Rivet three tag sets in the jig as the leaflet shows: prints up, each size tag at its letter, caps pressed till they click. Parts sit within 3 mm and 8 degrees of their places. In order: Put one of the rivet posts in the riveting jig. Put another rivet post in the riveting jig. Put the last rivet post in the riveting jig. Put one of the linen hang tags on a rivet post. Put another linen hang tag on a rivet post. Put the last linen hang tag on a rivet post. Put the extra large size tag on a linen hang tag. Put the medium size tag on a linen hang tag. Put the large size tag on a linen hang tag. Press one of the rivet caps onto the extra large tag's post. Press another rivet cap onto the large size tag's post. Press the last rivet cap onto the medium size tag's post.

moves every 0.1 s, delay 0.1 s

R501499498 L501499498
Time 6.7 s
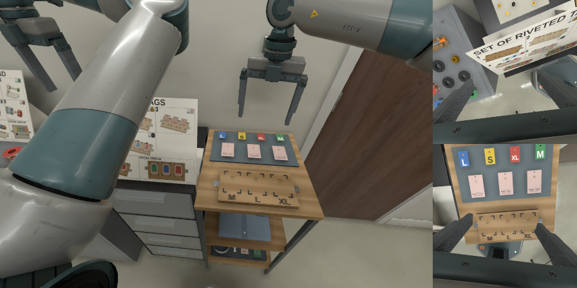C544 R536576355500600500595500469128e602521302 L396557360500600500595500469128e475512340 E518542

R501498498 L501497498
R501494498e499496501 L501493498e501497501
R500487499e499490501 L500487499e500490501
R500480499e499483501 L500480499e501483501
R500474498e499478501 L500474498e500478501
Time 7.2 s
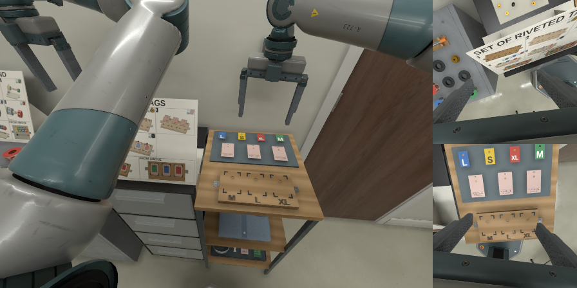C544 R537576355500600500595500469128e602520302 L396557360500600500595500469128e475511340 E518542

R501469498e499474501 L501468498e500474500
R501466498e498472501 L501466498e500472500
R501466499e498471501 L501466498e500471500
R500469499e499472501 L501468498e500472500
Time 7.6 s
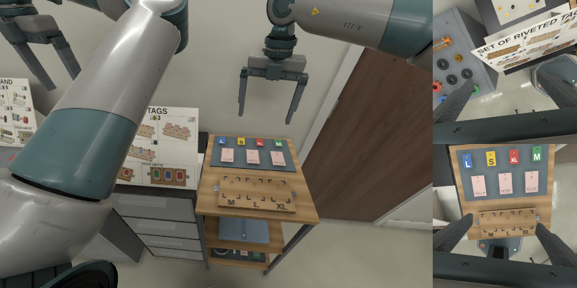C544 R537575355500600500595500469128e602520302 L396556360500600500595500469128e475511340 E518542

R500470499e499473501 L500470499e500473501
R500471498e499474501 L500471499e501474501
R501471498e499474501 L501471499e500474501
R501472498e499475501 L501472498e501475501
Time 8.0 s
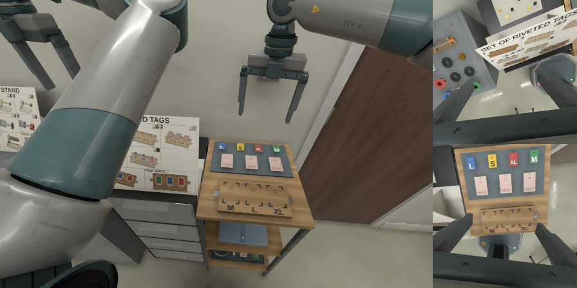C544 R536574355500600500595500469128e602520302 L396556360500600500595500469128e475511340 E518542

R501472498e499474501 L501471498e501475501
R501471498e499474501 L501471498e501475501
R501473499e499475501 L501472498e501475501
R501473499e499476501 L501472498e501476501
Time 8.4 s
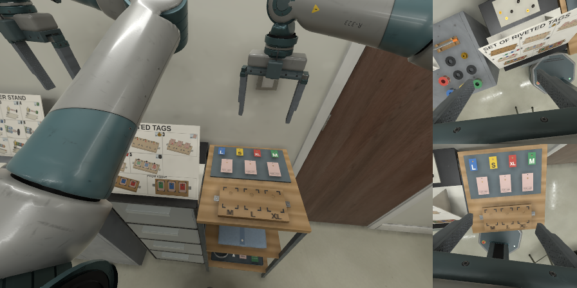C544 R536574355500600500595500469128e602520302 L396556360500600500595500469128e475511340 E518542

R501473499e499476501 L501473498e501476501
R500472498e499475501 L501472499e500475501
R500472498e499475501 L500472499e500475501
R500473498e499476501 L500473498e500476501
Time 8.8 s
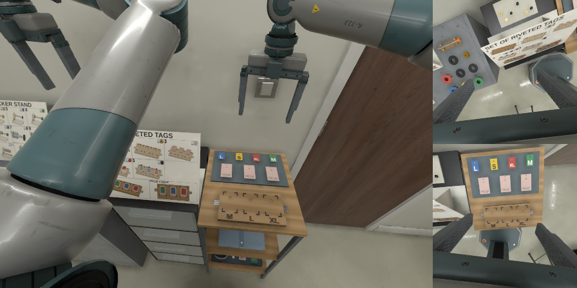C544 R537574355500600500595500469128e602520302 L396556360500600500595500469128e475511340 E518542

R501474498e499477501 L500474498e501477501
R501475498e499477501 L501474498e501478501
R501478498e500479502 L501477498e502479502
R501482498e500482502 L501481498e502482502
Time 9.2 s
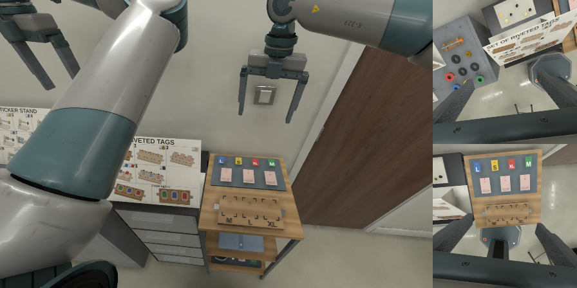C544 R536574355500600500595500469128e602520302 L396556360500600500595500469128e475511340 E518542

Re500489502
hold
hold
hold
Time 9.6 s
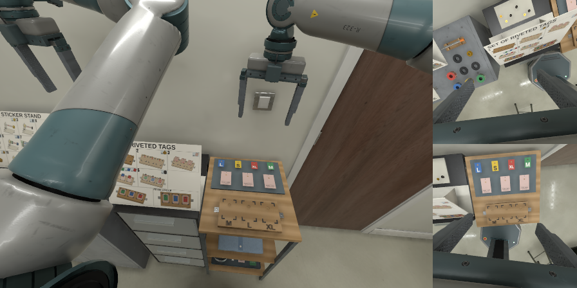C544 R536576355500600500595500469128e602521302 L395558360500600500595500469128e475512340 E518542

hold
L501497498
hold
B500501501
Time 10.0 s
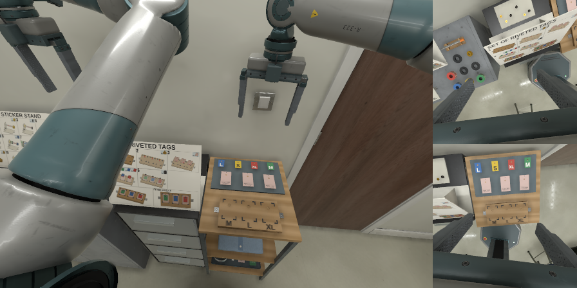C544 R536576355500600500595500469128e602520302 L396557360500600500595500469128e475511340 E518542

B501504508
B502509520
B504515532
R495499501 B505522543
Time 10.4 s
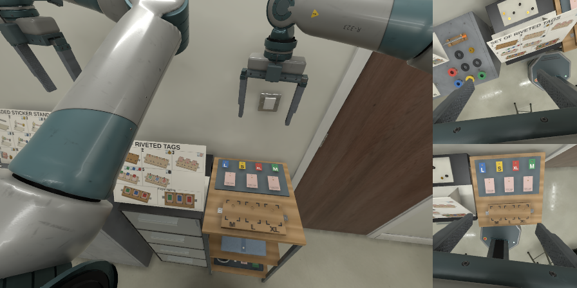C544 R536576355500600500595500469128e602520301 L395557360499600500595501469128e475511341 E518542

B506527554
B506531563
B506534570
B506537575
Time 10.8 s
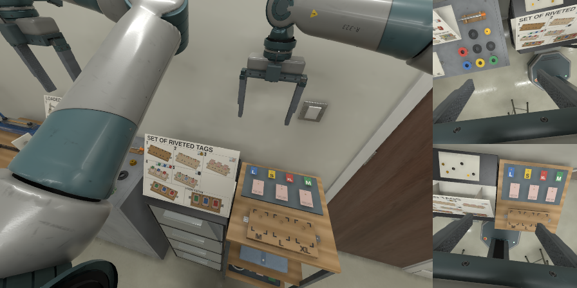C544 R536576355500600500595500469128e605520297 L395557359500600500595500469128e479511339 E518542

B507538578
B507538579
B506538577
B506536574
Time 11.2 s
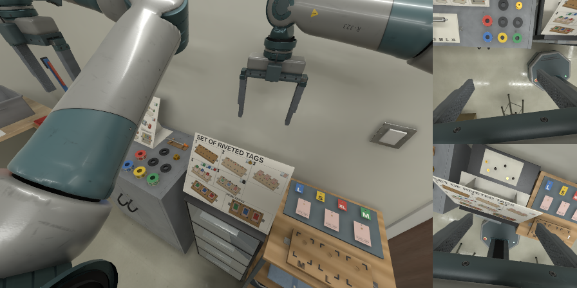C544 R536576354500600500595500469128e606520297 L395557359500600500595500469128e480511339 E518542

B506533568
B506529561
B505525551
B504520541
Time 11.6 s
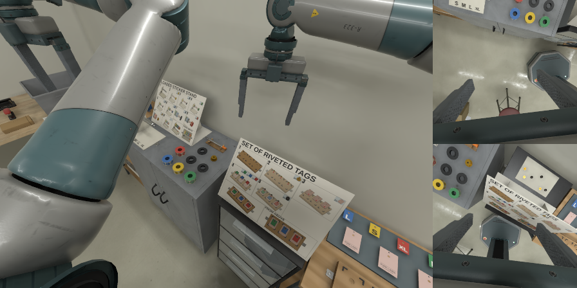C544 R537576354501600500595499469128e606520298 L396558359500600500595499469128e480511339 E518542

B503514529
B502507516
hold
hold
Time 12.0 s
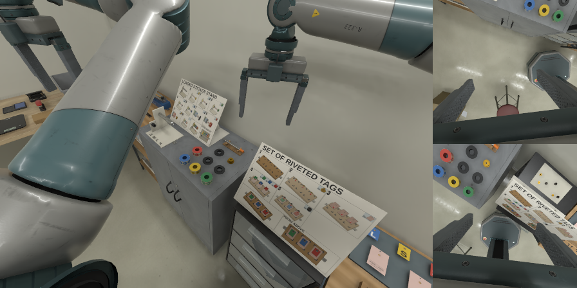C544 R537576354501600500595499469128e604520301 L396558359501600500595499469128e477511339 E518542

hold
hold
hold
R498499499 L498500499 E499500
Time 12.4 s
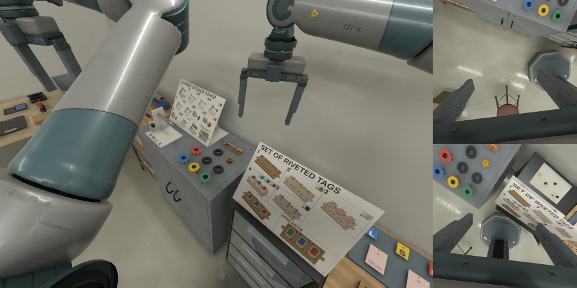C544 R536576355500600500595500469128e602520302 L395557360500600500595500469128e474511340 E518542

E486502
E460506
E426512
E393517
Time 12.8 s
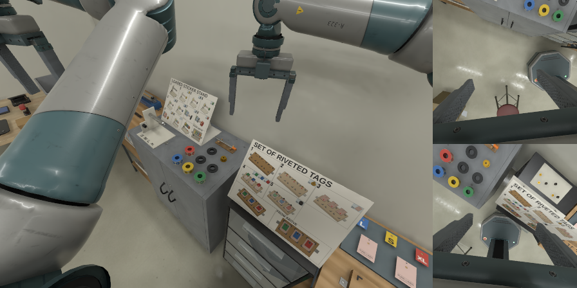C545 R525576357500600500597500478128e596520310 L385557350500600500597500477128e465511337 E513543

E368520
E355522
E356522
E369520
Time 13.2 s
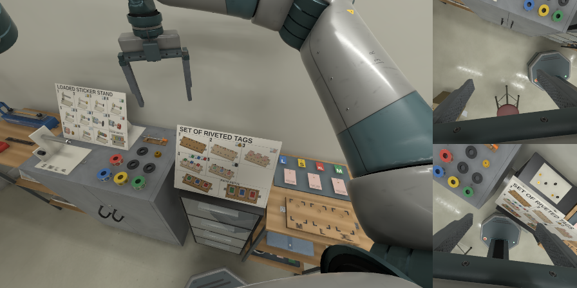C549 R453573352500600500595500532128e538518348 L337555272500600500595500531128e412509303 E482548

E395516
E429511
hold
hold
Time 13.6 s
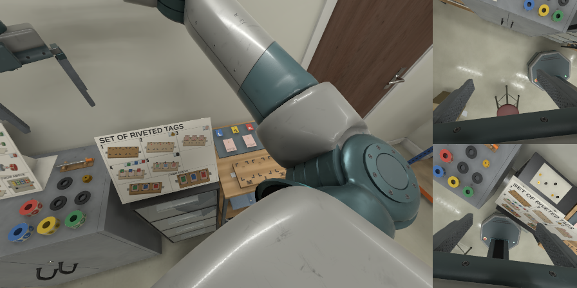C553 R405572321500600500573500569128e483517353 L333553199500600500573500568128e388507260 E457552

hold
hold
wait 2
R502500501500500500460
R502503505500500500460
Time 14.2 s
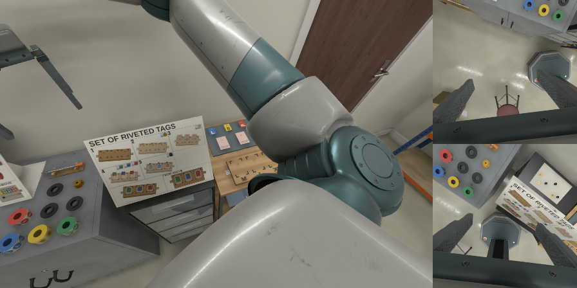C554 R402572317500600500570500571128e479516352 L334553194500600500571500571128e387507256 E455552

R503508511500500500460
R504517522500500500460
R505527533500500500460
R506537543500500500463
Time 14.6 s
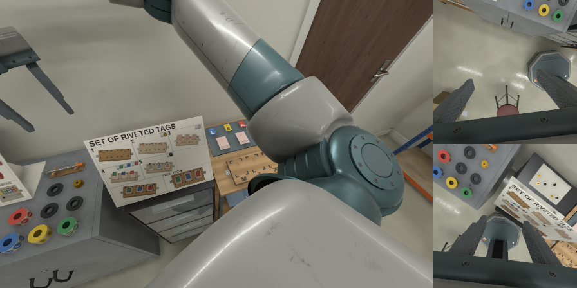C554 R402574321500600500570500571057e480518354 L334553194500600500571500571128e387507256 E455552

R507543549
R507545552
R507546553
R507547552
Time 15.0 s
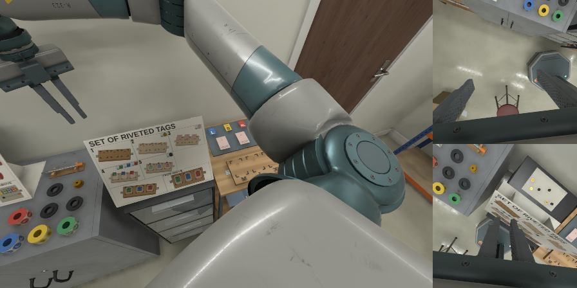C554 R403587335501600500570500571020e485527360 L334553194500600500571500571128e387507256 E455552

R507548551
R508550549
R508552547
R508554544501498501500e508530508
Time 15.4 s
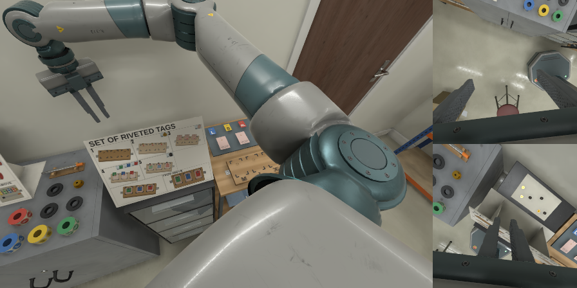C554 R405603352501600499570500571020e489538365 L334553194500600500571500571128e387507256 E455552

R509557539501496501500
R509560533501490501500
R510564526500485501500
R511566517500481500500
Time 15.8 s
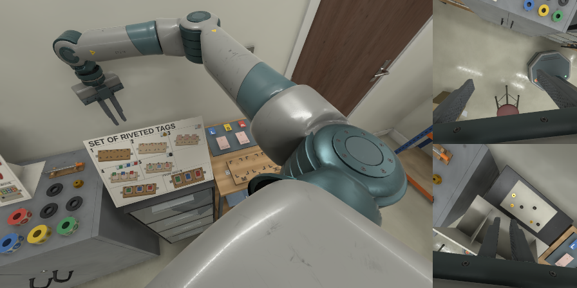C554 R407622366500600500567500574020e493547368 L334553194500600500571500571128e387507256 E455552

R511567508501478500500
R511565501501477501500
R510561497501477501500
R509556496500480501500
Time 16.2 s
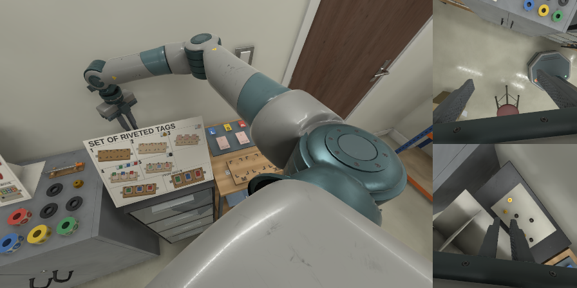C554 R410644370501600500548500588020e494560369 L334553194500600500571500571128e387507256 E455552

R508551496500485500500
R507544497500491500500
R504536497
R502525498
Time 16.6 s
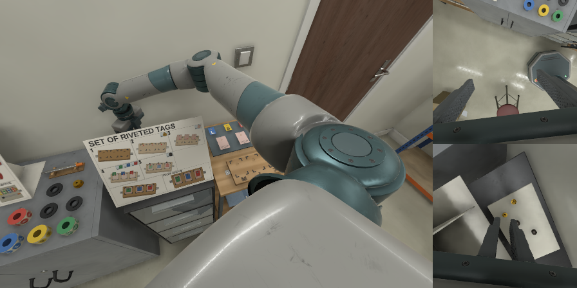C554 R413662369501600500531500595020e495570368 L334553194500600500571500571128e387507256 E455552

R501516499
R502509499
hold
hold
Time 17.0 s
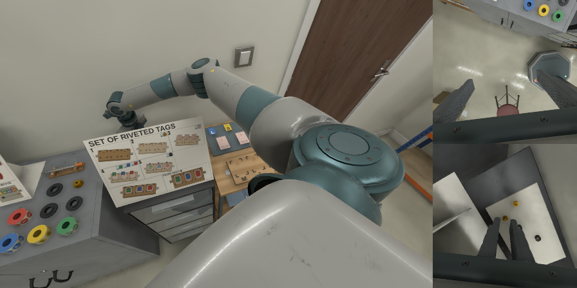C554 R413669369501600500529500596020e494574367 L334553194500600500571500571128e387507256 E455552

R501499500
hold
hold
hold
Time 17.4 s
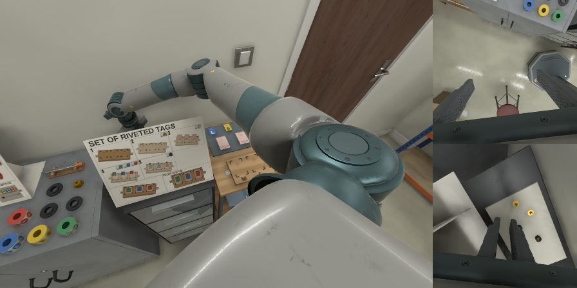C554 R413669369500600500530500596020e494574367 L334553194500600500571500571128e387507256 E455552

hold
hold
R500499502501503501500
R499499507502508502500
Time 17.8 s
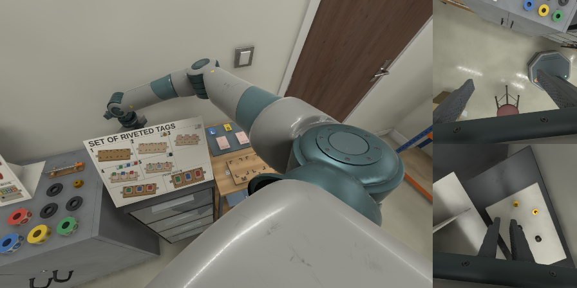C554 R413669369500600500530500596020e494574367 L334553194500600500571500571128e387507256 E455552

R496498514503516503500
R494498521504524504500
R493498527505532505500
R493497530506538506500
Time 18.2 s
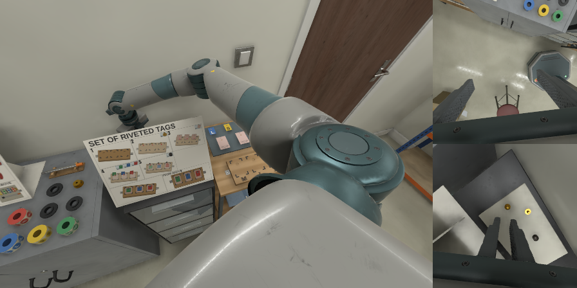C554 R412669374498600503547498588020e495574367 L334553194500600500571500571128e387507256 E455552

R496496529507542507500
R499494527508543507500
R503493522507541507500
R504495516506537507500
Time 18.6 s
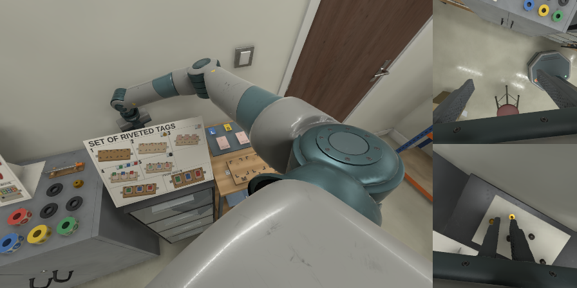C554 R410668383494599513582497557020e495574367 L334553194500600500571500571128e387507256 E455552

R505501510505526505500
R504508506503515503500
R503511503
R502510501
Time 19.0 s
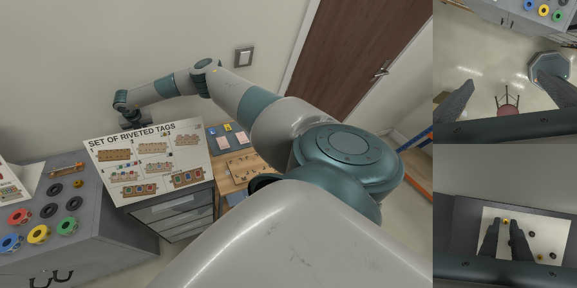C554 R411669387494598520595500532020e496574367 L334553194500600500571500571128e387507256 E455552

hold
hold
hold
hold
hold
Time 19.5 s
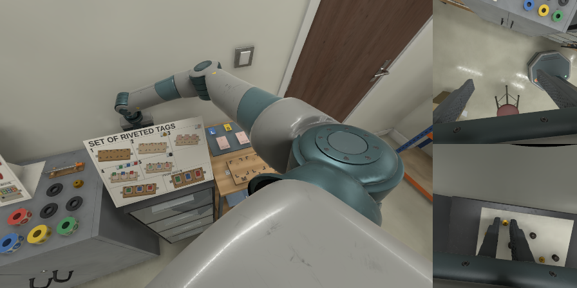C554 R411671387494598520595500531020e496576367 L334553194500600500571500571128e387507256 E455552

hold
R502499499
R502498499
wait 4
R502504500
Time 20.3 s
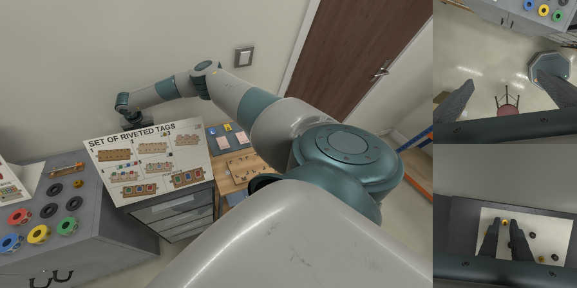C554 R411671387494598520595500531020e496576367 L334553194500600500571500571128e387507256 E455552

R502508501
R502513501
R501513500
R501510499
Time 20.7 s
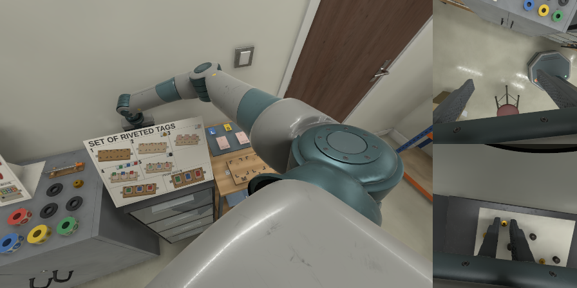C554 R412674388494598520595500531020e496577367 L334553194500600500571500571128e387507256 E455552

R501506499
hold
hold
hold
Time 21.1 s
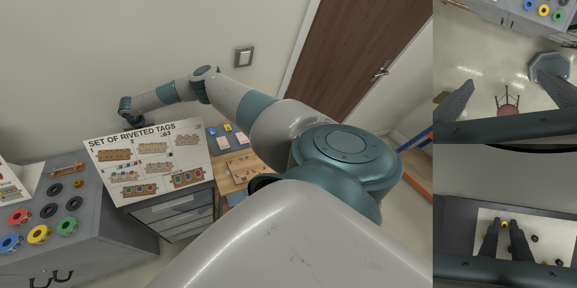C554 R412676388494598520595500531020e495579366 L334553194500600500571500571128e387507256 E455552

R501500499500500500480
hold
R501499499
hold
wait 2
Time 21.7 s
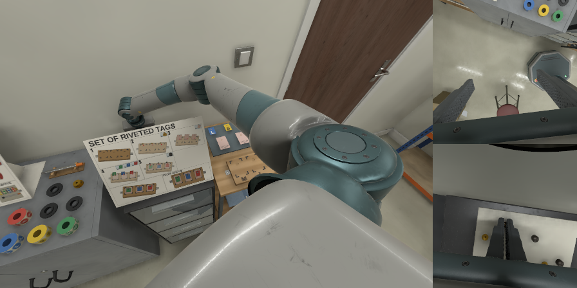C554 R412677387494598520595500531004e495579366 L334553194500600500571500571128e387507256 E455552

R502492500
R501483500
R501467500e501480505
R503453499
R515443499
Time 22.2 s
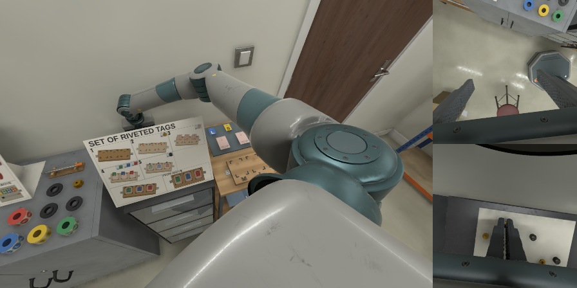C554 R412672388494598520595500531004e496576367 L334553194500600500571500571128e387507256 E455552

R530442499
R547448498
R559457498
R567466498
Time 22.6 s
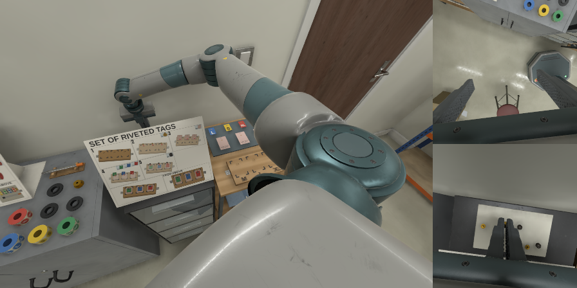C554 R419655388493598521595500531004e506565373 L334553194500600500571500571128e387507256 E455552

R570471498
R572476498
R573478498
R574481497
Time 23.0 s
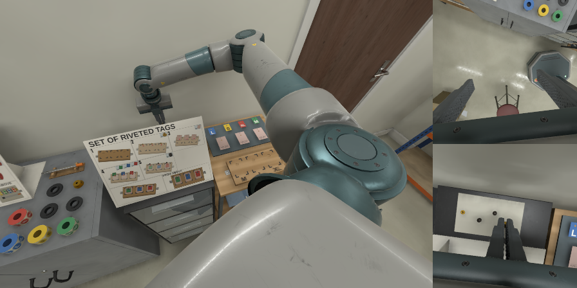C554 R440644387493598520595500531004e528558379 L334553194500600500571500571128e387507256 E455552

R574482497
R574485496
R575489494e570492491
R575493493
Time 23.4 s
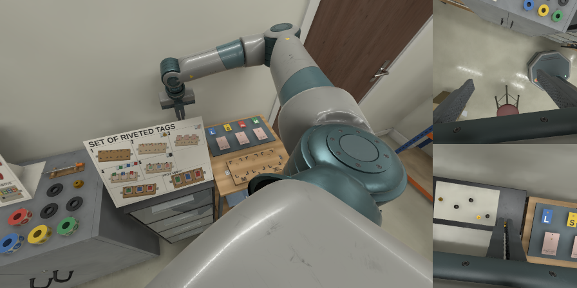C554 R464639387493598520595500531004e552555379 L334553194500600500571500571128e387507256 E455552

R575496491
R575500489
R575504487
R574509486
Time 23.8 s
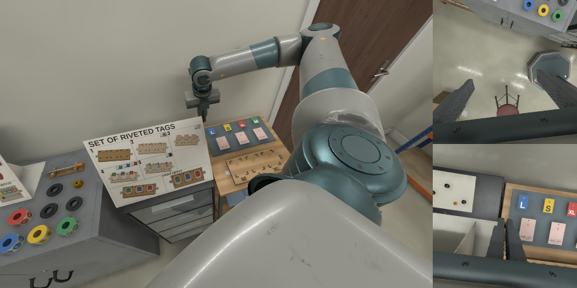C554 R488637385493598520595500531004e576554373 L334553194500600500571500571128e387507256 E455552

R573513484
R571516483
R569519481
R567523480
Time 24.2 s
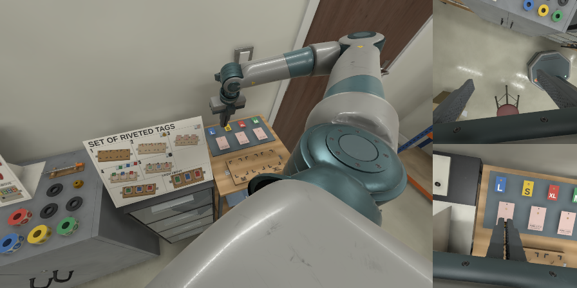C554 R512641380493598520595500531004e599555362 L334553194500600500571500571128e386508256 E455552

R566526479
R565528478e548497453
R565529478e544496451
R564529478e541495451
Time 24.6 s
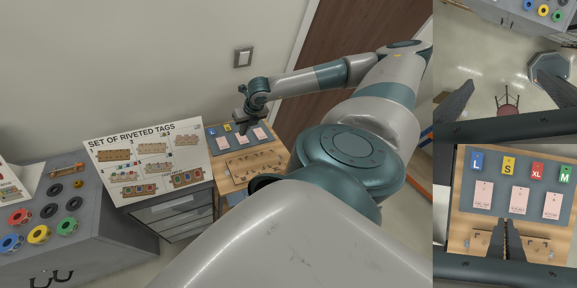C554 R533649374494598520595500531004e617555347 L334553194500600500571500571128e386508256 E455552

R564530478
R562531478
R558531479
R543529484e515495477
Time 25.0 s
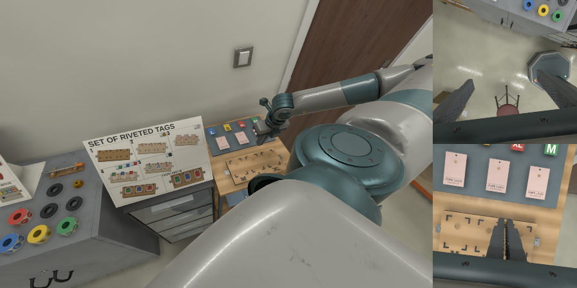C554 R554660368493598520595500531004e629552332 L333553194500600500571500571128e386508256 E455552

R528527490
R513522495
R505516497
R501509498
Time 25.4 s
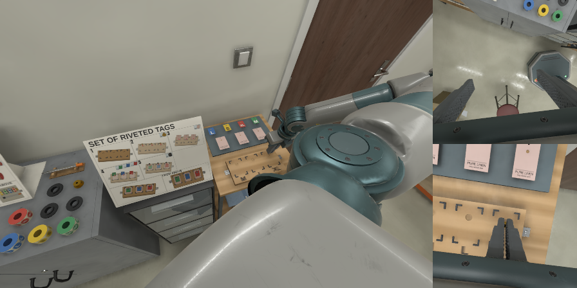C554 R565669364494598520595500531004e633552327 L333553194500600500571500571128e386508256 E455552

hold
hold
hold
hold
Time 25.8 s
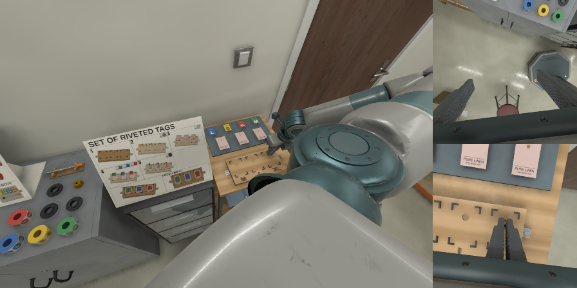C554 R566672364494598520595500531004e632552327 L333553194500600500571500571128e386508256 E455552

hold
hold
hold
R499498499
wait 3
R499502500
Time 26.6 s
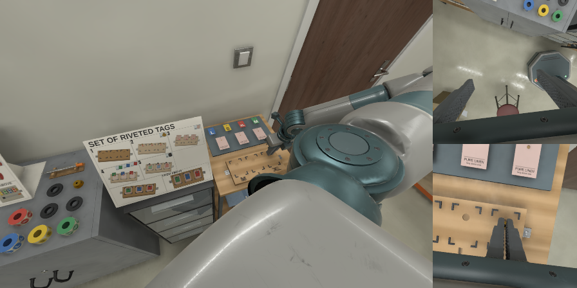C554 R566672364494598520595500531004e632552328 L333553194500600500571500571128e386508256 E455552

R499505501
R500508501
R500508500
R500507499
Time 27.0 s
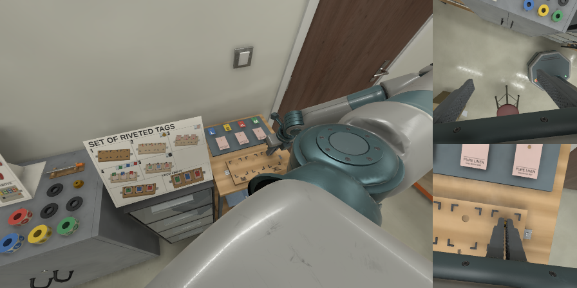C554 R565673365494598520595500531004e631553329 L333553194500600500571500571128e386508256 E455552

R500505499
hold
hold
hold
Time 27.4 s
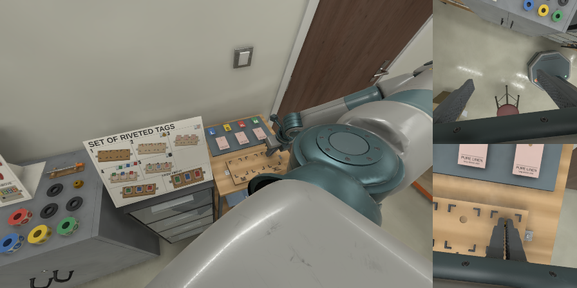C554 R565675365494598520595500531004e630553331 L333553194500600500571500571128e386508256 E455552

hold
R500500499500500500515
hold
hold
hold
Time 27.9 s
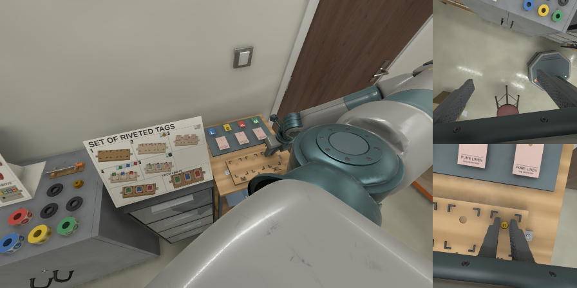C554 R565676365494598520595500531019e630553331 L333553194500600500571500571128e386508256 E455552

R500497498
R500492498
R499486500
R489479507
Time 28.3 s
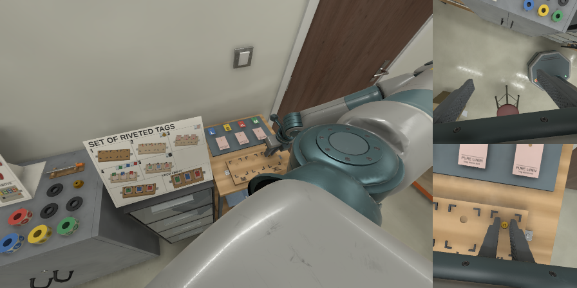C554 R565675365494598520595500531019e630553330 L333553194500600500571500571128e386508256 E455552

R477476516500501500500e494503509
R464476526499507500500e483508526
R455478533498512501500e473511537
R450480538497517501500e465510546
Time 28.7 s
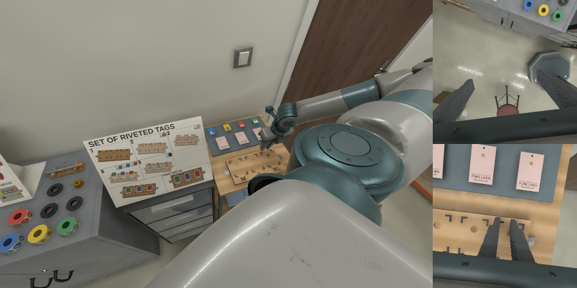C553 R558667371494598519596500528019e629553333 L333553194500600500571500571128e386508256 E455552

R447481539497519501500
R445482540497519501500
R444482540498518501500
R443482539498517501500
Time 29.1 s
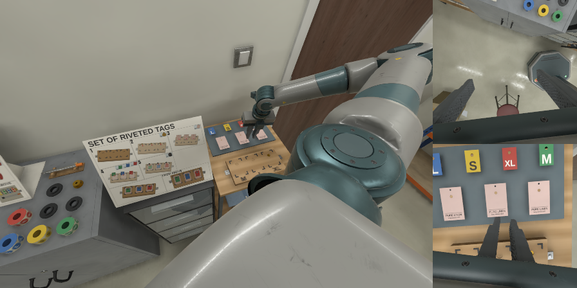C554 R541661383497599516600502507019e617556347 L333553194500600500571500571128e386508256 E455552

R442482538498517501500e444500545
R440484535498518501500
R438485531498518501500
R435487525497519501500
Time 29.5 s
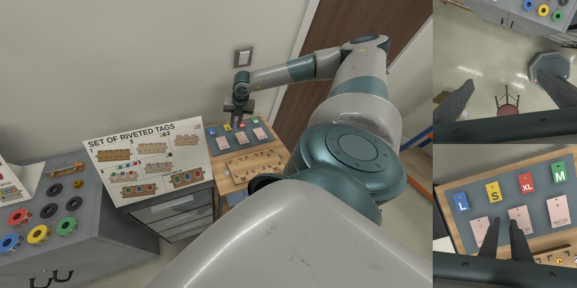C554 R522657396499599514599503487019e600556361 L334553194500600500571500571128e386508256 E455552

R433490518497520501500 L500500498
R430493509497521502500e431499529
R429496501497521502500
R429499492498521502500
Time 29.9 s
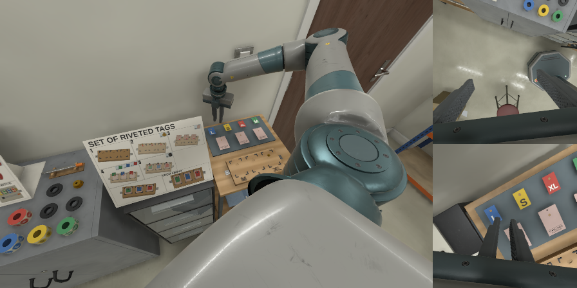C554 R500654402501600510593503465019e579556372 L334553194500600500571500571128e386507256 E455552

R430502484498521501500
R433505476497521501500
R435508469497520502500
R437510464497520502500
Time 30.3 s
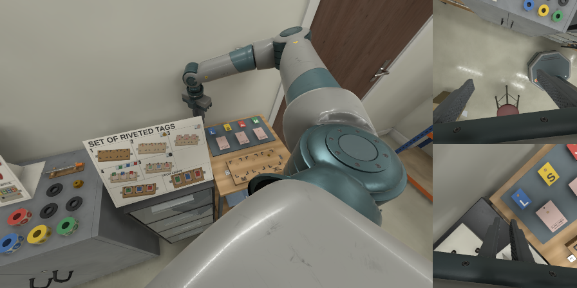C554 R477655397502600506582502443019e558557378 L334553194500600500571500571128e387507256 E455552

R439511462497521502500e441511502
R442512462497522502500e442510500
R445512464497522502500e445512497
R448512466497518502500e448514495
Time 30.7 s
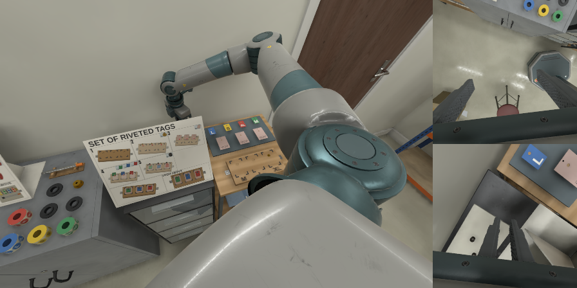C554 R458659386501600502566501425019e539560379 L334553194500600500571500571128e387507256 E455552

R452513469498513501500
R465517476
R478519485
R490518492
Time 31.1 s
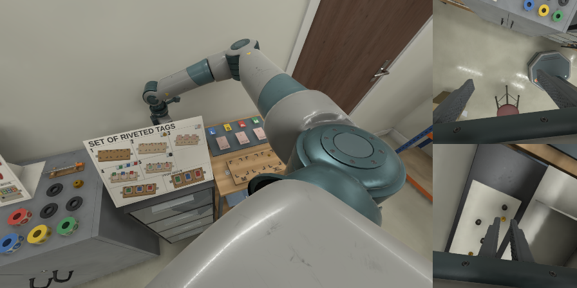C554 R443664377501600500555499416019e524565378 L334553194500600500571500571128e387507256 E455552

R497515496
hold
hold
hold
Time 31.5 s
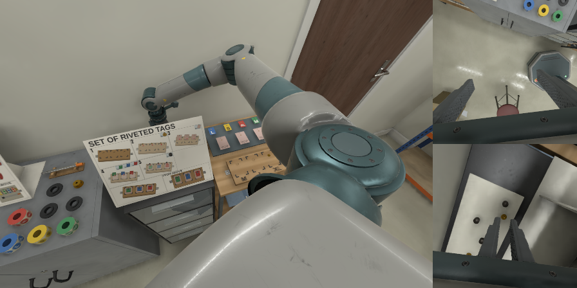C554 R441669375501600500555500416019e520568376 L334553194500600500571500571128e387507256 E455552

hold
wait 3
R502499499
hold
hold
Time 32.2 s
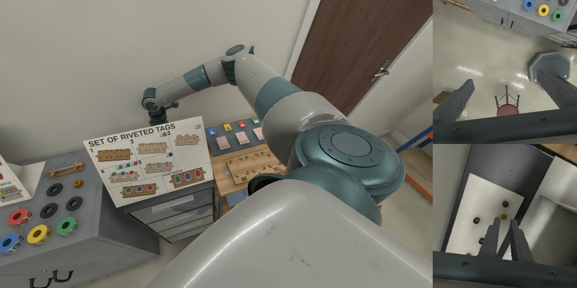C554 R441669375500600500555500416019e520568376 L334553194500600500571500571128e387507256 E455552

hold
R501503500
R501508501
R501513501
R500516501
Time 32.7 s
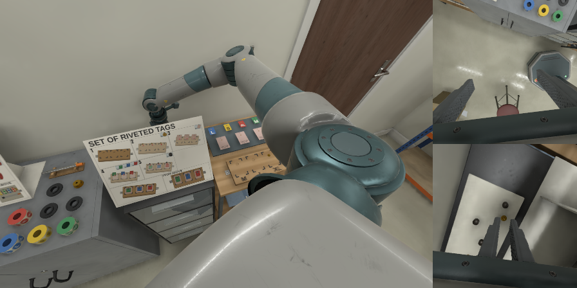C554 R442671376501600500555500416019e520569376 L334553194500600500571500571128e387507256 E455552

R500516501
R500514500
R501510500
R501505499
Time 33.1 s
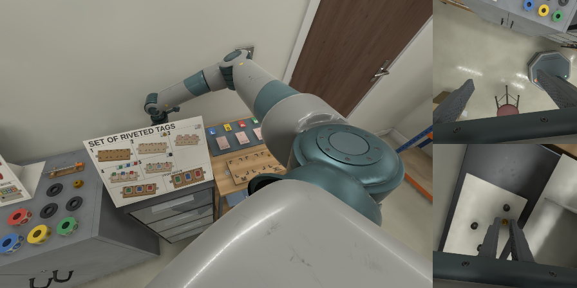C554 R442676376501600500555499416019e519572376 L334553194500600500571500571128e387507256 E455552

R501502499
hold
hold
R501499500500500500480
hold
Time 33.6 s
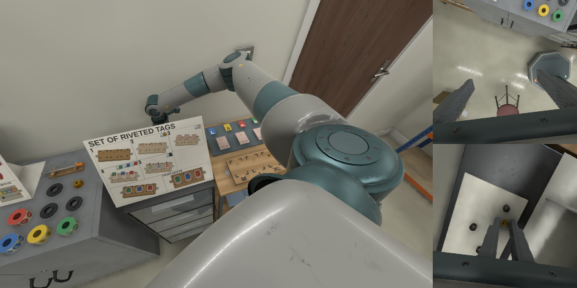C554 R442677376500600500555500416019e519573375 L334553194500600500571500571128e387507256 E455552

hold
hold
hold
hold
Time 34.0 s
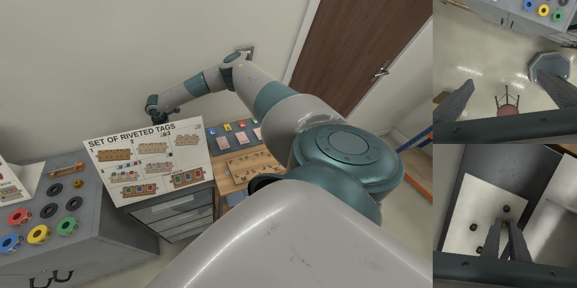C554 R442677376501600500555500416005e519573375 L334553194500600500571500571128e387507256 E455552

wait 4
R500493499
R502486500
R512476504500499501500
R525471509500497500500
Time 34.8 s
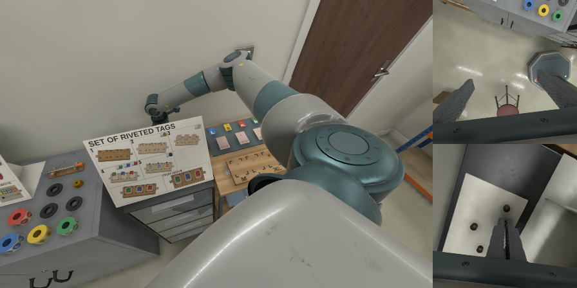C554 R442676376500600500555500416004e519572375 L334553194500600500571500571128e387507256 E455552

R536468514500490500500
R543468516500484500500
R548466519499479500500e547477506
R553465520499477500500e551477504
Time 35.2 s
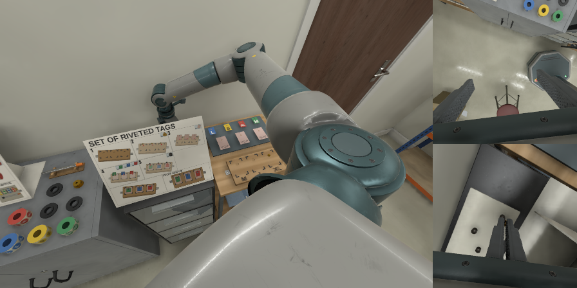C554 R451666381500600500562500421005e531566378 L334553194500600500571500571128e387507256 E455552

R557465519499477499500e555478501
R561468515500478499500e558481498
R565474508500478499500e559483495
R568480501500479499500
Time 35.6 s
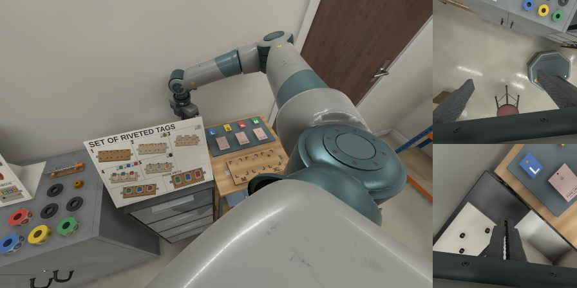C554 R469656387500600500580500440005e549560379 L334554194500600500571500571128e387508256 E455552

R570488492500483499500
R569494485500488499500
R568501478500492500500
R566507473499494500500
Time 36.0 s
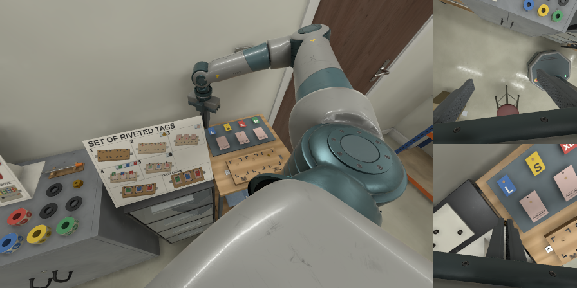C554 R491650386500600500591500457005e571555375 L334552194500600500571500571128e387507256 E455552

R564511468499495500500
R562514466499496499500
R560517464500496499500
R559518463500496499500
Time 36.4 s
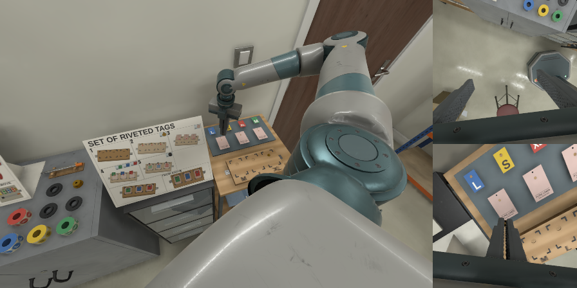C554 R512653377500600500593500463005e592557366 L334552194500600500571500571128e386507256 E455552

R558519462500495500500
R558519462500495500500
R556520464500496500500
R551520467
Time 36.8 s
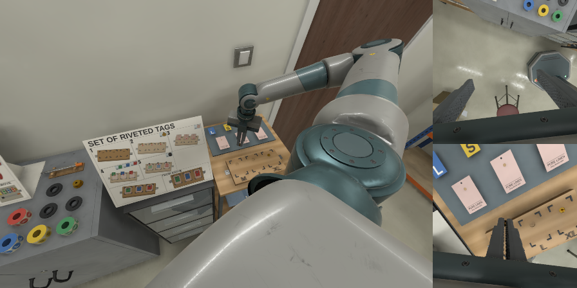C554 R531660366500600500595500468005e608557355 L334553194500600500571500571128e386507256 E455552

R538522475
R523522484499499499500
R511519492
R504515496
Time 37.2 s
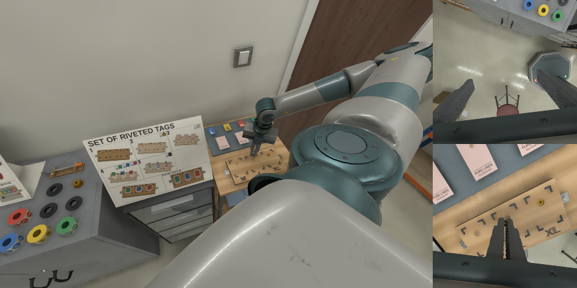C554 R545667358500600500596500470005e617556348 L333552194500600500571500571128e386507256 E455552

R501508498500500500500
hold
hold
hold
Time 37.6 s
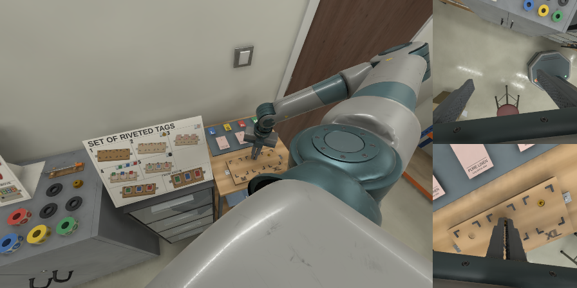C554 R546671357501600499596499471005e616556348 L333553194500600500571500571128e386507256 E455552

hold
hold
hold
hold
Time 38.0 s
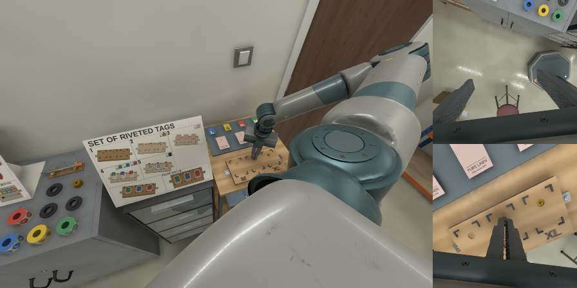C554 R546671357500600499596499471005e616556348 L333553194500600500571500571128e386507256 E455552

R499499498
hold
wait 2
R500502500
R500505501
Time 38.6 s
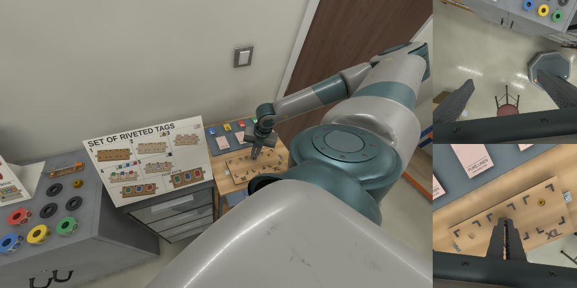C554 R546671357500600499596499471005e616556349 L333553194500600500571500571128e386507256 E455552

R500508501
R500508500
R500507500
R500505499501500500500
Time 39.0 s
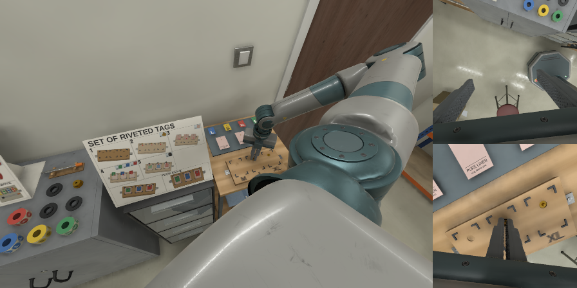C554 R546674357500600499596499471005e614557350 L333553194500600500571500571128e386507256 E455552

R500502499
hold
hold
R500499498500500500515
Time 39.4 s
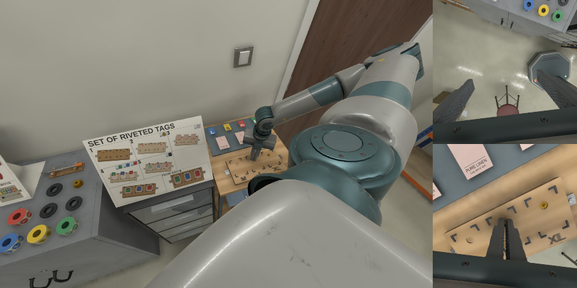C554 R546675357500600500596500471005e614557350 L333553194500600500571500571128e386507256 E455552

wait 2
R500499499
R500498499
R500493499
R498485500
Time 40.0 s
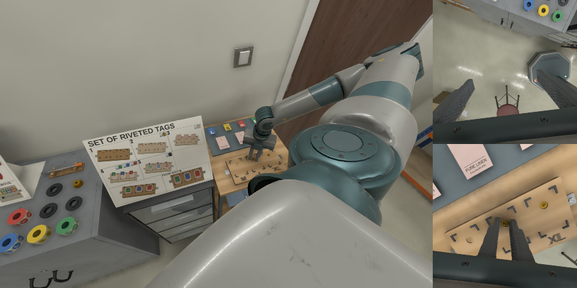C554 R546675357501600500596499471020e614557350 L333553194500600500571500571128e386507256 E455552

R487477505
R474471512
R458469519500499500500
R447470524e464503532
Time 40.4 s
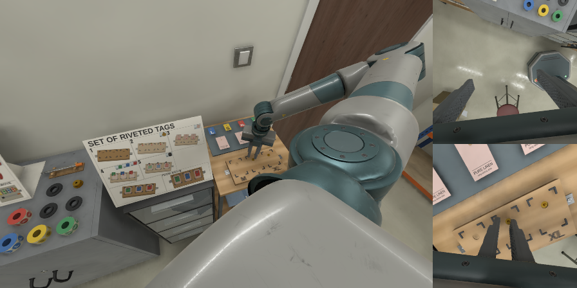C554 R542669359500600500596500471020e614557350 L333552194500600500571500571128e386507256 E455552

R440471528500498500500e456500536
R437471529500498500500e450497537
R438471529500498500500e448495535
R437472528500498500500
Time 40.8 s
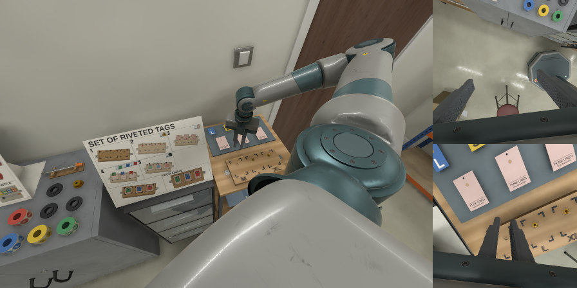C554 R524660368500600500596500472020e601558360 L333553194500600500571500571128e386508256 E455552

R436473527501498500500
R435475525501498500500
R433477523501498501500
R432481521500498501500e435493523
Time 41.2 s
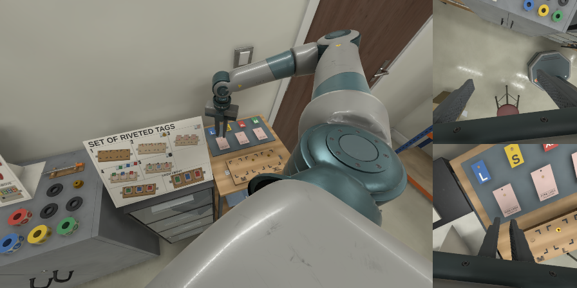C554 R504652377501600500597499475020e583556370 L334553194500600500571500571128e386508256 E455552

R429484517500498501500
R428488514
R427492509501499500500
R426496506501499500500
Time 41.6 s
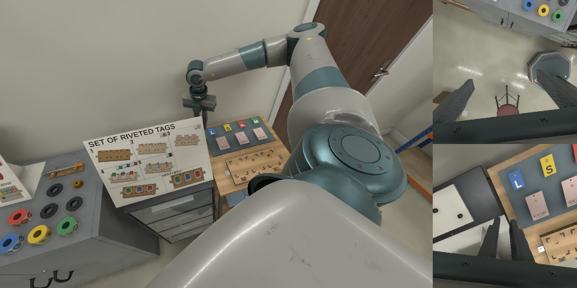C554 R481647384500600499597500477020e562554377 L334553194500600500571500571128e387508256 E455552

R426501501
R426506497e425507500
R427510493501499501500e425508496
R428513489e426511492
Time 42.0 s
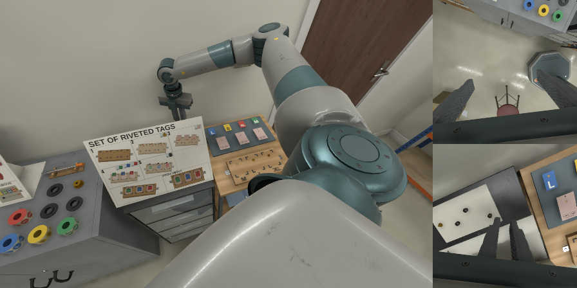C554 R457647385501600499597499477020e539556379 L334553194500600500571500571128e387508256 E455552

R430517487e426515487
R430518485e427517483
R430519484501499501500
R432522484
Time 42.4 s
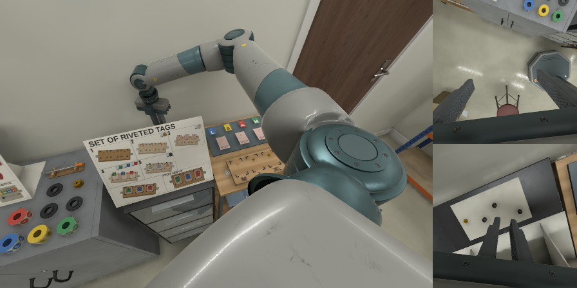C554 R434652382501600499598499478020e515559376 L334553194500600500571500571128e387507256 E455552

R434523485
R440525487
R458528490
R476528494
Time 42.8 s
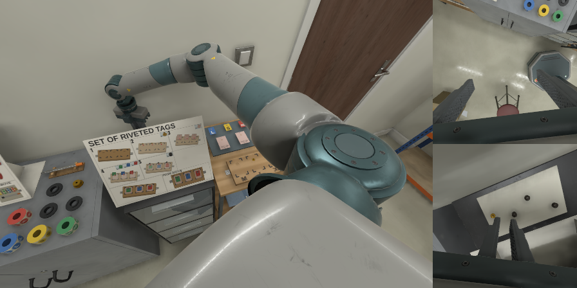C554 R412659377501600500598499479020e492565367 L334553194500600500571500571128e387507256 E455552

R492524498
R499517500
R502510500
hold
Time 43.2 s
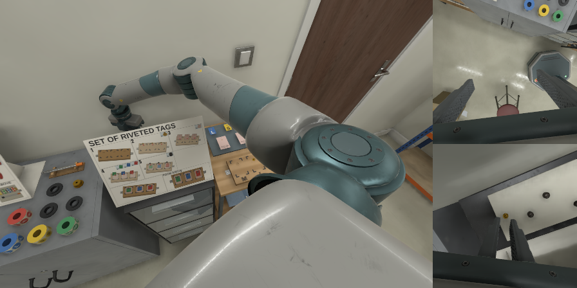C554 R405667376501600500598499479020e485571362 L334553194500600500571500571128e387507256 E455552

hold
R501499500
hold
hold
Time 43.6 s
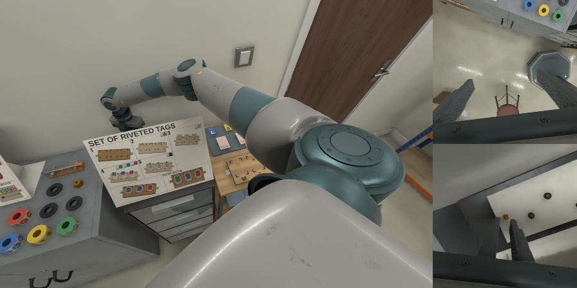C554 R405669376500600500598500479020e485572362 L334553194500600500571500571128e387507256 E455552

R502502500
R502507500
R502513500
R502517500
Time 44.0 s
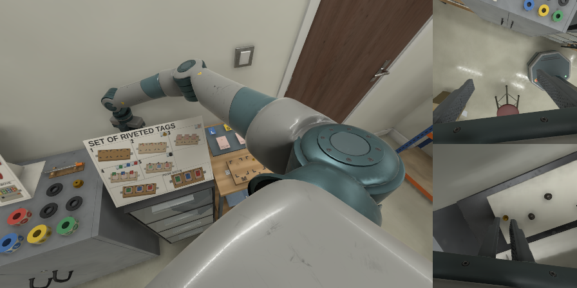C554 R405670376500600500598500479020e485573362 L334553194500600500571500571128e387507256 E455552

R502517500
R502514500
R501509500
R501505499
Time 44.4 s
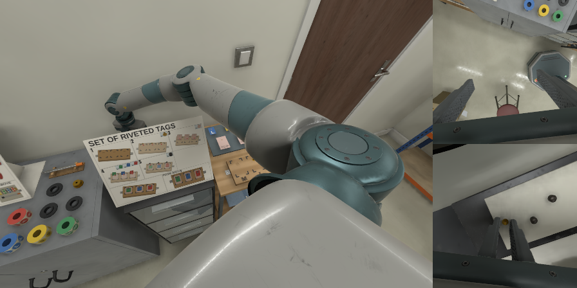C554 R406676376500600500598500479020e484576360 L334553194500600500571500571128e387507256 E455552

hold
hold
hold
R502499499500500500480
hold
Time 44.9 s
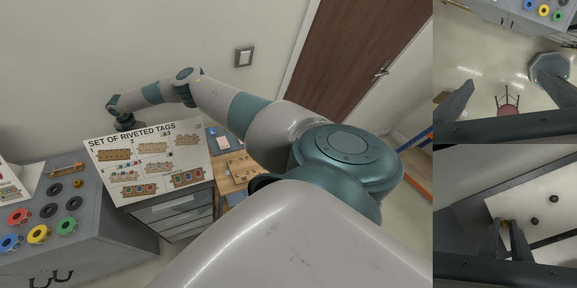C554 R406677376500600500598500479020e484577360 L334553194500600500571500571128e387507256 E455552

hold
hold
hold
hold
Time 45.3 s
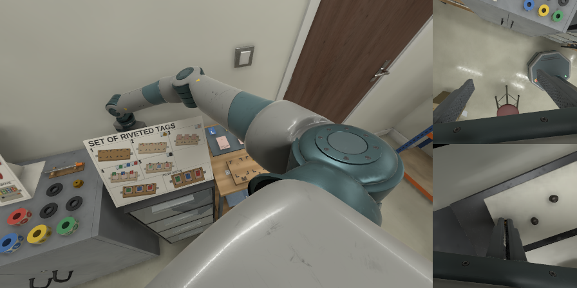C554 R406677376500600500598500479005e484577360 L334553194500600500571500571128e387507256 E455552

hold
hold
R502499500
R503499500
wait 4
R501492499
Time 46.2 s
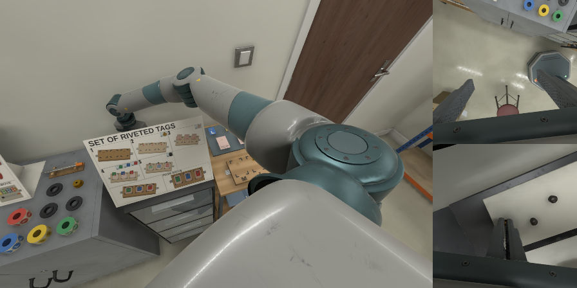C554 R406677376500600500598500479005e484577360 L334553194500600500571500571128e387507256 E455552

R503485500
R511474502
R523467505
R540465509
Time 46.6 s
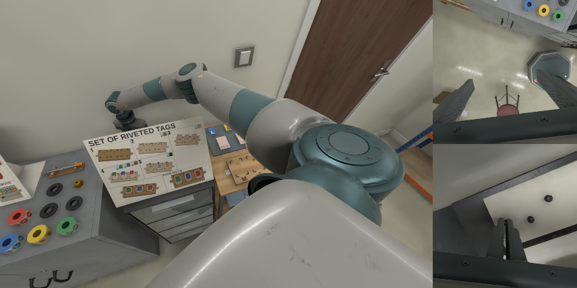C554 R408672377500600501598500479005e486575362 L334553194500600500571500571128e387507256 E455552

R554468512
R563472515
R567475516e561479525
R568477516e562481521
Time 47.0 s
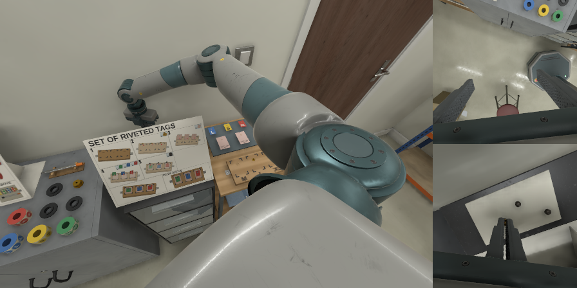C554 R424662381499600501598501479005e502567371 L334553194500600500571500571128e387507256 E455552

R568478516e562482517
R569479516e564485513
R569479515e563484510
R569480514
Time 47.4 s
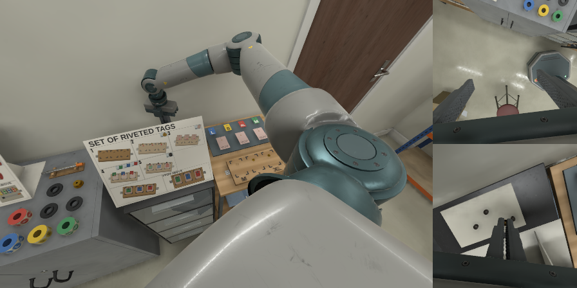C554 R446655386500600501598501479005e524561378 L334553194500600500571500571128e387508256 E455552

R570482511
R570483508
R571486504
R572490498
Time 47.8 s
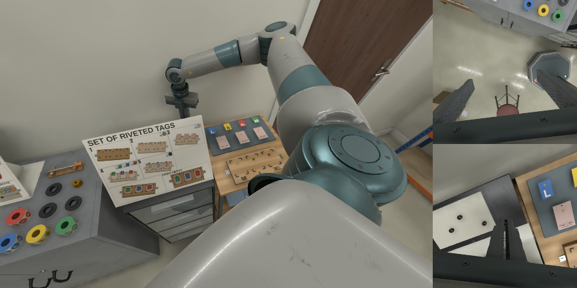C554 R468648390499600501598501479005e546555379 L334552194500600500571500571128e387507255 E455552

R571493492
R569497483e562496485
R566502475
R561509466
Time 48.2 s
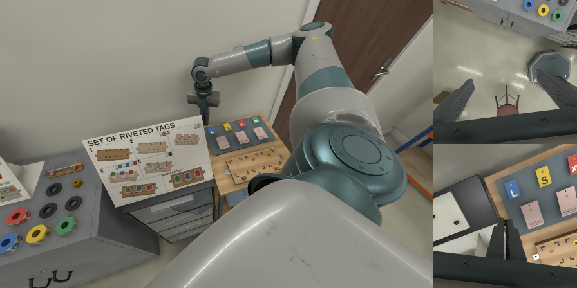C554 R491647388500600501598501479005e569554376 L334552194500600500571500571128e387507255 E455552

R555515458
R549519451
R543522447
R540524445
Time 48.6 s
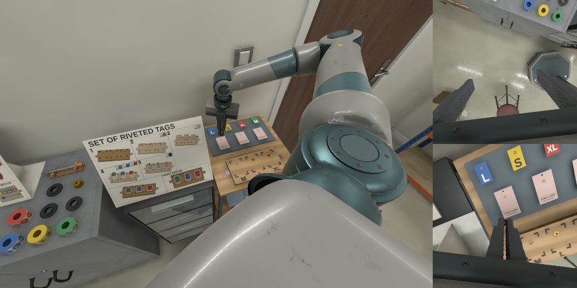C554 R509653375500600501598500479005e587556369 L334553194500600500571500571128e386507256 E455552

R537526444
R536527446
R533527450
R524526462
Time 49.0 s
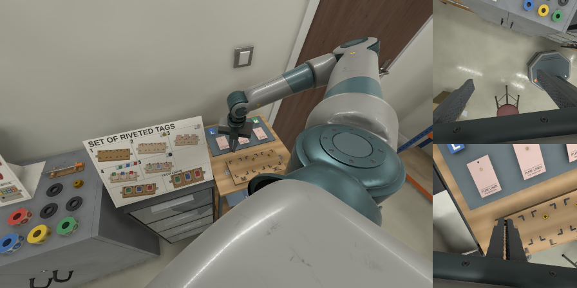C554 R521662358500600501598500479005e597559363 L334553194500600500571500571128e386507256 E455552

R515525476
R507520488e494503504
R502515495
R500508499
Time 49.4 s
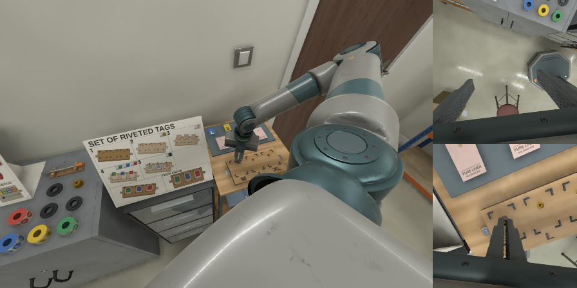C554 R526670350500600500598500479005e599561362 L333553194500600500571500571128e386508256 E455552

hold
hold
R501499498
hold
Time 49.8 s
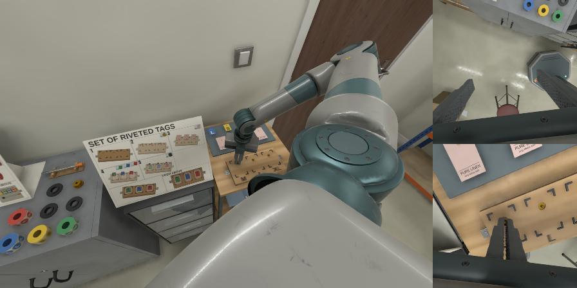C554 R526672350500600500598500479005e598561362 L334553194500600500571500571128e386508256 E455552

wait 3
R499499498
R498499498
hold
R499499499
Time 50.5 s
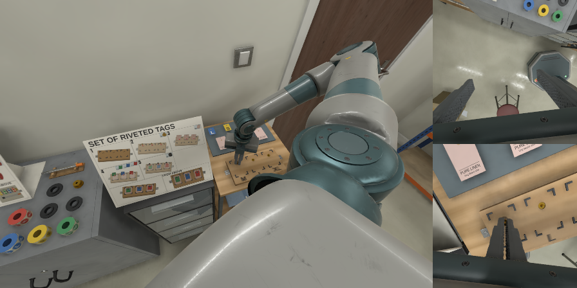C554 R526672350500600500598500479005e598561362 L334553194500600500571500571128e386508256 E455552

hold
hold
R501502499
R501506500
R501508500
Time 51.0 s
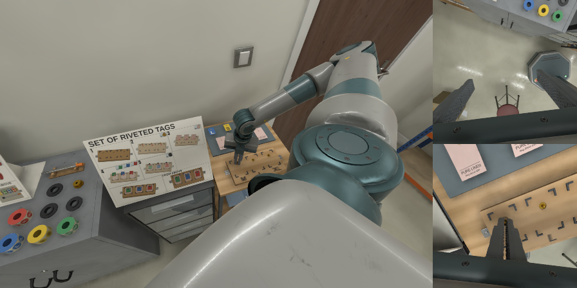C554 R526672350500600500598500479005e598561362 L334553194500600500571500571128e386508256 E455552

R500509500
R500507499
R500505499
hold
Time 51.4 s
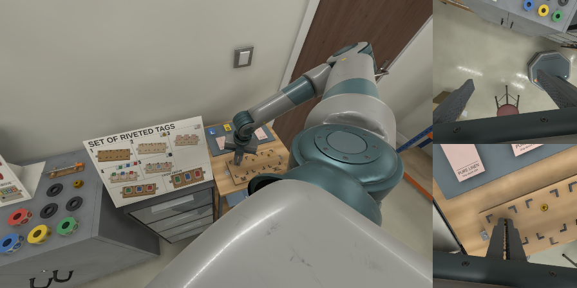C554 R526675350500600500598500479005e597562363 L334553194500600500571500571128e386508256 E455552

hold
hold
R500499499500500500515
hold
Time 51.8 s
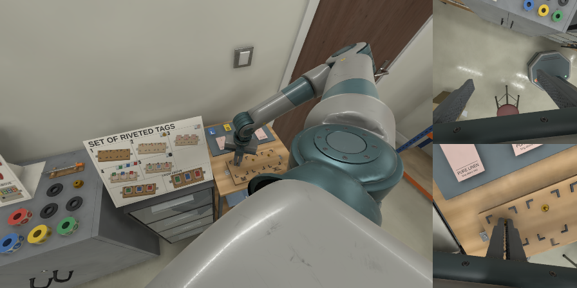C554 R526675350500600500598500479005e596563363 L334553194500600500571500571128e386508256 E455552

hold
hold
R500496498500500500540
R500490498500500500540
R494482505501499501519
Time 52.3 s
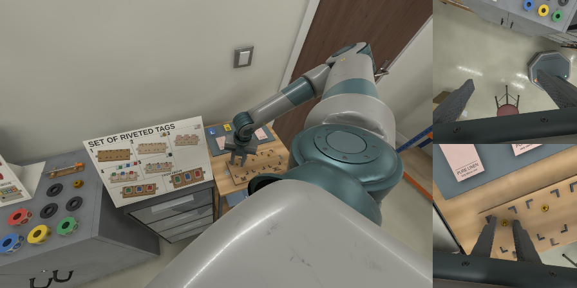C554 R527676350501600500598499479046e597563363 L334553194500600500571500571128e386508256 E455552

R486473512501497502500
R485471520500492501500
R483478529500486500500
R481485539500481500500
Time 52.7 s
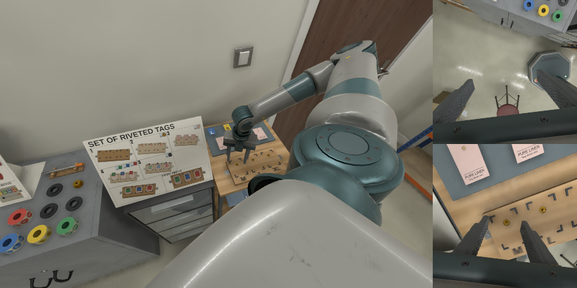C554 R524669353500600500598500482065e598561362 L333553194500600500571500571128e386508256 E455552

R478489546500478500500
R476492550500476500500
R474494551500476501500e471495516
R474498547500478500500
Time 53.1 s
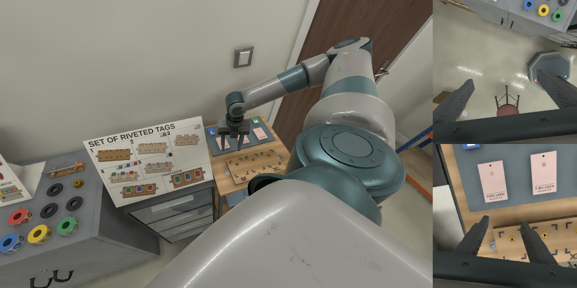C554 R517665367500600500600500505065e593559365 L334553194500600500571500571128e386508256 E455552

R477502542501481500500
R484509531501486500500
R491516518
R497519507501496501500
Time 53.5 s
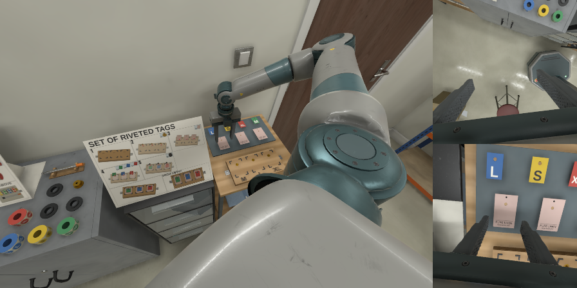C554 R510666382501600499596500528065e585559370 L334553194500600500571500571128e387508256 E455552

R500517501
R500511499
hold
R500502499
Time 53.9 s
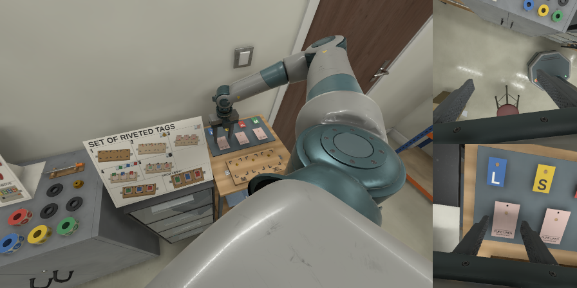C554 R509672384500600500595500531065e582561371 L334553194500600500571500571128e386508256 E455552

hold
hold
hold
R500502499
R500506500
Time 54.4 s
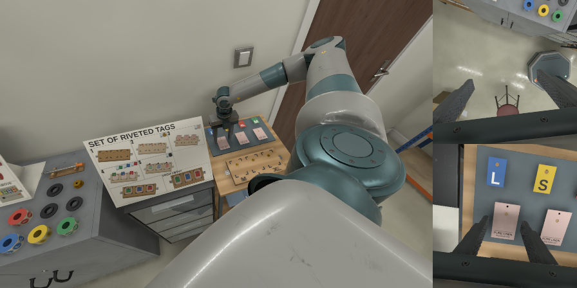C554 R509673384500600500595500531065e581561371 L334553194500600500571500571128e386508256 E455552

R500509500
R500510500
R500507500
R500505499
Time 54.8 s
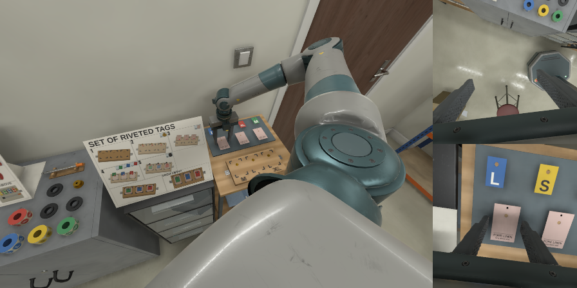C554 R509675384500600500595500531065e580562371 L334553194500600500571500571128e386508256 E455552

hold
hold
hold
R500499499500500499483
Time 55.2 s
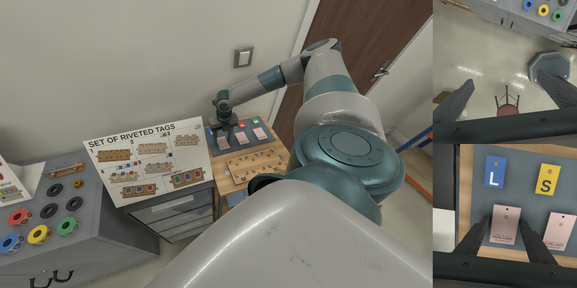C554 R509677384500600500595500531065e580563372 L334553194500600500571500571128e386508256 E455552

hold
hold
hold
hold
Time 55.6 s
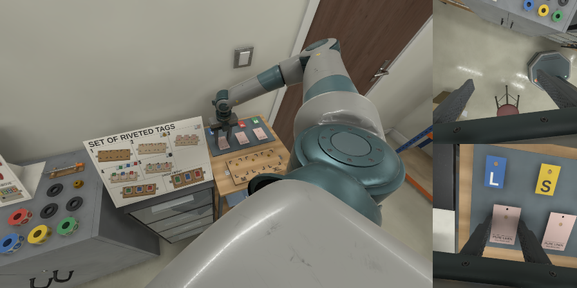C554 R509677384501600500595500531052e579563372 L334553194500600500571500571128e386508256 E455552

hold
R500492498
R501485496
R507477485
R514474471
R521475455
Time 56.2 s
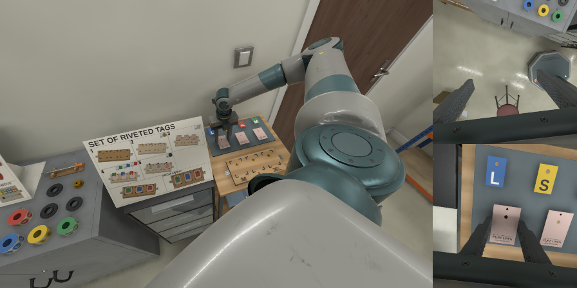C554 R509673383501600500595499531052e581562371 L334553194500600500571500571128e387508256 E455552

R526479444
R529484436
R530488434
R529493436499500500500
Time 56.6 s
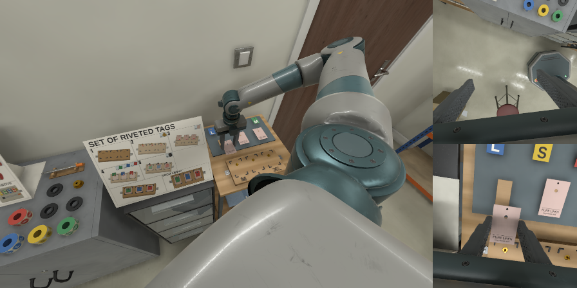C554 R517666368500600501595500531052e592560366 L334553194500600500571500571128e386508256 E455552

R526499441
R519509457
R511518475e497504502
R504520489
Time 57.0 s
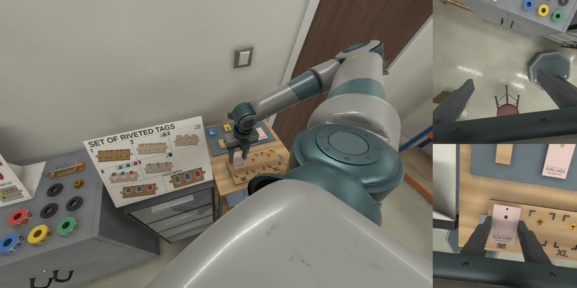C554 R526666349500600500595500531052e600560361 L334553194500600500571500571128e386508256 E455552

R501516497
hold
R500503498
hold
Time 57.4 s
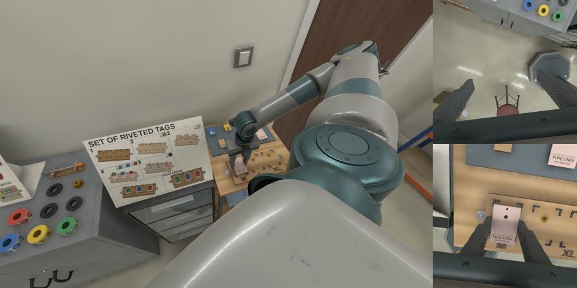C554 R527671346500600499595500531052e599561362 L334553194500600500571500571128e386508256 E455552

hold
hold
hold
R500502500
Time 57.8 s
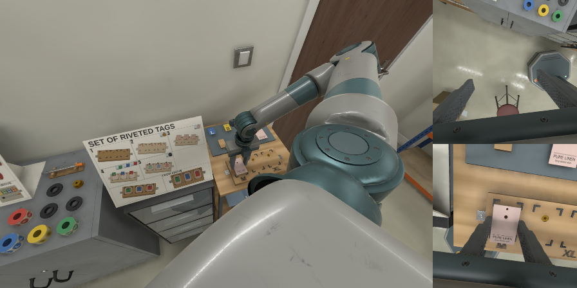C554 R527672346500600500595500531052e598561362 L334553194500600500571500571128e386508256 E455552

R501506501
R501508501
R501509500
R500508499
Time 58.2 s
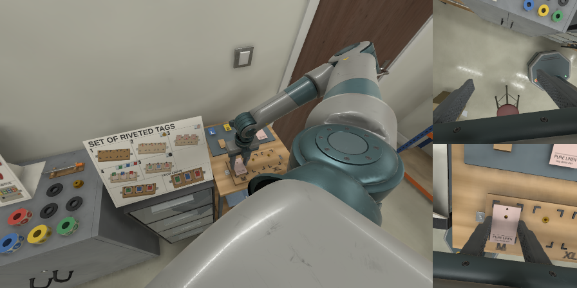C554 R527673347500600499595500531052e598562363 L334553194500600500571500571128e386508256 E455552

R500506499
hold
R500500499501500500513
hold
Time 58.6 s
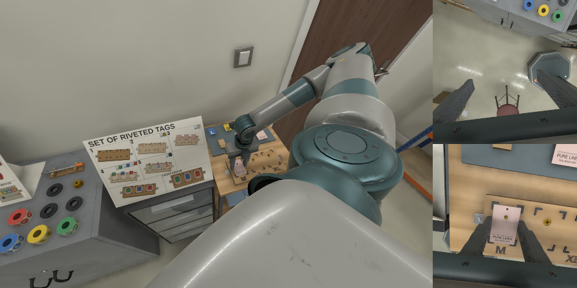C554 R527676347500600500595500531052e597563363 L334553194500600500571500571128e386508256 E455552

hold
hold
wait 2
R501494499
R501487500
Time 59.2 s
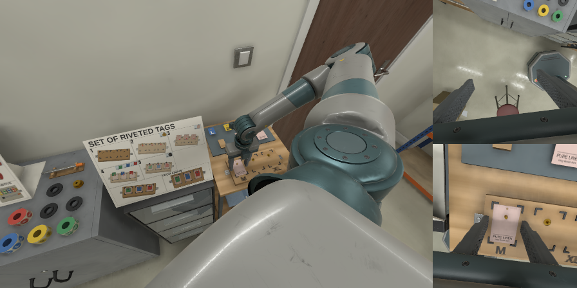C554 R527676347500600500595500531065e596563363 L334553194500600500571500571128e386508256 E455552

R502478508
R503473518
R507475535
R509480550
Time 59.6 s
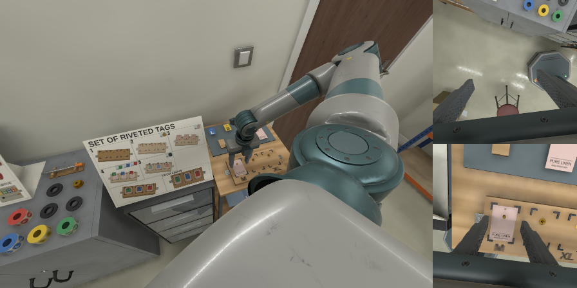C554 R527670349500600500595500531065e600561361 L334553194500600500571500571128e386508256 E455552

R512486559
R512490564
R512493566
R512495565
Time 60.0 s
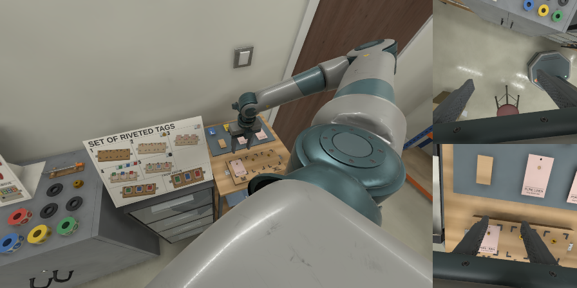C554 R530665367500600500595500531065e605558358 L334553194500600500571500571128e386508256 E455552

R511500561
R510507553
R507514536
R504519519e486503510
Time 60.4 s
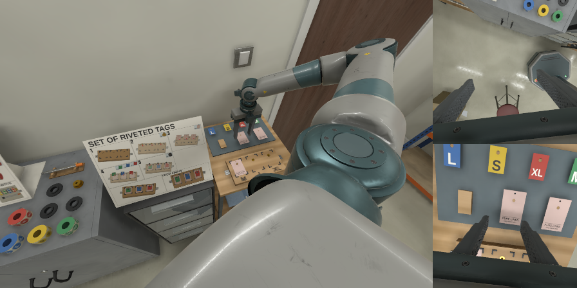C554 R534665388500600499595500531065e603558359 L334553194500600500571500571128e386508256 E455552

R502518506e489501508
R500513501
R500507499
hold
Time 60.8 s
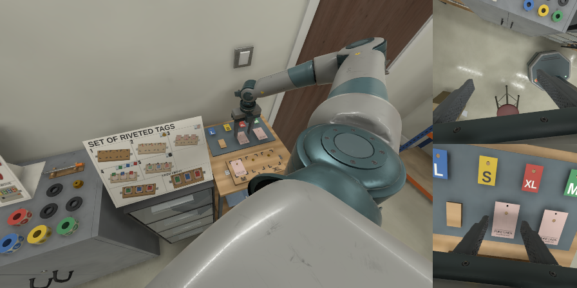C554 R535671393500600500595500531065e600558361 L334553194500600500571500571128e386508256 E455552

hold
hold
hold
R500502499
R500506500500500501500
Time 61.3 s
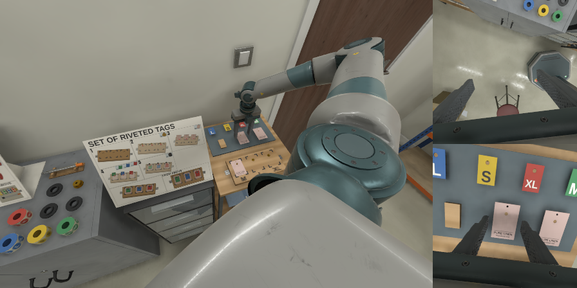C554 R535672393500600500595500531065e600558361 L334553194500600500571500571128e386508256 E455552

R500509500
R501509500
R500507499
R501505499
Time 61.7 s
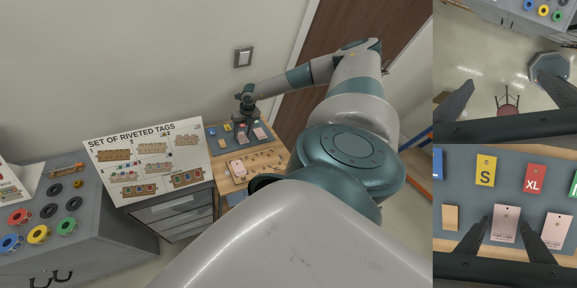C554 R535675393500600500595500531065e599559362 L334553194500600500571500571128e386508256 E455552

hold
hold
hold
R499498499500500500483
hold
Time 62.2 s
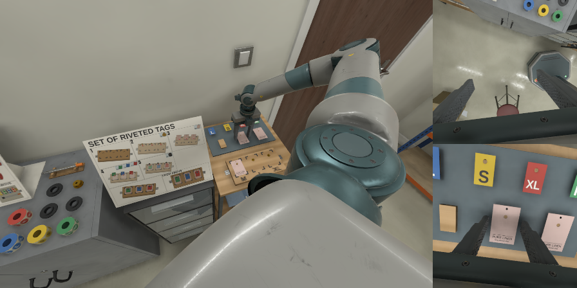C554 R535677393500600500595500531065e598559362 L334553194500600500571500571128e386508256 E455552

hold
hold
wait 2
R500493498
R501486496
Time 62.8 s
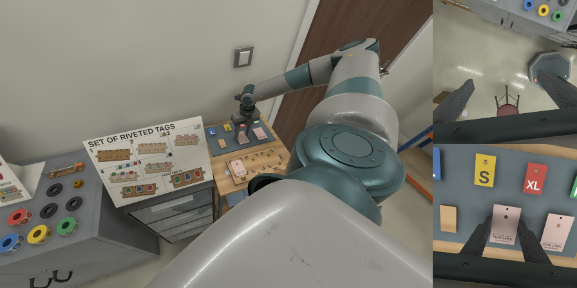C554 R535676393500600500595500531052e598559362 L334553194500600500571500571128e386508256 E455552

R505478484
R509474469
R514475452
R517478440
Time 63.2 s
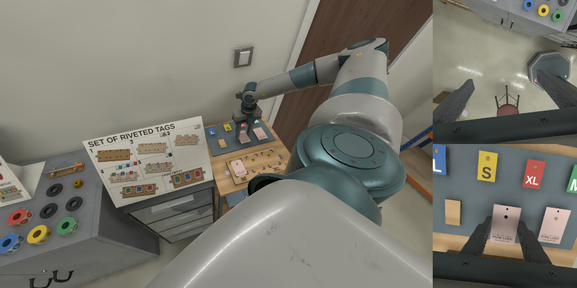C554 R536671389500600500595500531052e603558359 L334553194500600500571500571128e386507255 E455552

R519483433
R519487431
R519493432
R517500438499500499500
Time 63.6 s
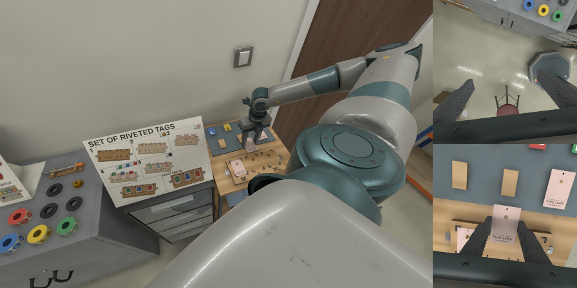C554 R542665370499600501595500531052e614556350 L334553194500600500571500571128e386508256 E455552

R512510455
R506518474
R503519489
R501516496
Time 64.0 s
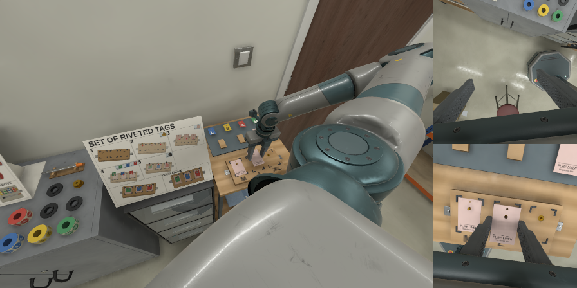C554 R546667354500600500595500531052e618556346 L333553194500600500571500571128e386508256 E455552

hold
R500503498
hold
hold
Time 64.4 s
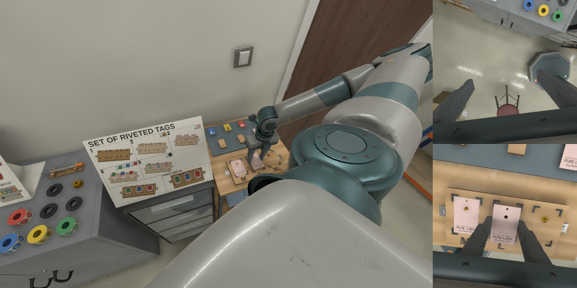C554 R547672353500600500595500531052e617556347 L333553194500600500571500571128e386508256 E455552

hold
hold
R500503500
R501506500
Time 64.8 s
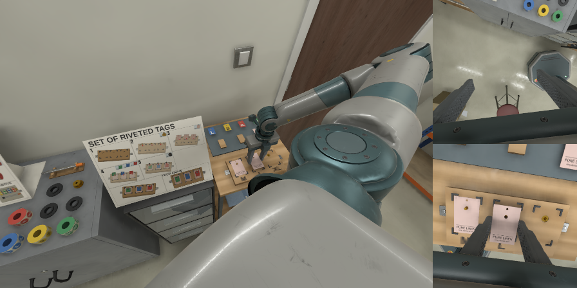C554 R547672353500600500595500531052e617556348 L333553194500600500571500571128e386508256 E455552

R501508500
R501509500
R500507499
R500505499
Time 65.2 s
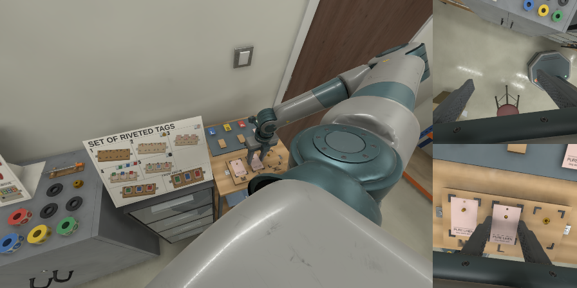C554 R547675353500600500595500531052e615557349 L333553194500600500571500571128e386508256 E455552

hold
R500501499500500501513
hold
hold
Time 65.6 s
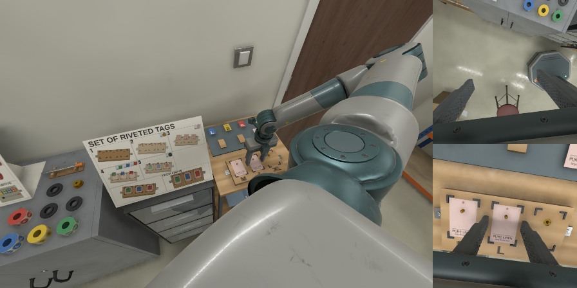C554 R547676353500600500595500531065e615557349 L333553194500600500571500571128e386508256 E455552

hold
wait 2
R500493498
R501486500
R503477508
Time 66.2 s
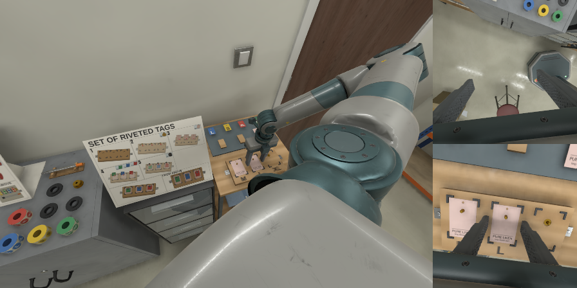C554 R547676353500600500595501531065e615557349 L333553194500600500571500571128e386508256 E455552

R506472520
R511475537
R515481551
R518487561
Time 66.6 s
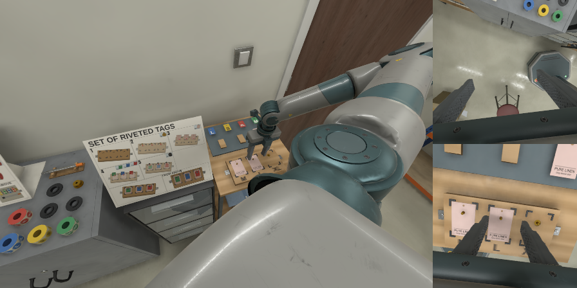C554 R549668359499600500595501531065e619555345 L333553194500600500571500571128e386508256 E455552

R519490565
R520492566
R520494565501500499500
R519500562
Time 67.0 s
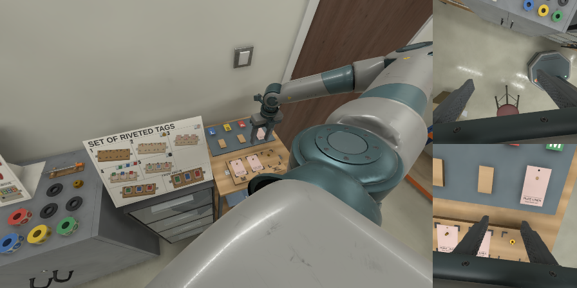C554 R554665380499600499595501531065e619554345 L333553194500600500571500571128e386508256 E455552

R517506555
R512514538
R507519520
R502518507
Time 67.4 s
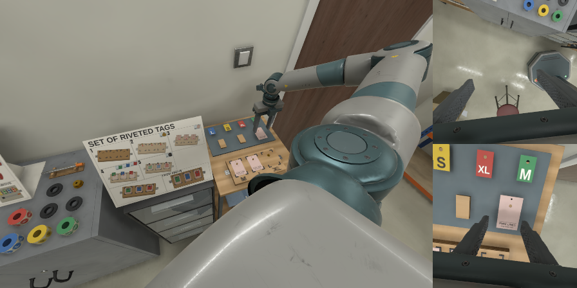C554 R560666399500600499595500531065e615555349 L333553194500600500571500571128e386508256 E455552

R501514501
R500507499
hold
hold
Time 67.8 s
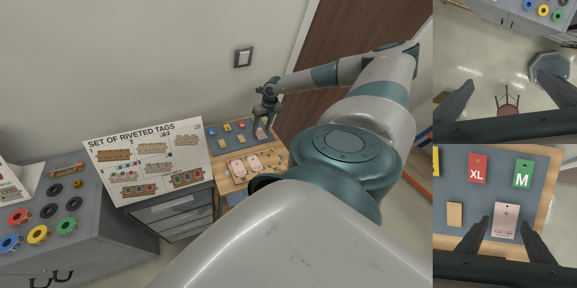C554 R561672401500600500595500531065e612557352 L333553194500600500571500571128e386508256 E455552

hold
R500503499
R500507500
R500510500
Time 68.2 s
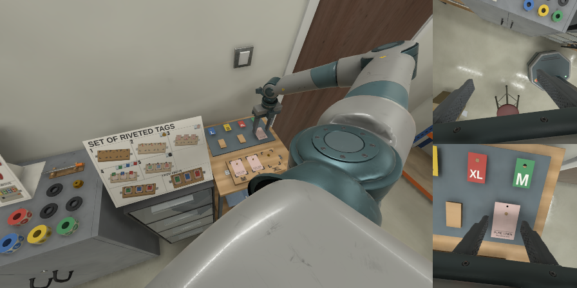C554 R561673401500600500595500531065e612557352 L333553194500600500571500571128e386508256 E455552

R500510500501500501500
R500507500
R500504499
R500501499
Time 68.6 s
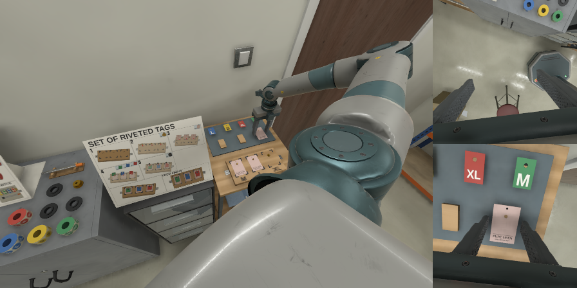C554 R561676401500600500595500531065e611557353 L333553194500600500571500571128e386508256 E455552

hold
hold
R500499499500500500483
hold
hold
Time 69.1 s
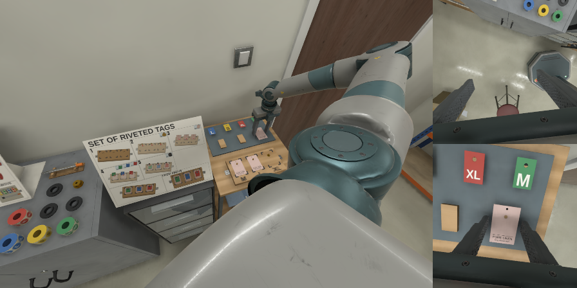C554 R561677401499600501595500531054e610558353 L333553194500600500571500571128e386508256 E455552

hold
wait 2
R500492498
R500485496
R502477484
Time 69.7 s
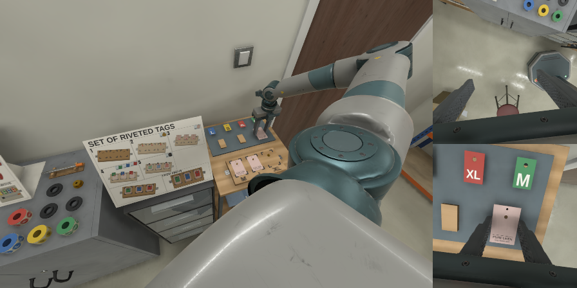C554 R561676401499600500595500531052e611557353 L333553194500600500571500571128e386508256 E455552

R504474468
R507475450e530493470 Le500501501
R509479438
R510484431
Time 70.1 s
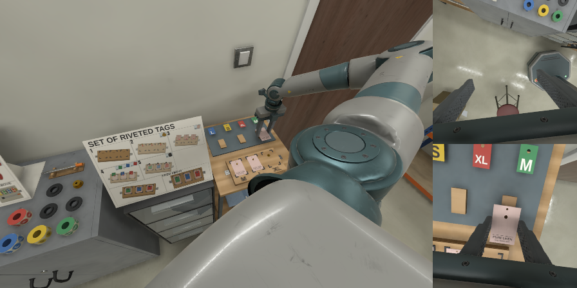C554 R562668391500600501595500531052e617555347 L334553194500600500571500571128e386508256 E455552

R510488428499500500500
R510493430e526493466
R509499436
R506509454
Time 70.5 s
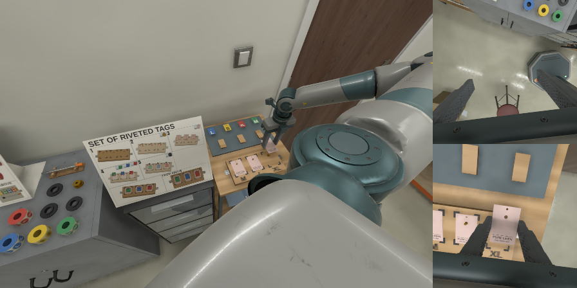C554 R566665369500600501595500531052e628552334 L333553194500600500571500571128e386508256 E455552

R503518473
R501519489
R500516496
R500509499
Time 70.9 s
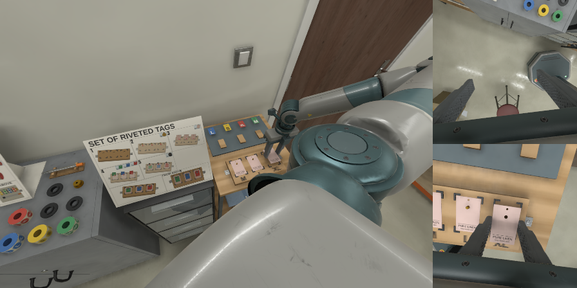C554 R567670360500600500595500531052e630551332 L333553195500600500571500571128e386508256 E455552

hold
hold
hold
hold
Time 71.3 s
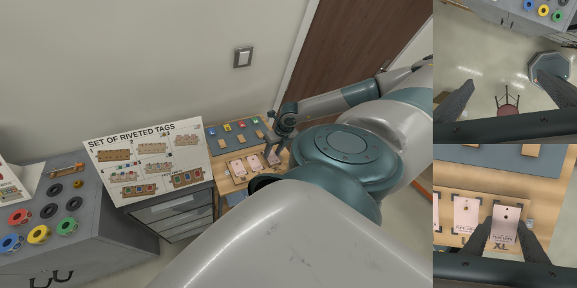C554 R567672360500600500595500531052e629552333 L333553194500600500571500571128e386508256 E455552

R500499499
R500501499
R501503500
R501506500
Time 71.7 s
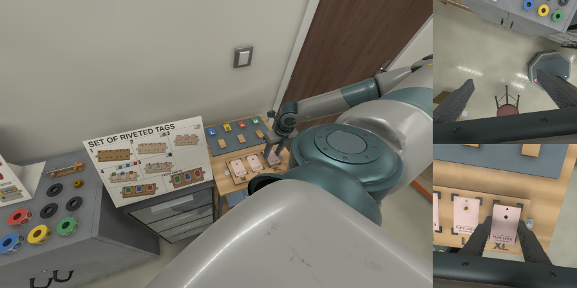C554 R567672360500600500595500531052e629552333 L333553194500600500571500571128e386508256 E455552

R501508500
R500508500501500500500
R500507499
hold
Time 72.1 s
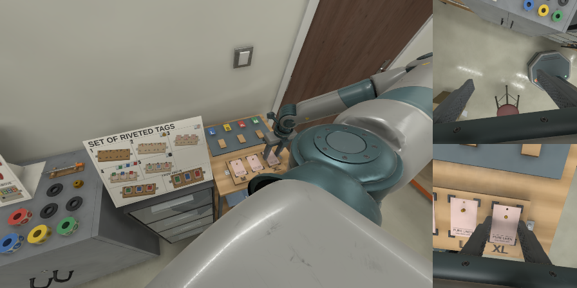C554 R567675360500600501595500531052e627552335 L333553194500600500571500571128e386508256 E455552

R500502498
R500500499500500500513
hold
hold
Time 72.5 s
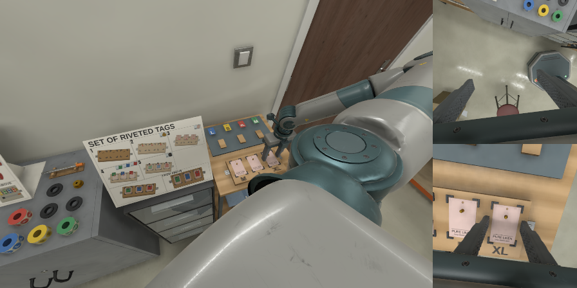C554 R567676360500600501595500531065e627553336 L333553194500600500571500571128e386508256 E455552

hold
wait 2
R500493498
R499487500
R494481509
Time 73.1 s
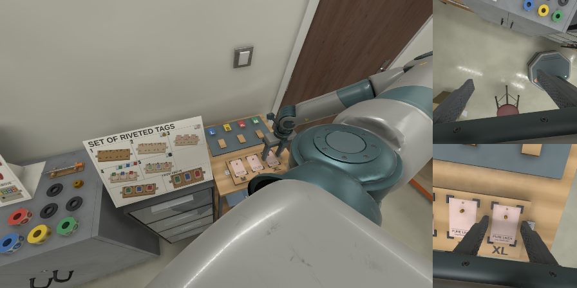C554 R567675360500600501595500531065e627552335 L333553194500600500571500571128e386508256 E455552

R489478520e497503504
R480482537e487507517
R474487549e477510529
R470492557e469510538
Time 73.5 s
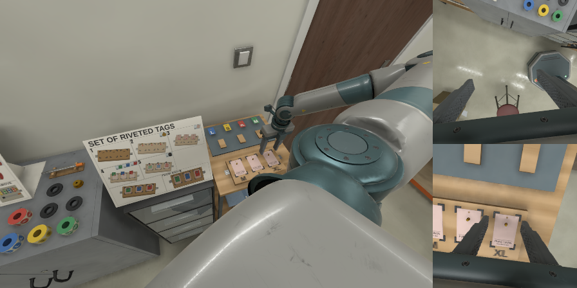C554 R563669368500600501595500531065e627553336 L333553194500600500571500571128e386508256 E455552

R468494560500500500481
R468494560
R468494560500500500500
R468494560
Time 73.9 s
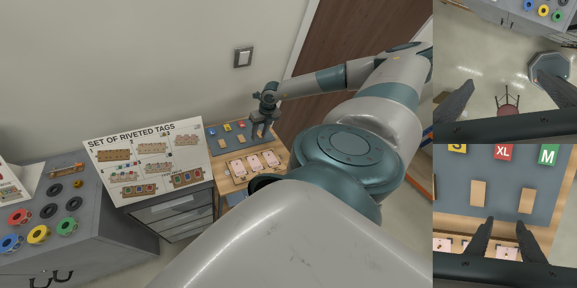C554 R553668388500600500595500531046e617555347 L333553194500600500571500571128e386508256 E455552

R467495560
R468497558e452506536
R471499553e452505533
R479506539
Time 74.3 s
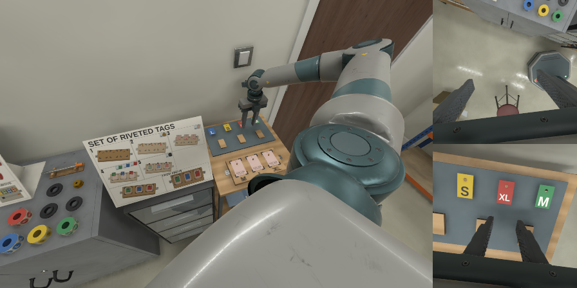C554 R542667407500600499595500531046e603558359 L333553194500600500571500571128e386508256 E455552

R488513522
R495515509
R499512502
R500507499
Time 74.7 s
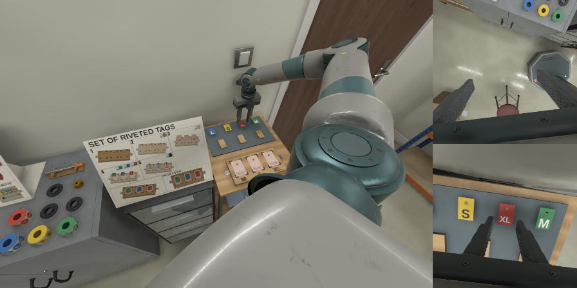C554 R538671415500600499595500531046e593560365 L334553194500600500571500571128e386508256 E455552

hold
R500500499
hold
hold
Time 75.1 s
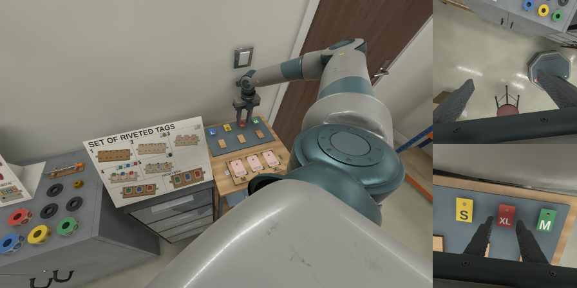C554 R538673416500600500595500531046e592561366 L334553194500600500571500571128e386508256 E455552

hold
R500502499
R500506500
R500509500
R500510500
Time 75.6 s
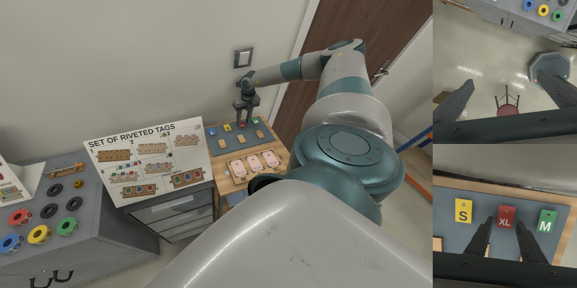C554 R538674416500600500595500531046e592561366 L334553194500600500571500571128e386508256 E455552

R500507499
R500504499
hold
hold
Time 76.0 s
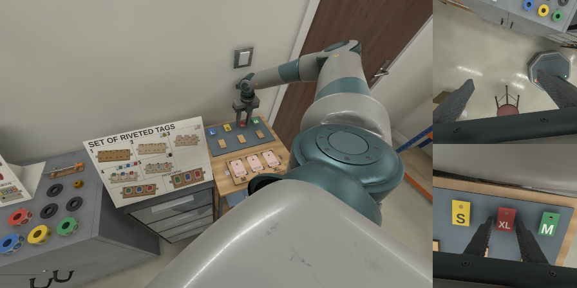C554 R538677416500600500595500531046e590562367 L334553194500600500571500571128e386508256 E455552

hold
R500499499500500500483
hold
hold
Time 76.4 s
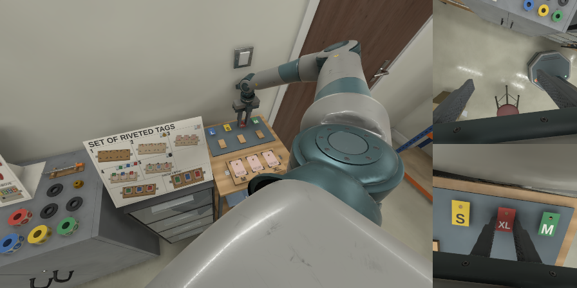C554 R538677416500600500595500531033e590562367 L334553194500600500571500571128e386508256 E455552

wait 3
R500493498
R502486496
R507479485
R514475471
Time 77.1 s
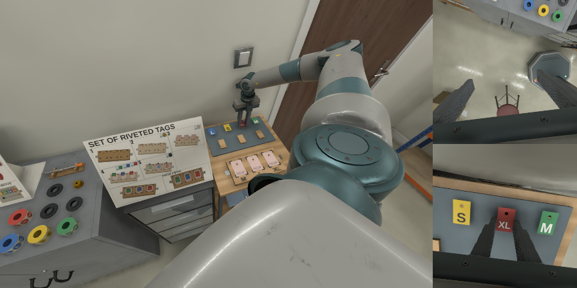C554 R539675416500600500595500531033e591562366 L334553194500600500571500571128e386508256 E455552

R522477455
R527480444
R530484437
R531487435
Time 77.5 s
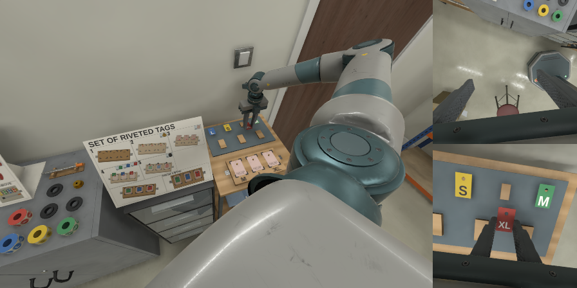C554 R545668402500600501595500531033e603558359 L334553194500600500571500571128e386508256 E455552

R531490434e542492460
R532492434e541493458
R532493434e539493457
R532495434e535492456
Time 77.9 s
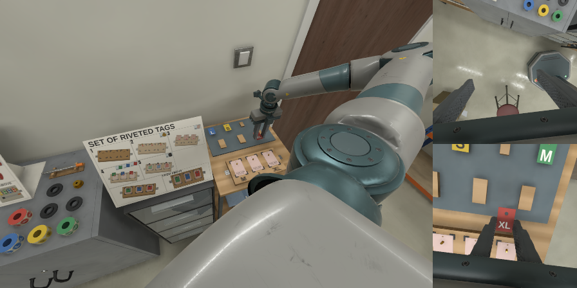C554 R556665381500600501595500531033e618555346 L333553194500600500571500571128e386508256 E455552

R531499436e531493459
R527504442e525493464
R519512458e512497481
R511519476e502500497
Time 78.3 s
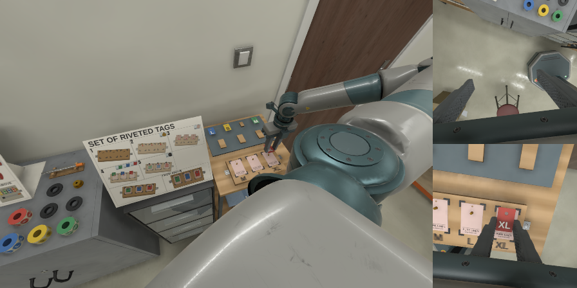C554 R565665362500600501595500531033e630552332 L333553194500600500571500571128e386508256 E455552

R504519490e495502508
R501516497e494502510
Re496503507
hold
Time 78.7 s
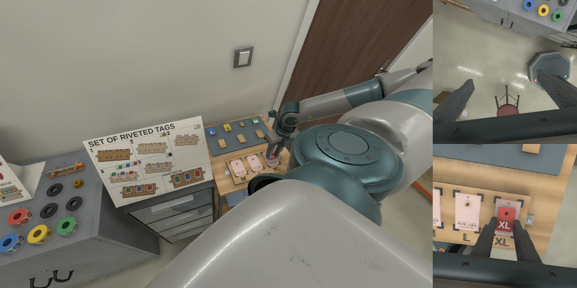C554 R567671358500600500595500531033e630552331 L333553195500600500571500571128e386508256 E455552

hold
hold
hold
hold
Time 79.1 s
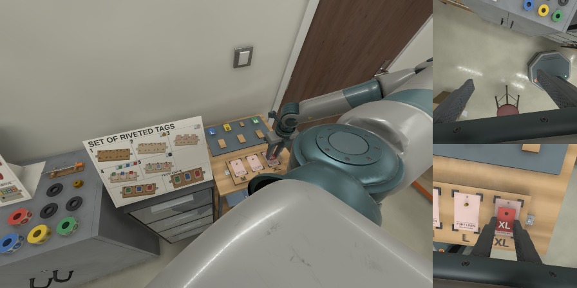C554 R567671358500600500595500531033e630552332 L333553194500600500571500571128e386508256 E455552

R500503500
R501506501
R501508500
R501508500
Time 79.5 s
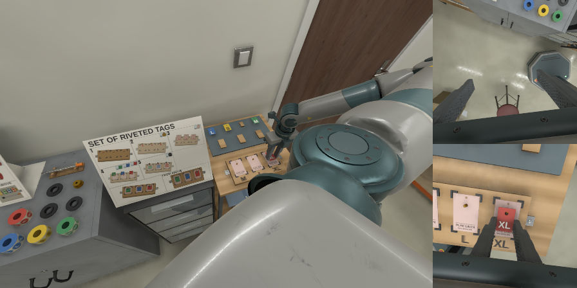C554 R567673358500600500595500531033e629552332 L333553194500600500571500571128e386508256 E455552

R500507499500500499500
R500505499
hold
R500501498500500500513
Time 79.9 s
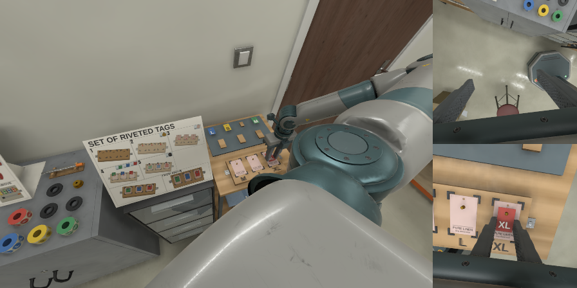C554 R567675359501600500595500531033e628553334 L333553194500600500571500571128e386508256 E455552

hold
hold
hold
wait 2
R500492499
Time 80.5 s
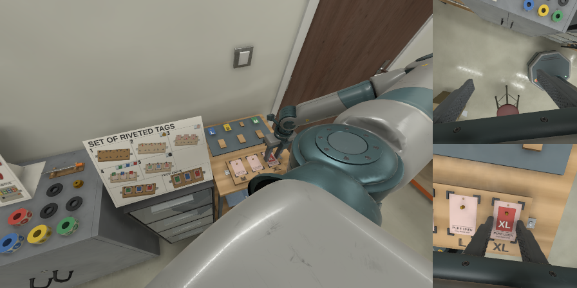C554 R567676358500600500595500531046e628553335 L333553194500600500571500571128e386508256 E455552

R500486501
R498480513
R496479529
R493483547
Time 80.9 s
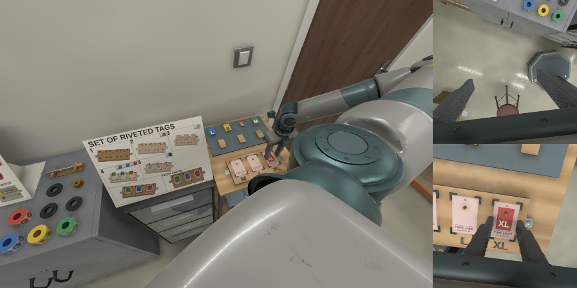C554 R567671361500600500595500531046e629552333 L333553194500600500571500571128e386508256 E455552

R491489560
R490493568
R489494571
R489494572
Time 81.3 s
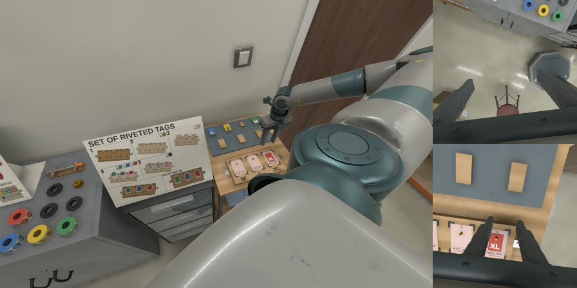C554 R564668380500600499595500531046e624553339 L333553195500600500571500571128e386508256 E455552

R489494571
R490494571
R490495571
R489497570502500500500
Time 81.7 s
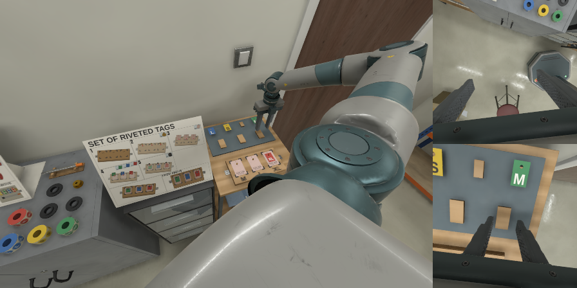C554 R561667404500600499595500531046e614556350 L333553194500600500571500571128e386508256 E455552

R490500565e456507534
R493506548e461506528
R496512531
R499514514
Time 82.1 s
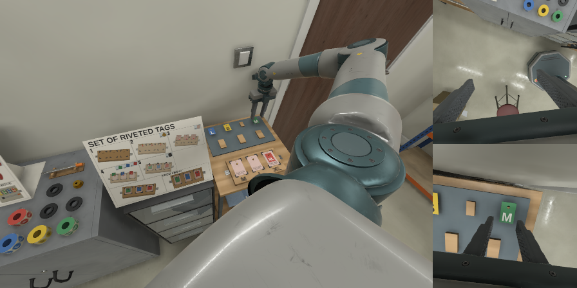C554 R558668423500600499595501531046e601558360 L333553194500600500571500571128e386508255 E455552

R500513504
R501508500
hold
hold
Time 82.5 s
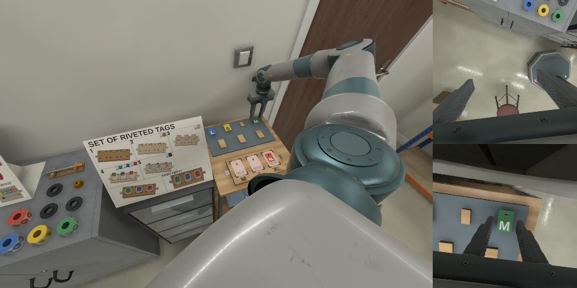C554 R558672426500600500595500531046e596560364 L334553194500600500571500571128e386508256 E455552

hold
hold
R500498498
R500498498
hold
R500498498
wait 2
R500501499
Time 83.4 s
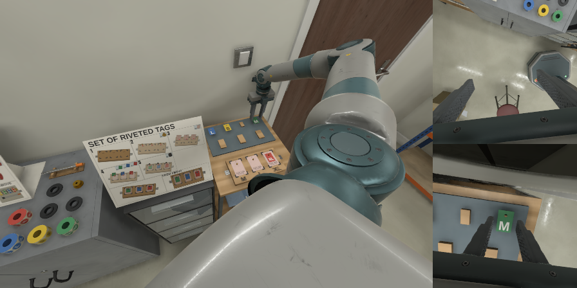C554 R558672426500600500595500531046e596560363 L334553194500600500571500571128e386508256 E455552

R500505500
R500508500
R500510500
R499508499
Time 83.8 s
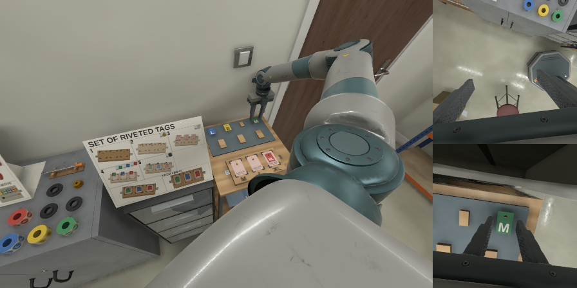C554 R558674426500600500595500531046e595561364 L334553194500600500571500571128e386508256 E455552

R499505499
hold
hold
hold
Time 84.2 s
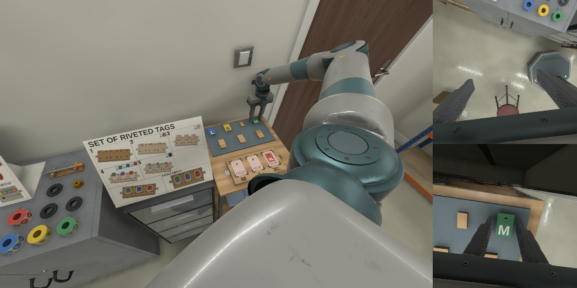C554 R558677426500600500595500531046e594562365 L334553194500600500571500571128e386508256 E455552

R500498498500500500483
hold
hold
hold
hold
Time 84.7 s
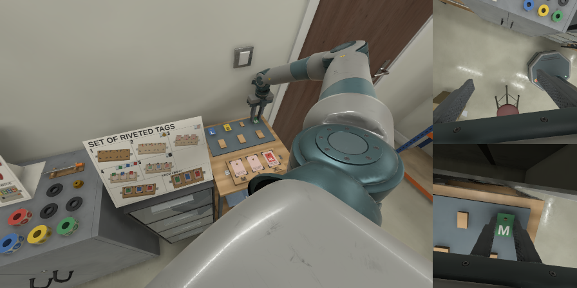C554 R558676426500600500595500531033e594562365 L334553194500600500571500571128e386508256 E455552

hold
R500493499
R500487497
R495480486
R489477471
R482478455
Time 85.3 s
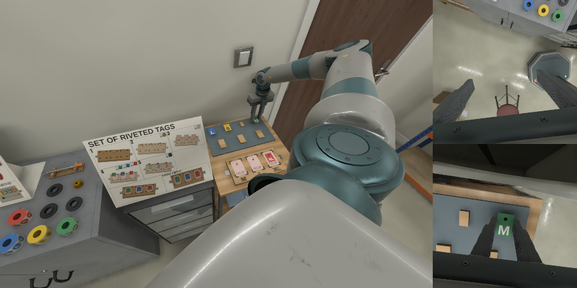C554 R557674425500600500595500531033e596560363 L334553194500600500571500571128e386508255 E455552

R478482444
R476486437
R475489434
R474490434
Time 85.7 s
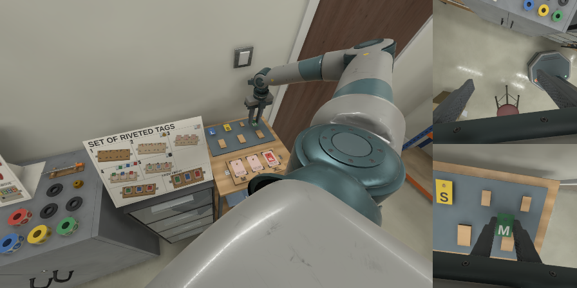C554 R551668410501600501595499531033e604558358 L334553194500600500571500571128e386508256 E455552

R474491434
R474492433
R474493433
R474494433
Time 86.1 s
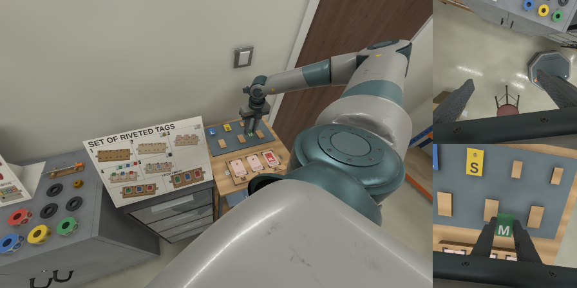C554 R543665389501600501595499531033e609557354 L333553194500600500571500571128e386508256 E455552

R474495433
R474496434
R475498434
R476501437e480506517
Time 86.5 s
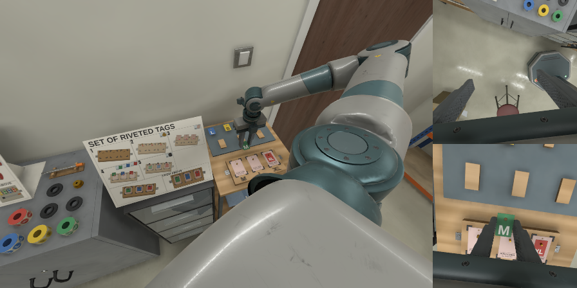C554 R534663368500600501595499531033e609557355 L333553194500600500571500571128e386508256 E455552

R478505443e474507519
R485512460
R492518477
R497519490
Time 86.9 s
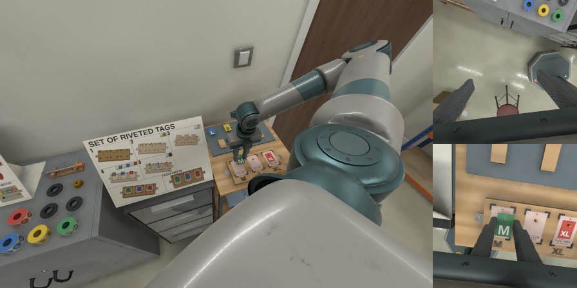C554 R527665349500600501595499531033e602560360 L334553194500600500571500571128e386508256 E455552

R499515497
R500509498
hold
hold
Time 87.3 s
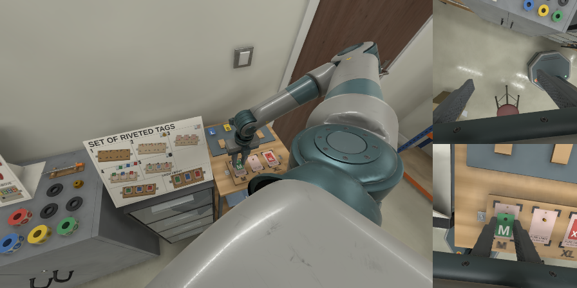C554 R526671347500600500595500531033e599562362 L334553194500600500571500571128e386508256 E455552

R500499499
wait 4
R500499499
hold
hold
R500503501
R501506502499501500500
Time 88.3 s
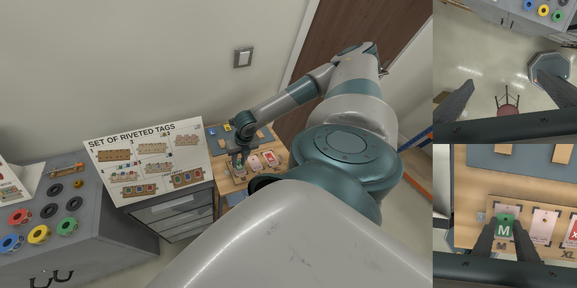C554 R526671347500600500595500531033e599562362 L334553194500600500571500571128e386508256 E455552

R501509502
R501510501
R500508499
R500506499
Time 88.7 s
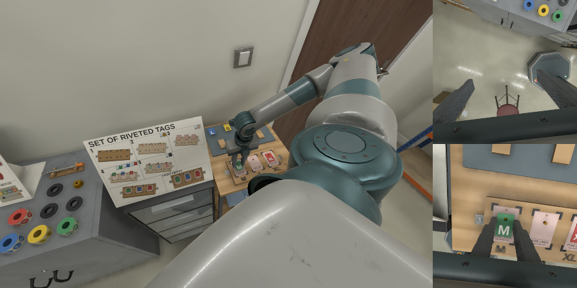C554 R527674348500600499595500530033e598562362 L334553194500600500571500571128e386508256 E455552

hold
R500501499500500500513
hold
hold
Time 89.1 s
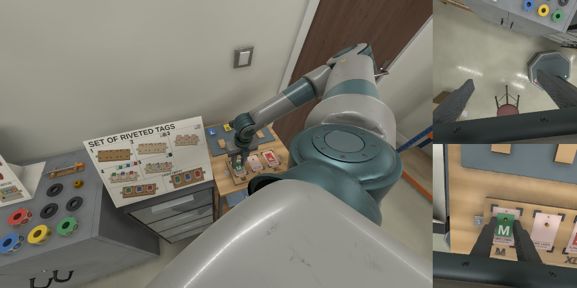C554 R526676348500600499595500530046e597563363 L334553194500600500571500571128e386508256 E455552

hold
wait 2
R501492498
R500486500
R494477509
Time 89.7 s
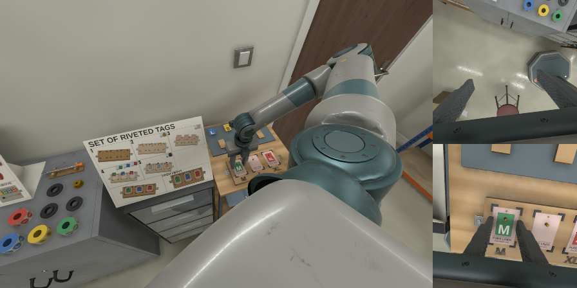C554 R527675348500600499595500530046e597563363 L334553194500600500571500571128e386508256 E455552

R487473521
R478476537
R470482550501500500500e478492515
R466487558e468494519
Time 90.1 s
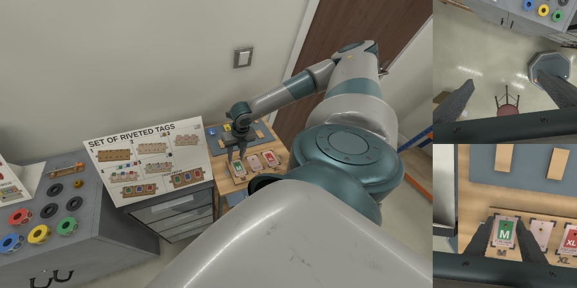C554 R522667356500600499595500530046e598561363 L334553194500600500571500571128e386508256 E455552

R464490561
R464492562
R464494562
R464495561
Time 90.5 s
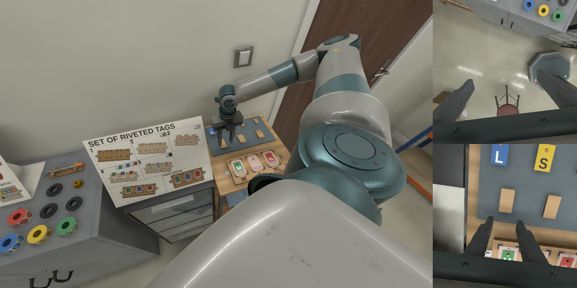C554 R511664376500600499595500530046e588559368 L334553194500600500571500571128e387508256 E455552

R464497561
R464501559
R467506554e451505515
R477514538
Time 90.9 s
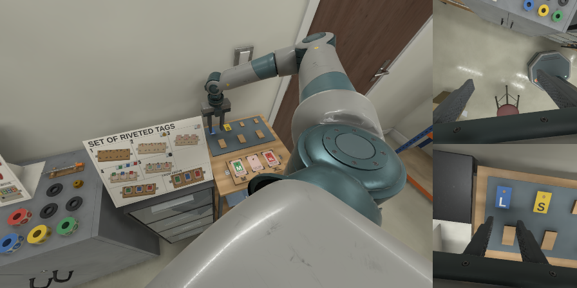C554 R499664396500600499595500530046e574559374 L334553194500600500571500571128e386507256 E455552

R487520522
R496520508
R500516501
R501509499
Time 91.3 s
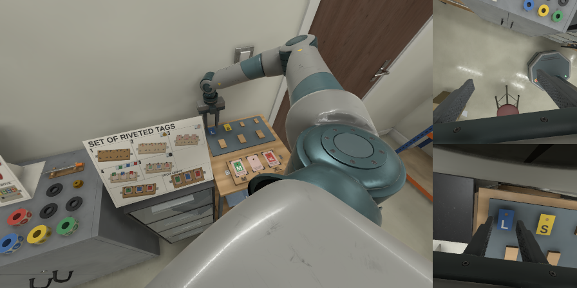C554 R494670404500600499595500530046e565562376 L334553194500600500571500571128e387507255 E455552

R501504498501499500500
hold
hold
hold
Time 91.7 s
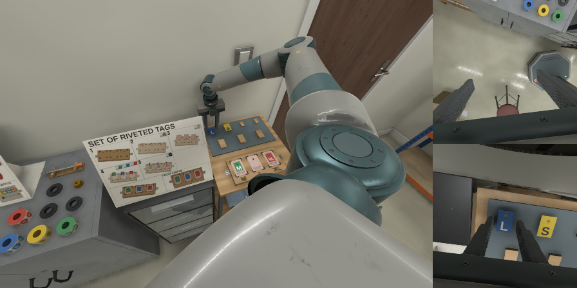C554 R494672404500600500595500531046e564563376 L334553194500600500571500571128e387507256 E455552

hold
R500502500
R500506501
R500509501
R500510500501501501500
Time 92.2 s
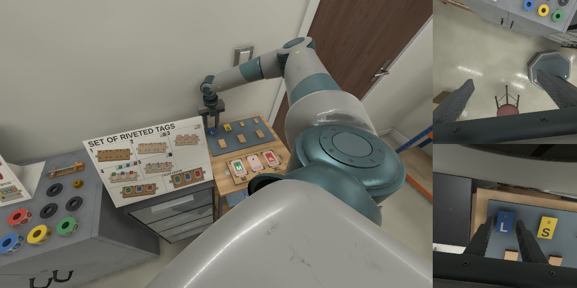C554 R494673405500600500595500531046e563564377 L334553194500600500571500571128e387507256 E455552

R500508499
hold
R501501499500500500500
hold
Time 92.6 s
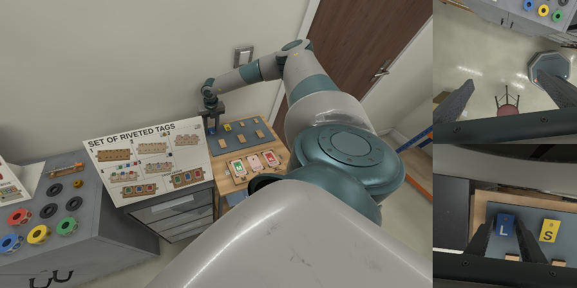C554 R494676405500600501595500530046e563565376 L334553194500600500571500571128e387507256 E455552

R500499499500500500483
hold
hold
hold
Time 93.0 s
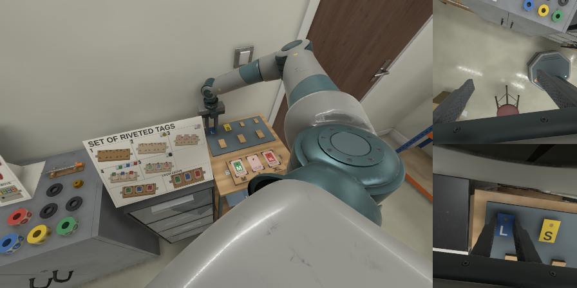C554 R494676405500600500595500530033e563565376 L334553194500600500571500571128e387507256 E455552

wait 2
R500493499
R502487497
R510480489
R520477478
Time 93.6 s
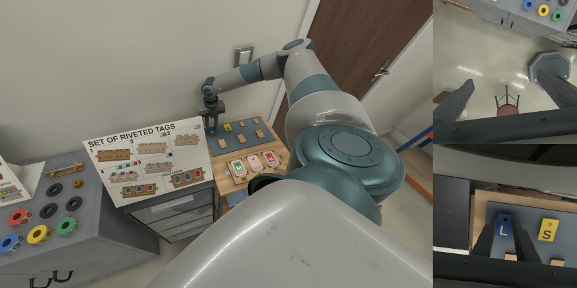C554 R495674405500600500595500530033e564565376 L334553194500600500571500571128e387507256 E455552

R533478467
R542481458
R547485453e550490482
R549488451e550492479
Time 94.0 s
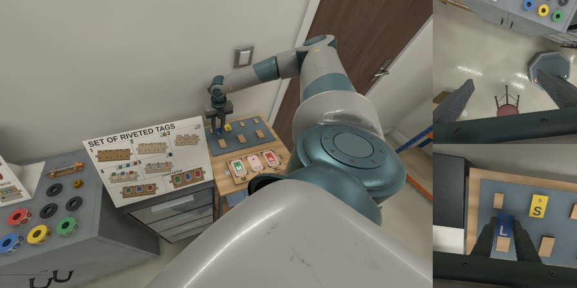C554 R505668395499600501595500530033e576561373 L334553194500600500571500571128e387507256 E455552

R549490450e550493476
R549491450e550495473
R549493450
R549494450
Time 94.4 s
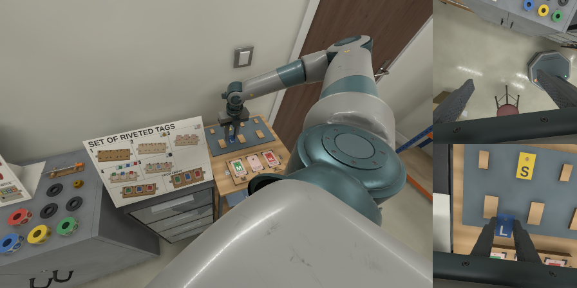C554 R521665379499600501595500530033e594558365 L334553194500600500571500571128e386508256 E455552

R550495450499499499500
R549496450
R547500453
R542505458
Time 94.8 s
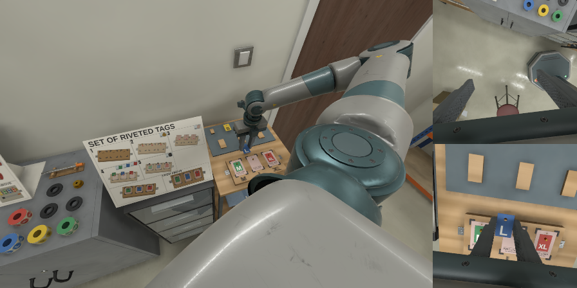C554 R537664363500600501595500531033e610557354 L334553194500600500571500571128e386508256 E455552

R529513470
R515519483
R505519493
R501515498
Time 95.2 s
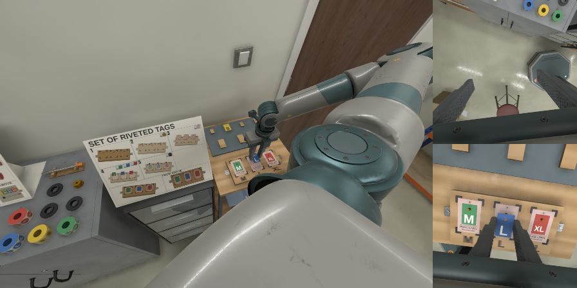C554 R546668355500600500595500531033e618555346 L333553194500600500571500571128e386508256 E455552

hold
R501503498
hold
hold
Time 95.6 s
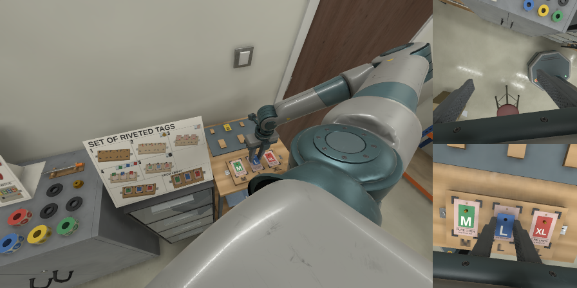C554 R546671354500600500595500531033e617556348 L334553194500600500571500571128e386508256 E455552

hold
hold
R499502500
R500505501
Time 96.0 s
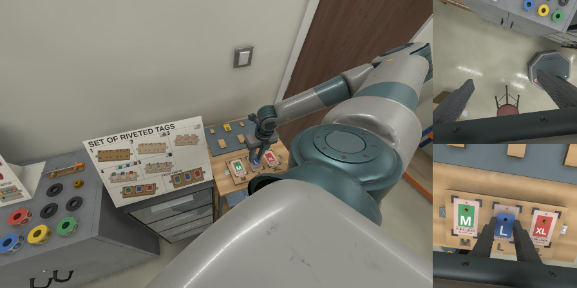C554 R546671354500600500595500531033e616556348 L333553194500600500571500571128e386508256 E455552

R500508501
R500509500
R500507499
R500505499
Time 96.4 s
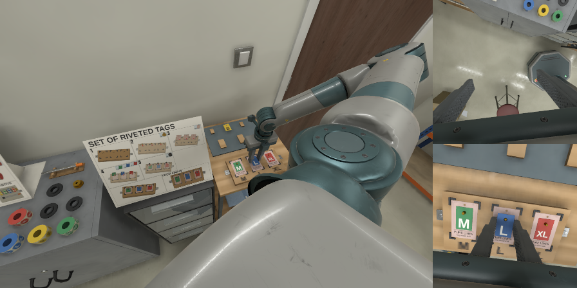C554 R546674355500600500595500531033e615557349 L333553194500600500571500571128e386508256 E455552

hold
R500501498500500501513
hold
hold
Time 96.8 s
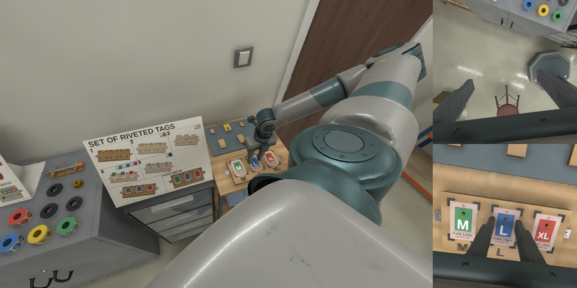C554 R546675355500600500595500531046e614557350 L333553194500600500571500571128e386508256 E455552

hold
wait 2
R500492499
R498486500
R488481508
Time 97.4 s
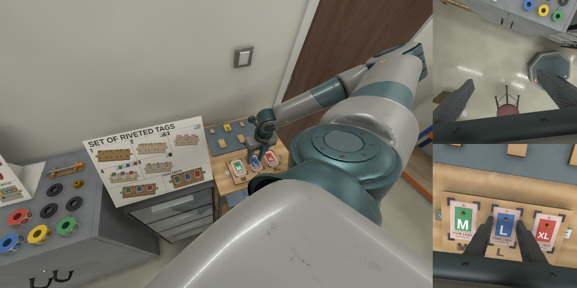C554 R546675355499600500595501531046e615557349 L333553194500600500571500571128e386508256 E455552

R476481517501499500500
R467484524501493500500
R463489527500486499500
R461492529500480499500
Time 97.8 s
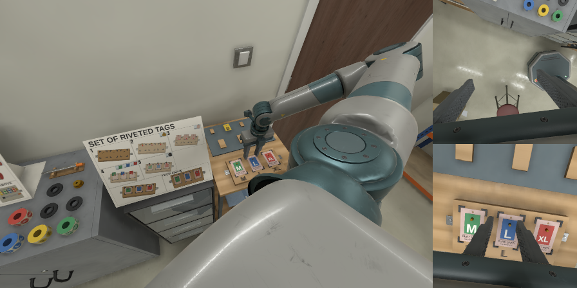C554 R540670360499600500594501533046e612557352 L333553194500600500571500571128e386508256 E455552

R459494530500477500477e462504530
R455493534500476500500e457501531
R451493536501475500500e452499532
R447493539501475500500
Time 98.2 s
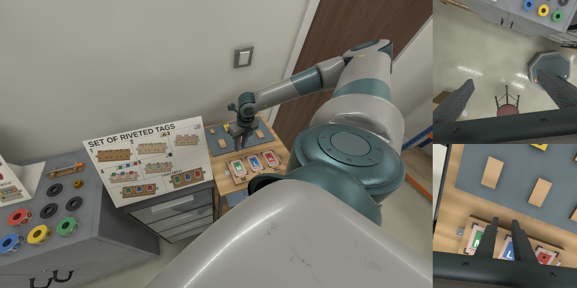C554 R527668369500600500584500554023e602559360 L334553194500600500571500571128e386508256 E455552

R444494539501475500500
R443494538500476500500
R444495534500475500500
R446494528501475500500e443501521
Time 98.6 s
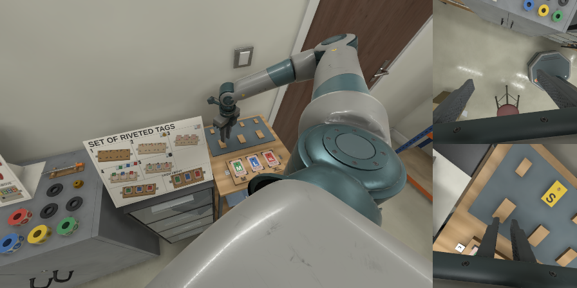C554 R510666382500600500565500576023e584559370 L334553194500600500571500571128e386508256 E455552

R447494523501476501500e444500518
R444494518501480501500e442498516
R440495514501485501500e439500514
R435495505501490500500e437504511
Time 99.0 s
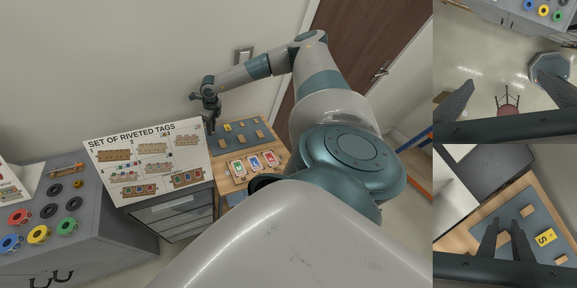C554 R492665391500600499543500590023e567559376 L334553194500600500571500571128e387507256 E455552

R431495495501493500500e435505508
R431495483501495500500e434505505
R433497473501496500500e435504502
R436499468500496501500
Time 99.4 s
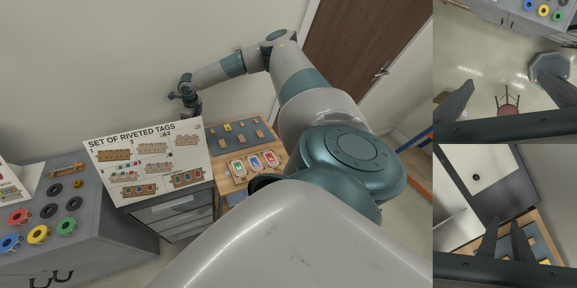C554 R471664391500600500533500594023e547559379 L334553194500600500571500571128e387507256 E455552

R441501468500497501500
R457508475
R473515484500499500500
R488517492
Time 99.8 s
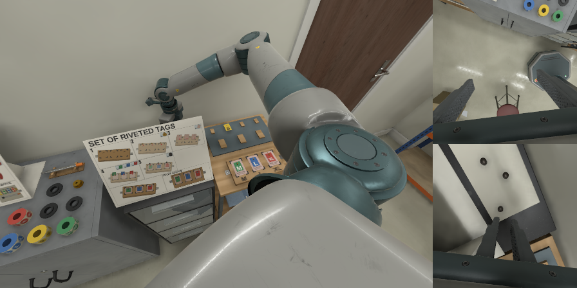C554 R451664382500600500530500595023e529561379 L334553194500600500571500571128e387507256 E455552

R496514497
hold
R501503499
hold
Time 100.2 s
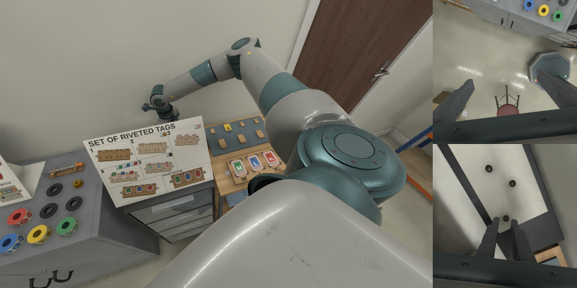C554 R448669380500600500530500596023e525564378 L334553194500600500571500571128e387507256 E455552

hold
R500505500
R501512501
R501518501
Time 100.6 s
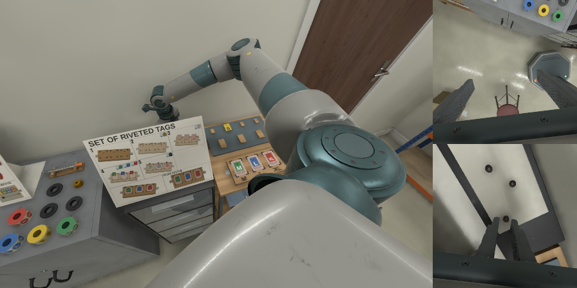C554 R448670380500600500529500596023e525565378 L334553194500600500571500571128e387507256 E455552

R501520501
R501516500
R500510500
hold
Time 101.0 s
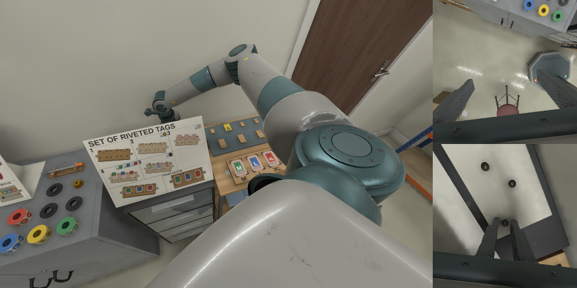C554 R448676381500600500529500596023e523568377 L334553194500600500571500571128e387507256 E455552

hold
R501500499
R501500499501500500477
hold
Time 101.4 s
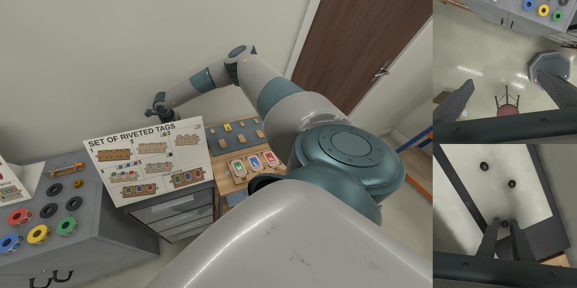C554 R448677381500600500529500596023e523569377 L334553194500600500571500571128e387507256 E455552

hold
hold
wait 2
R501492499
R503486499
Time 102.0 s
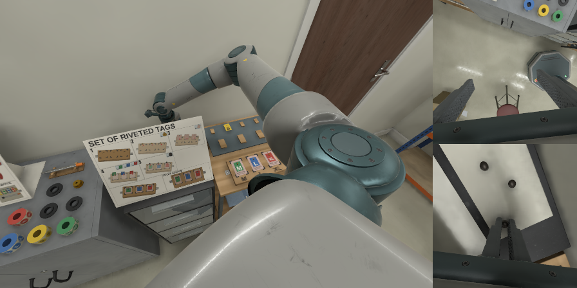C554 R448677381500600500529499596013e523569377 L334553194500600500571500571128e387507256 E455552

R517482503
R534483507499502500500
R551484511499505500500e545485506
R561486513499508500500
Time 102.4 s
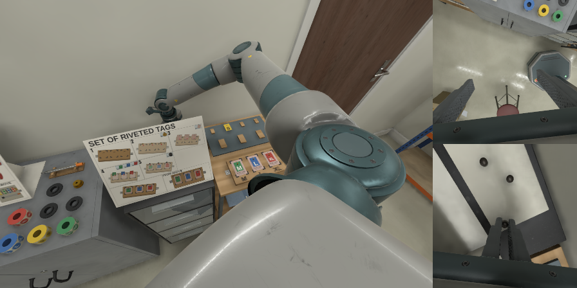C554 R452673382500600501530499595013e528566378 L334553194500600500571500571128e387507256 E455552

R567488513500508500500
R569490513500508500500
R570491509500508500500
R570492505500508500500
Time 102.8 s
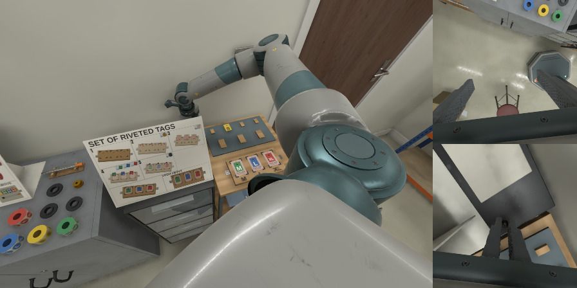C554 R472669387500600500538500593013e548562379 L334553194500600500571500571128e387507256 E455552

R570492499500507499500
R570493494500506499500
R569494489499506499500
R569494486499506500500
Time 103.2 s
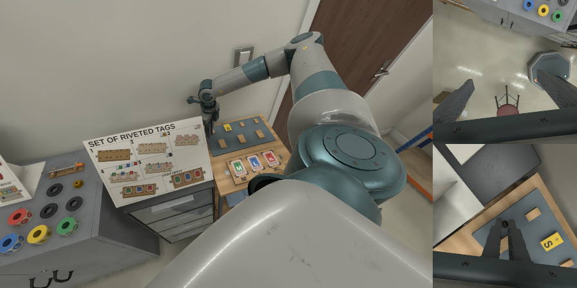C554 R495667388500600501545500589013e570560375 L334553194500600500571500571128e387507256 E455552

R568495482499505500500
R568495479500505500500
R567496475500505499500
R566496473500505499500
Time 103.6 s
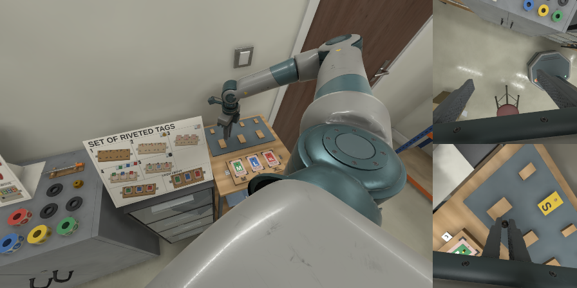C554 R517666383499600500551500586013e592558366 L334553194500600500571500571128e386507256 E455552

R565496472500505499500
R564497472500505500500
R564497471500505500500e551495451
R565498471500505500500e550494448
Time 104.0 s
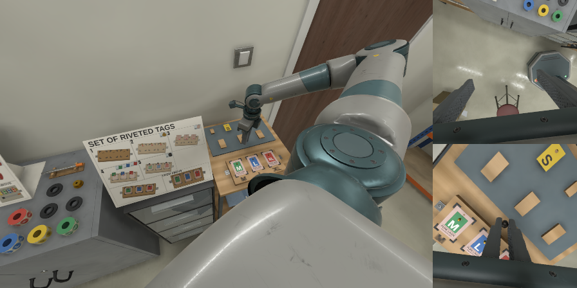C554 R539665375500600500556500583013e611557353 L334553194500600500571500571128e386508256 E455552

R562499472500504500500e545495448
R557502473e537494452
R542509479e523496468
R525514487500501499500e510499486
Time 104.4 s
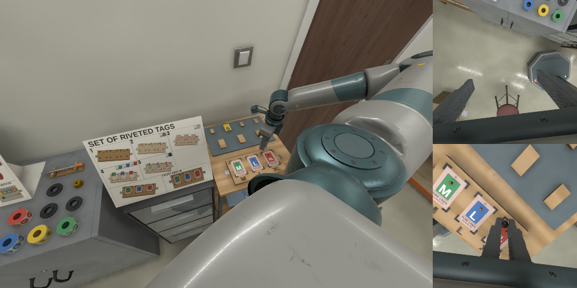C554 R559665366500600500559500580013e627555336 L333553194500600500571500571128e386508256 E455552

R511516494e499500502
R504513498e495499508
Re495499507
hold
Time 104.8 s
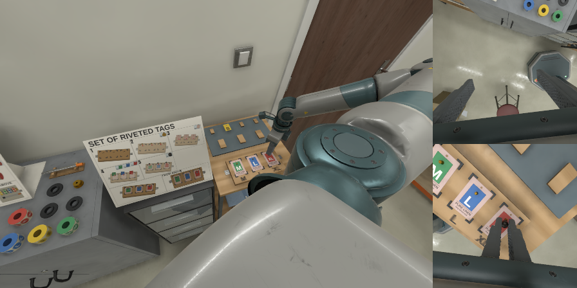C554 R565670363500600500560500580013e629554333 L333553195500600500571500571128e386508256 E455552

hold
R500499498
hold
hold
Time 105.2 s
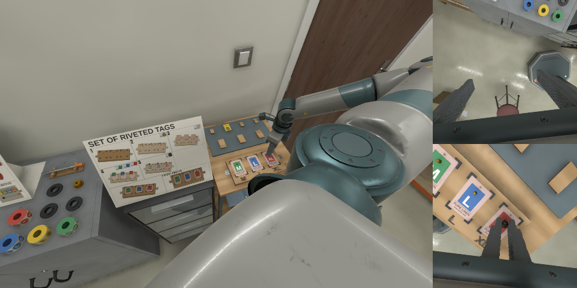C554 R566671363500600500560500580013e628554333 L333553194500600500571500571128e386508256 E455552

hold
R500502500
R501505501e495497509
R501508501e492497511
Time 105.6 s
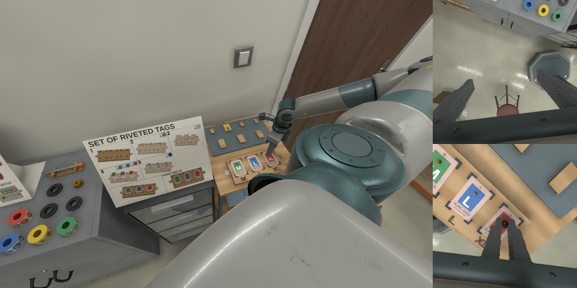C554 R566671363500600500560500580013e628554334 L333553194500600500571500571128e386508256 E455552

R500508500e493497511
R500507499e494499509
R500506499
R500506499
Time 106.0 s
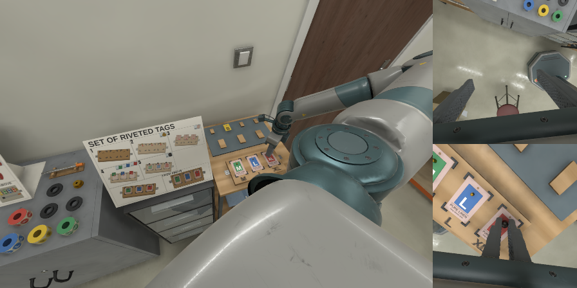C554 R566674364500600500560500580013e626553336 L333553194500600500571500571128e386508256 E455552

R500507499
R500508499
hold
R500503499
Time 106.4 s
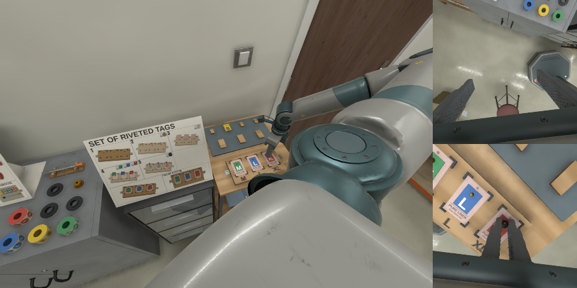C553 R566675365500600501560499580013e625553338 L333553195500600500571500571128e386508257 E455552

R501499499
R501497499
R501496499
hold
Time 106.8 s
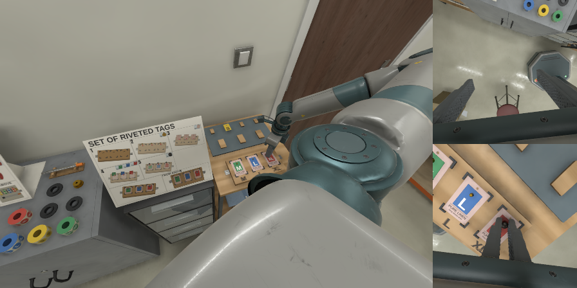C554 R566675364500600500560500580013e625553338 L333553195500600500571500571128e386508256 E455552

R500496499
hold
hold
hold
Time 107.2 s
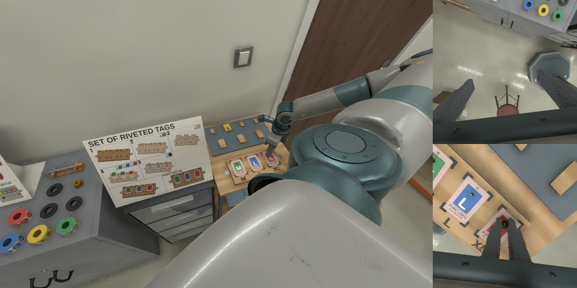C554 R566674364500600500560500580013e626553337 L333553194500600500571500571128e386508256 E455552

R500500498
hold
R501502497
R500502498
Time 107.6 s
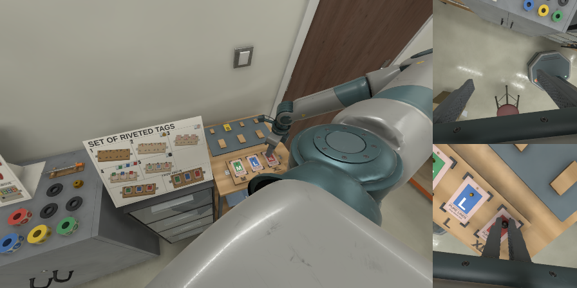C554 R566674364500600500560500580013e626553337 L333553194500600500571500571128e386508256 E455552

hold
R500500499
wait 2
R500500499500500500510
hold
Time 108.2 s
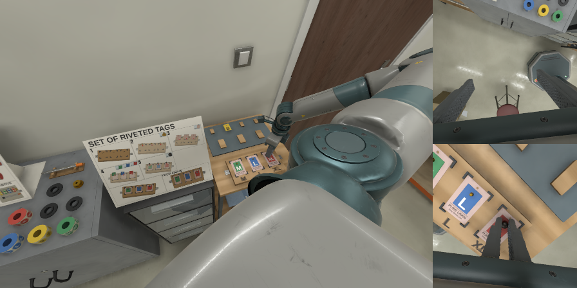C554 R566675364500600500560500580013e625553338 L333553194500600500571500571128e386508256 E455552

hold
hold
R500495498
R500488498
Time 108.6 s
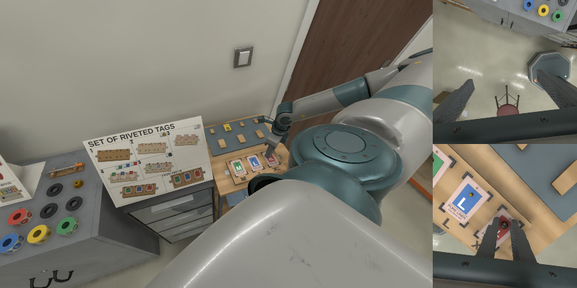C554 R566675364500600500560500580023e625553338 L333553194500600500571500571128e386508256 E455552

R493481502
R479477508
R462476515500502501500
R447478521501505501500
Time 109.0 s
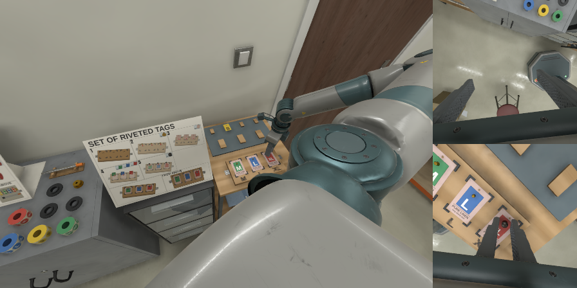C554 R564671365500600500560500580023e626552337 L333553194500600500571500571128e386508256 E455552

R438480525501508501500
R433482527501510501500
R432482527501510501500
R432483527501509501500
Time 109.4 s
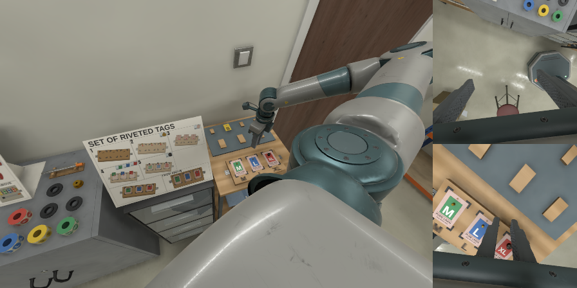C554 R545664373499600501566500575023e616555348 L333553194500600500571500571128e386508256 E455552

R432483526502508501500e447506542
R432483526502508501500e443503540
R431483525502508501500
R431484524501509501500
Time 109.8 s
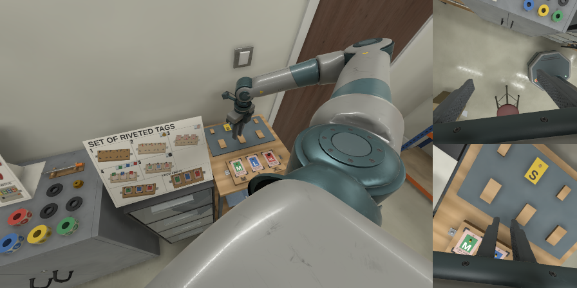C554 R523659382499600502573500568023e600558361 L334553194500600500571500571128e386508256 E455552

R430485522501509501500
R430486519501509501500
R428486516502508502500e433498525
R428487513502507501500e433499521
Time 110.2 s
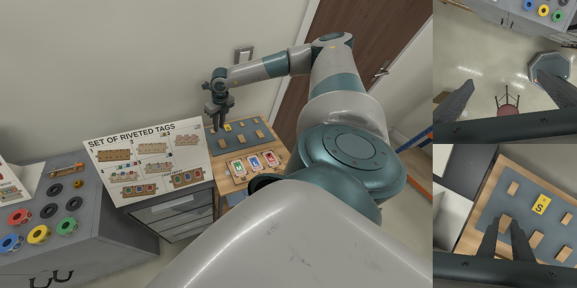C554 R501655390498600503580500561023e581558371 L334553194500600500571500571128e386508256 E455552

R427487510502506501500e431497518
R426489505501505501500
R425491500501504501500
R425492495501504501500
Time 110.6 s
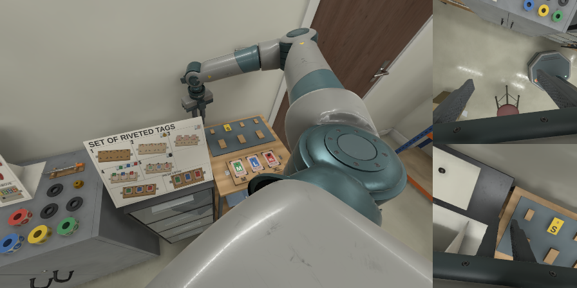C554 R477651394498600504584499554023e559558378 L334553194500600500571500571128e387508256 E455552

R426494490501504501500
R427497487501504501500
R428502485501504501500
R429509484501504501500
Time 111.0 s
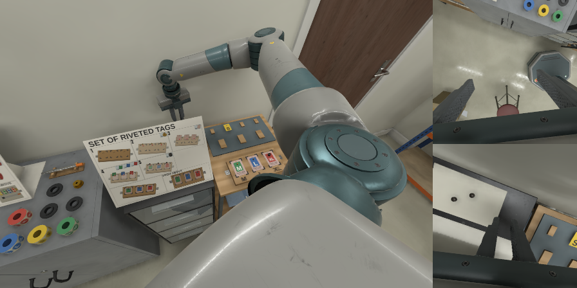C554 R453649392498600505586500550023e536558379 L334553194500600500571500571128e387507256 E455552

R439522486501503501500
R456537490
R475544494
R490543497
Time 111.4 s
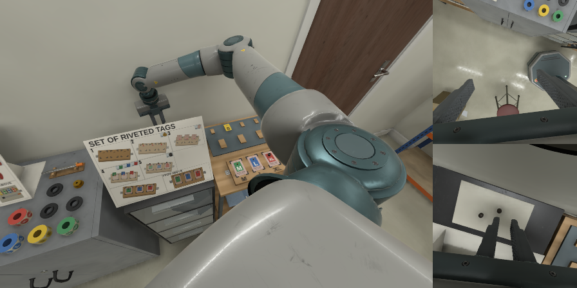C554 R432655388498600505588500547023e516563376 L334553194500600500571500571128e387507256 E455552

R498533499
R501523500
R501514499
hold
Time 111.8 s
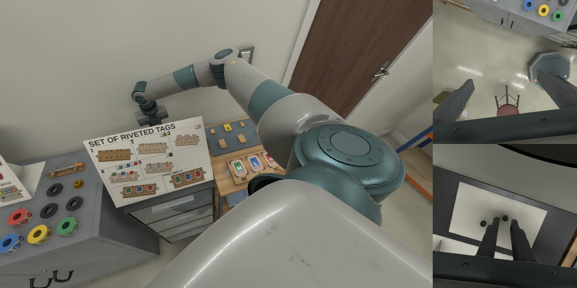C554 R429668387497600506588500547023e511571374 L334553194500600500571500571128e387507256 E455552

R501502499
hold
hold
hold
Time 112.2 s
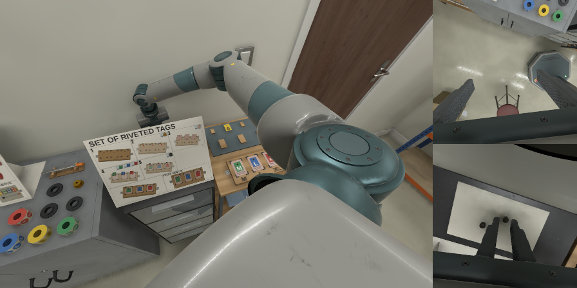C554 R429670387497600506588500547023e511572374 L334553194500600500571500571128e387507256 E455552

hold
hold
R501499499
R502499499
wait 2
R501499499
hold
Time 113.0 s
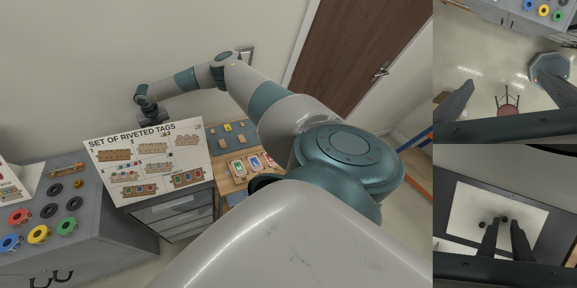C554 R429670387497600506588500547023e511572374 L334553194500600500571500571128e387507256 E455552

hold
R500505500e493501498
R500512501e492506496
R500517501
R501519500
R501516500
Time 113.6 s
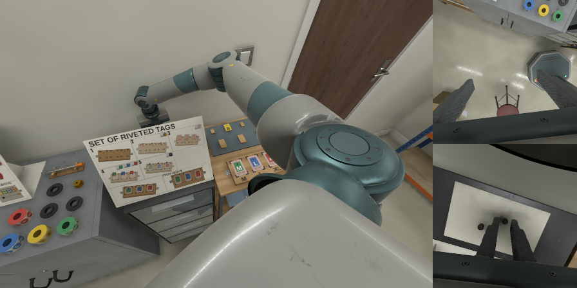C554 R429673387497600506588500547023e510573373 L334553194500600500571500571128e387507256 E455552

R501510500
hold
R501501499
hold
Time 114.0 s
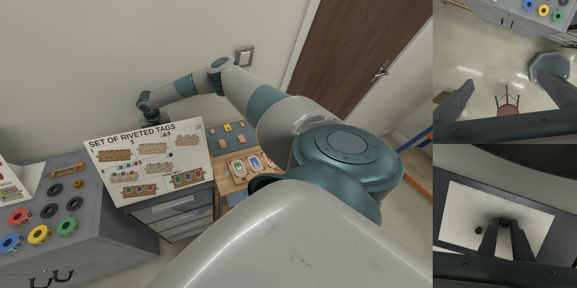C554 R429678387497600506588500547023e509576372 L334553194500600500571500571128e387508256 E455552

R501499499500500500477
hold
hold
hold
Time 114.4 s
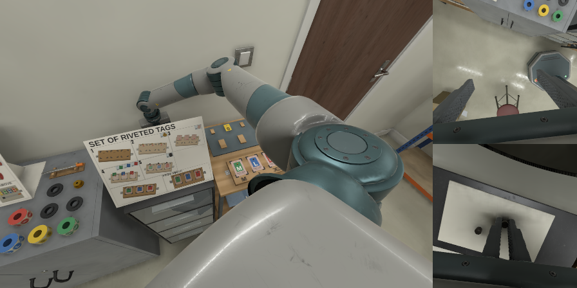C554 R429678387497600506588500547013e509576372 L334553194500600500571500571128e387507256 E455552

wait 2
R501492499
R501483499
R501467500
R501452499
R505439499
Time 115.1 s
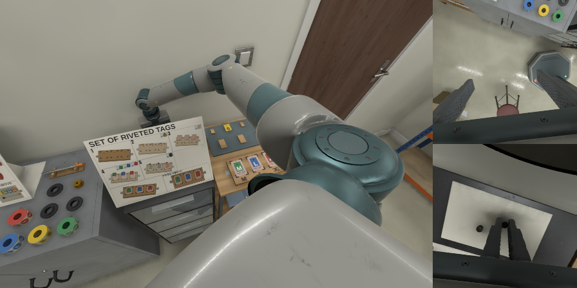C554 R429674387497600506588500547013e510573373 L334553194500600500571500571128e387507256 E455552

R511433498
R526437498
R541445497
R556456496
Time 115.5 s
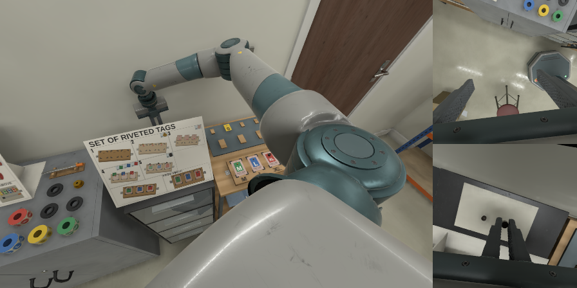C554 R432654387496600506588500547013e517562376 L334553194500600500571500571128e387507256 E455552

R565465496e562479508
R571475495e565482505
R573481495
R574487493
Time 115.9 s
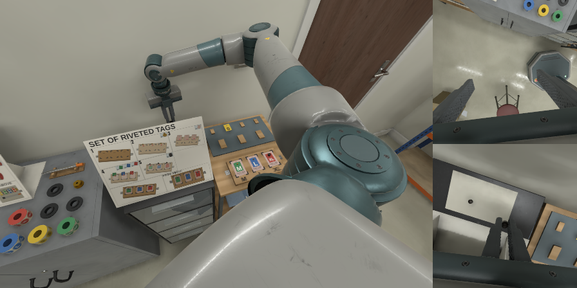C554 R451641386496600507588500547013e537554379 L334553194500600500571500571128e387507256 E455552

R575491492
R575495489
R574499487
R573503483
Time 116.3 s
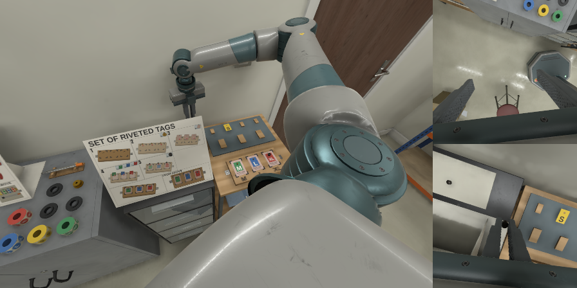C554 R475637385496600506588500547013e561552378 L334553194500600500571500571128e387507256 E455552

R572507480
R571511477
R569514475
R567518473
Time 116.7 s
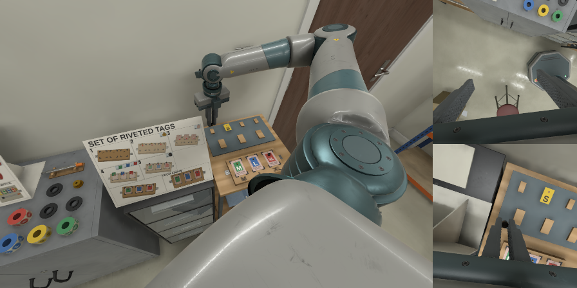C554 R498639379496600506588500547013e584554370 L334553194500600500571500571128e386507256 E455552

R564521470
R563524468
R561526467
R560529467
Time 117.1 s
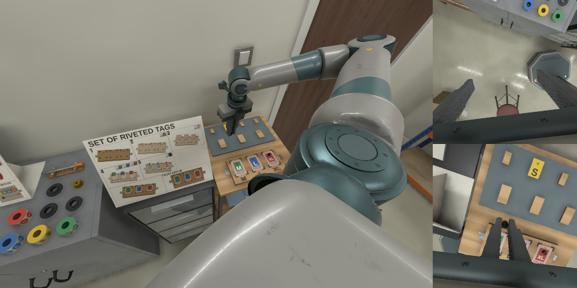C554 R519646370496600506588500547013e604556359 L334553194500600500571500571128e386507256 E455552

R558531468
R552536471e533498467 Le500501501
R543538476
R528537484
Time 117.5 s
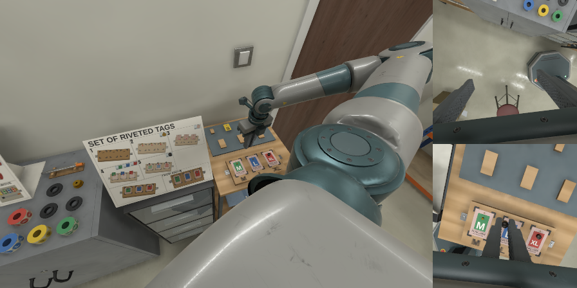C554 R539656361497600506588500547013e618555346 L333553194500600500571500571128e386508256 E455552

R515533491
R505525496
R500517498
R500509498
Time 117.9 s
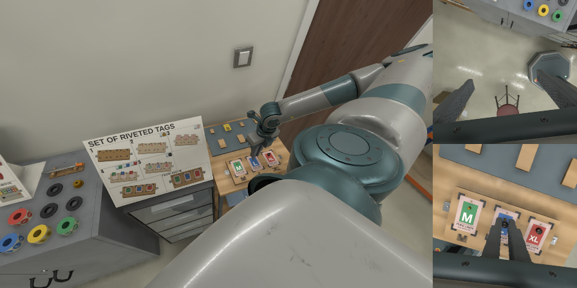C554 R545668357497600506588500547013e619555345 L333553194500600500571500571128e386508256 E455552

hold
hold
hold
hold
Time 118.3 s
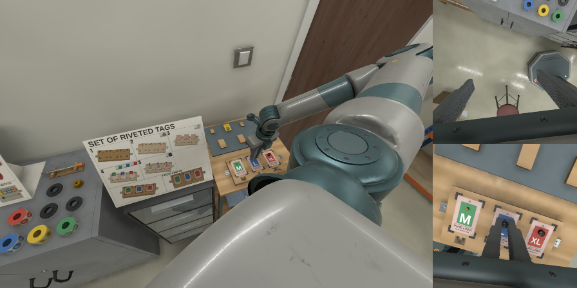C554 R546670357497600506588500547013e618556346 L333553194500600500571500571128e386508256 E455552

hold
hold
R500499499
R499499499
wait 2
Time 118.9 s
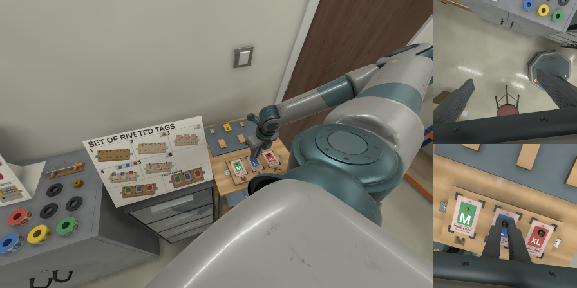C554 R546671357497600506588500547013e618556346 L333553194500600500571500571128e386508256 E455552

hold
R500502500
R500505500
R500508500
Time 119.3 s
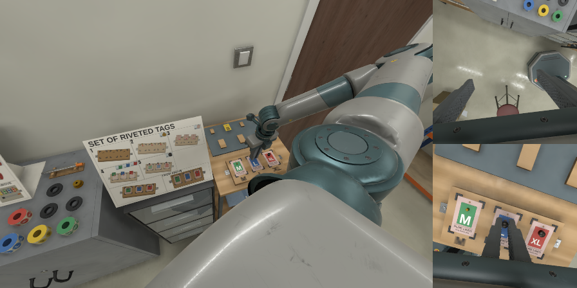C554 R545671357497600506588500547013e618556346 L333553194500600500571500571128e386508256 E455552

R500508499
R500507499
R500506499
R500507499
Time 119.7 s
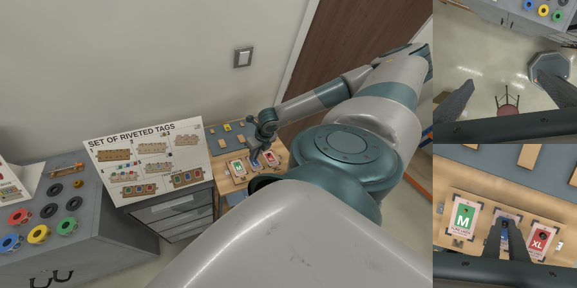C554 R545674357497600506588500547013e617556348 L333553194500600500571500571128e386508256 E455552

R500507499
R500508499
hold
R500504499500500500500
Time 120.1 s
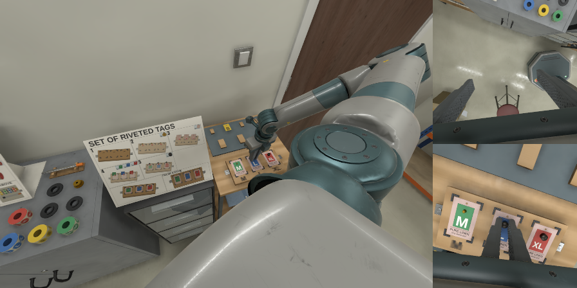C553 R545675358497600506588500547013e616557349 L333553195500600500571500571128e386508257 E455552

R500500499
R500498499
R500496499
hold
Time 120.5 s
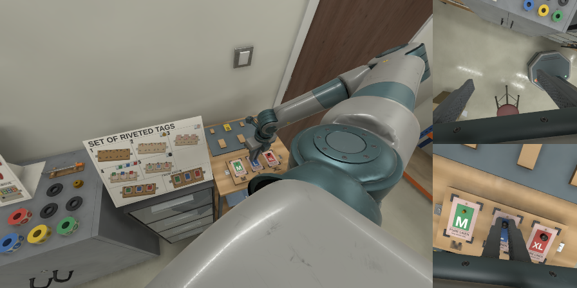C554 R545675358497600506588500547013e616557349 L333553194500600500571500571128e386508256 E455552

hold
hold
hold
hold
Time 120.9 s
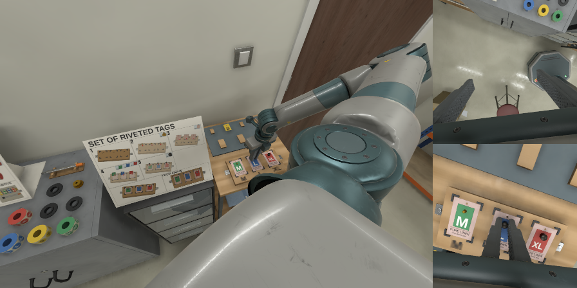C554 R545674358497600506588500547013e616557348 L333553194500600500571500571128e386508256 E455552

R500500498
R500502498
hold
R500501498500500500510
hold
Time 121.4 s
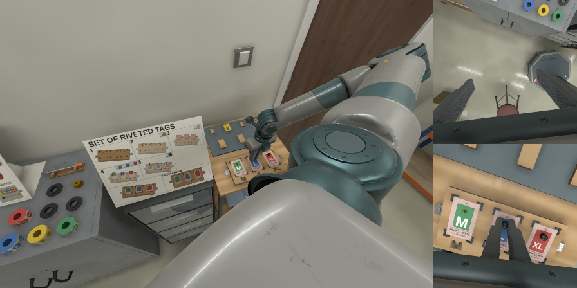C554 R545675357497600506588500547013e616557349 L333553194500600500571500571128e386508256 E455552

hold
R500499499
R500498499
R500492499
R498486500
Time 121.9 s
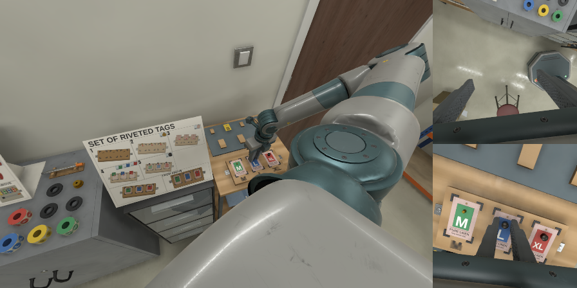C554 R545675357497600506588500547023e616557349 L333553194500600500571500571128e386508256 E455552

R488480508
R476478518
R461479529500497500500
R451482537500493499500
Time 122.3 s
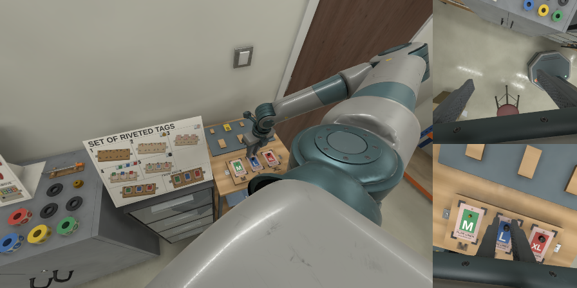C554 R541669361497600506588500547023e615556349 L333553194500600500571500571128e386508256 E455552

R445485541499491499500e454504539
R442486542499491499500e448502539
R442486542499491499500e446500537
R442486541500491499500e442499535
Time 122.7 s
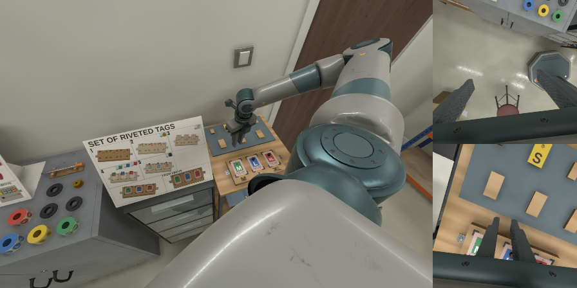C554 R523665374497600504583500555023e603558359 L333553194500600500571500571128e386508256 E455552

R440487540500492500500e441498532
R438488537500492500500
R435490532500492500500
R433491526500491499500
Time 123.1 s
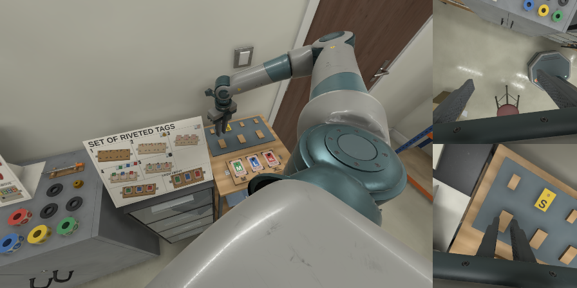C554 R504661388498600503578500563023e584558370 L334553194500600500571500571128e386508256 E455552

R430493519500491499500
R428494513500491500500e428501517
R427496505500492500500
R427497498500492500500
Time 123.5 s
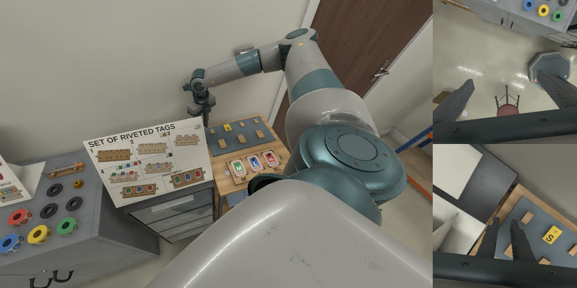C554 R481659394499600502571500570023e562558377 L334553194500600500571500571128e387507256 E455552

R428500489500492500500
R429502482500492500500
R431504477500492500500
R431504473500492500500e430509493
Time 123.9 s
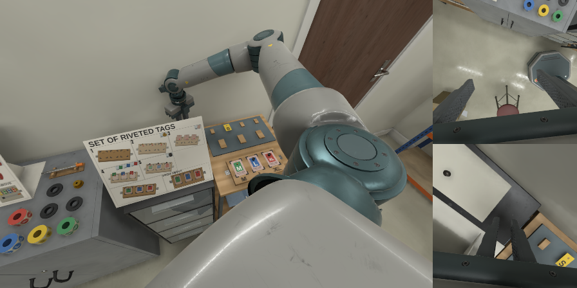C554 R458660391499600501564500577023e540560379 L334553194500600500571500571128e387507256 E455552

R432505472500492499500e429508489
R433506471500491499500e429509485
R435508471500492500500e432512482
R440509473500494500500
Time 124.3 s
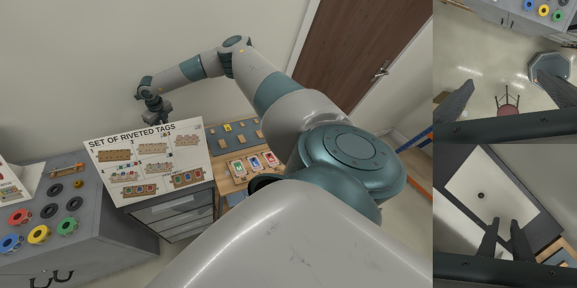C554 R436662382500600500557499582023e517562377 L334553194500600500571500571128e387507256 E455552

R455513480
R472517487
R487517493500499501500
R496514497
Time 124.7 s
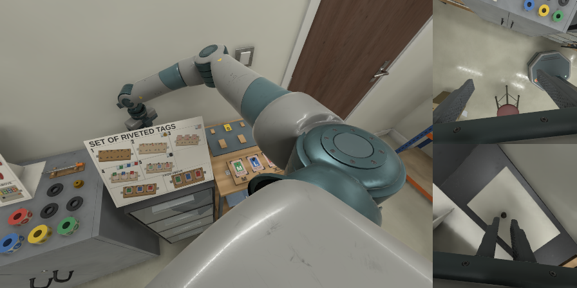C554 R421667376501600500553499585023e501566371 L334553194500600500571500571128e387507256 E455552

R500509499
hold
hold
hold
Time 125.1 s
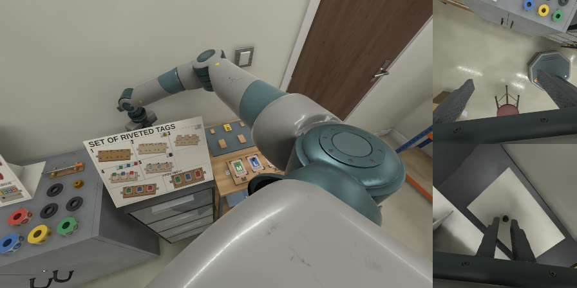C554 R420670376500600500553500585023e499569370 L334553194500600500571500571128e387507256 E455552

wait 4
R502499500
hold
hold
R502499499
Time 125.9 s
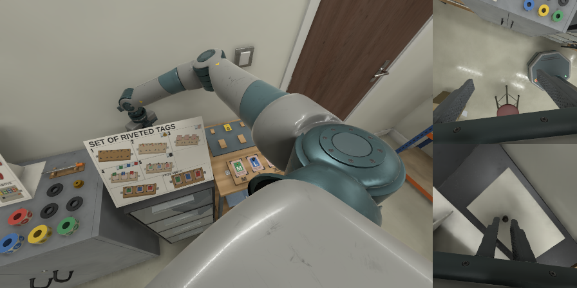C554 R420670376500600500553500585023e499569370 L334553194500600500571500571128e387507256 E455552

hold
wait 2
R501505500
R501511500
R501517500
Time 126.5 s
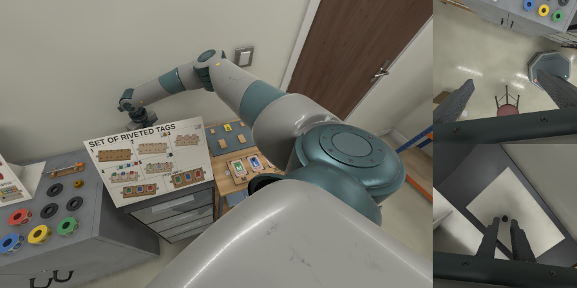C554 R421671376500600500553500585023e500569370 L334553194500600500571500571128e387507256 E455552

R501519500
R501516499
R501510499
hold
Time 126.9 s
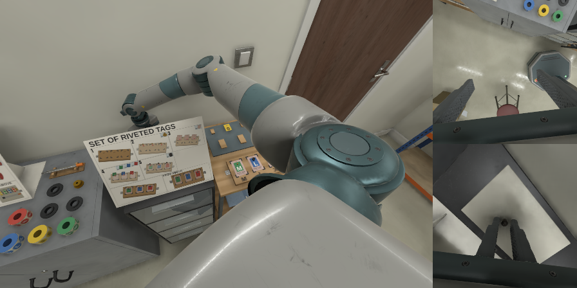C554 R421677376500600500553500585023e498573369 L334553194500600500571500571128e387507256 E455552

R501501499
hold
R501499499500500500477
R501499499
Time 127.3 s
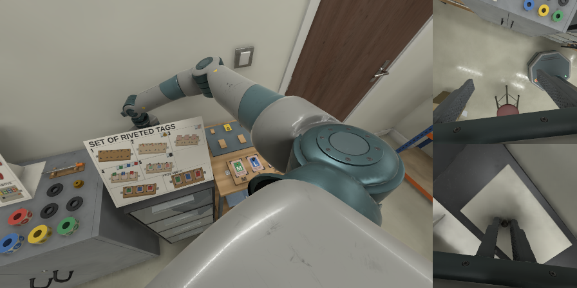C554 R421678376500600500553500585022e498574368 L334553194500600500571500571128e387507256 E455552

hold
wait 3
R501492499
R504486500
R519483506
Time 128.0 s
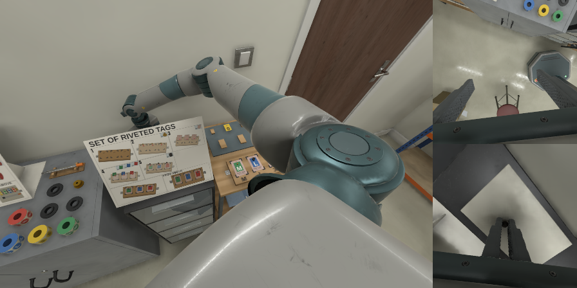C554 R421677376500600500553500585013e498574368 L334553194500600500571500571128e387507256 E455552

R537484511
R554487518500501500500
R563488520
R569490522499502500500
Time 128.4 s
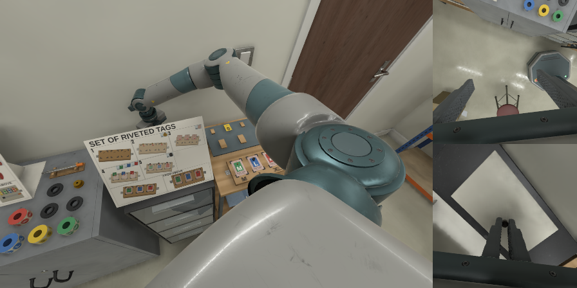C554 R432672380500600501553500585013e508570373 L334553194500600500571500571128e387507256 E455552

R570491522e559488514
R570492522
R569492521500501499500
R571492518500502499500
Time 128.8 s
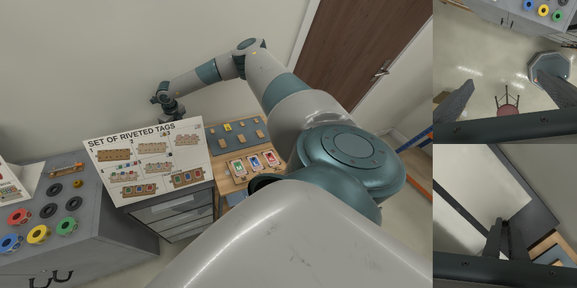C554 R454669388499600500554500584013e529564378 L334552194500600500571500571128e387507255 E455552

R571492514
R572493508
R573493501500501500500
R572493492500502500500e565491489
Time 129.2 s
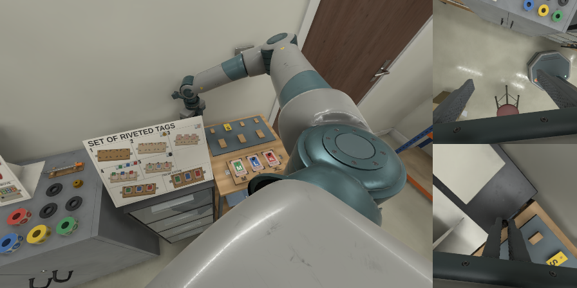C554 R477666393500600500556500583013e551561379 L334552194500600500571500571128e387507255 E455552

R570493482e563491486
R564494470500502499500
R559495459
R551495450499502499500
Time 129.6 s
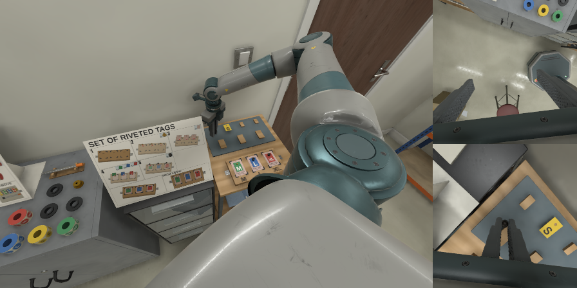C554 R500665387500600501557500582013e573559374 L334553194500600500571500571128e386507256 E455552

R545496443
R541497438499502500500
R538498436
R536499437499502500500
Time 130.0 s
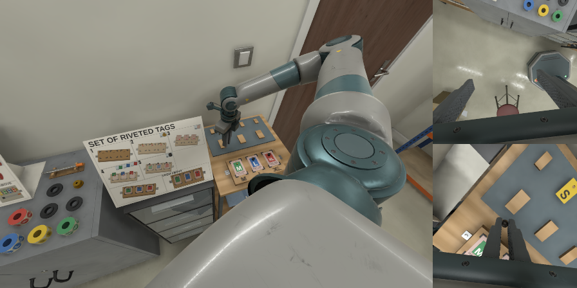C554 R515664369500600501559500581013e589559367 L334553194500600500571500571128e386507256 E455552

R533502442
R525508456
R516514472
R507516486
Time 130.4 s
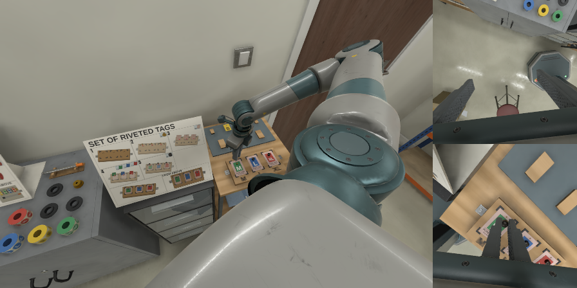C554 R525666352500600500560500580013e600560362 L334553194500600500571500571128e386508256 E455552

R502514494
hold
R500503498
hold
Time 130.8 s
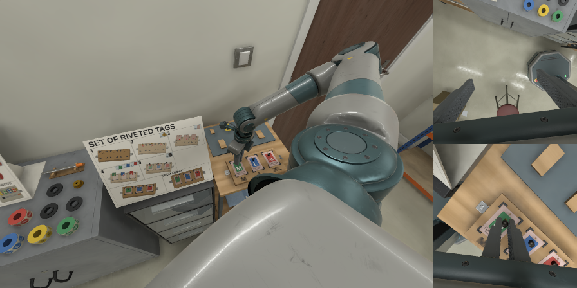C554 R526670350500600499560500580013e599561361 L334553194500600500571500571128e386508256 E455552

hold
hold
R500499499
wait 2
R499499499
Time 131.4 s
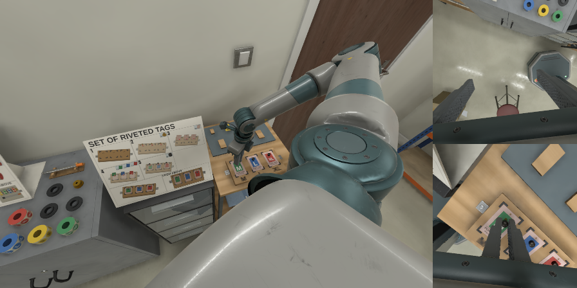C554 R526671350500600500560500580013e599561362 L334553194500600500571500571128e386508256 E455552

hold
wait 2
R500502499e494498504
R501505500
R501507501
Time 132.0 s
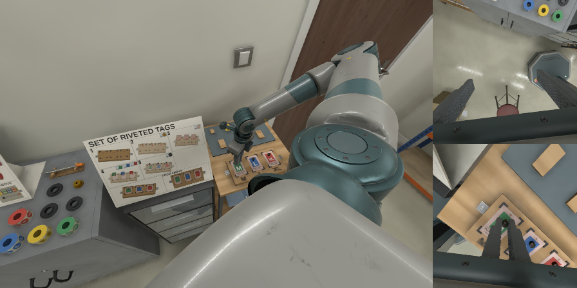C554 R525671350500600500560500580013e599561362 L334553194500600500571500571128e386508256 E455552

R501508500
R501507499
R500506498
R500507499501500500500
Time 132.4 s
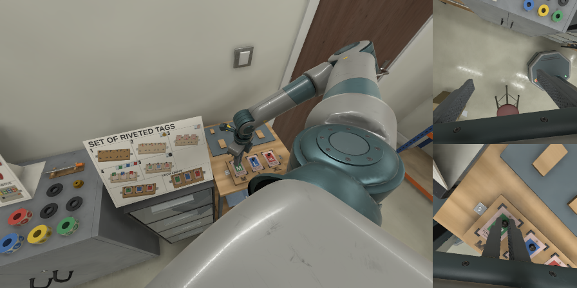C554 R526674351500600500560500580013e597561363 L334553194500600500571500571128e386508256 E455552

R500507499
R500508499
hold
R501504499
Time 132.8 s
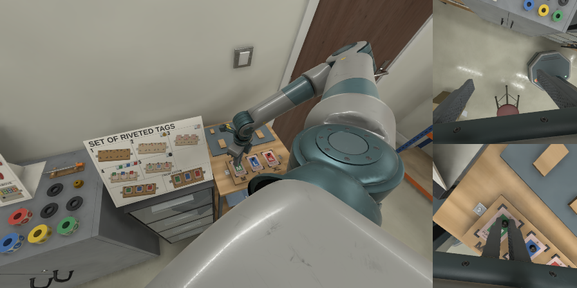C553 R525675351500600501560499580013e596562364 L334553194500600500571500571128e386508257 E455552

R501500499
R501498499
R501496499
hold
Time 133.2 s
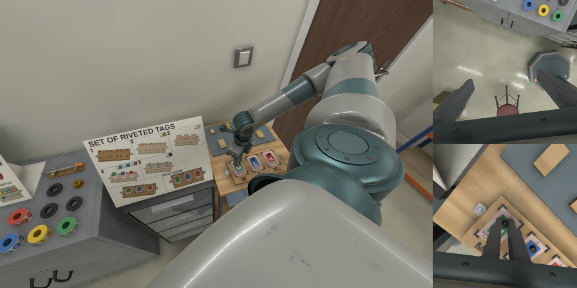C554 R526675351500600500560500580013e597562363 L334553194500600500571500571128e386508256 E455552

hold
hold
hold
hold
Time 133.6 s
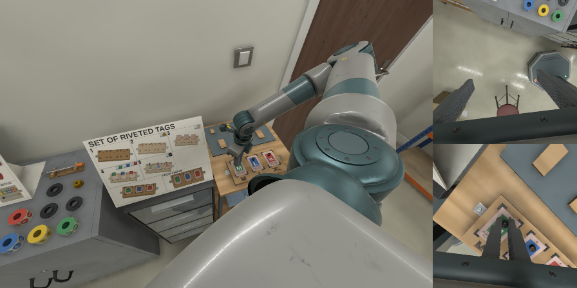C554 R526674351500600500560500580013e597562363 L334553194500600500571500571128e386508256 E455552

hold
R500501498
R500502498
R500502498
R500501499500500500510
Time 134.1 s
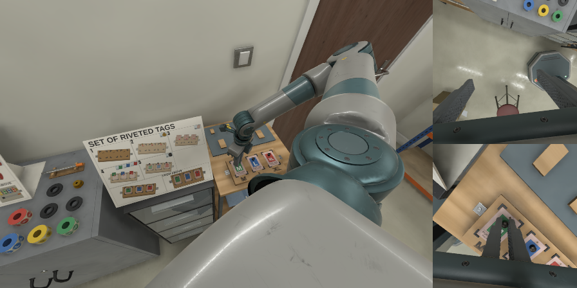C554 R526675350500600500560500580013e597562363 L334553194500600500571500571128e386508256 E455552

hold
hold
hold
R500498498500500500540
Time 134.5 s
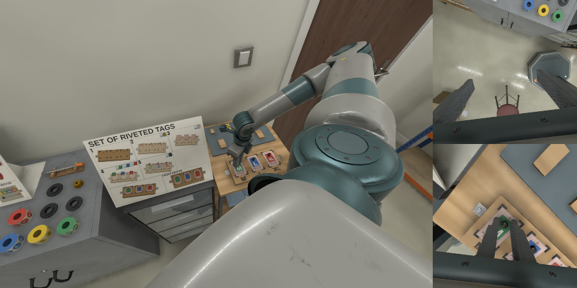C554 R526675351500600500560500580023e596562363 L334553194500600500571500571128e386508256 E455552

R500493498500500500540
R501485498500501500538
R505472497500503500500
R510459496500507500500
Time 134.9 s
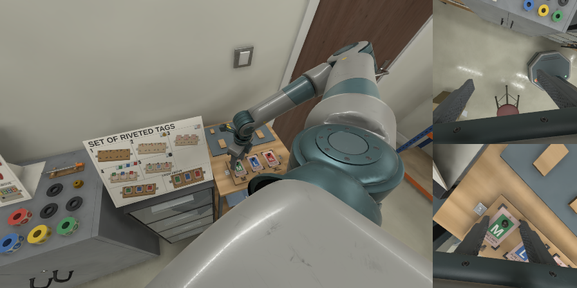C554 R526673350500600500560500580070e597562363 L334553194500600500571500571128e386508256 E455552

R517447493500512500500
R522442491500516500500
R522445490500519500500
R519454491500519500500
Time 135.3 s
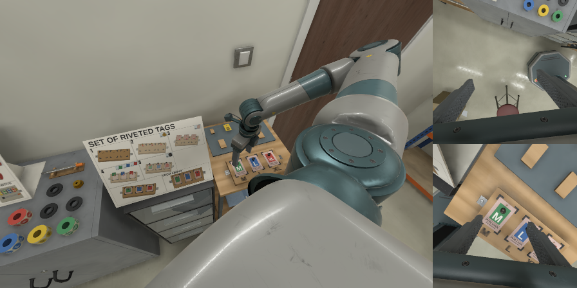C554 R530658349500600500569500573090e608557355 L334553194500600500571500571128e386507256 E455552

R513470493500515499500
R508485495500509499500
hold
R502499498
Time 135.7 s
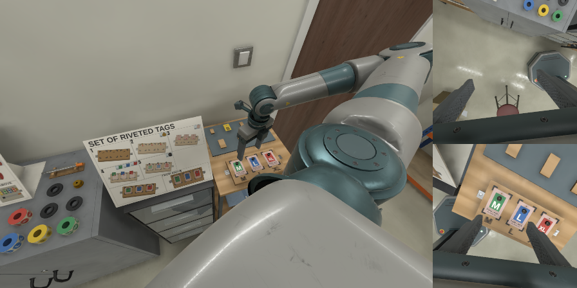C554 R535647347500600500580500559090e616555348 L333553194500600500571500571128e386508256 E455552

R501499498500501500500
hold
hold
hold
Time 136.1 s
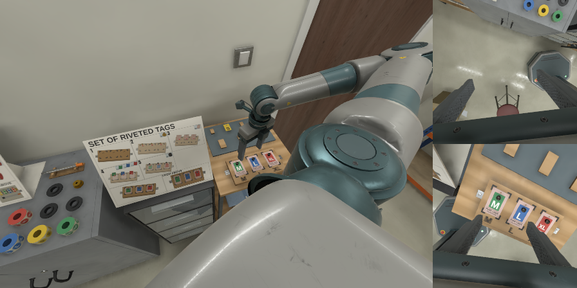C554 R536647347500600500581500558090e617555347 L334553194500600500571500571128e386508256 E455552

hold
hold
hold
hold
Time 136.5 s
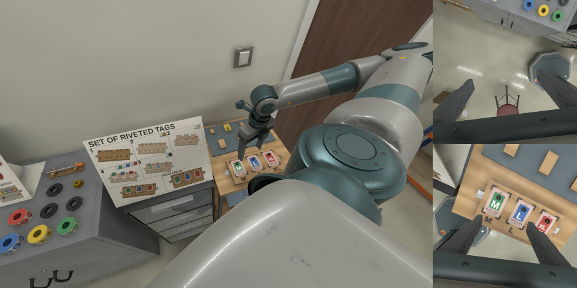C554 R536647347500600500582500558090e617555347 L333553194500600500571500571128e386508256 E455552

hold
hold
hold
hold
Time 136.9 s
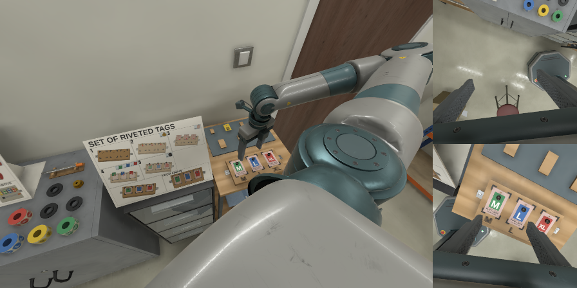C554 R536647347500600500581500558090e617555347 L334553194500600500571500571128e386508256 E455552

done
